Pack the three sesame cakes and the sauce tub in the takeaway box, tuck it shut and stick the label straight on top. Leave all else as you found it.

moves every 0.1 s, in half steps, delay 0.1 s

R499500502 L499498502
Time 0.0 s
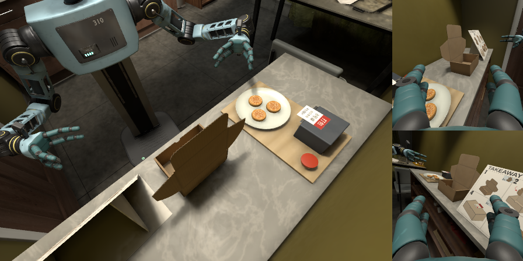C557 R385627323600507495497472404112t519434631i519566631m481566631r481434631e316651395 L523622404469507405406509531112t519566631i519434631m481434631r481566631e474640489

R499494502 L499494502
R499482502e500482500 L497482501e500482500
R497464501e500464500 L497464501e500464500
R497446501e500448500 L497444501e500448500
R497432501e498442496 L499432502e503442499
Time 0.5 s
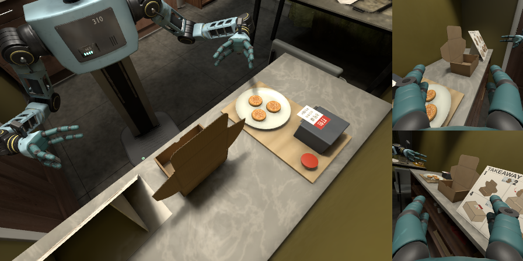C557 R386625323600507495497472404112t519434631i519566631m481566631r481434631e316649395 L523619404469507405406509531112t519566631i519434631m481434631r481566631e474638489

R499432502e498442496 L499430502e503440499
R499436502e499442497 L499436502e502442501
R499442502e500444500 L497440501e500442500
R497444501e502444501 L497442501e500444500
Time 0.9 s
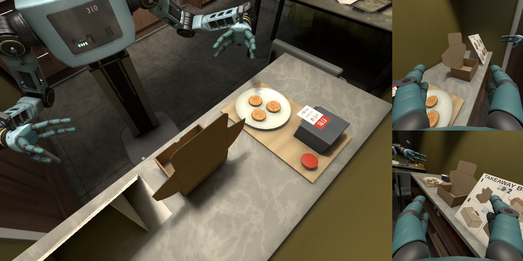C557 R386615323600507495497472404112t519434631i519566631m481566631r481434631e316640395 L523609404469507405405509531112t519566631i519434631m481434631r481566631e475629489

R497450501e502444504 L497450501e497446501
R497466501e503454507 L499466502e496456499
L499482502
hold
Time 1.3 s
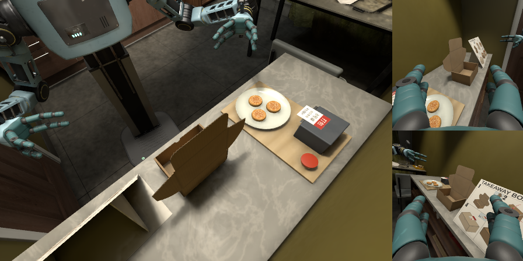C557 R385607323600507495497472404112t519434631i519566631m481566631r481434631e316631395 L523601404469507405406509531112t519566631i519434631m481434631r481566631e475620489

hold
hold
B501501500
B504507497
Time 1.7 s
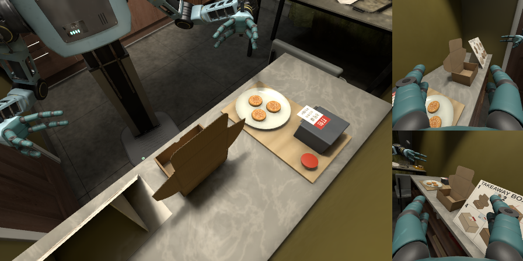C557 R386606323600507495497472404112t519434631i519566631m481566631r481434631e316630395 L523600404469507405405509531112t519566631i519434631m481434631r481566631e474618489

R499498502 B509517491
B516529485
B522539481
B527547478
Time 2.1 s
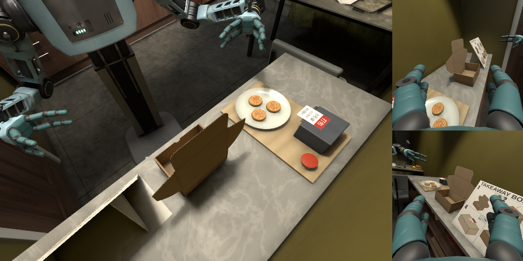C557 R391606323599507492494472404112t519434631i519566631m481566631r481434631e323630397 L531600400466507406407509534112t519566631i519434631m481434631r481566631e483618487

B530552475
B532554473
B532554473
B530551475
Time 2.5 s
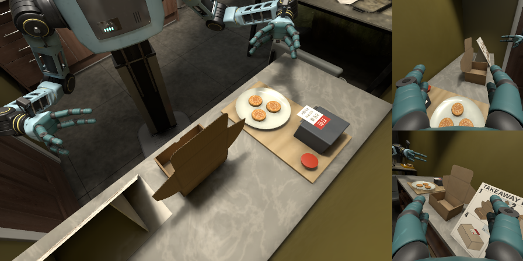C557 R409606323599507484487472405112t519434631i519566631m481566631r481434631e345630402 L555600389459507409409509541112t519566631i519434631m481434631r481566631e511618479

B527546477
B522539481
B516530485
B510519491
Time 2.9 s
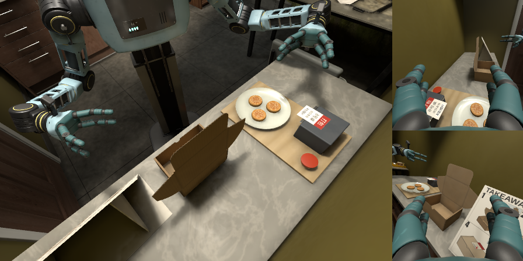C557 R424606322597507478481472406112t519434631i519566631m481566631r481434631e365630405 L573601378453507412412509547112t519566631i519434631m481434631r481566631e537618470

hold
hold
Lt500499500i500501500m500501500r500499500 B500500500
L492506499505500498500t500488500i500512500m500512500r500488500
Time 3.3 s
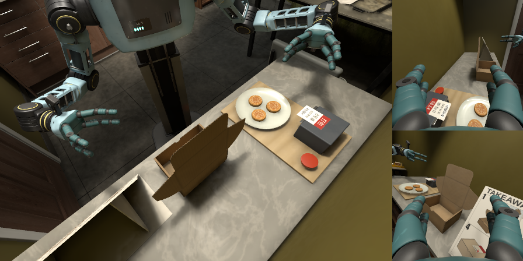C557 R425606322597507477480472406112t519434631i519566631m481566631r481434631e370630406 L575600376452507412413509548112t519566631i519434631m481434631r481566631e542619469

L491520496512498497500
L477534492521496492500t500489500i500511500m500511500r500489500
L461544490531494489500t500498501i500504501m500504501r500496501
L451554488537494485500t500487501i500520501m500520501r500480501
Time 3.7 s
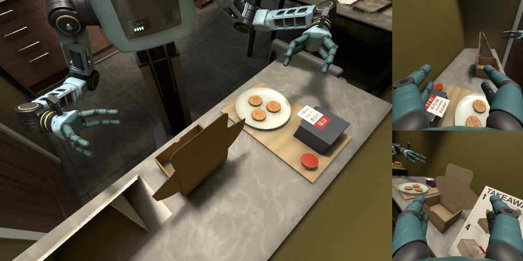C557 R426606322597507477480472406112t519434631i519566631m481566631r481434631e370630405 L573604375454515413412508548092t519554631i519446631m481446631r481554631e542618470

L447560486542492483500t500496500i500506501m500506501r500494501
L445564485543492481500t500485500i500523500m500523500r500477500
L446566484545492482500t500505498i500493498m500493498r500507498
L446566484544492484500t500505499
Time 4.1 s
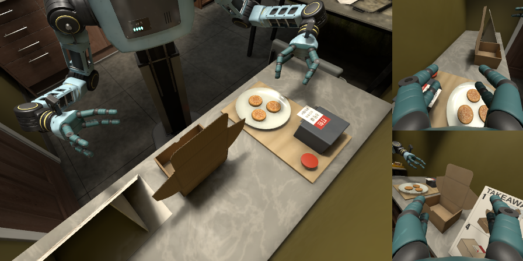C557 R425606322597507477480472406112t519434631i519566631m481566631r481434631e370630405 L565614373460538417411505545066t519543632i519461633m481461633r481539633e542616475

L446564484544492484500t500508499
L445566485544492484500
L446566484545494482500
L444566483545494482500i500499500m500499500r500501500
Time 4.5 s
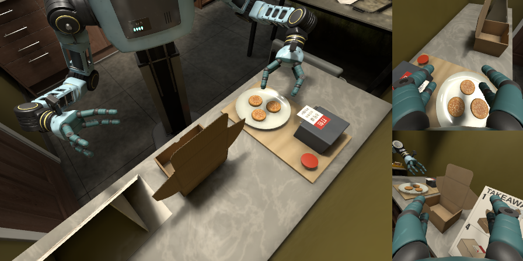C557 R425606322597507477480472406112t519434631i519566631m481566631r481434631e370630405 L557626370468561427409502542085t519551631i519450631m481450631r481550631e545611478

L444566483544494484500
L448570484542492483500
L453574487537492485500
L469570491527494488500
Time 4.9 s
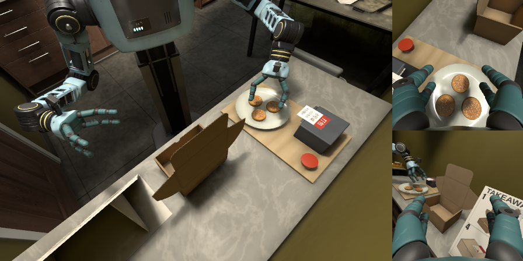C557 R425606322597507477480472406112t519434631i519566631m481566631r481434631e370630405 L548637367476579444408500539086t519551631i519449631m481449631r481551631e553605474

L482560497
L493540501
L497520503
hold
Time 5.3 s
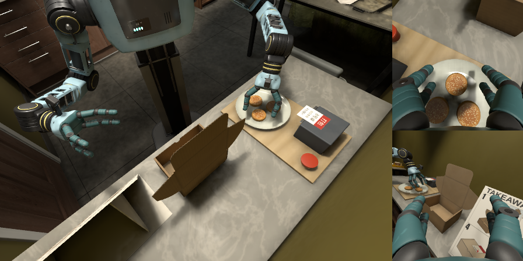C557 R425606322597507477480472406112t519434631i519566631m481566631r481434631e370630405 L545647366481585451407501537086t519551631i519449631m481449631r481551631e556605470

hold
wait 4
L497496503
hold
hold
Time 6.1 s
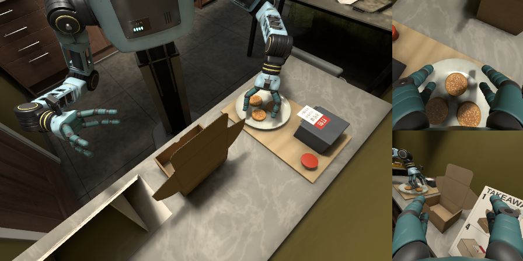C557 R425606322597507477480472406112t519434631i519566631m481566631r481434631e370630405 L545647366481585451407501537086t519551631i519449631m481449631r481551631e556605470

hold
L499516502t500494500i500506500m500506500r500494500
L502532501t500488500i500512500m500512500r500488500
L502544501t500488500i500512500m500512500r500488500
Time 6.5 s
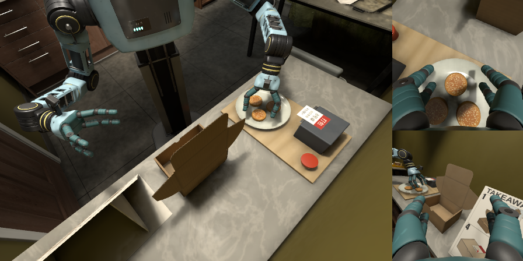C557 R425606322597507477480472406112t519434631i519566631m481566631r481434631e370630405 L545648366481585451407501537081t519548631i519451631m481451631r481549631e556605470

L502546501t500488500i500512500m500512500r500488500
L499534502502500501500t500490500i500512500m500512500r500488500
L499518502t500494499
L499506502t500496500i500504500m500504500r500496500
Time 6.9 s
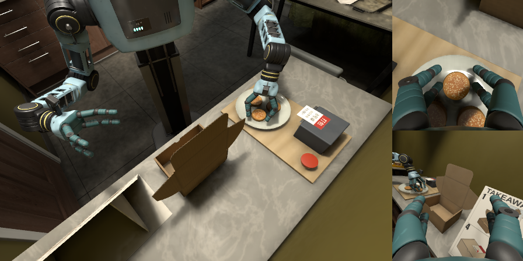C557 R425606322597507477480472406112t519434631i519566631m481566631r481434631e370630405 L546655366480585451407500537052t519533631i519465631m481465631r481535631e555607470

L499502502500500500500t500495499i500507499m500508499r500492499
L499500502t500488497i500519495m500520495r500479495
Lt500482495i500528491m500530491r500470491
L499498502t500504501i500496501m500502500r500498500
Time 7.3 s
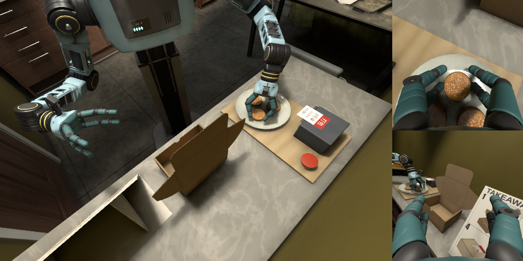C557 R425606322597507477480472406112t519434631i519566631m481566631r481434631e370630405 L546655366480585451407500537030t519524629i519478629m481468631r481532631e555607469

L499496502t500510503
Lm500501501e506494501
L499490502r500498500
L497478501m500503500r500497500
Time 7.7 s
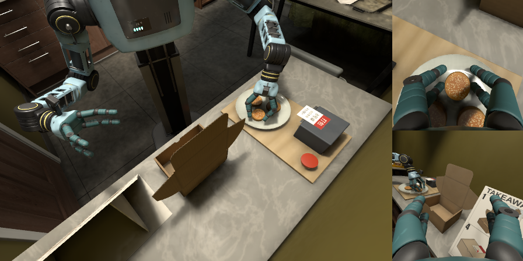C557 R425606322597507477480472406112t519434631i519566631m481566631r481434631e370630405 L546655366480585451407500537042t519530631i519472631m481468631r481532631e555607470

L494460498500498500500
L474444485500488500500m500504500
L451434468500478500500r500496500
L422436454500466500500m500504499
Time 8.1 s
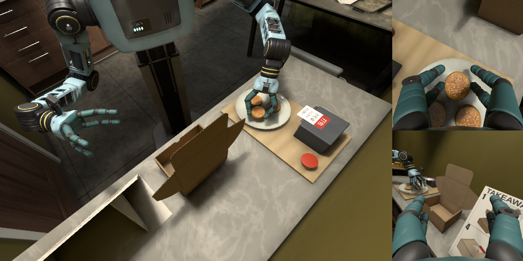C557 R425606322597507477480472406112t519434631i519566631m481566631r481434631e370630405 L544649365482585451406500534045t519531631i519470631m481468632r481532631e556606469

L404444444500458500500m500504499
L394450437498454499500
L388454437498452499500m500505499r500495499
L385456438497450501500
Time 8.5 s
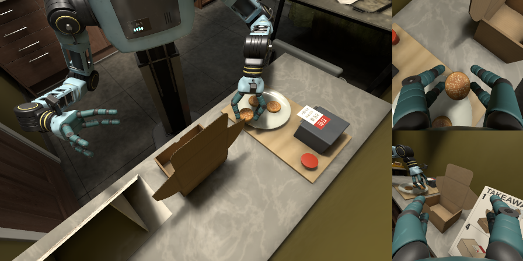C557 R425606322597507477480472406112t519434631i519566631m481566631r481434631e370630405 L530641356493586449401500513045t519531631i519470631m481468631r481532632e554613457

L384456440497450501500
L385458438497450501500r500495499
L387462434498450499500m500505499
L391470425498452499500r500494499
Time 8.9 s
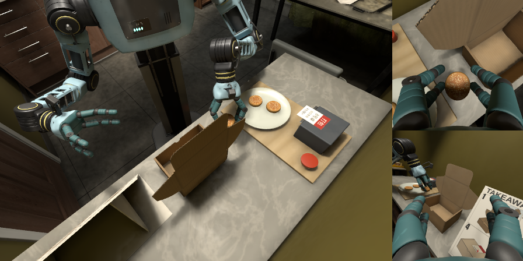C557 R425606322597507477480472406112t519434631i519566631m481566631r481434631e370630405 L512634345508585448401500485045t519531631i519470631m481469631r481532631e542624435

L395478416498452499500
L402488408498454499500
L411498408498456499500m500506499e397468395
L429504422498464499500
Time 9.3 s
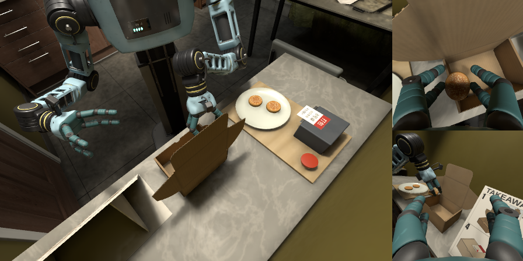C557 R425606321597507477480472406112t519434631i519566631m481566631r481434631e370630406 L496632331522585452409500459045t519531631i519470631m481469631r481531631e524625414

L450506439498472499500
L472504464r500494499
hold
hold
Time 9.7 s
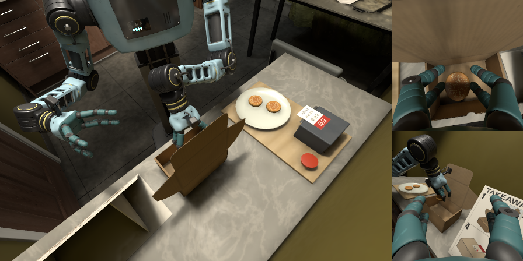C557 R425606321597507477480472406112t519434631i519566631m481566631r481434631e370630406 L488632322530585456416501445045t519531631i519470631m481469631r481531631e512620402

Lr500493499
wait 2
L501500503m500506499
hold
L503500503
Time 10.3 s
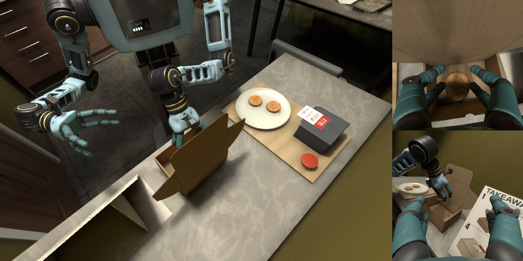C557 R425606321597507477480472406112t519434631i519566631m481566631r481434631e370630406 L488632321529585456416500445045t519531631i519470631m481469631r481531631e511619402

hold
L503500503m500507500
hold
hold
L508516497
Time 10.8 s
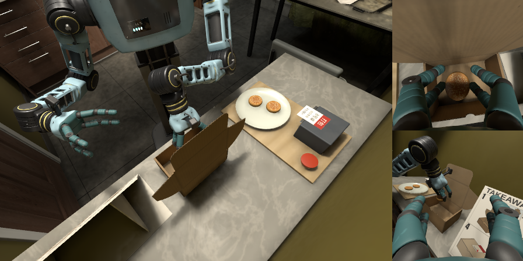C557 R425606321597507477480472406112t519434631i519566631m481566631r481434631e370630406 L488633321529585456416500445045t519531631i519470631m481469632r481530631e512620402

L513536490499498502500
L513570490m500506499
L509600495r500494500
L504612500m500506498e508522532
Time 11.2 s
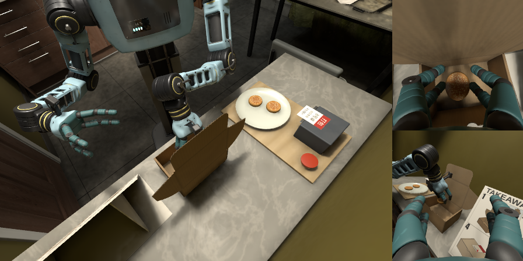C557 R425606321597507477480472406112t519434631i519566631m481566631r481434631e370630406 L489640320529585456417500445045t519531631i519470631m481470632r481530631e512621403

L503606503
L502582505r500494499
L502558505
L501534503
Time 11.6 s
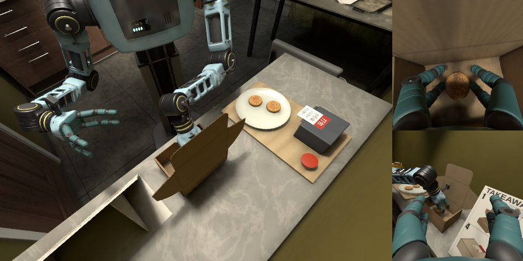C557 R425606321597507477480472406112t519434631i519566631m481566631r481434631e370630406 L490655320529585456417500444045t519531631i519470631m481470631r481531632e512624408

L501516503
hold
hold
Lr500494498
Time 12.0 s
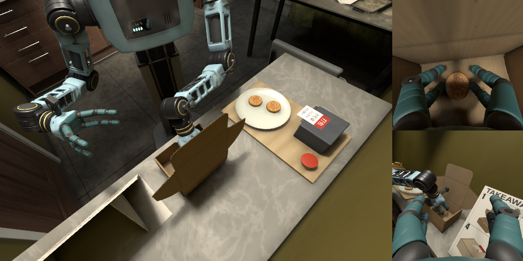C557 R425606321597507477480472406112t519434631i519566631m481566631r481434631e370630406 L490659320529585456417500445045t519531631i519470631m481470631r481530632e512624409

hold
Lt500506500i500494500m500499500r500500499
Lt500517500i500482500m500485500r500515500
Lt500519500i500480500m500479500r500521500
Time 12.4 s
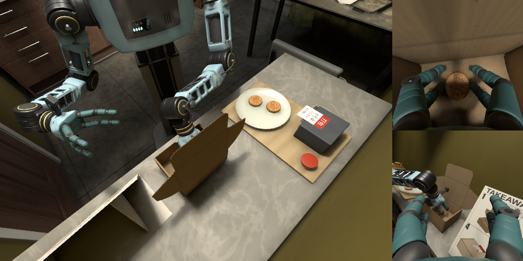C557 R425606321597507477480472406112t519434631i519566631m481566631r481434631e370630406 L490659320529585456417500445050t519534631i519467631m481469631r481531631e512624409

Lm500480500r500520500
Lm500489500r500511500
hold
L501496503r500501500
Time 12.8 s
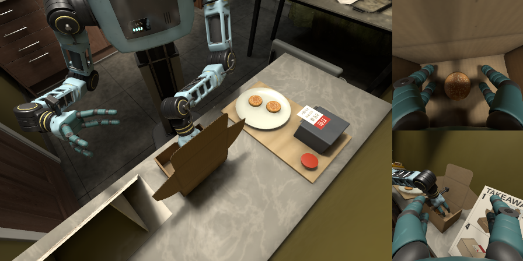C557 R425606321597507477480472406112t519434631i519566631m481566631r481434631e370630406 L490659320529585456417500445084t519550631i519450631m481449631r481551631e512624409

L501480503
L501460503
L500428504
L498400510e504484476
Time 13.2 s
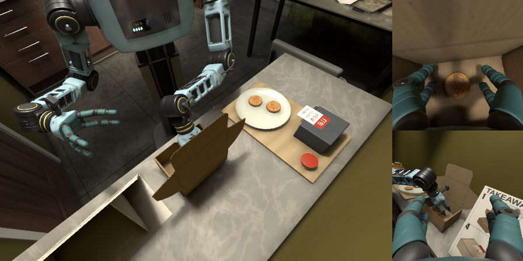C557 R425606321597507477480472406112t519434631i519566631m481566631r481434631e370630406 L490655320529585456417500445085t519551631i519449631m481449631r481551631e512624409

L502380520500502500500
L509374534
L536400559501504498500
L563436581501508498500e555512539
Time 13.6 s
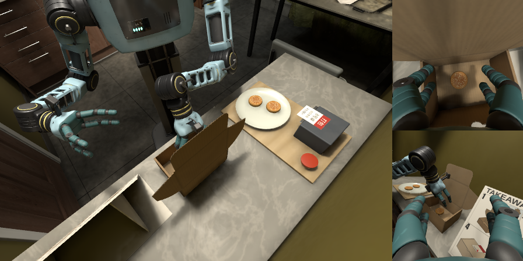C557 R425606321597507477480472406112t519434631i519566631m481566631r481434631e370630406 L490637323528585455416499446085t519551631i519449631m481449631r481551631e513622406

L588472594501510498500e579522570
L604494597501512498500e590522590
L615508592501512498500e592516605
L621514584503512499500e591508613
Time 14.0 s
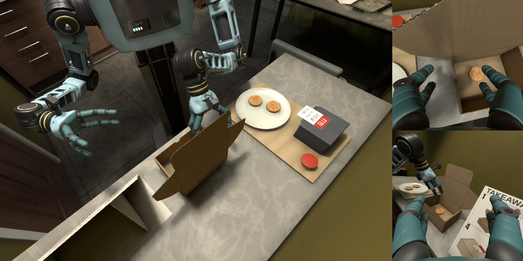C557 R425606322597507477480472406112t519434631i519566631m481566631r481434631e371630406 L503632337526585453413499451085t519551631i519449631m481449631r481551631e524625415

L627520574503512499500e590496616
L632522567501514498500
L635524562501514498500
L633526561501514498500
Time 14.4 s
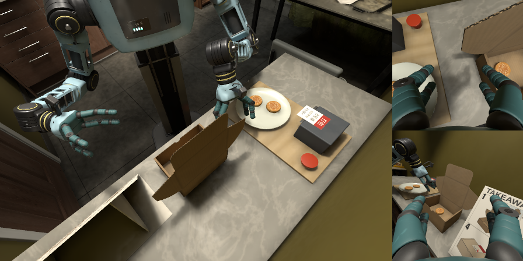C557 R425606322597507477480472406112t519434631i519566631m481566631r481434631e370630406 L524635348522585452410499457085t519551631i519449631m481449631r481551631e538625433

L632524563501514498500
L628524567501514498500e555440626
L624518577501514498500
L616514584499514497500
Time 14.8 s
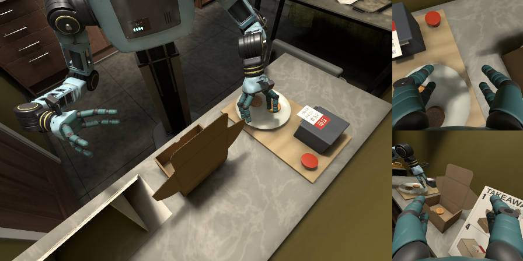C557 R425606322597507477480472406112t519434631i519566631m481566631r481434631e370630405 L544640358518585451406499465085t519551631i519449631m481449631r481551631e548619454

L608512589499514497500
L595516588499512497500
L567528568501508498500
L539538541501504498500
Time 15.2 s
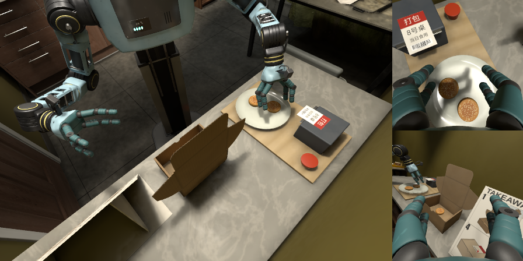C557 R425606322597507477480472406112t519434631i519566631m481566631r481434631e370630406 L561642372514585449404499472085t519551631i519449631m481449631r481551631e550609474

L517534520
hold
L501508503
hold
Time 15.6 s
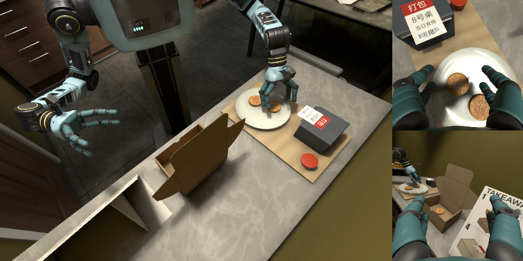C557 R425606322597507477480472406112t519434631i519566631m481566631r481434631e370630405 L565647375514585449404500474085t519551631i519449631m481449631r481551631e547608479

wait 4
L497498501
L496498500
hold
hold
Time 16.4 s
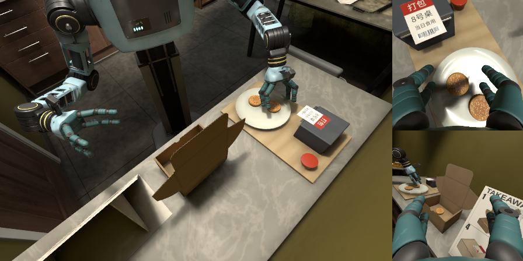C557 R425606322597507477480472406112t519434631i519566631m481566631r481434631e370630405 L564647375514585449404500473085t519551631i519449631m481449631r481551631e547608479

hold
hold
L499514502t500488500i500512500m500511500r500489500
L499530502
L499542502t500489500i500512500m500511500r500489500
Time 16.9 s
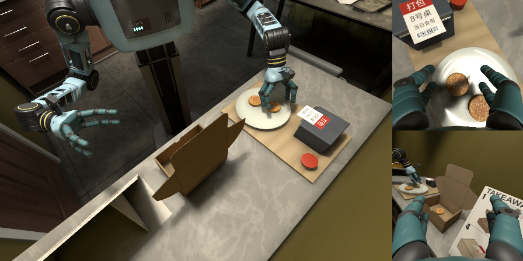C557 R425606322597507477480472406112t519434631i519566631m481566631r481434631e370630405 L564648375514585449404500473075t519545631i519454631m481453631r481547631e547608479

L498544499t500489500i500511500m500511500r500489500
L500532500t500495500i500510500m500511500r500489500
Lt500495500i500505500m500505500r500495500
Lt500497500i500504500m500505500r500495500
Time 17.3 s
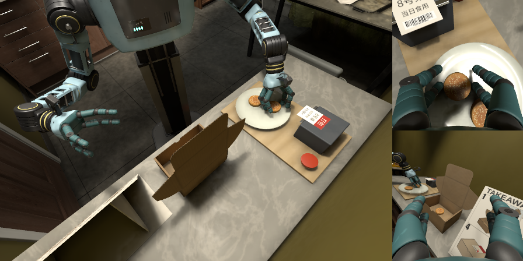C557 R425606322597507477480472406112t519434631i519566631m481566631r481434631e370630405 L564655375514585449404500473051t519534631i519466631m481465631r481534631e546610479

Lt500496499i500504499m500505499r500495499
Lt500490498i500515497m500516497r500485497
L499500502t500484496i500525493m500526493r500474493
L499498502t500502501i500498501m500503500r500498500
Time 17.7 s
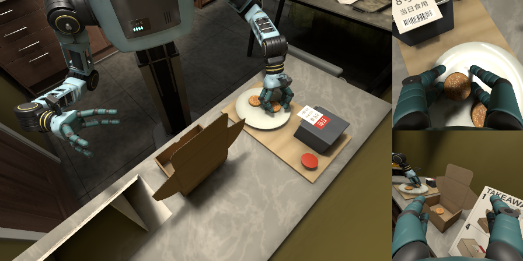C557 R425606322597507477480472406112t519434631i519566631m481566631r481434631e370630405 L564655375514585449404500473036t519527630i519475630m481468631r481532631e545610479

L499496502i500490502r500498500
L499494502
L497490501m500503500
L497476501t500501500r500497500
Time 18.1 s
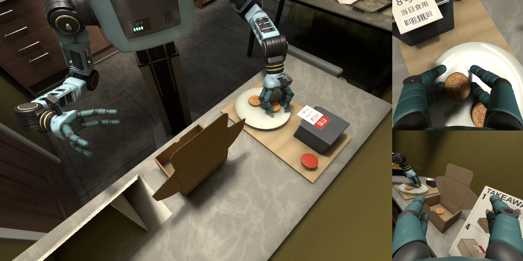C557 R425606322597507477480472406112t519434631i519566631m481566631r481434631e370630405 L564655375514585449404500473043t519530631i519471631m481467631r481532631e545610479

L494460498m500504500
L473446476500496500500e524498475
L448440454500492500500r500496500
L421446431500488500500m500504499
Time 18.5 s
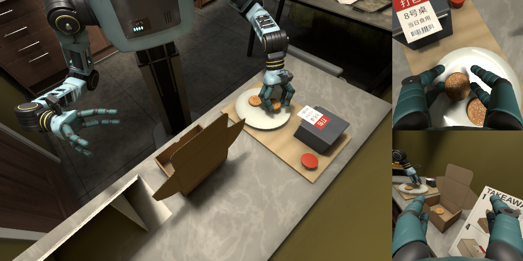C557 R425606322597507477480472406112t519434631i519566631m481566631r481434631e370630405 L562649373515585449404500472045t519531631i519470631m481468632r481532631e547609478

L404454420500486500500r500495500
L389460418500486500500m500505499
L381462423498486499500r500495499
L373462431498488499500r500495499
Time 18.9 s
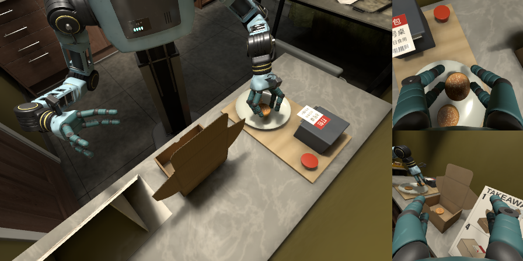C557 R425606321597507477480472406112t519434631i519566631m481566631r481434631e370630405 L547642361519585451406500465045t519531631i519470631m481468631r481532632e550615463

L369462435497488501500m500505499
L366462441497488501500r500495499
L366464441497488501500m500506499e430530368
L368468437499488502500r500494499e423518369
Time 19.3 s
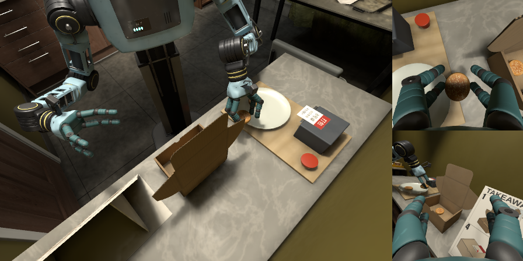C557 R425606322597507477480472406112t519434631i519566631m481566631r481434631e370630406 L527636350523585452409500458045t519531631i519470631m481469631r481532631e543624442

L370472432500488500500e418506371
L374476424500488500500e411494377
L378484418498488499500e407484386
L388490411497488501500m500506499e409476398
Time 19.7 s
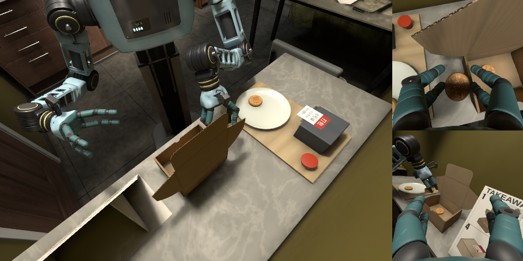C557 R425606321597507477480472406112t519434631i519566631m481566631r481434631e370630406 L507632339526585454413501451045t519531631i519470631m481469631r481531631e530626421

L401498410497490501500r500494499e415470409
L421502421499492502500
L443504441499494502500r500494498
L466502464
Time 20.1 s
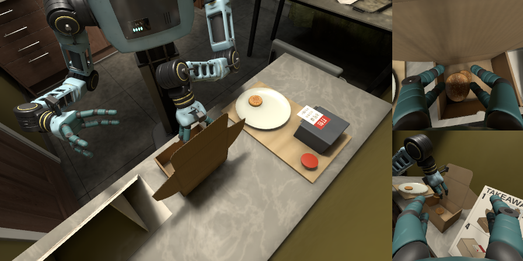C557 R425606321597507477480472406112t519434631i519566631m481566631r481434631e370630406 L491632324529585456416501446045t519531631i519470631m481469631r481531631e516621405

Lm500506499
Lr500494499
hold
hold
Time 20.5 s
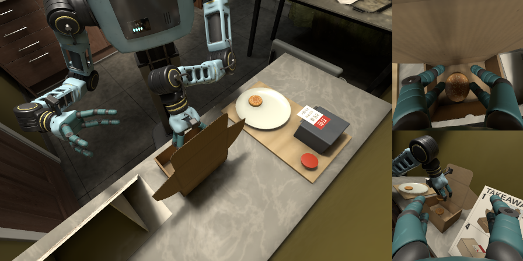C557 R425606322597507477480472406112t519434631i519566631m481566631r481434631e370630406 L488632321529585456417500445045t519531631i519470631m481469631r481531630e512619401

hold
Lm500507500r500494500
hold
L505500504
Lm500506499
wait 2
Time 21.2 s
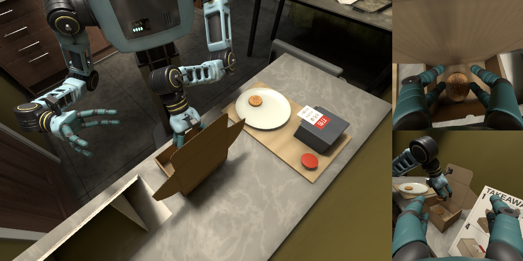C557 R425606321597507477480472406112t519434631i519566631m481566631r481434631e370630406 L488633321529585456416500445045t519531631i519470631m481470632r481531631e512620402

hold
L506512496
L512530492498500499500
L512562492
L509588495r500493499
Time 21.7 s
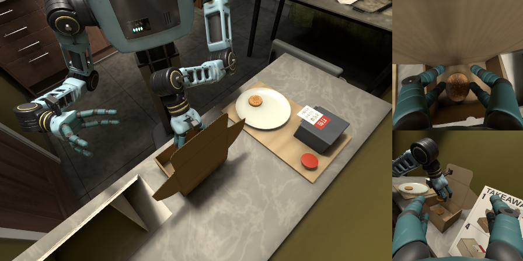C557 R425606321597507477480472406112t519434631i519566631m481566631r481434631e370630406 L489634320529585456416500445045t519531631i519470631m481470631r481531631e512620402

L504598500m500505498e507518529
L503590503e507516525
L501570503
L501550503
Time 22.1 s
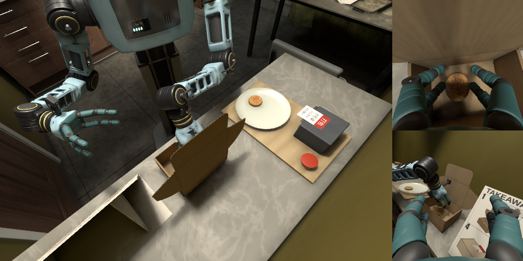C557 R425606321597507477480472406112t519434631i519566631m481566631r481434631e370630406 L490648319530585456417501445045t519531631i519470631m481470631r481530631e513623406

Lr500494499
hold
L501504503
Lm500505500
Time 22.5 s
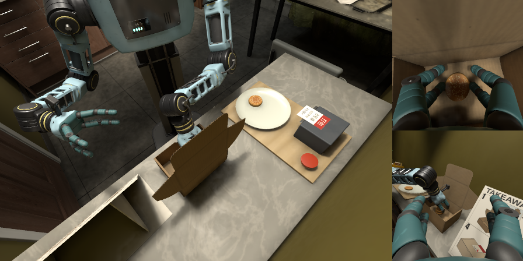C557 R425606321597507477480472406112t519434631i519566631m481566631r481434631e370630406 L490655319530585455416500445045t519531631i519470631m481470630r481530631e513624408

hold
hold
hold
Lt500506500i500494500m500499500r500501499
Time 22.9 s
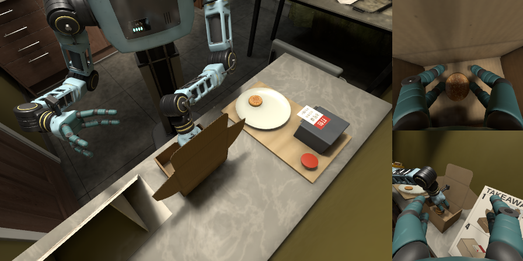C557 R425606321597507477480472406112t519434631i519566631m481566631r481434631e370630406 L490655319529585455416500445045t519531631i519470631m481469631r481530631e513624408

Lt500517500i500482500m500485501r500515500
Lt500519500i500480500m500479500r500522500
Lm500480500
Lm500489499r500511500
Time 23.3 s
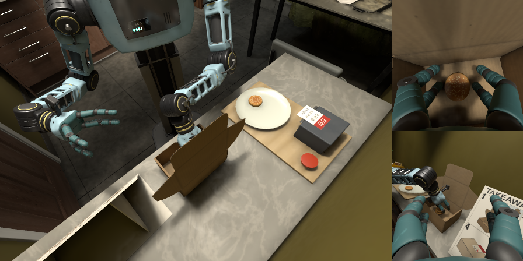C557 R425606321597507477480472406112t519434631i519566631m481566631r481434631e370630406 L490655319529585455416500445072t519545632i519457631m481459632r481541631e513624408

Lm500496500
L501496503
L501482503
L501460503m500501500
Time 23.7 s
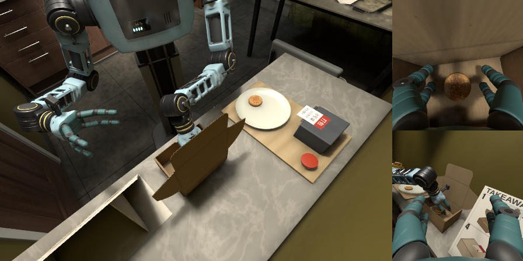C557 R425606321597507477480472406112t519434631i519566631m481566631r481434631e370630406 L490655319529585455416500445085t519551631i519449631m481448632r481551631e513624408

L499430506
L499404513e503484477
L505390530500504500500e512486481
L514390549500512500500e526492496
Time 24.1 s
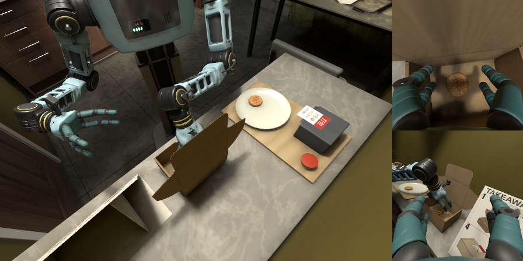C557 R425606321597507477480472406112t519434631i519566631m481566631r481434631e370630406 L490646320529585455416500445085t519551631i519449631m481449632r481551631e513623406

L533420575500524500500e551508528
L554456593502536501500
L573488599503544499500
L587504598503548499500
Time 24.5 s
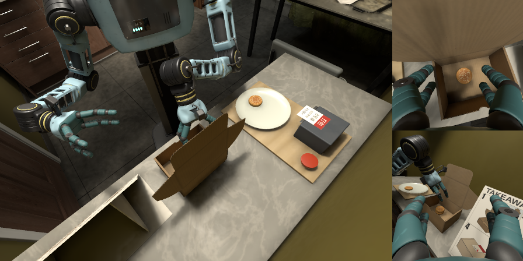C557 R425606321597507477480472406112t519434631i519566631m481566631r481434631e370630406 L494632329524584452411499455086t519551631i519449631m481449632r481551631e520623410

L597514589501548498500e611502623
L603520579501548498500
L609524570501550498500
L613526566501550498500
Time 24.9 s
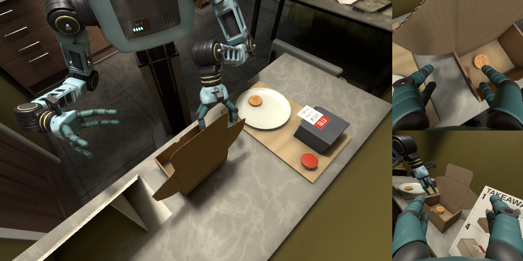C557 R425606322597507477480472406112t519434631i519566631m481566631r481434631e370630406 L508634343510585448402499479086t519551631i519449631m481449632r481551631e537625428

L615526566500550500500
L612524569500550500500
L605518580500548500500
L594514590500548500500
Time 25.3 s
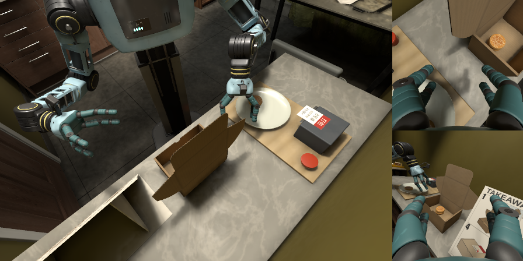C557 R425606322597507477480472406112t519434631i519566631m481566631r481434631e370630405 L525638354496585447400499507086t519551631i519449631m481449632r481551631e552617451

L581508602498548499500
L569506610498550499500e496426622
L555510615499548497500e465456609
L545520613501544498500
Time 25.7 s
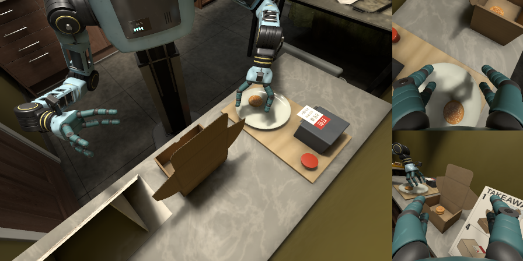C557 R425606322597507477480472406112t519434631i519566631m481566631r481434631e370630405 L539640369481584450406499534086t519551631i519449631m481449632r481551631e557602473

L530532587503532499500
L519542554503518499500
L507536525
hold
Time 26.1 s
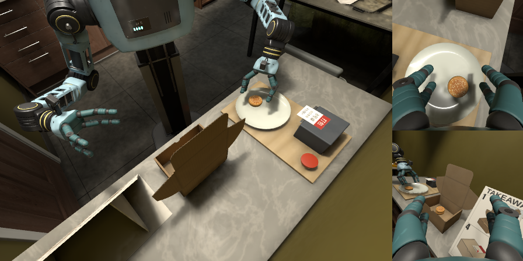C557 R425606322597507477480472406112t519434631i519566631m481566631r481434631e370630405 L545644384472584454415500552086t519551631i519449631m481449632r481551631e550599485

hold
hold
hold
hold
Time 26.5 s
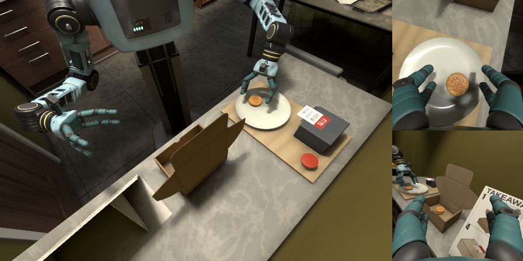C557 R425606322597507477480472406112t519434631i519566631m481566631r481434631e370630405 L545647385472585455415500553086t519551631i519449631m481449632r481551631e549600485

hold
hold
L497498501
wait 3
L498516499t500489500i500512500m500510500r500489500
L498532499
L499544502t500489500i500512500m500510500r500489500
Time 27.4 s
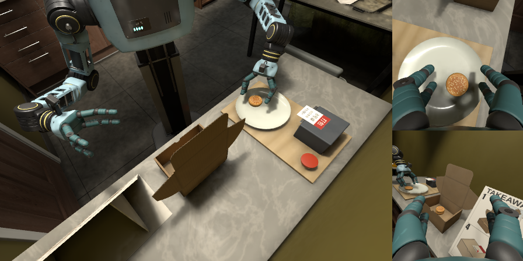C557 R425606322597507477480472406112t519434631i519566631m481566631r481434631e370630405 L545648385472585455415500553076t519546632i519453631m481453632r481547632e549600485

L499546502t500489500i500512500m500510500r500490500
L499534502t500490500i500510500m500511500r500489500
Lt500495500i500505500r500495500
Lt500497500i500504500r500495500
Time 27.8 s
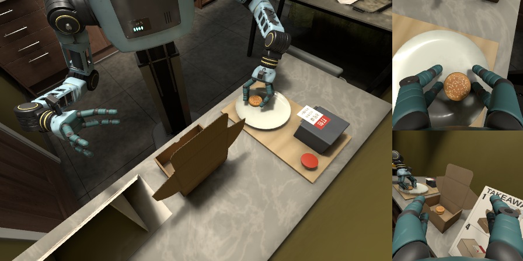C557 R425606322597507477480472406112t519434631i519566631m481566631r481434631e370630405 L545655385472585455415500553050t519532632i519467631m481465632r481535632e549601485

Lt500497499i500504499m500503499r500496499
Lt500492498i500512498m500512498r500488498
Lt500487497i500519495m500520495r500480495
L499498502t500502501i500498501m500503500r500497500
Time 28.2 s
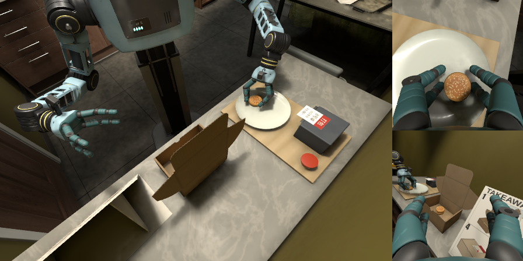C557 R425606322597507477480472406112t519434631i519566631m481566631r481434631e370630405 L545655385472585455415500553037t519527630i519474630m481467631r481533631e549601485

L499496502m500503500
L499494502i500489502r500498500
L499490502t500503500m500504500r500497500
L498476499i500498500r500496500
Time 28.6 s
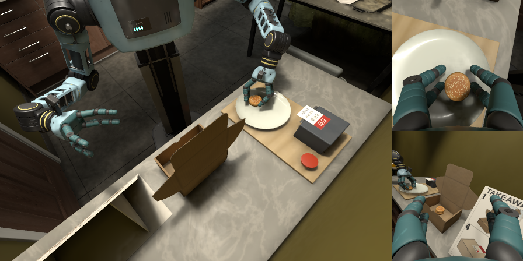C557 R425606322597507477480472406112t519434631i519566631m481566631r481434631e370630405 L545655385472585455415500553043t519530632i519471631m481467631r481533631e549601485

L496462494500498500500m500505499
L487448469500488500500r500495500
L476442440500476500500r500495499
L461446412500464500500m500505499r500494499
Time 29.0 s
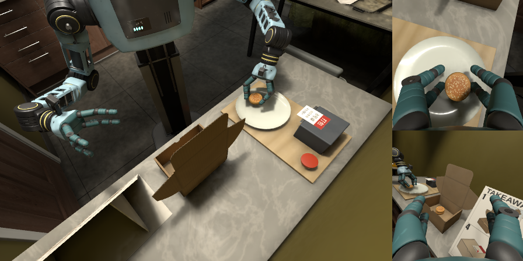C557 R425606322597507477480472406112t519434631i519566631m481566631r481434631e370630405 L544649382473585454413500550045t519530631i519469631m481468631r481533632e550600484

L449456396500456500500
L436464390498452499500r500494499
L424468394498450499500m500506499
L410466401498448499500r500494499
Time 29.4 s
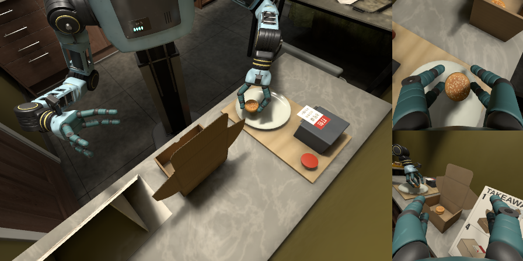C557 R425606322597507477480472406112t519434631i519566631m481566631r481434631e370630406 L536643366485586450404500528045t519531631i519469631m481468631r481532631e557603470

L398464409497448501500
L387460417496450500500r500493499
L382458426496450498500m500506499
L380458429496450498500
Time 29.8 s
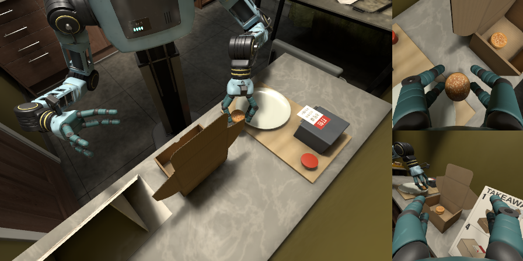C557 R425606322597507477480472406112t519434631i519566631m481566631r481434631e370630406 L521638351500585448400500500045t519531631i519469631m481468631r481531631e552617448

L383462428498450499500
L390468423498450499500m500507499
L395476416498450499500
L403488411498452499500e388484376
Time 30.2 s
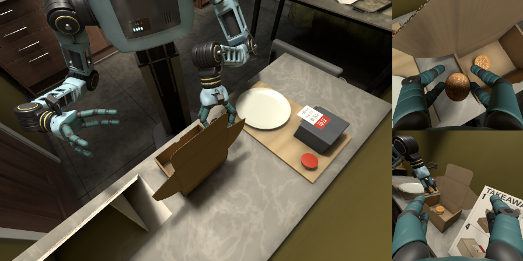C557 R425606321597507477480472406112t519434631i519566631m481566631r481434631e370630406 L504633339515585450404500472045t519531631i519469631m481469631r481531631e535624424

L411496408498454499500e396472393
L430502420498462499500r500493498
L448504439497472501500
L470504463497484501500m500507499
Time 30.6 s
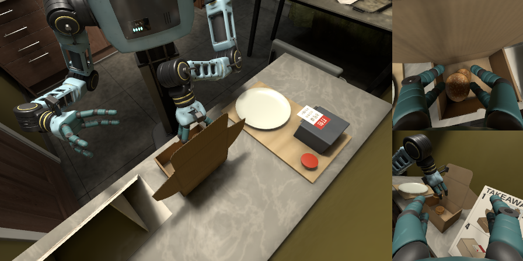C557 R425606321597507477480472406112t519434631i519566631m481566631r481434631e370630406 L491632324527585455414501449045t519531631i519469631m481469631r481531631e518621405

Lr500493499
hold
hold
hold
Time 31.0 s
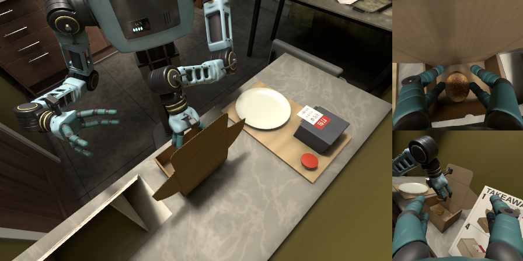C557 R425606322597507477480472406112t519434631i519566631m481566631r481434631e370630406 L488632321529585456417500445045t519531631i519469631m481469631r481530631e513619401

hold
Lm500508499
Lr500494500
L505500504
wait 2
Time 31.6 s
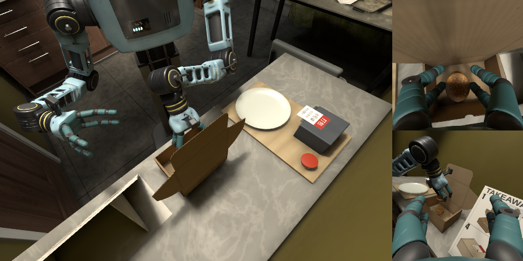C557 R425606321597507477480472406112t519434631i519566631m481566631r481434631e370630406 L488633321529585456416500445045t519531631i519469631m481470631r481531631e513619401

Lr500493499
hold
Lm500506500
hold
hold
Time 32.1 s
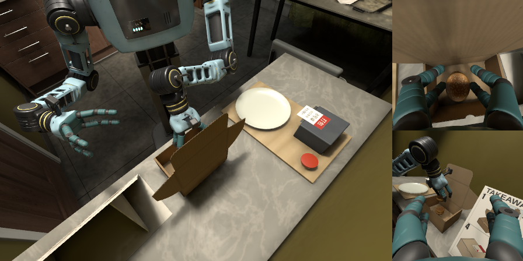C557 R425606321597507477480472406112t519434631i519566631m481566631r481434631e370630406 L488633321529585456416500445045t519531631i519469631m481470631r481531631e513619401

L508508497m500506499
L514524493
L514552493
L510574496r500493498
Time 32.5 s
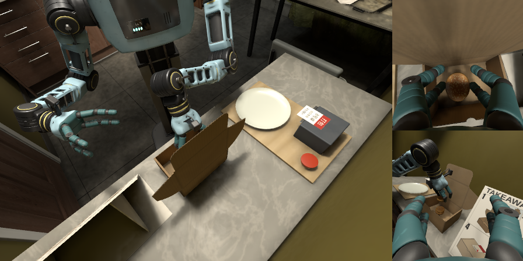C557 R425606321597507477480472406112t519434631i519566631m481566631r481434631e370630406 L489635320529585456416500445045t519531631i519469631m481470632r481531631e513619402

L505580498m500506498
L502574501e507514520
L501556503m500506498
L500542504
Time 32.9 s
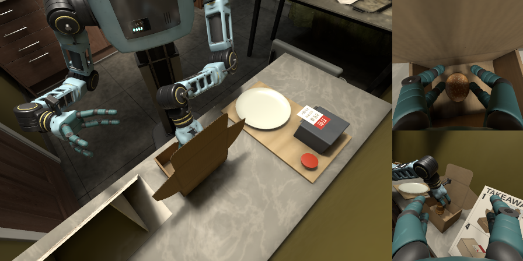C557 R425606321597507477480472406112t519434631i519566631m481566631r481434631e370630406 L490647319529585456417500445045t519531631i519469631m481469631r481530631e514622405

L501524503
hold
Lr500494499
hold
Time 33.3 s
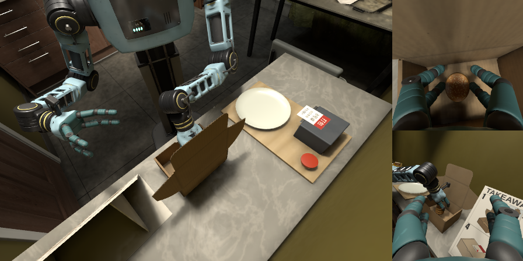C557 R425606321597507477480472406112t519434631i519566631m481566631r481434631e370630406 L490651319529585456416500445045t519531631i519469631m481469631r481530631e514623407

hold
Lt500512500i500488500m500493500r500507500
Lt500518500i500482500m500484500r500516501
Li500484500m500481500r500519500
Lm500487500r500514500
hold
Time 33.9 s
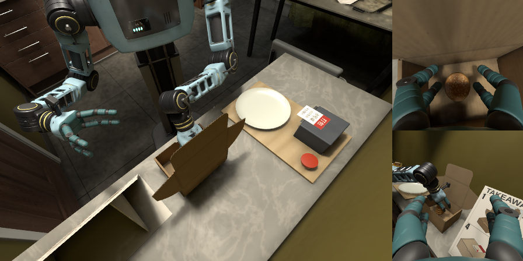C557 R425606321597507477480472406112t519434631i519566631m481566631r481434631e370630406 L490651319529585456416500445074t519546631i519456631m481458631r481542632e514623407

Lr500502500
L501488503
L501470503
L499442506
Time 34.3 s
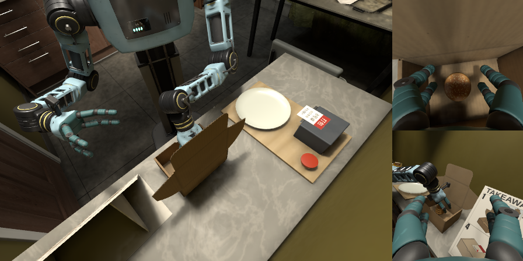C557 R425606321597507477480472406112t519434631i519566631m481566631r481434631e370630406 L490651319529585456416500445080t519548631i519452631m481452631r481548631e514623407

L497410512
L506398531500504500500
L527406559503512499500e534498506
L553434585504520500500e564510538
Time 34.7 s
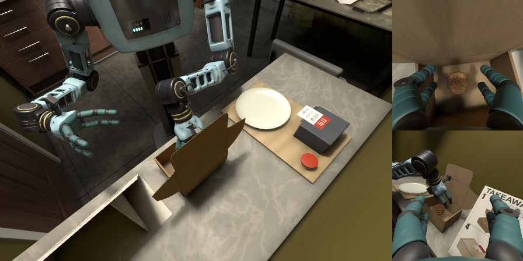C557 R425606321597507477480472406112t519434631i519566631m481566631r481434631e370630406 L490640321528585455416499446080t519548631i519452631m481452631r481548631e514621405

L577466605509530499500e586520569
L598494607511534500500e599520594
L612508600511538500500e605512610
L624516586512542498500e607496615
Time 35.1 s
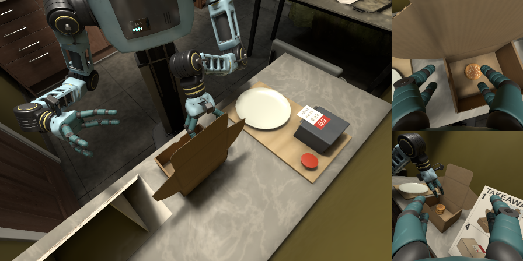C557 R425606322597507477480472406112t519434631i519566631m481566631r481434631e370630406 L500632335522586454409500458080t519548631i519452631m481452631r481548631e526624414

L634518568512544498500e606480613
L642516543512546498500
L647512517511546500500
L647508491509544499500
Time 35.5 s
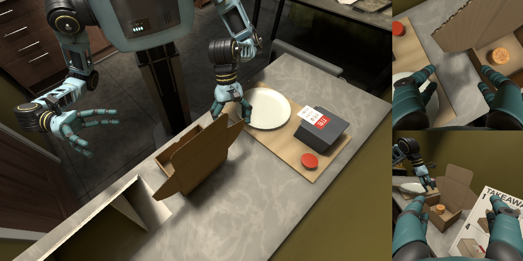C557 R425606322597507477480472406112t519434631i519566631m481566631r481434631e370630406 L520635346511589455402502481080t519548631i519452631m481452631r481548631e543622432

L645504466508542501500
L638500446508540501500
L632494430506538501500
L626492419506538501500
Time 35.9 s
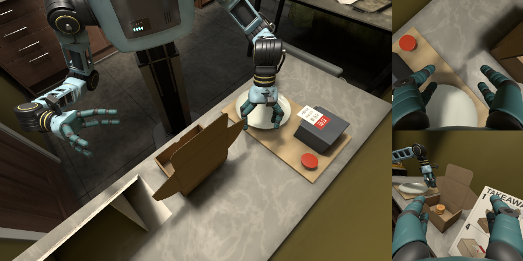C557 R425606322597507477480472406112t519434631i519566631m481566631r481434631e370630406 L543636343500591459400502505080t519548631i519452631m481452631r481548631e553615435

L621490410505536498500
L618492407505536498500
L613494403505534498500
L600514412505530498500
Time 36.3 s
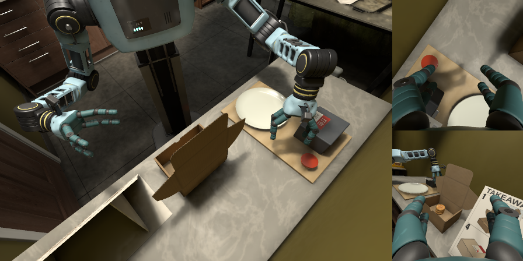C557 R425606322597507477480472406112t519434631i519566631m481566631r481434631e370630406 L563636329491593464403500526080t519548631i519452631m481452631r481548631e556607421

L579546427503524497500
L553568453503518497500
L528572475
L512558492500504496500
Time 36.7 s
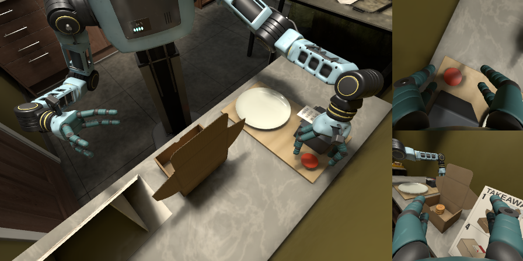C557 R425606321597507477480472406112t519434631i519566631m481566631r481434631e370630406 L577641316484594469409498540080t519548631i519452631m481452631r481548631e552594403

L503536499
hold
hold
hold
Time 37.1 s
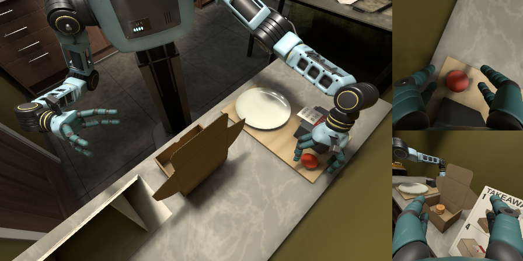C557 R425606322597507477480472406112t519434631i519566631m481566631r481434631e370630406 L579648315485594469409499542080t519548631i519452631m481452631r481548631e550593399

hold
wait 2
L498498504
L497496503
hold
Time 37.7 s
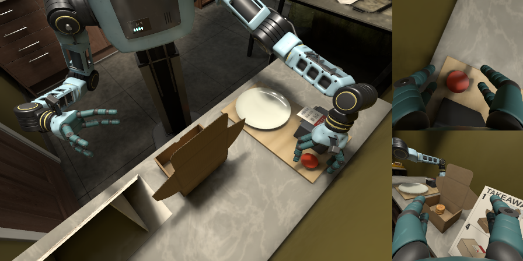C557 R425606322597507477480472406112t519434631i519566631m481566631r481434631e370630406 L578649315486594469409500542080t519548631i519452631m481452631r481548631e550593399

hold
L497498503
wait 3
L499514502t500494500i500506500m500506500r500494500
L499530502t500488500i500512500m500512500r500488500
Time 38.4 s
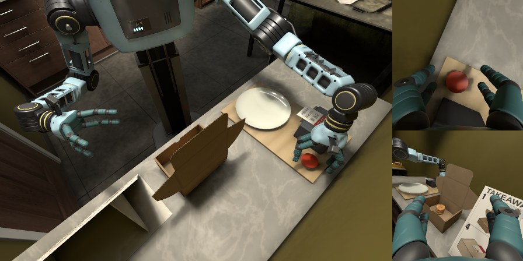C557 R425606322597507477480472406112t519434631i519566631m481566631r481434631e370630406 L578649315486594469409500542080t519548631i519452631m481452631r481548631e550594400

L497542501t500488500m500512500
L497544501t500488500i500512500m500512500r500489500
L497532501t500488500i500512500m500512500r500488500
Lt500488500i500512500m500512500r500488500
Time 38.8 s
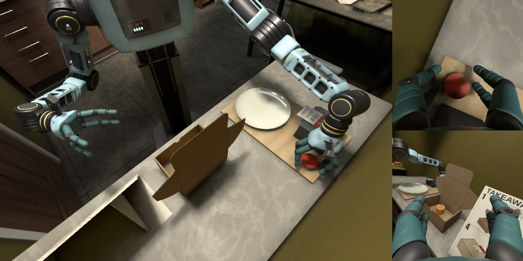C557 R425606322597507477480472406112t519434631i519566631m481566631r481434631e370630406 L578655314485594469409500542053t519534631i519465631m481465631r481536631e548593398

Lt500499500i500504500m500504500r500495500
Lt500498499i500505499m500506499r500494499
Lt500493497i500513496m500515496r500485496
Lt500485495i500522492m500525492r500475492
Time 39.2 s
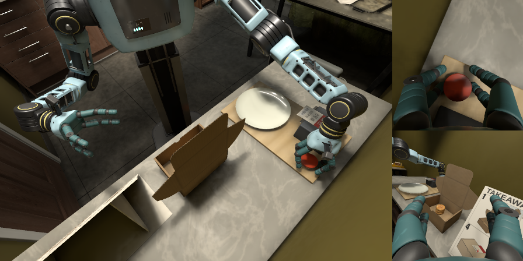C557 R425606322597507477480472406112t519434631i519566631m481566631r481434631e370630406 L578657314486594469409500542038t519527631i519473631m481470631r481530631e548593397

Lt500487496i500520493m500525492r500475492
Lt500493498i500512496
Li500504499
L499496502t500501501i500498501m500521494r500479494
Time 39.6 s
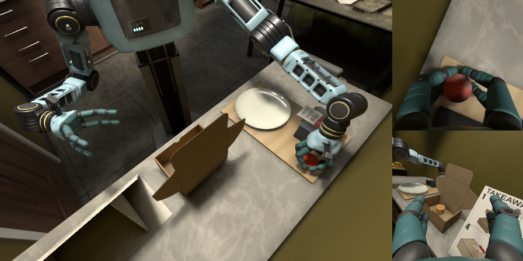C557 R425606322597507477480472406112t519434631i519566631m481566631r481434631e370630406 L578657314486594469409500542004t519514627i519493624m481472630r481528630e548593397

Lt500510505i500483507m500505501r500495501
L497494501m500506501r500494501
L497494503t500507503i500487505m500508501r500492501
L498490504m500510500r500490500
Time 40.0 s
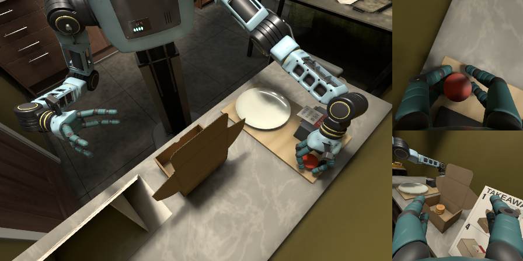C557 R425606322597507477480472406112t519434631i519566631m481566631r481434631e370630406 L578656314486594469409500542025t519522631i519480630m481471632r481529632e548593397

L498476504m500511499r500489499
L498460506m500512498r500488498
L484438517m500513497r500487497
L467426532500504500500m500514497r500486496
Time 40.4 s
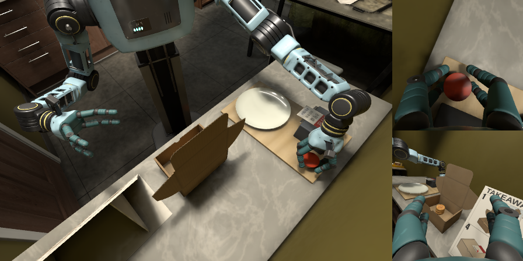C557 R425606322597507477480472406112t519434631i519566631m481566631r481434631e370630406 L578652314486594469409500542029t519523631i519477631m481471633r481529633e548593398

L439436557500508500500m500515496r500485496e535554582
L416452579500510500500m500516496r500484496e532560598
L399470594502512501500m500517495r500483495e527558605
L389478598501514503500m500517495r500482495
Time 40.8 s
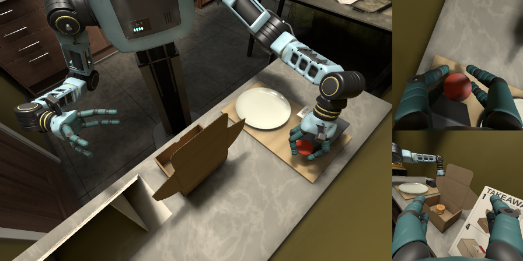C557 R425606322597507477480472406112t519434631i519566631m481566631r481434631e370630406 L569643322486594469411502545030t519523631i519477631m481472632r481528632e554601410

L385482597503516503500m500518495
L384482594503516503500m500519494r500481494
L382482589503516503500m500520494r500480494
L380480584503514503500m500521494r500479494
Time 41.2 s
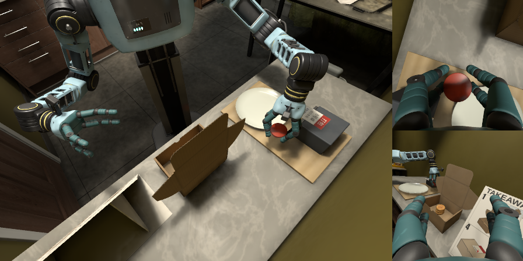C557 R425606322597507477480472406112t519434631i519566631m481566631r481434631e370630406 L551640337484594470414502551030t519523631i519477631m481472632r481528632e556609426

L373478574501514503500m500522494r500478494
L369478564501516503500m500522493r500478493
L365478547501516503500m500523493r500477493
L361478530503516503500m500524492r500476492
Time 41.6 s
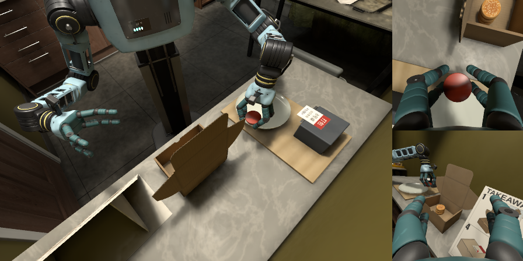C557 R425606322597507477480472406112t519434631i519566631m481566631r481434631e370630406 L531636348481594471419501558030t519523631i519477631m481472632r481528632e555612434

L360476503501516503500m500525492r500475492
L361476480501514503500
L365480455502514501500m500526491r500474491
L372484439500514500500m500527491r500473491
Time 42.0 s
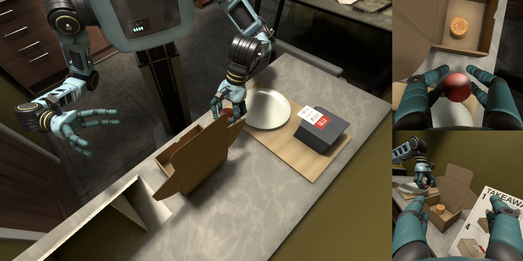C557 R425606322597507477480472406112t519434631i519566631m481566631r481434631e370630406 L509633348478594474423500564030t519523631i519477631m481472632r481528632e550616427

L378486424500512500500m500528490r500472490
L385490414499512502500
L393494404499512502500m500529490r500471490
L402498398497512501500m500530489r500470489
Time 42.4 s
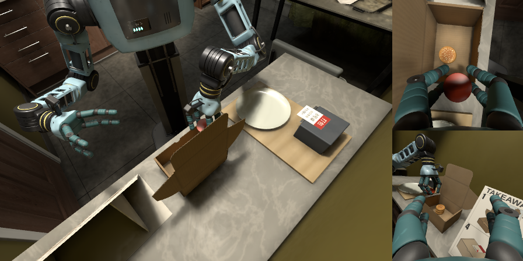C557 R425606321597507477480472406112t519434631i519566631m481566631r481434631e370630406 L490631336477594476428499569030t519523631i519477631m481473632r481527632e538615410

L408502394497510501500m500531489r500469489
L418502396497510501500r500469488
L433504413497508501500m500532488r500468488
L451502436496506500500m500533488
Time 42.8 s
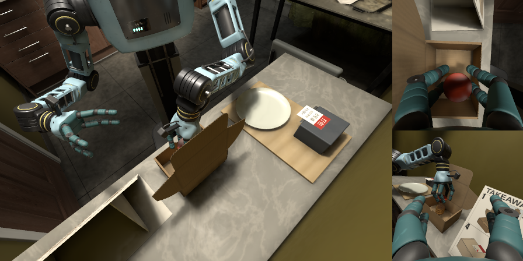C557 R425606321597507477480472406112t519434631i519566631m481566631r481434631e370630406 L475632319475594479432499574030t519523631i519477631m481473632r481527632e525609395

L471500461m500533487r500467487
Lm500534487r500466487
Lm500534486r500465486
Lm500535486
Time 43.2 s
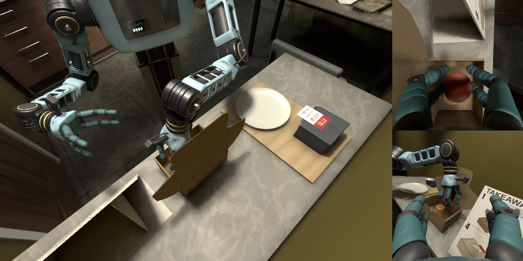C557 R425606321597507477480472406112t519434631i519566631m481566631r481434631e370630406 L470632312475594478434500575030t519523631i519477631m481473632r481527632e519604389

Lm500536485r500464485
hold
Lm500537485r500463484
Lm500537484r500462484
L503500503m500538484
L504500502m500538483r500461483
Lm500539483r500461482
L504498502m500540482r500460482
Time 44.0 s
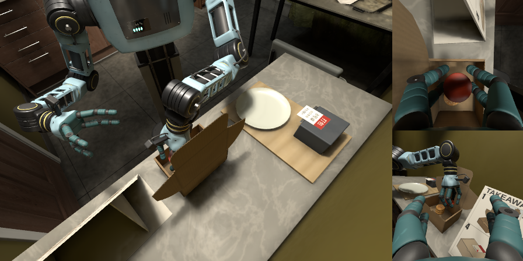C557 R425606321597507477480472406112t519434631i519566631m481566631r481434631e370630406 L470632312474594477434500575030t519523631i519477631m481473632r481527632e519605389

Lr500459481
hold
Lm500541481
hold
L501508503
L500528504
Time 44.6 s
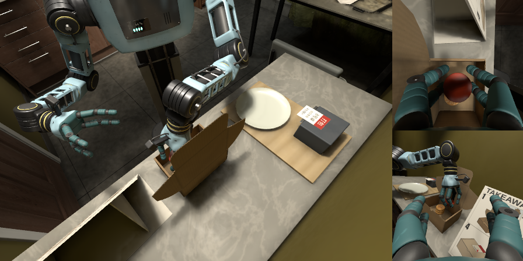C557 R425606321597507477480472406112t519434631i519566631m481566631r481434631e370630406 L470632312474594477434500575030t519523631i519477631m481473632r481527632e519604389

L502558505
L502592505
L505610504
L504614506
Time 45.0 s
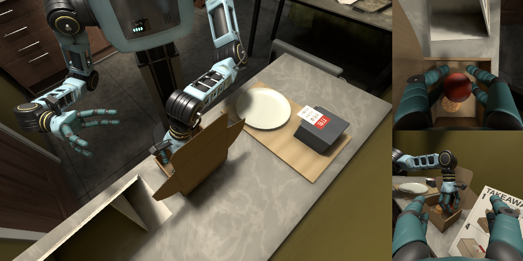C557 R425606321597507477480472406112t519434631i519566631m481566631r481434631e370630406 L471642312474594477434500575030t519523631i519477631m481473632r481527632e518607391

L502596505
L502570505
L500544504e500504504
L501522503e502500501
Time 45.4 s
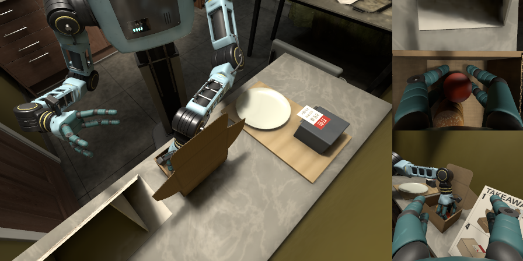C557 R425606321597507477480472406112t519434631i519566631m481566631r481434631e370630406 L471657312474594478434500575030t519523631i519477631m481473632r481527632e517612394

hold
hold
hold
Lt500507500i500493500m500535484r500464484
Lt500518500i500481500m500524490r500475490
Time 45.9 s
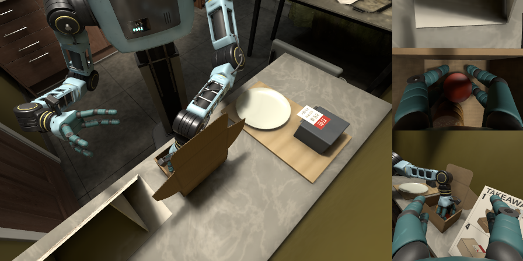C557 R425606322597507477480472406112t519434631i519566631m481566631r481434631e370630406 L471659312474594477434500575030t519523631i519477631m481473632r481527632e517612394

Lt500518500m500521491r500479491
Lm500519492r500481492
Lm500517494r500484494
Lm500514495r500486495
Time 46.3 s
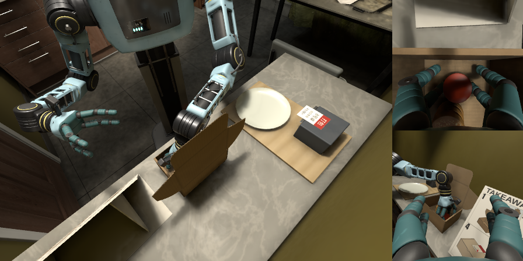C557 R425606321597507477480472406112t519434631i519566631m481566631r481434631e370630406 L471659312474594477434500575064t519541631i519461631m481472630r481527630e517612394

Lm500512497r500488497
Lm500509498r500491498
Lm500506499r500493499
Lm500504499r500496499
Lm500502500r500498500
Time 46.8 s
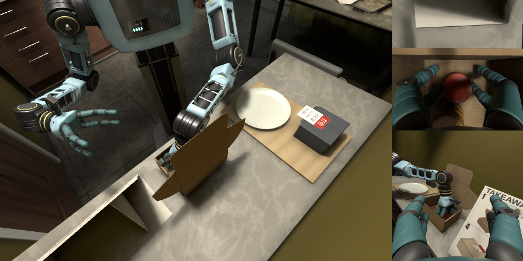C557 R425606321597507477480472406112t519434631i519566631m481566631r481434631e370630406 L471659312474594477434500575067t519542631i519459631m481472630r481528630e517612394

Lm500499500r500501500
Lm500497501r500503501
Lm500495501r500505501
Lm500493501r500507501
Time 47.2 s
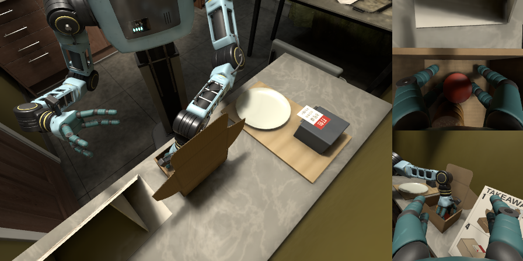C557 R425606321597507477480472406112t519434631i519566631m481566631r481434631e370630406 L471659312474594477434500575067t519542631i519459631m481470630r481530630e517612394

Lm500491500r500509500
Lm500492500r500508500
Lm500494500r500506500
L501496503
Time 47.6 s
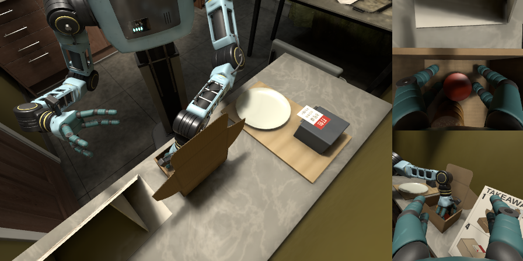C557 R425606321597507477480472406112t519434631i519566631m481566631r481434631e370630406 L471659312474594477434500575067t519542631i519459631m481462631r481538631e517612394

L501486503r500502500
L503470503
L502450505
L503434508
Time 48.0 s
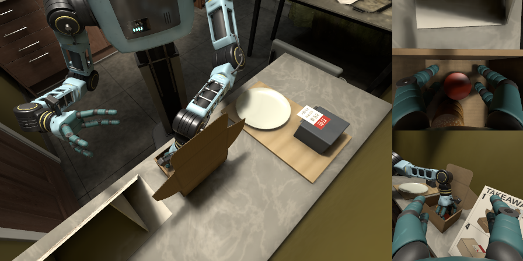C557 R425606321597507477480472406112t519434631i519566631m481566631r481434631e370630406 L471657312474594477434500575067t519542631i519459631m481459631r481541631e518611394

L504434510
L506446511
L504464510
hold
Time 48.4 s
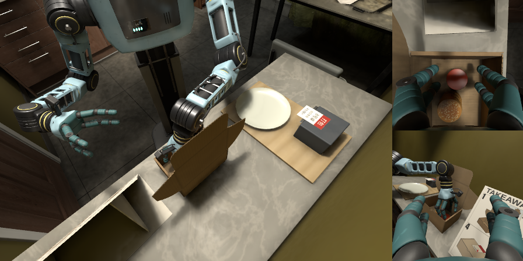C557 R425606321597507477480472406112t519434631i519566631m481566631r481434631e370630406 L471648313474594477434500575067t519542631i519459631m481459631r481542631e519610393

hold
hold
hold
R505498504501500503500t500506500i500494500m500494500r500506500 L516500513503500499500
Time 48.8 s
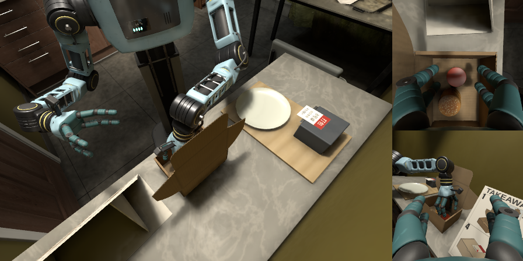C557 R425606321597507477480472406112t519434631i519566631m481566631r481434631e370630406 L472646314474594477434500575067t519542631i519459631m481459631r481542631e520610393

R509498504502498505500t500512500i500488500m500488500r500512500 L530500526504500495500
R518496503504498510500t500512500 L554502547508500492500
R525494502506496516500t500511500i500489500m500489500r500511500 L570504560508500491500
R530494502508496523500t500511500i500489500m500489500r500511500 L583506570511500489500
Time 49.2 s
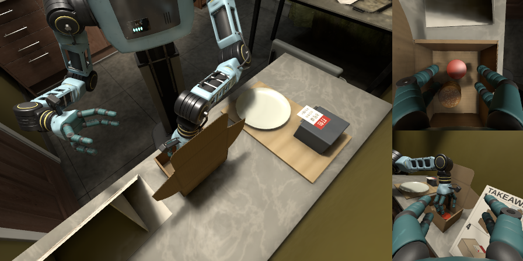C557 R427606322597511478482473406093t519446631i519555632m481555632r481445632e370629405 L477646318477595479434500575067t519542631i519459631m481459631r481542631e523611395

R534492502509494525500t500511500i500489500m500489500r500511500 L586504574512500488500
R539492501510494528500t500511500i500489500m500489500r500511500 L578504568511502489500
R540492502511494531500t500511500i500490500m500490500r500510500 L564504558508502491500e549502534
R540492502511494531500t500511500i500489500m500489500r500511500 L551502543507504494500
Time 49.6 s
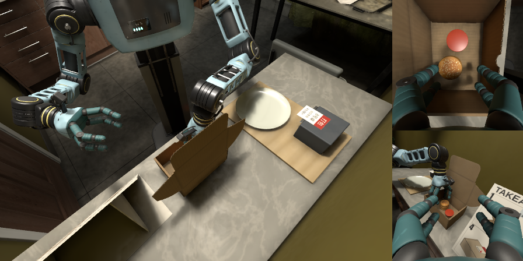C557 R432605321595525482488476404068t519459631i519543632m481543632r481457632e365627399 L489647329482597484434500575067t519542631i519459631m481459631r481542631e532614403

R540492502511494531500t500512500i500489500m500489500r500511500 L542500533504508495500
R540492502511494531500t500512500i500489500m500489500r500511500 L538500529503514499500
R540492502511494531500t500513499i500488499m500488499r500512499 L538500527503518499500
R540490502509494530500t500512499i500487499m500487499r500513499 L537500526500520500500
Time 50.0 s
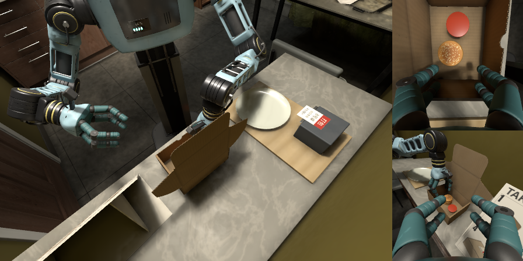C557 R439605321590542488496480402041t519474632i519531632m481531632r481469632e361623388 L496647334484598487438500578067t519542631i519459631m481459631r481542631e538614407

R540492502510492528500t500506500i500487500m500487500r500513500 L538500527500520500500
R541492500512492529500t500504500i500495500m500495500r500505500 L538500527500520500500
R541492500512494529500t500502500i500495500m500495500r500505500 L538500527500520500500r500501500
R541492500511494531500t500504499i500495499m500495499r500505499 L537498526502520501500
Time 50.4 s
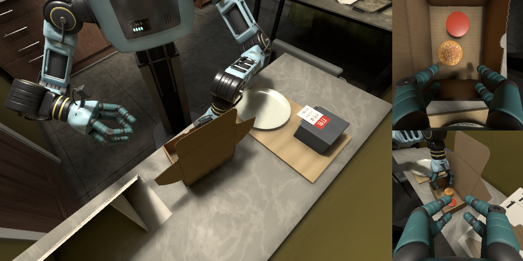C557 R445604322582557494503486401021t519482631i519519631m481519631r481481631e360618375 L502647338482598489447500585067t519542631i519459631m481459631r481542631e543613411

R540492502509494530500t500509497i500486495m500486495r500514495 L538498527500520500500
R540492502509494530500t500503500i500495499m500495499r500505499 L538498527500522500500
R540492502510494528500t500498501i500502501m500502501r500498501 L537500526500522500500
R537492500511494526500 L536500528500518500500
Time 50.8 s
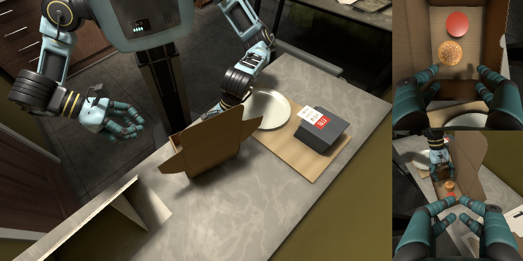C557 R452603321572570501508493401006t519488630i519511629m481511629r481489629e364611362 L508647342481598491457500590067t519542631i519459631m481458631r481542631e547612415

R532492501510494524500 L533500529502514501500
R525494502506496518500 L529498530
R518496503503498514500 L525498528500506500500
R512496503 L517498520
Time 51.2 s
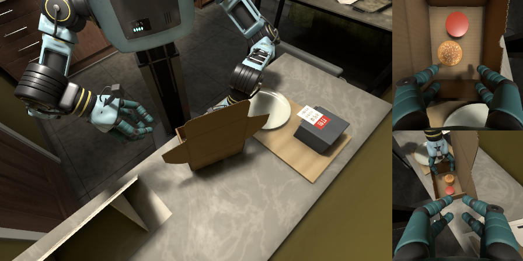C557 R456603321562578506511499401015t519485631i519516631m481516631r481484631e371607353 L513647347480598493464500593067t519542631i519459631m481458631r481542631e551611420

hold
R501498503
hold
hold
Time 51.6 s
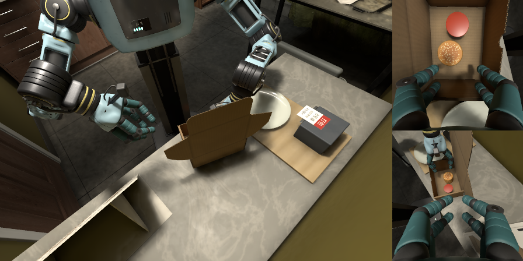C557 R457603321560580507512500401015t519484631i519516631m481516631r481484631e374605351 L515647348480598492465500594067t519542631i519459631m481458631r481542631e553611422

hold
hold
R500498504 Lm500499500
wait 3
L497484503t500489500i500512500m500512500r500488500
L494464504
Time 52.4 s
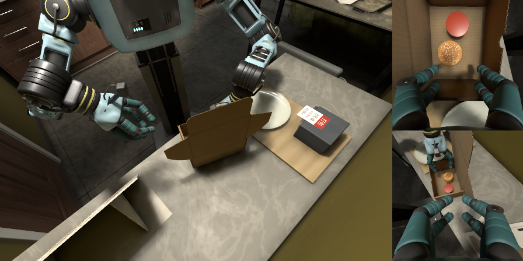C557 R457602322560580507512499401015t519484631i519516631m481516631r481484631e373606351 L515647348480598493465500594067t519542631i519459631m481458631r481542631e553611422

L502432512498500510500t500489500i500512500m500512500r500488500
L517410522493500521500t500488500i500512500m500512500r500488500
L547410529487496531500t500488500i500512500m500512500r500488500
L573426533484492539500t500487500i500513500m500512500r500488500
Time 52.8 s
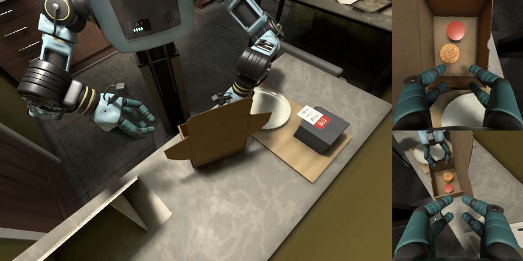C557 R457603322560580507512500401015t519484631i519516631m481516631r481484631e374606351 L516636350474596490465500594037t519527631i519473631m481473631r481527631e554609422

L594444534482488542500t500497499i500505499m500505499r500495499
L606456532480486542500t500491497i500513496m500513496r500487496
L610462527480486542500t500497499i500504499m500504499r500496499
L611464519478486541500t500490498i500513496m500512496r500488496
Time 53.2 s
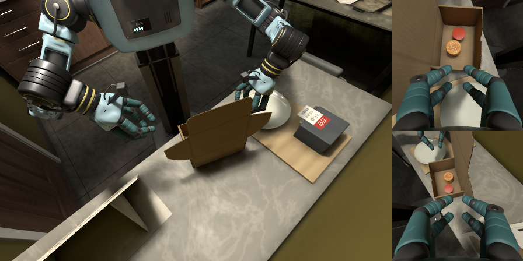C557 R458602322560580507512500401015t519484631i519516631m481516631r481484631e373606351 L530627355455587479459501591015t519516630i519485630m481484630r481516630e561606436

L608464507480486542500t500501502i500497502m500498502r500502502
L605466495481488540500t500497500i500505499m500506499r500494499
L587470489484490532500t500504501i500494502m500495502r500505502
L566478489487492525500
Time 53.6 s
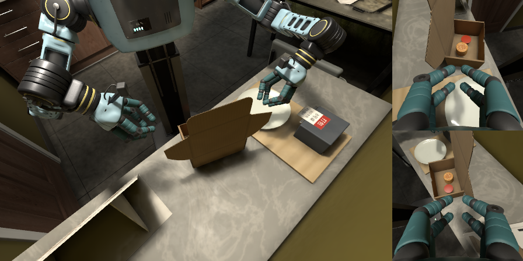C557 R458602322560580507512499401015t519484631i519516631m481516631r481484631e374606351 L546621355439571467452500588008t519513630i519489630m481489629r481511629e562605445

L538486492t500503501r500505502
Li500497501
Lm500499501
hold
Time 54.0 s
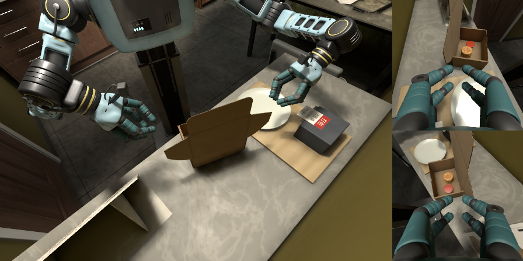C557 R458602322560580507512499401015t519484631i519516631m481516631r481484631e373606351 L553619354434564462450500587015t519516631i519485631m481485630r481516631e562605444

hold
hold
hold
L497498501
L495498502
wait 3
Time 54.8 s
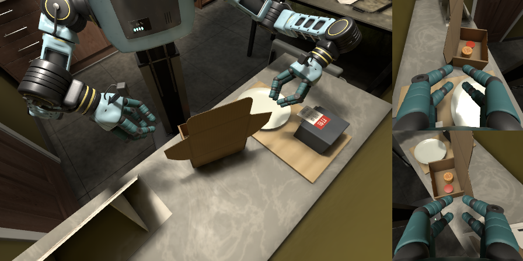C557 R458602322560580507512499401015t519484631i519516631m481516631r481484631e374606351 L553619354434565462450500586016t519516631i519484631m481484631r481516631e562605444

B499501500
B493506499
B482516498
R501496509500500500500 B472525498
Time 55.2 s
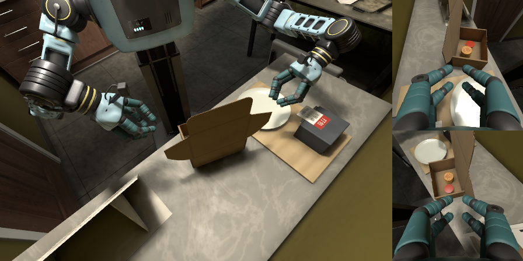C557 R458603323560580507511500401015t519484631i519516631m481516631r481484631e374606352 L553619355434565462450499587016t519516631i519484631m481484631r481516631e563605445

B469528498
B474523498
B485513498
L494502484
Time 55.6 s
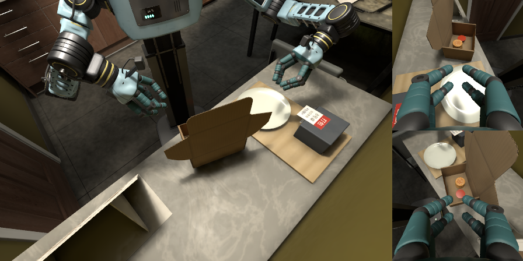C557 R464601341560580506511499401015t519484631i519516631m481516631r481484631e379606367 L559619373433564462450500587016t519516631i519484631m481484631r481516631e569605459

hold
hold
hold
hold
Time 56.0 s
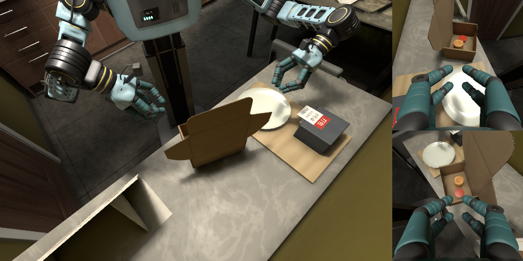C557 R463603338560580507510500401015t519484631i519516631m481516631r481484631e379606369 L558619369434565463451499587016t519516631i519484631m481484631r481516631e569605459

hold
R497500501
hold
hold
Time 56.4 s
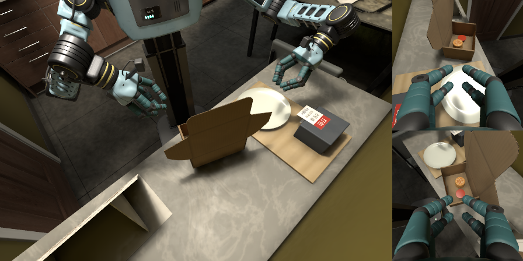C557 R463602339560580506511500401015t519484631i519516631m481516631r481484631e379606369 L559619370434564462451500587016t519516631i519484631m481484631r481516631e569605460

hold
hold
hold
hold
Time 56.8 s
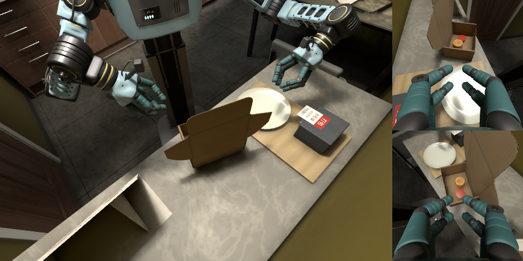C557 R463602339560580506511500401015t519484631i519516631m481516631r481484631e379606369 L559619370434565462451500587016t519516631i519484631m481484631r481516631e569605460

R500502485500498500500 L495496487
R504504465500496500500 L491492470
R509510432500494500500 L485486442
R514514404500492500500 L480482418500498500500
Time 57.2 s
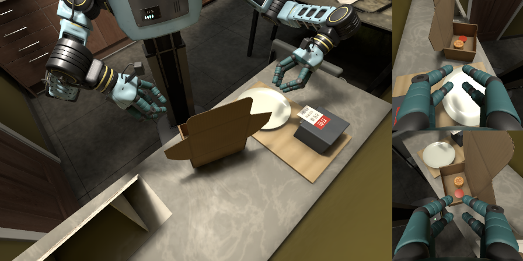C557 R464603336560580507512500401015t519484631i519516631m481516631r481484631e380605368 L558619368433565463451500587016t519516631i519484631m481484631r481516631e569605458

R516518383500490500500 L476478397
R518520378498490499500 L471478388498496499500
R515526400499492497500 L464482394
R515532433498496495500 L453490409
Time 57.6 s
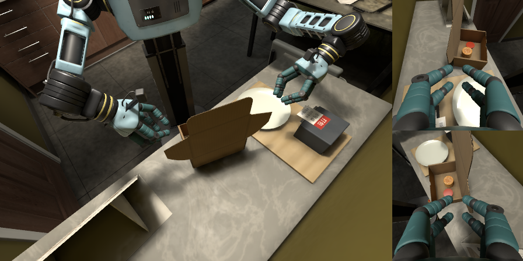C557 R467606318559580512518501402015t519484631i519516631m481516631r481484631e388600362 L555616351433564462450499587016t519516631i519484631m481484631r481516631e567603444

R513542469499500493500 L444500436
R514546493498502488500 L438510457
R511548505500502489500 L442514474
R512544507500504489500 L451514482
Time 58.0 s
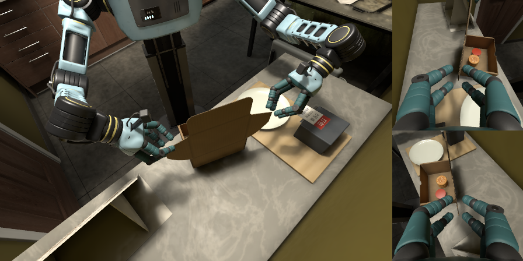C557 R469612312563577513519501402015t519484631i519516631m481516631r481484631e392600361 L546616341434565462450500586016t519516631i519484631m481484631r481516631e563603433

R508532506500508489500 L465510490500494500500
R508518508500514489500 L476506494500486500500
R505508509500522489500 L483502499500474500500
R507504509500532485500 L483500504498464499500
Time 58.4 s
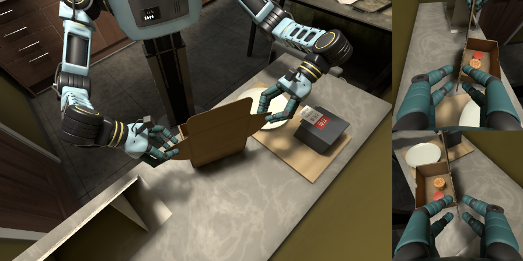C557 R471617313568573510514500401015t519484631i519516631m481516631r481484631e391604364 L541618338436565459446500584016t519516631i519484631m481484631r481516631e561605432

R509502510499540482500 L481498503497458501500
R510504513500544480500 L479498504497454501500
R507502514500546485500 L482498508499452502500
R502502516500546489500 L484498513500452500500
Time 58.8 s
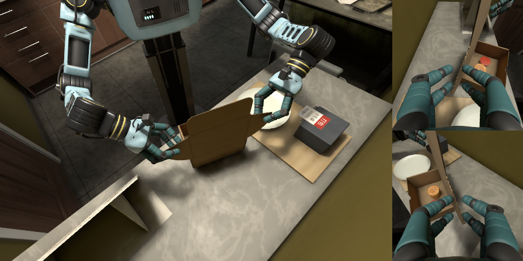C557 R473618314574567494493500400016t519484631i519516631m481516631r481484631e387610370 L538618338447565445428500569016t519516631i519484631m481484631r481516631e561609439

R500500520500548494500 L485498515500452500500
R500498522499550497500 L487498516500452500500
R499498523498550499500m500499500 L484498517499452502500
R501498524500550500500 L482498516499450502500m500501499
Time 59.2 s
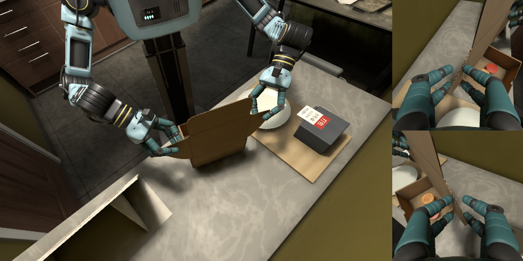C557 R473618316572565474466500406016t519484631i519516631m481517631r481484631e383615376 L537618340464565433412500548016t519516631i519484631m481483632r481516631e561612447

R502498522501550498500 L482498516497450501500
R503498523501550498500m500497499 L480498516498450499500m500502499
R503498523500550500500 L481498514500450500500m500503499
R505498524500550500500m500496499 L481498514500450500500
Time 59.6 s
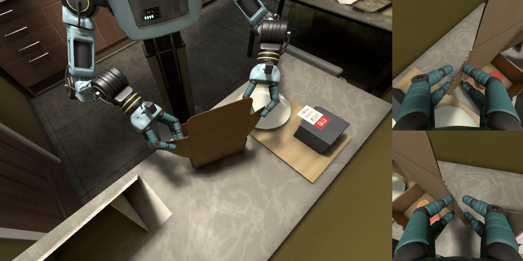C557 R473618319562565456442500419016t519484631i519516631m481518632r481484631e383619381 L534618342483564425402500522016t519516631i519484631m481482631r481516631e559616451

R508498523500550500500 L480498511500450500500m500504499
R508498523500550500500m500496499 L478500510500450500500
R510500522500550500500 L479500509500450500500t500500499m500504499
R510500522500550500500 L477500508500450500500m500504499
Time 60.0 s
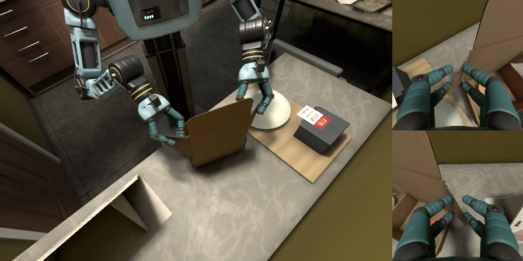C557 R474618322548565441422500437016t519484631i519516631m481517631r481484631e389623384 L532618344504564424400500495016t519516631i519484631m481483631r481516631e553620449

R513500521499550502500m500496499 L475498507500452500500m500504499e453518461
R515498521499546502500 L474498506500456500500e457514458
R520498526499536502500 L467498506500466500500
R526498532500522500500 L458498507
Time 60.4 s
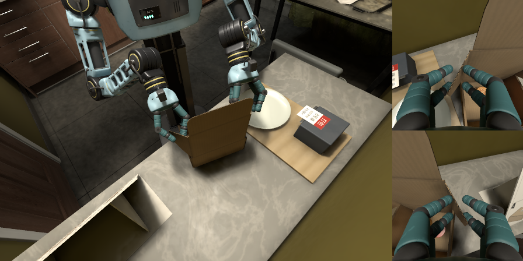C557 R475618325531564430408500460016t519484631i519516631m481516631r481484631e398626386 L529618345523564427405499470016t519516630i519484631m481484631r481516631e546623444

R533498535500504500500m500497499e530500501 L450498505501498498500t500500501
R537498535500490500500e515498500 L449498503501512498500
R537500531500480500500e506498496 L452500500500522500500
R531500524500476500500 L464500498500524500500
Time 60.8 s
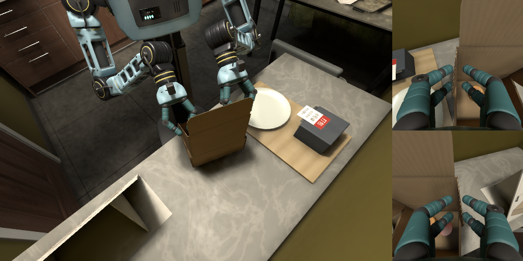C557 R480618330529564429407500462016t519484631i519516631m481515631r481484631e404626387 L522618345525564427405500468016t519516631i519484631m481485631r481516631e541624440

R507500509500470500500m500498499 L490500502500530500500
R480500496500464500500m500501500 L518500510500536500500m500499501
R463500485500458500500i500497499m500502500 L538500513500542500500i500503500m500498501
R456500480500454500500 L545498512500546500500i500503500
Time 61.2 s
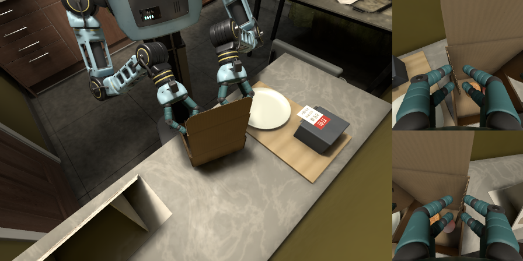C557 R482618331540565435415500447018t519484631i519518632m481514630r481484631e401626387 L521618345512564424401500484018t519516631i519482631m481486631r481516631e544624442

R458498476500452500500i500497499m500502501 L546500508500548500500i500503499e568464550
R463498474500454500500 L544498503500546500500m500499500
R471496477498462499500 L536498502499538502500i500501499
R476496484499470497500i500500501e455478488 L527496503499528502500
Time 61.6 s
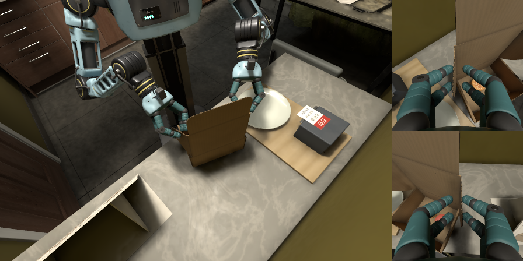C557 R476618327555565447431500428015t519484631i519516631m481516631r481484631e388624385 L527618346493565424401501510015t519516631i519485631m481484631r481516631e554619451

R484498491 L516496502i500499501
R491498496i500501500 L507496503498510499500
hold
L500498500500502500500
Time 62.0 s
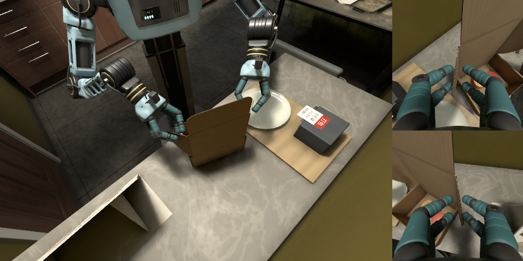C557 R474618325561564453439500421016t519484631i519516631m481516631r481484631e383621384 L530618346485564425402500520016t519516631i519484631m481484631r481516631e558616453

hold
hold
R495482507 L499500502500502500500t500494500i500506500m500505500r500494500
R489458511500498500500 L501498503502506501500
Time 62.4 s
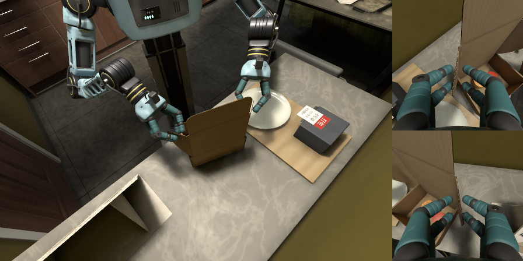C557 R474618325561564453439500421016t519484631i519516631m481516631r481484631e382621384 L530618346484564425402500520016t519516631i519484632m481484631r481516631e558616453

R484424513501494503500 L506498502502514501500t500494500i500507500m500505500r500494500
R482398512501490503500 L507498503504518502500t500494500i500507500m500506500r500494500
R492400499500476504500 L508498501504518502500t500494500i500507500m500506500r500494500
R501416481502464505500 L506498500502514501500t500495500m500506500r500494500
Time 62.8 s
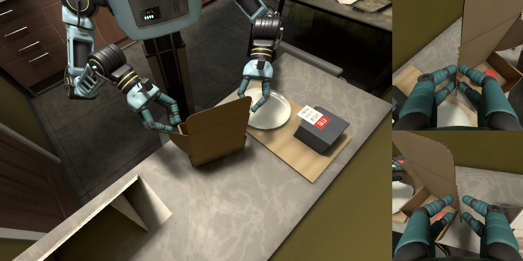C557 R472606327562565455442500419016t519484631i519516631m481516631r481484631e383619380 L531618346479565427404499527001t519508632i519492632m481490631r481509631e560615453

R510434465502454505500 Lt500495498i500507497m500506498r500494498
R515444459502450505500 L502498501t500488493i500518489m500517490r500484490
R518448458502448505500 L501498503500502500500t500481488i500529480m500527482r500474482
R519450458502448505500 Lt500479487i500531478m500529480r500472480
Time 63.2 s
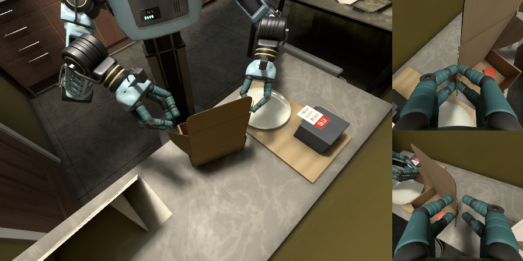C557 R473596322568568472463499407016t519484631i519516631m481516631r481484631e388611370 L531618346475566429405499532000t519507631i519494631m481493631r481506631e561614453

R521452459502448505500 Lt500480488i500530479
R529454462500448504500 Lm500527482r500473482
R554460468500448504500
R581464477501450503500
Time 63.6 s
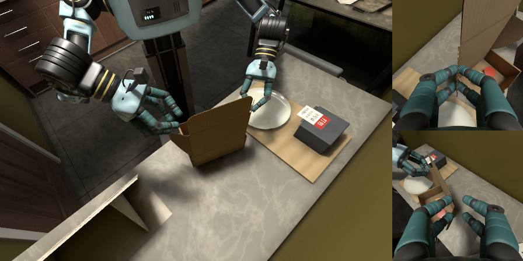C557 R478589316571570494491500400016t519484631i519516631m481516631r481484631e395601361 L531618346475566429405499532000t518506631i519494631m481494630r481505630e561614453

R611474488499452502500
R631480498498454499500
R641486504498458499500
R636494511498462499500
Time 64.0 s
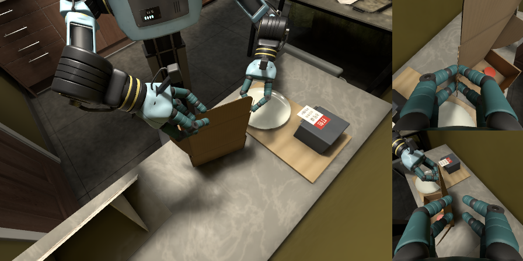C557 R495585313569571514519501402016t519484631i519516631m481516631r481484631e411587356 L531618346475566429405499532000t518506630i519494631m481494631r481505630e561614453

R599512522498472499500
R556528536497482501500
R515534547
R490530554498498499500
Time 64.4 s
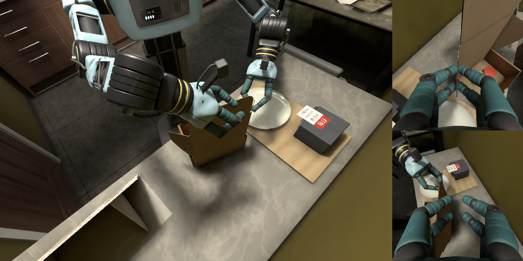C557 R511587317566571525535501406016t519484631i519516631m481516631r481484631e427576357 L532618346475566429405498532000t518506630i519494631m481494630r481505630e561614453

R478524558
R477522562
R476524564
R477530562
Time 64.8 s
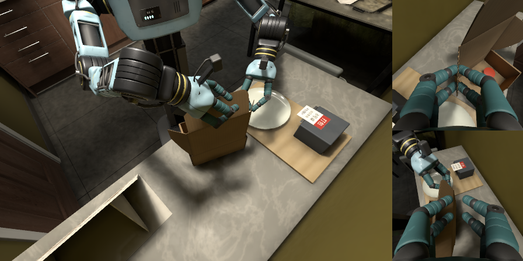C557 R508591326566571524535500406016t519484631i519516631m481516631r481484631e423587358 L531618346475565429405499532000t518506631i519495631m481493631r481505630e561614453

R479538556
R480544548
R482550542
R482554538r500497501
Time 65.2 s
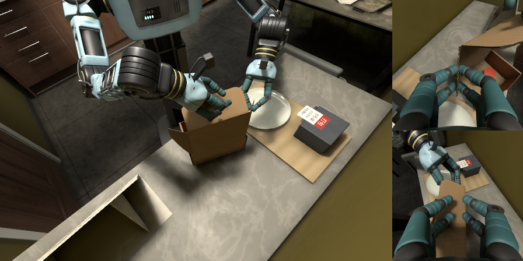C557 R505597334566571524535500406016t519484631i519516631m481516631r481486630e417596361 L531618346475565429405499532000t518507631i519495631m481493631r481505630e561614453

R484556539
R485554537r500495501
R488554530496500498500r500495502
R492554520489500495500r500499500
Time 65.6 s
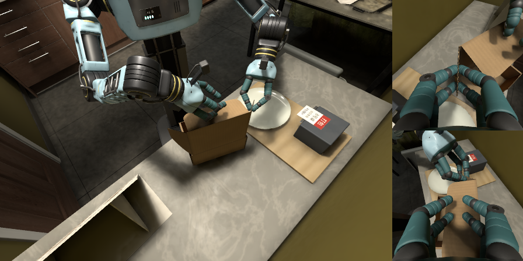C557 R503605340566571524535500406016t519484631i519516631m481516631r481484631e413604364 L531618346475565429405499532000t518506630i519495631m481494631r481505630e561614453

R494548510478500491500 L497498501
R495542507466498488500
R496536505459498485500m500501500r500501500
R497534503455500483500e452530526
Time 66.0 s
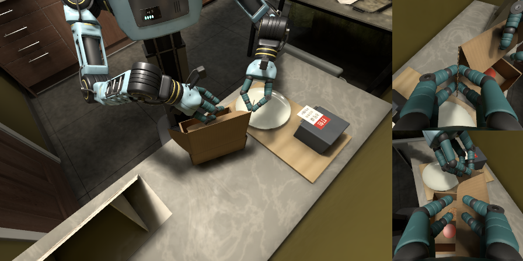C557 R502613341570570515535486407016t519484631i519516631m481515631r481483631e408610368 L531618346475566429405498532000t518506630i519495631m481494630r481505630e561614453

R498532499453500483500m500502500
R499532497455500483500
R499528497460500486500
R501520498470500488500m500503501
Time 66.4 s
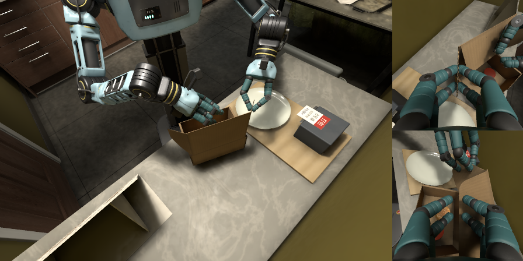C557 R502618341576565498532460414016t519484631i519516631m481515630r481484631e400615373 L531618346475566429405498532000t518506630i519495631m481494630r481505630e561614453

R500512500482500492500
hold
hold
hold
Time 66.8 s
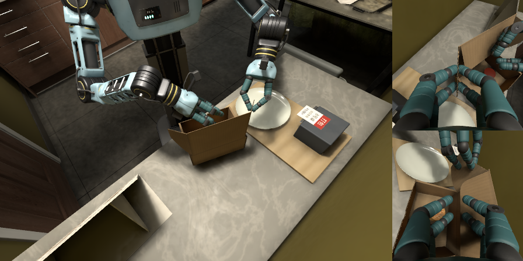C557 R503620340578562491530450419016t519484631i519516631m481516631r481484631e397618376 L531618346475566429405498532000t518506630i519495631m481494630r481505630e561614453

hold
R496492505506500502500 Lt500490495i500516491m500515492r500486492
R494484510513498505500m500502501 Lt500501500i500501500m500501500r500501500
R491468516523498507500 Lt500502500i500498500m500498500r500502500
R485452520532500511500 Lt500504500i500496500m500496500r500503500
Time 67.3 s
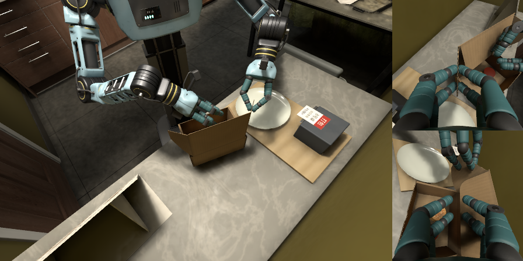C557 R502620341578562493531452418016t519484631i519516631m481516631r481484631e397617375 L531618346475566429405498532000t518507631i519494631m481493631r481507631e561614453

R475436513540500514500 Lt500510500i500489500m500489500r500510500
R464426504543500516500 Lt500515500i500482499m500484500r500516500
R446424484543500516500 Lt500512500i500486499m500488500r500513500
R431430469541498515500 Lt500506500i500493499
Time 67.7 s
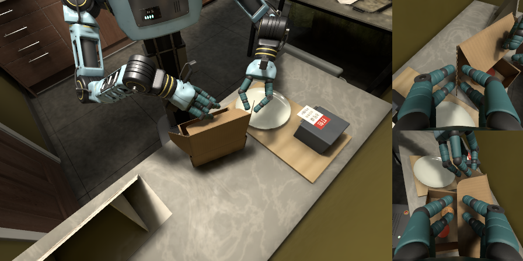C557 R499611343573568505533471410016t519484631i519516631m481517632r481484631e400613370 L531618346475566429405498532017t518517631i519484631m481484631r481515631e561614453

R414448458534498512500m500499500 Li500498500
R403466453527498509500
R394482452521500507500
R394492447517504505500m500499499
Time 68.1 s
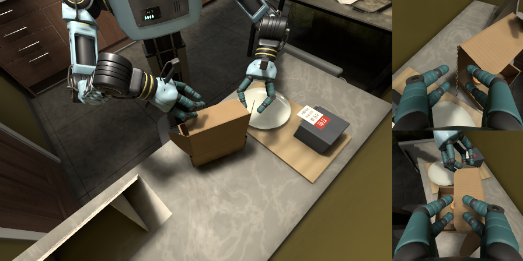C557 R487603337568570519535492407016t519484631i519516631m481517632r481484631e399607365 L531618346475566429405498532030t518523631i519476631m481477631r481523631e561614453

R405510441522512500500
R419526434524522495500
R434540429528528490500
R444542431526532489500
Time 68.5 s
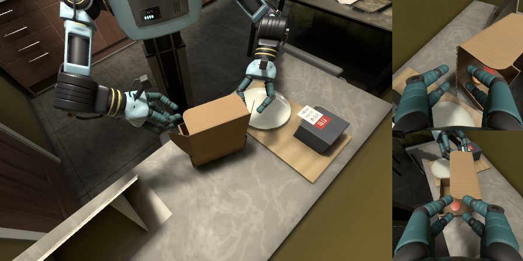C557 R472603328569568524530503405016t519484631i519516631m481516631r481484631e392606365 L531618346475566429405498532030t518523631i519476631m481477631r481523631e561614453

R457538443522528490500
R467528458516522494500
R480518474509514495500
hold
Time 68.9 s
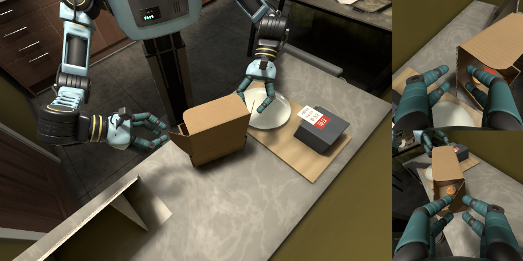C557 R464609318576561521516515402016t519484631i519516631m481516631r481484631e388607367 L531618346475566429405499532030t518523631i519476631m481477631r481523631e561614453

hold
hold
hold
Rt500494500i500506500m500506500r500494500 L501494507500506500500
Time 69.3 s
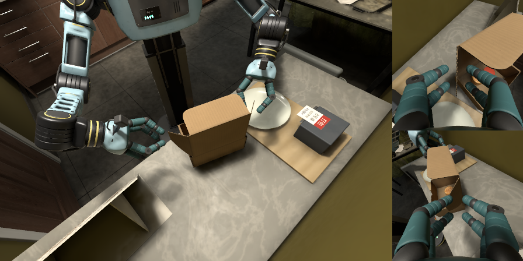C557 R463610316578560520513516402016t519484631i519516631m481516631r481484631e388608368 L531618346475566429405499532030t518523631i519476631m481477631r481523631e561614453

R501498503t500493500i500507500m500507500r500493500 L505490515500514500500
L509480525500526500500
L512474533500538500500
L520470530501544503500
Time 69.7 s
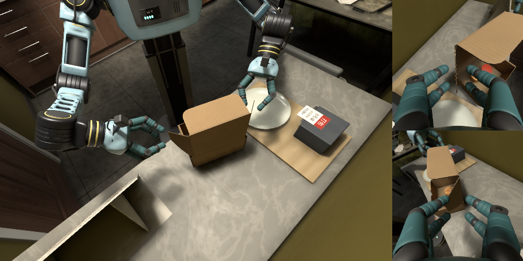C557 R464610316578560520513516402029t519478631i519522631m481522631r481478631e388608368 L532616349469566431408499540030t518523631i519476631m481477631r481523631e562613454

R501498503 L526472520501548507500
L535478504502550512500
L541482489504550517500
R501500503 L543486479506548518500
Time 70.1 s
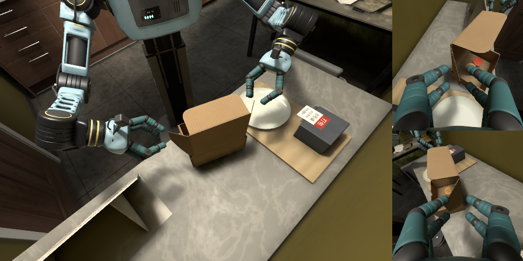C557 R464610316578560520513516402030t519477631i519523631m481523631r481477631e388608368 L536612351450565443422495562030t518523631i519476631m481477631r481523631e566609454

L543488475506544518500
L535490478505536515500
R503498503 L522492483502528510500
R516498502500498500500 L500494480504516506500
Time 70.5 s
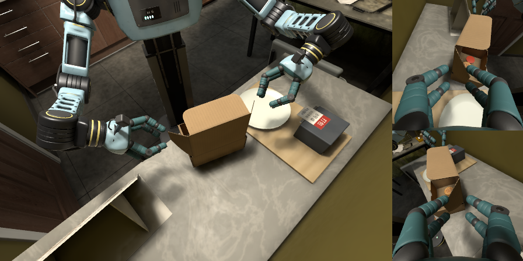C557 R464610316578560520513516402030t519477631i519523631m481523631r481477631e388608368 L543611348432561459440486579030t518523631i519476631m481477631r481523631e566605442

R535498504502498501500 L478496476505508504500
R550500505504500502500 L461498469506502502500
R558500507506500502500 L453500467
R554500511 L453500472502500501500
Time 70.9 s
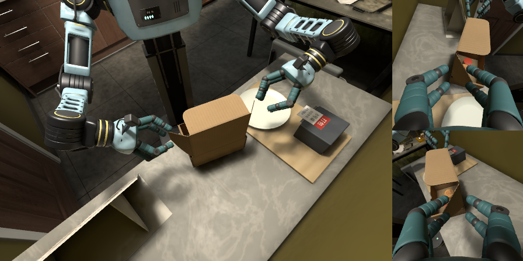C557 R470610317577560521513517402030t519477631i519523631m481523631r481477631e391607366 L539610343428560464445482581030t518523631i519476631m481477631r481523631e564603435

R548498515 L455498479
R541498517 L457498484
R540498519 L458498487
R538500518 L460500488502500501500
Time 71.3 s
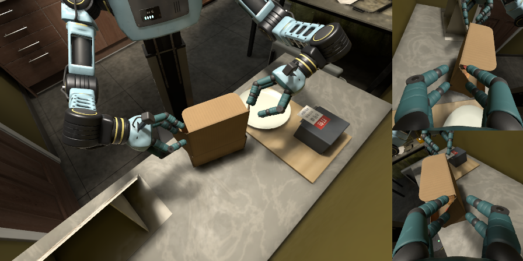C557 R478610319577560522514519403030t519477631i519523631m481523631r481477631e396607365 L532610340428560465445482581030t518523631i519476631m481477631r481523631e561603431

R534504518504500502500 L461504490504500502500
R521512517511500505500 L470512499511500505500r500500501
R507520520517500505500 L479520509517498507500
R496522526 L484522522
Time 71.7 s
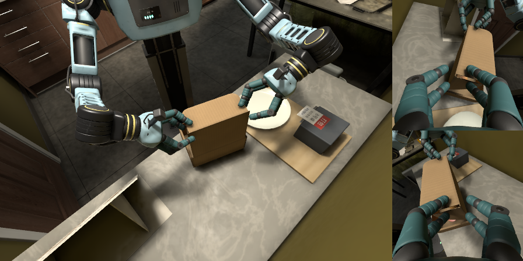C557 R482611321576560524513522403030t519477631i519523631m481523631r481476631e399607365 L527611338427560467445478581030t518523631i519476631m481477631r481524631e559604428

R490522535502500501500 L484522532502500501500
R485518541485502494500 L483518541485500494500r500499500
R483516547470500490500 L480516548470500488500t500501500
R481516551460500486500 L481516551460500486500
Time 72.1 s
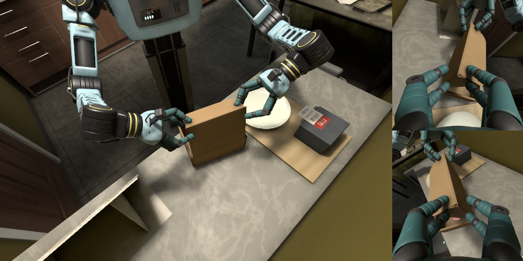C557 R481615326576560524513522403030t519477631i519523631m481523631r481477631e397611368 L525615343428560467445478580030t519523631i519476631m481477631r481523631e559607432

R481520551455500483500 L480520552455502483500t500501501
R481524551454500481500 L481524551453502483500
R482528549454498481500 L480528548453502483500
R483532547453498483500i500499500 L481532546453500483500t500499500i500501500r500501500
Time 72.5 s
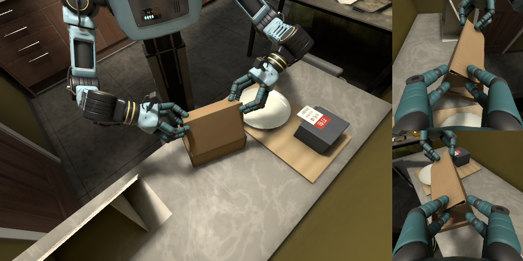C557 R478618333582557509513497401030t519477631i519524631m481523631r481477631e387618378 L522618350433557452444504583032t519524632i519476631m481477631r481522631e561613447

R483534545453498483500t500499500 L482536544453500483500
R485538541453500483500 L483538541453500483500t500499499
R487540538454500481500r500499500 L485540537453500483500
R487542531456500482500 L487542531456500482500i500502500
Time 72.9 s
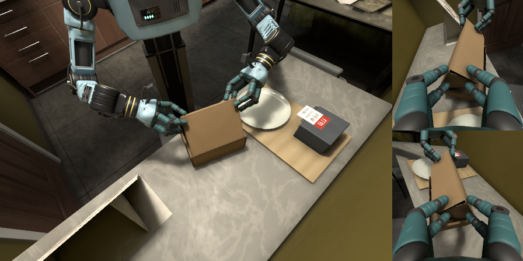C557 R476624340587549495512470405031t519476631i519524631m481523631r481477631e378624391 L519624357438549438446530578031t519523631i519476631m481477631r481523631e558617463

R490542524460500488500t500501500 L490542524462500482500r500501500
R490536518463500500500 L494536519471500475500
R492528514466500514500i500499500 L496528516483500467500
R491520511467502527500 L499520513493498458500
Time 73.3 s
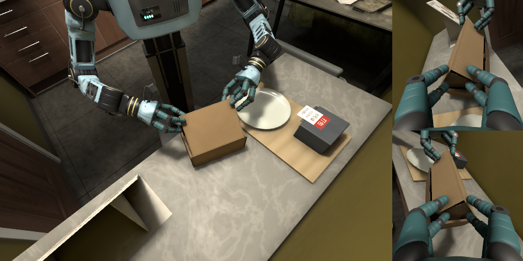C557 R474630343589542485510449415030t519477631i519523631m481523631r481477631e373626403 L518630361444542429451552570030t519523631i519477631m481477631r481523631e554619474

R492514510468504535500e496498500 L499514513500496452500
R494508510469506539500 L499508513503494451500
R494504510471508540500 L497504512505492452500
R494504510475508535500 L497504512504492458500
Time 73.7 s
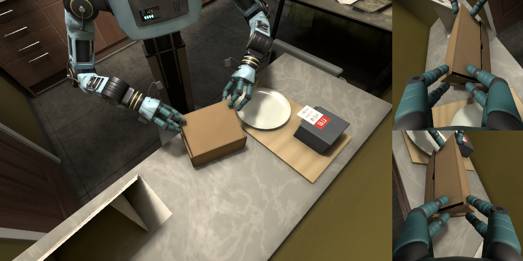C557 R473633345580555475520437425030t519477631i519523631m481523631r481477631e372625404 L518633362457555428464563569030t519523631i519477631m481477631r481523631e555618476

R494508510478508526500 L497506512501492466500
R493512512483506515500 L496512514497494477500i500501499
R494518515487502505500 L494518515494498484500
R495514513491500501500 L495514513
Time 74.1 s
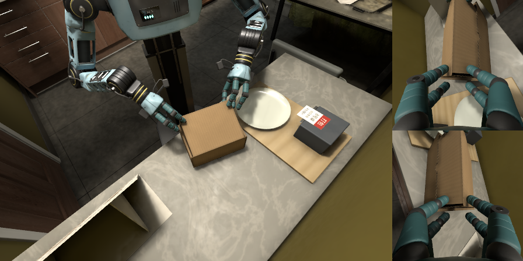C557 R472634346571561465525432432030t519477631i519523631m481523631r481477631e373626404 L518634364471561427473568568030t519523631i519477631m481477631r481523631e555618476

R497508507494500500500
L498504504498500499500
R499500502
L499500502
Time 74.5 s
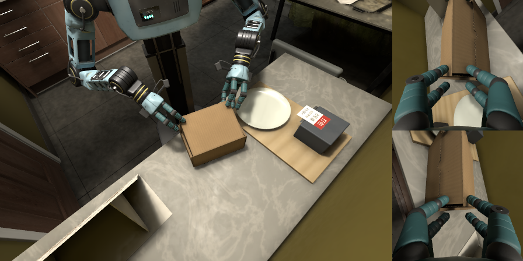C557 R471636347571560463525429434030t519477631i519523631m481523631r481477631e371626407 L518636365472560425475570566030t519523631i519477631m481477631r481523631e554618478

Li500502500
R499500502502500501500
R498502504506500502500 L498502504506500502500
R497504507511500505500 L498504506511500505500
R495510511520500508500 L496510509522500509500
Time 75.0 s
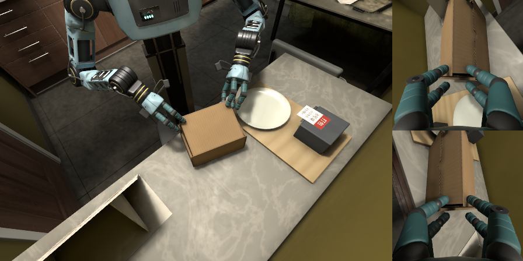C557 R471636347570561464526431433030t519477631i519523631m481523631r481477631e371626407 L518636365472561426474569567030t519523631i519477631m481477631r481523631e554618478

R495514513530500510500 L495514513530500512500
R494522515536500513500 L494520515534500512500
R494526515536500513500 L493526517534500512500
R494528515533500514500 L494528515534500512500
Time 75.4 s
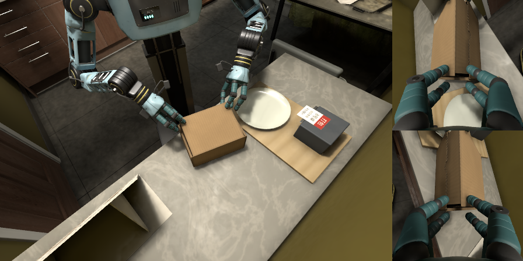C557 R471639349567570474529443423030t519477631i519523631m481523631r481477631e373626404 L517639367468570436470557577030t519523631i519477631m481477631r481523631e555618474

R495528513530500512500 L495528513530500512500i500501500
R496526509526500511500 L495526511526500511500
R497522507523498507500 L494522508522502509500
R498518506517500507500 L496518505517500505500
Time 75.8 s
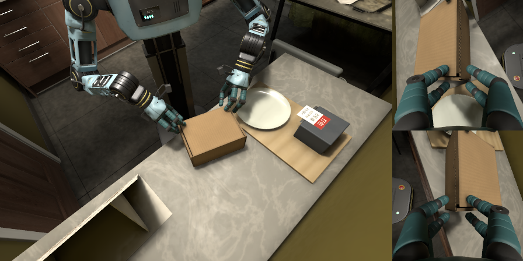C557 R470644351562577486532459415030t519477631i519523631m481523631r481477631e376626400 L516644369463577448467542585030t519523631i519477631m481477631r481523631e556619470

R498516506513500505500 L498516504514500504500
hold
hold
hold
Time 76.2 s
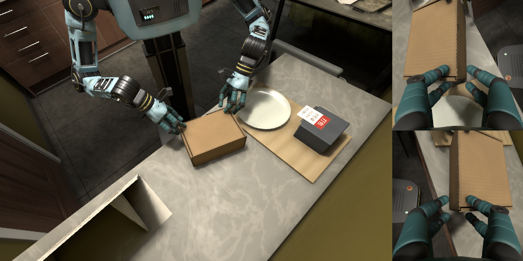C557 R470646352560580492534466412030t519477631i519523631m481523631r481477631e378626399 L516646369461580453466535587030t519523631i519477631m481477631r481523631e555619468

hold
hold
hold
R498500499
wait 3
R496484500506500500500t500505500i500495500m500496500r500505500 L503484503505500504500t500496500i500504500m500504500r500496500
R493466497511498500500 L510464502510502506500t500495499i500509498m500508498r500491498
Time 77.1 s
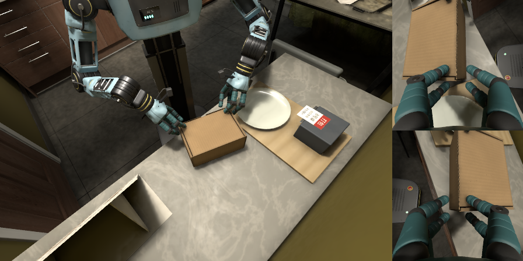C557 R470646352560580492534466412029t519477631i519523631m481523631r481477631e378626399 L516646370461580454466534588029t519523631i519477631m481477631r481523631e555619467

R494442484522496500500t500505500i500495500m500496500r500505500 L528438496517502511500t500488496i500519493m500519493r500480493
R497428471529494497500t500505500i500495500m500496500r500505500 L547418487520500515500t500481492i500529486m500529486r500471486
R509426452537490494500t500505500i500495500m500496500r500505500 L573416476521498513500t500499500i500502500m500502500r500498500
R522434438540486488500t500505500i500495500m500496500r500505500 L593426469518496508500t500508504i500487505m500488505r500512505
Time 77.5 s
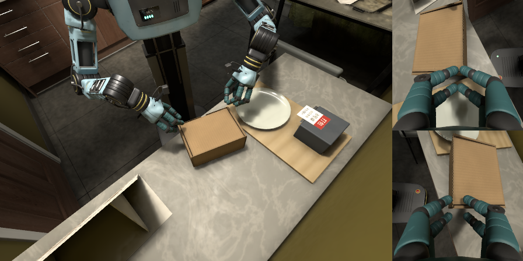C557 R469638349560580502535476409016t519484631i519517631m481518631r481483631e380625393 L521637369456581461464524590000t519509626i519497624m481494625r481506625e558617463

R534440429541484485500t500505500i500495500m500496500r500505500 L601446475511488494500
R538444425539484484500t500505500i500495500m500496500r500505500 L601466486501480481500r500509503
R539446427539484484500t500505500i500495500m500496500r500505500 L594482498493474469500
R537450433537486485500t500505500i500495500m500496500r500505500 L585490505489472463500m500498501
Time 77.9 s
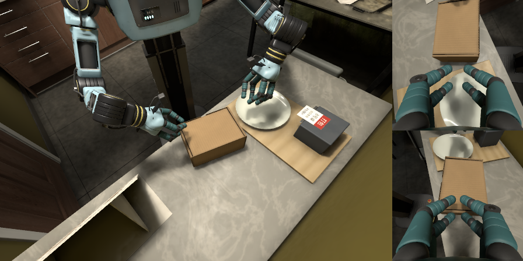C557 R474629337564572526542495409005t519490631i519511631m481514631r481488631e392620379 L537629365462584463459521589020t519518631i519482630m481482630r481518631e563612456

R529460445530488486500t500505500i500495500m500496500r500505500 L579496507490472461500
R522470457522492490500i500495500m500496500r500505500 L577498508488472460500
R513482475t500502500i500498500m500499500r500501500 L577500508488472460500
Rt500505498i500494497m500495498r500505498 L576500510488472460500
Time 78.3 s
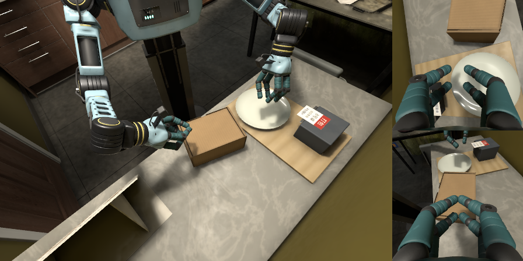C557 R479622329567562542548507413000t519494632i519508632m481509631r481494631e403612369 L551629365486587454452535580021t519519631i519481631m481481631r481519631e567608461

R501496498501500498500i500493497r500505498 L577498508488472460500
L577500508488472460500
L575500507487472462500
L575500507487472462500
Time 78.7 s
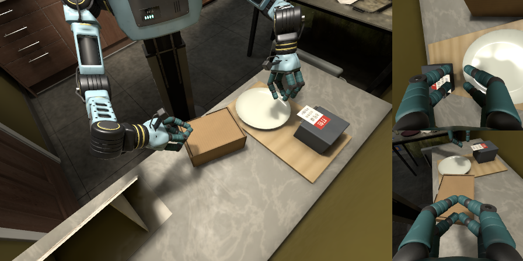C557 R480621328567561543549507413000t519495631i519507631m481508630r481495630e405610368 L564629366512585448449550570021t519519631i519481631m481481631r481519631e569605467

Rt500504498i500494497 L575502507489472463500
L570502508491472464500
L558500507491476468500
Ri500495498 L542500504493482475500
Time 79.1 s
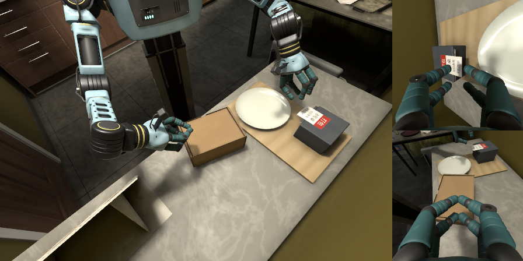C557 R480621328567561543549507413000t519495631i519507631m481508630r481495631e405610368 L577629367536577447451564559021t519519631i519481631m481481631r481519631e569604470

Rt500503499 L524500504
hold
hold
Rt500503498
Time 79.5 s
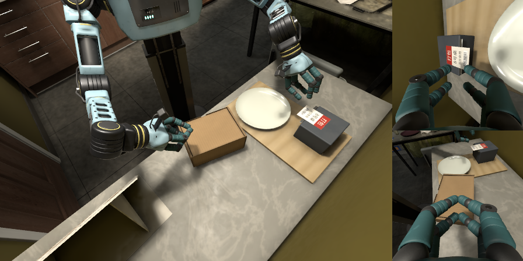C557 R480621328567561543549507413000t519495631i519507631m481508630r481495631e405610368 L581629367545572448453569555021t519519631i519481631m481481631r481519631e569604470

hold
Ri500495498
Rt500502499 L497500501
Ri500496498 L497514501
L500532500
L501552498
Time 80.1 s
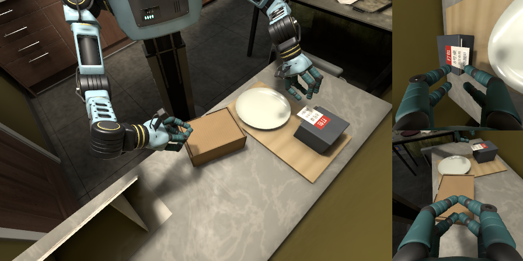C557 R480621328567561543549507413000t519494631i519507631m481508630r481495631e405610368 L581630367545572448453569555021t519519631i519481631m481481631r481519631e568604470

Ri500496498 L502562496498498499500
L505558493
L507544488
L511522483
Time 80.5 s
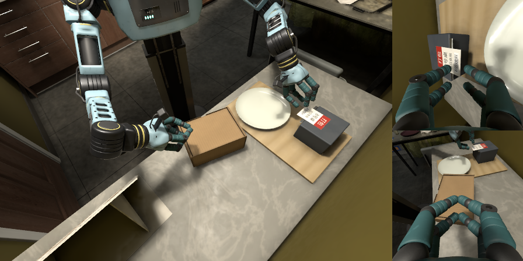C557 R480621328567561543549507413000t519494631i519507631m481508630r481495631e405610368 L582639366546572448452569554021t519519631i519481631m481481631r481519631e566607471

L513506484
L509498489
hold
hold
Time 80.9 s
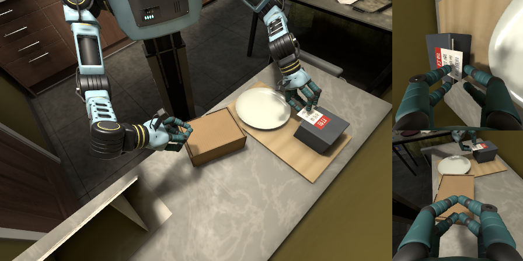C557 R480621328567561543549507413000t519494631i519507631m481508630r481495631e405610368 L584641364546572448452570554021t519519631i519481631m481481631r481519631e565609469

hold
Ri500497498 Lt500495500i500504500m500505500r500496500
Rt500502499
Lt500495500i500504500m500505500r500495500
Lt500495500i500504500m500505500r500495500
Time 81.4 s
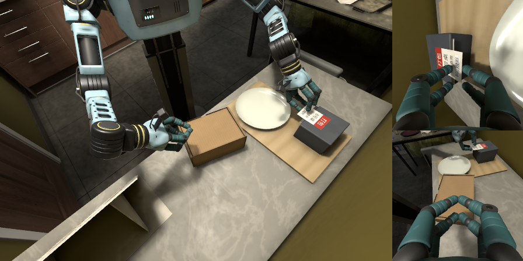C557 R480621328567561543549507413000t519495631i519508630m481508630r481495631e405610368 L584641364546572448452570554014t519515631i519484631m481485631r481516631e565609468

Lt500495500i500504500m500505500r500496500
Lt500495500i500504500m500505500r500495500
Lt500495500i500504500m500505500r500495500
Lt500495500i500504500m500505500
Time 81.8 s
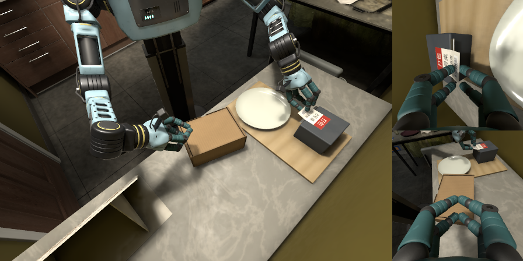C557 R480621328567561543549507413000t519495631i519508630m481508630r481495631e405610368 L584641364546572448452570554005t519509631i519488631m481490631r481511631e565609468

L499496502t500496500i500504500m500505500r500495500
L500486500i500499500m500504500r500495500
L502476496t500497498i500504498m500504498r500496498
L506460492t500494497i500510496m500509495r500492496
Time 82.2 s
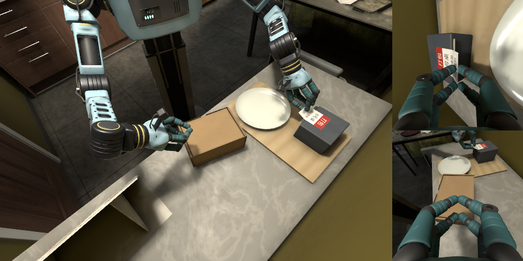C557 R480621328567561543549507413000t519495631i519508630m481508630r481495631e405610368 L585640364546572448452570554000t519505631i519489631m481493632r481507632e566609468

L510446487t500493496i500514494m500512493r500489494
L516426483r500489494
L514412476t500493497m500512494r500488494
L481416473500504500500
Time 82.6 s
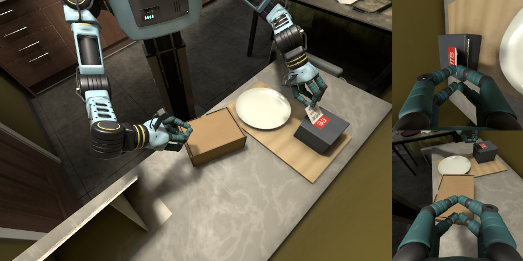C557 R480621328567561543549507413000t519495631i519508630m481508630r481495631e405610368 L587632361546572448452570554000t519504630i519492630m481495630r481506630e567607466

L440432473499508497500
L399458478497512497500
L376478481497514497500
L365490485496516498500
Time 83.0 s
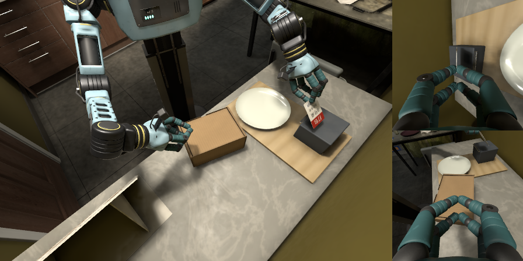C557 R480622328567561543549507413000t519495631i519508630m481508630r481495631e405610368 L578622357545571446455570555000t519504630i519492630m481495630r481506630e567607459

L363496486496516498500
L360500487496516498500e466528456
L358502487494516498500
L358502487494516498500
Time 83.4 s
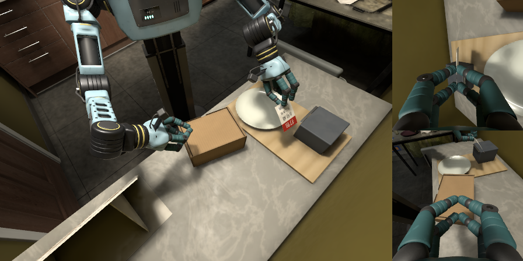C557 R480621328567561543549507413000t519495631i519508630m481508630r481495631e405610368 L556621354541569441461572557000t519504630i519492630m481495630r481506630e562612452

L358502487494516498500
L360504487496516498500
L360504487496518498500
L360506487496518498500
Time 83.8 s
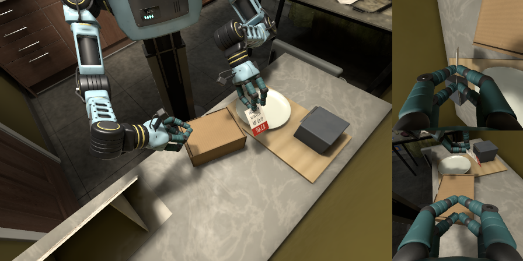C557 R480621328567561543549507413000t519495631i519508630m481508630r481495631e405610368 L533622351537567436467574559000t519504630i519492630m481495630r481506630e555617444

L360506487496516498500e439518444
L364506489496516498500e438514446
L372506490496516498500e438512451
Rt500501499 L393506492496514500500e446510463
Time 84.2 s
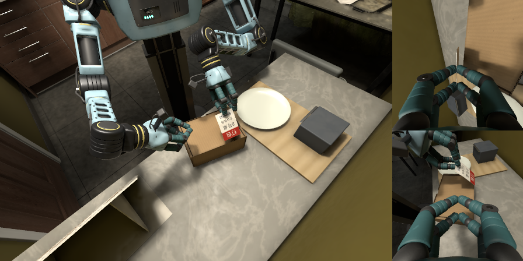C557 R480621328567561543549507413000t519495631i519508630m481508630r481495631e405610368 L511623349532566431473576560000t519504630i519492630m481495630r481506630e545620435

R499498502 L420504495e458506472
L451502497497506501500
Rt500502499m500497499 L476500501
Rr500503498
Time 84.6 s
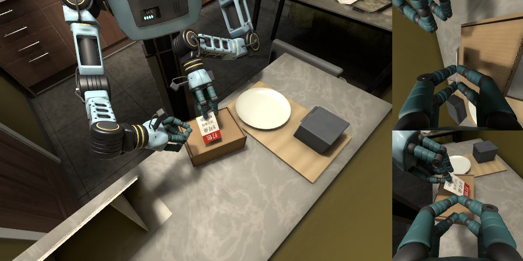C557 R479621328567561543549507413000t519494630i519507630m481508630r481495631e405610368 L499624347529564429476576560000t519504630i519492630m481495630r481506630e537622430

hold
hold
Rr500503499
hold
L501500503
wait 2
R509502504 L500508504
R519504506 L500516506500498500500
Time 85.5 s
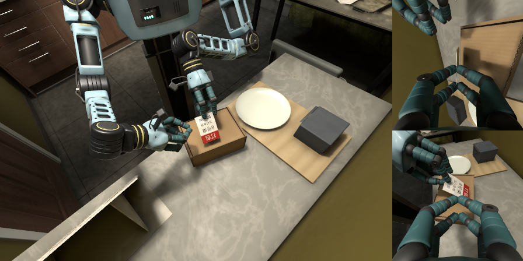C557 R480621328567561543549507413000t519494630i519507630m481508630r481495630e405610368 L498624347528564429477577560000t519504630i519492630m481495630r481506630e537622429

R538510507 L499528508
R554516511 L498534510500496500500
R568526519 L496538514
R574534526m500496499 L495538517
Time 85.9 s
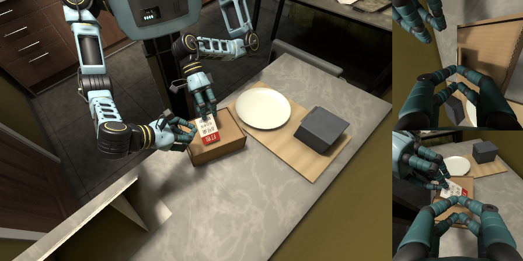C557 R484623328567561543549507413000t519494630i519507630m481508630r481495630e408610368 L498628348529564429476576560000t519504630i519492630m481495630r481506630e537623431

R569540533 L494538519
R556540536 L492536518
R543534533i500496499 L493534517
R529528525 L494530515
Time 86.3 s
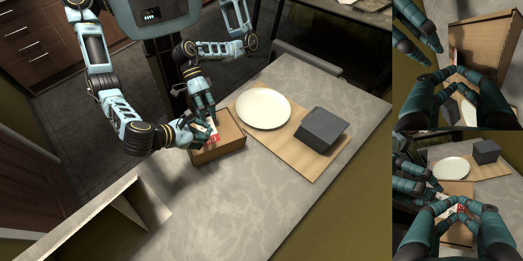C557 R495629333567561543549508413000t519494630i519507630m481508630r481495631e413611370 L497634351529564429475577559000t519504630i519492630m481495630r481506630e537624435

R517526516 L495520511
R507532509
R502534505
R501532503
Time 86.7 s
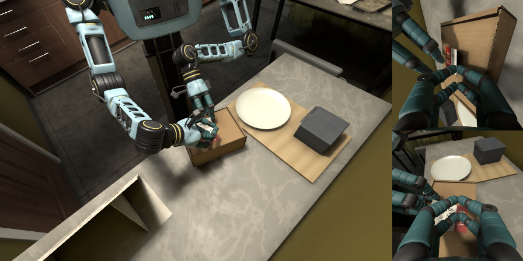C557 R499634336567561543549507413000t519494630i519507630m481508631r481495631e415613372 L496638352529564429475577559000t519504630i519492630m481495630r481506630e537625437

R499526502
R499520502
hold
R498512504m500498499
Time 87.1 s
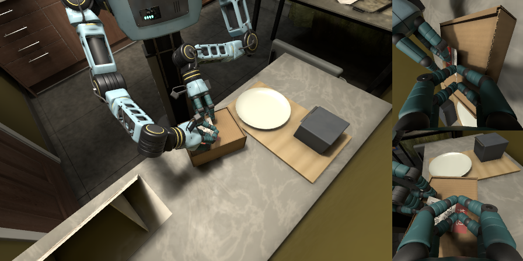C557 R499638336567560543549507413000t519494630i519507631m481507630r481494631e415613372 L496638352529564429475576560000t519504630i519492630m481495630r481506630e537625437

hold
hold
hold
hold
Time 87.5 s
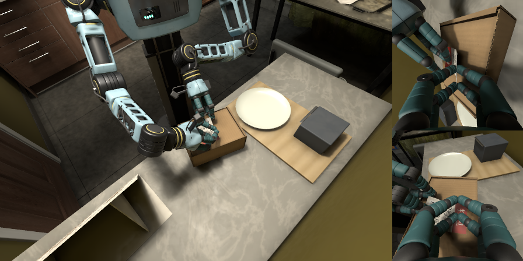C557 R500638336568560542549506413000t519494630i519507631m481507629r481494631e415613372 L496638352529564429475577559000t519504630i519492630m481495630r481506630e537625437

hold
hold
hold
Ri500497498 Lt500497498i500506497m500506497r500494497
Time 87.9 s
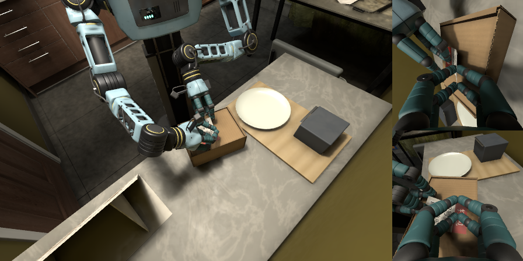C557 R500638336568560542549506413000t519494630i519507631m481507629r481494631e415613372 L496638352529564429475576559000t519504630i519492630m481495630r481506630e537625437

Rm500499500r500503498 Lt501500500i500499500m500501500r500501500
Lt500502500i500498500m500498500r500502500
Ri500497499 Lt500504500i500496500m500496500r500504500
Lt500511500i500491500m500491500r500507500
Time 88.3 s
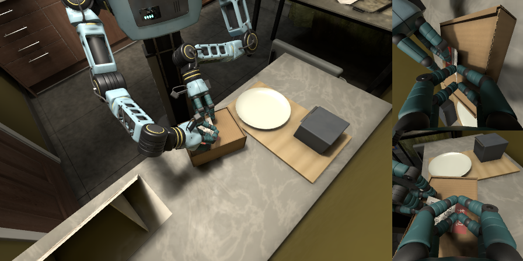C557 R500638336568560542549506413000t519494630i519507630m481507629r481494630e415613372 L496638352529564429475577559000t519505631i519491630m481494631r481508631e537625437

Lt500512500i500493500
Lt500511500i500496500r500505500
Lt499507500m500497500r500503500
Lm500498500
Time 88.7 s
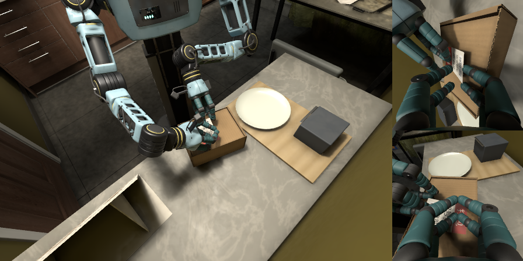C557 R500638336568560542549506413000t519494630i519507630m481507629r481494630e415613372 L497638352529564429475577559017t519517631i519484630m481486631r481514631e537625437

L496498505
L497498507t500502500m500501500r500499500
L496498509t500496499i500505499m500506498r500494498
L495498511t500492498i500510497m500511496r500489496
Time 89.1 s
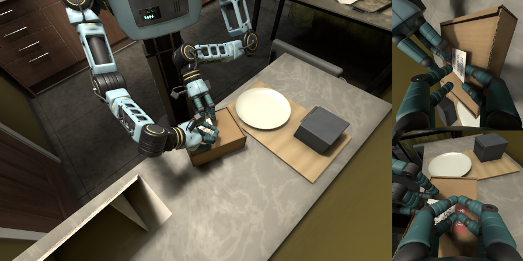C557 R500638336568560542549506413000t519494630i519507630m481507629r481494630e415613372 L496638352529564429475577559020t518520631i519484630m481484631r481516631e537625437

Rr500503499 L495498511t500491497i500512496m500512495r500488495
L497500507t500493498
L496500505t500502502i500493503m500491503r500509503
L495500507
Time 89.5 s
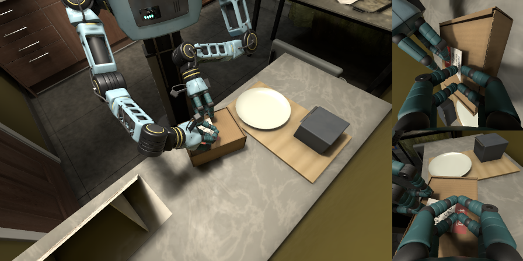C557 R500638336568560542549506413000t519494630i519507630m481507629r481494630e415613372 L496638354529564429475577559001t518512628i519494627m481494628r481506627e537626438

L494500508
L495498513
L492498518
L491498522
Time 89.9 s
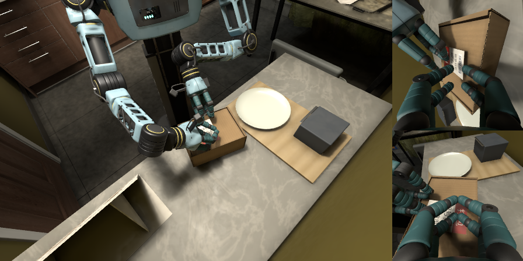C557 R500638336568560542549506413000t519494630i519507630m481507629r481494630e415613372 L495638355529564429475577559014t518515631i519485631m481485631r481515631e537626438

L490498524i500499500e502500505
L492498520
L495498513
hold
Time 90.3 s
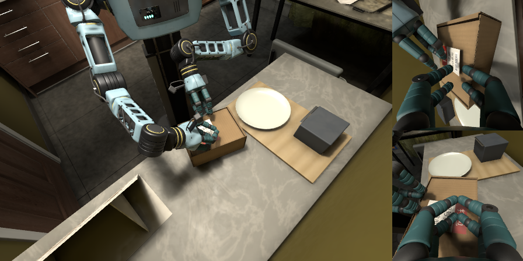C557 R500638336568560542549506413000t519494630i519507630m481507629r481494630e415613372 L494637359529564429475577559015t518515631i519484631m481484631r481516631e537626439

Ri500496498
hold
hold
R497494501t500501499i500498499m500500501r500502499 L504488502
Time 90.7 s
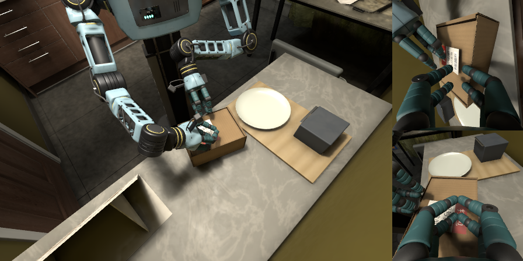C557 R500638336568560542549506413000t519494630i519507630m481507629r481494630e415613372 L494637359529564429475576559015t518515631i519484631m481484631r481516631e537626440

R498480504501500503500t500493501i500506501m500507502r500494501 L512480503504500502500
R500474515492506508500t500484501i500514501m500513502r500486501 L535480504513502505500
R505472530483512515500t500483501i500516501m500514501r500484501 L560488506521502507500
R509482547476518520500r500488500 L582496510528502510500
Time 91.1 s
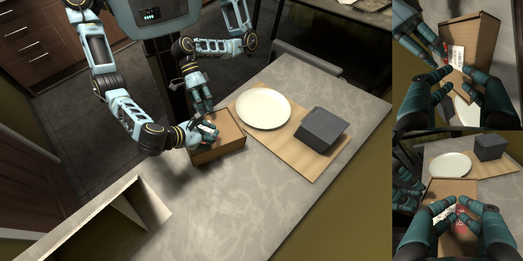C557 R499636336567562542548507413008t519488631i519512631m481512631r481489631e415613372 L496635359528566431475575561015t518515631i519484631m481484631r481516631e538626439

R511492552474518522500t500495500i500506500 L590502512530502510500
R512504544477516519500t500499500 L576512510526502511500
R509516532484512513500t500501500 L554522505518500508500
R503522519 L531528504511500505500
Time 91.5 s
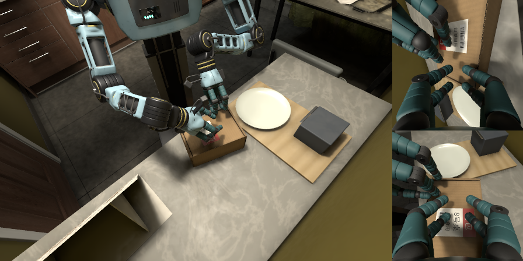C557 R501635343562574526539499408031t519476631i519523631m481522631r481478631e411618376 L509636361523578441472563572015t518515631i519484631m481484631r481516631e545623443

R498524510i500499500 L514528504
R488518502t500501500 L504520502
R482510497
R473504491 Lr500503502
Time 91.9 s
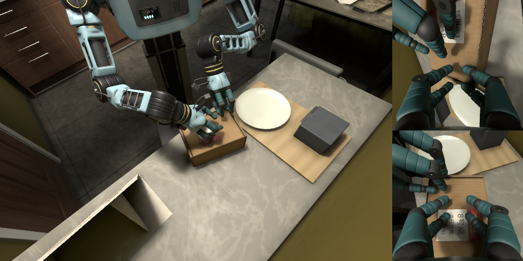C557 R501638345561576521536497407029t519477631i519523631m481522631r481478631e410619378 L512640361521581445471559575015t518515631i519484631m481484631r481513630e547623445

R469504487 Lr500505502
R465504485499500502500 Lt500502500r500506503
R462504487 Lr500507503
R464504487r500500501 Lt501502500r500508503
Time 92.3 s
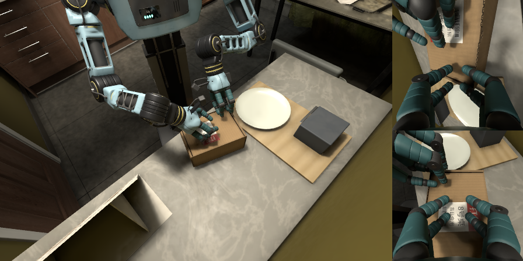C557 R497638343561576521536497407028t519478631i519522631m481522631r481478631e407620378 L512640362522581445471559575015t518515631i519484631m481484631r481512629e547623446

R469504487m500500501 Lr500509504
R480504492 Lr500510504
L500504500t500502501r500511504
Lr500512504
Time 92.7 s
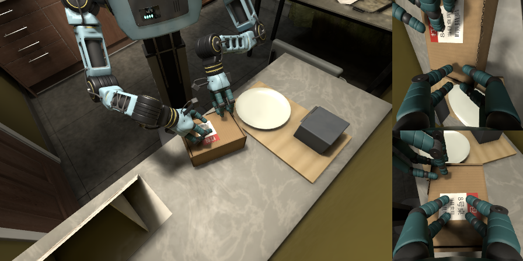C557 R492638341561577521536497407028t519478631i519522631m481522631r481478631e404620378 L512640362522581445471559575016t519516631i519484631m481484631r481512630e547623445

hold
Rr500499500 Lr500513504
Lr500514504
R494504498 L499506497r500515504
R487504490500498500500 L490506492500498500500e496500488
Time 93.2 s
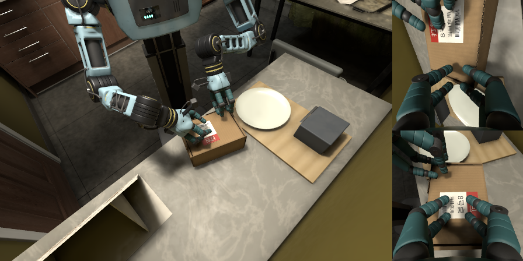C557 R492638341561577521536497407028t519478631i519522631m481522631r481478631e404620378 L512640361522581445471559575016t519516631i519484631m481484631r481512630e547623445

R480504481500496500500 L479506483500496500500r500516504
R471504471500494500500 L468506474r500517504
R465506464500494500500m500501500 L459504468500494500500t499502501r500509502
R460504460500494500500 L454506466499494502500
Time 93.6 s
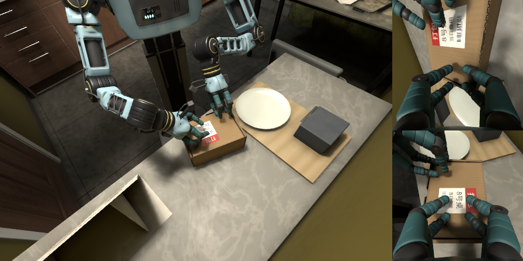C557 R489638338560577522538497408028t519478631i519522631m481521631r481477631e403619377 L510640359523581446470559575016t519516631i519484631m481484631r481516631e545623442

R459504459500494500500 L452506465499492502500
R459504459500492500500m500501500 L452506465499494502500
R459506459500492500500 L452504465500494500500t501503501
R460506460500492500500r500501500 L452506465500494500500
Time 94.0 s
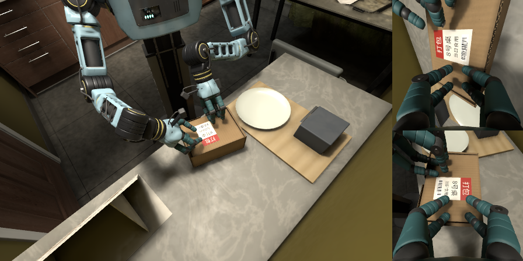C557 R483638332560576525542497409028t519478631i519522631m481522631r481477631e401617374 L503640354525581447466559574015t517515631i519484631m481484631r481516631e538624435

R460506460500494500500m500501500 L452506465498494499500
R463506463499494502500 L455506466497494501500t501504501
R466506467499494502500r500501500 L460506471497494501500t502504501
R478506476m500501500 L472504480
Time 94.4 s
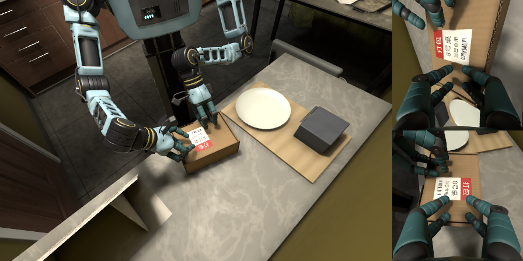C557 R477638326559577527545497411028t519478631i519522631m481522631r481477631e400614371 L497640349527581448464559572015t518515631i519484631m481484631r481516631e531624429

L481504488t502504501r500510502
Rr500501500 Lt502505501
hold
Rr500502500
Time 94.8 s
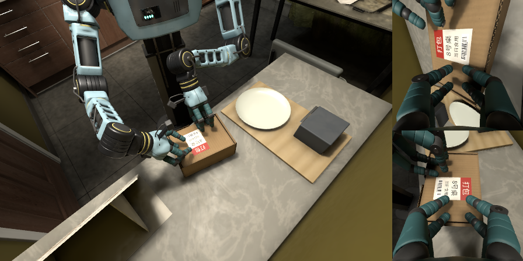C557 R475638324558577528546497411028t519478631i519522631m481522631r481477631e400612370 L494640347528581448463559572016t518516631i519484631m481484631r481516631e528623427

L494506498r500509503
R498504499 L496502498
R498494499 L498490499
R498482499 L507474499
R493462501 L539470501500504500500
R484442506498502499500r500500501 L578472504500506500500t500499500r500504501e561490519
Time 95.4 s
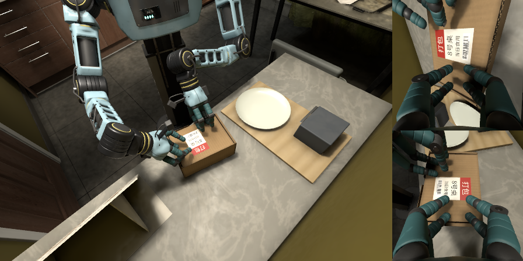C557 R475638324558577528546497411028t519478631i519522631m481522631r481479631e400612369 L494639346528581448463559572019t519519632i519484631m481484631r481520633e528623426

R462438513500506500500m500499500r500499500 L614480508500508500500t499497499r500495498
R438444518500508500500 L632488509500510500500r500492498
R419454518502512501500 L636498507500510500500r500493498
R407458520502512501500e417498518 L621512505500508500500
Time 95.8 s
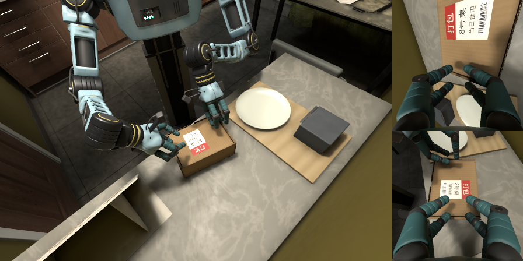C557 R470629325558577526544497410028t519478631i519522631m481522631r481478631e396612370 L509635347525581447466559573017t519517631i519484631m481484631r481520632e539622431

R403460520502512501500e412492520 L584540502t500499500r500498499
R402462522502512501500e405482519 L539564499
R409466521502512501500e409476521 L506574496
R419468518502510501500e421478519 L485568494
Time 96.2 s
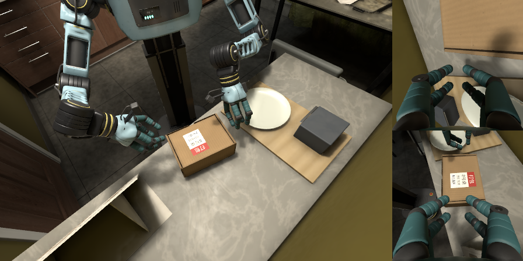C557 R456623327560577521537497407028t519478631i519522631m481522631r481478631e382612373 L525640347523581446468558575016t519516631i519484631m481484631r481517631e548621439

R436474514502508501500 L476546490
R454480511502506501500 L470524488
R473488508 L468508484498498499500
L468502483498496499500
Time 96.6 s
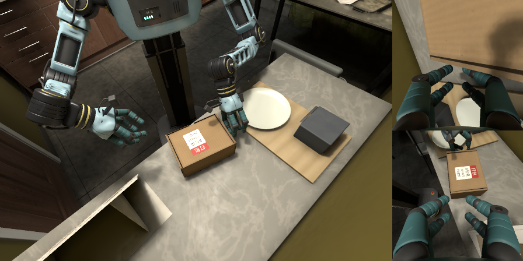C557 R444618329561577518532497405028t519478631i519522631m481522631r481478631e371609376 L522649345523581446468558575016t519516631i519484631m481484631r481516631e545623440

L466500482500494500500
L466500482500494500500
L466500482500494500500
L472498484
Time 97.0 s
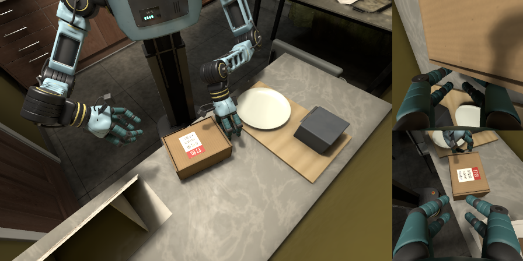C557 R442618330561577518531498405028t519478631i519522631m481522631r481478631e370608377 L516649342525581447466559574016t519516631i519484631m481484631r481516631e540623435

L480498490
L491498496499498502500
hold
Lt499500500
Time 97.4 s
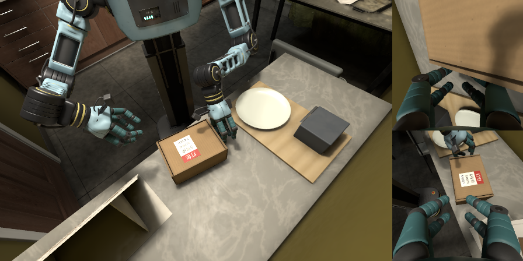C557 R442618330561577518531498405028t519478631i519522631m481522631r481478631e370608377 L513649340526581447465559573016t519516631i519484631m481484631r481516631e537623432

hold
hold
hold
Lt501500500
L500500504
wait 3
L515494511t500506500i500494500m500494500r500506500
L530484517t500512500i500488500m500488500r500512500
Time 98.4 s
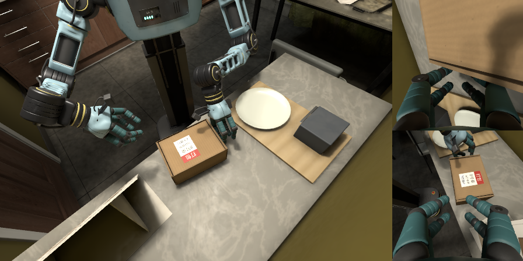C557 R442618330561577518531498405028t519478631i519522631m481522631r481478631e370608377 L513649340526581447464559573016t519516631i519484631m481484631r481516631e537624432

L546460530498496504500e535490519
L554434537498490510500
L556408543496484516500
L551392545495478522500
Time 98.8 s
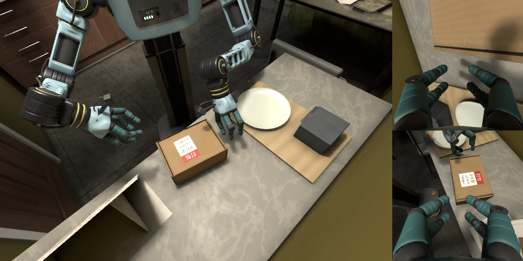C557 R442618330561577518531498405028t519478631i519522631m481522631r481478631e370608377 L518644343525581447462558572038t519527631i519473631m481473631r481527631e541623435

L544384544494476524500
L539386542496476524500
L533406535497480518500
L525428528498486514500
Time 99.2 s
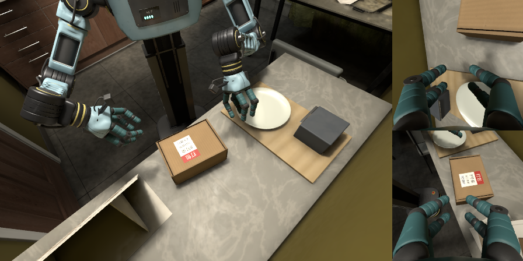C557 R442618330561577518531498405028t519478631i519522631m481522631r481478631e370608377 L526627350521583448447554565040t519528631i519472631m481472631r481528631e545621437

L515456517499490508500
L507476509
hold
hold
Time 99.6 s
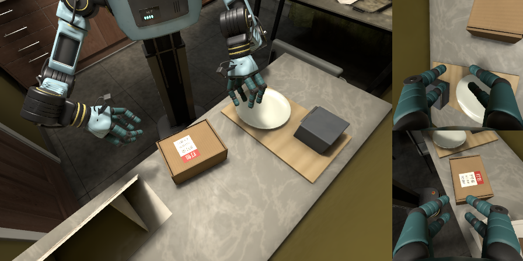C557 R442618330561577518531498405028t519478631i519522631m481522631r481478631e370608377 L529618353519583448439551560040t519528631i519472631m481472631r481528631e545620435

L501498503500500500500
hold
hold
hold
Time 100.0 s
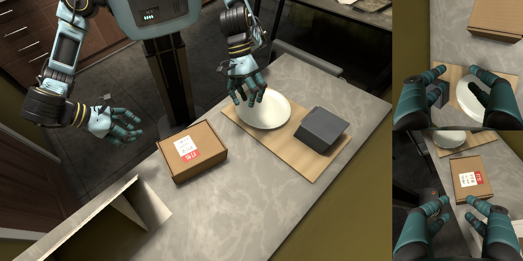C557 R442618330561577518531498405028t519478631i519522631m481522631r481478631e370608377 L529618353519583448439551560040t519528631i519472631m481472631r481528631e545620435

hold
hold
hold
hold
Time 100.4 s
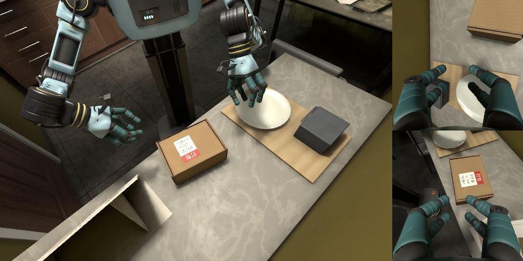C557 R442618330561577518531498405028t519478631i519522631m481522631r481478631e370608377 L529618353519583448439551560040t519528631i519472631m481472631r481528631e545620435

done
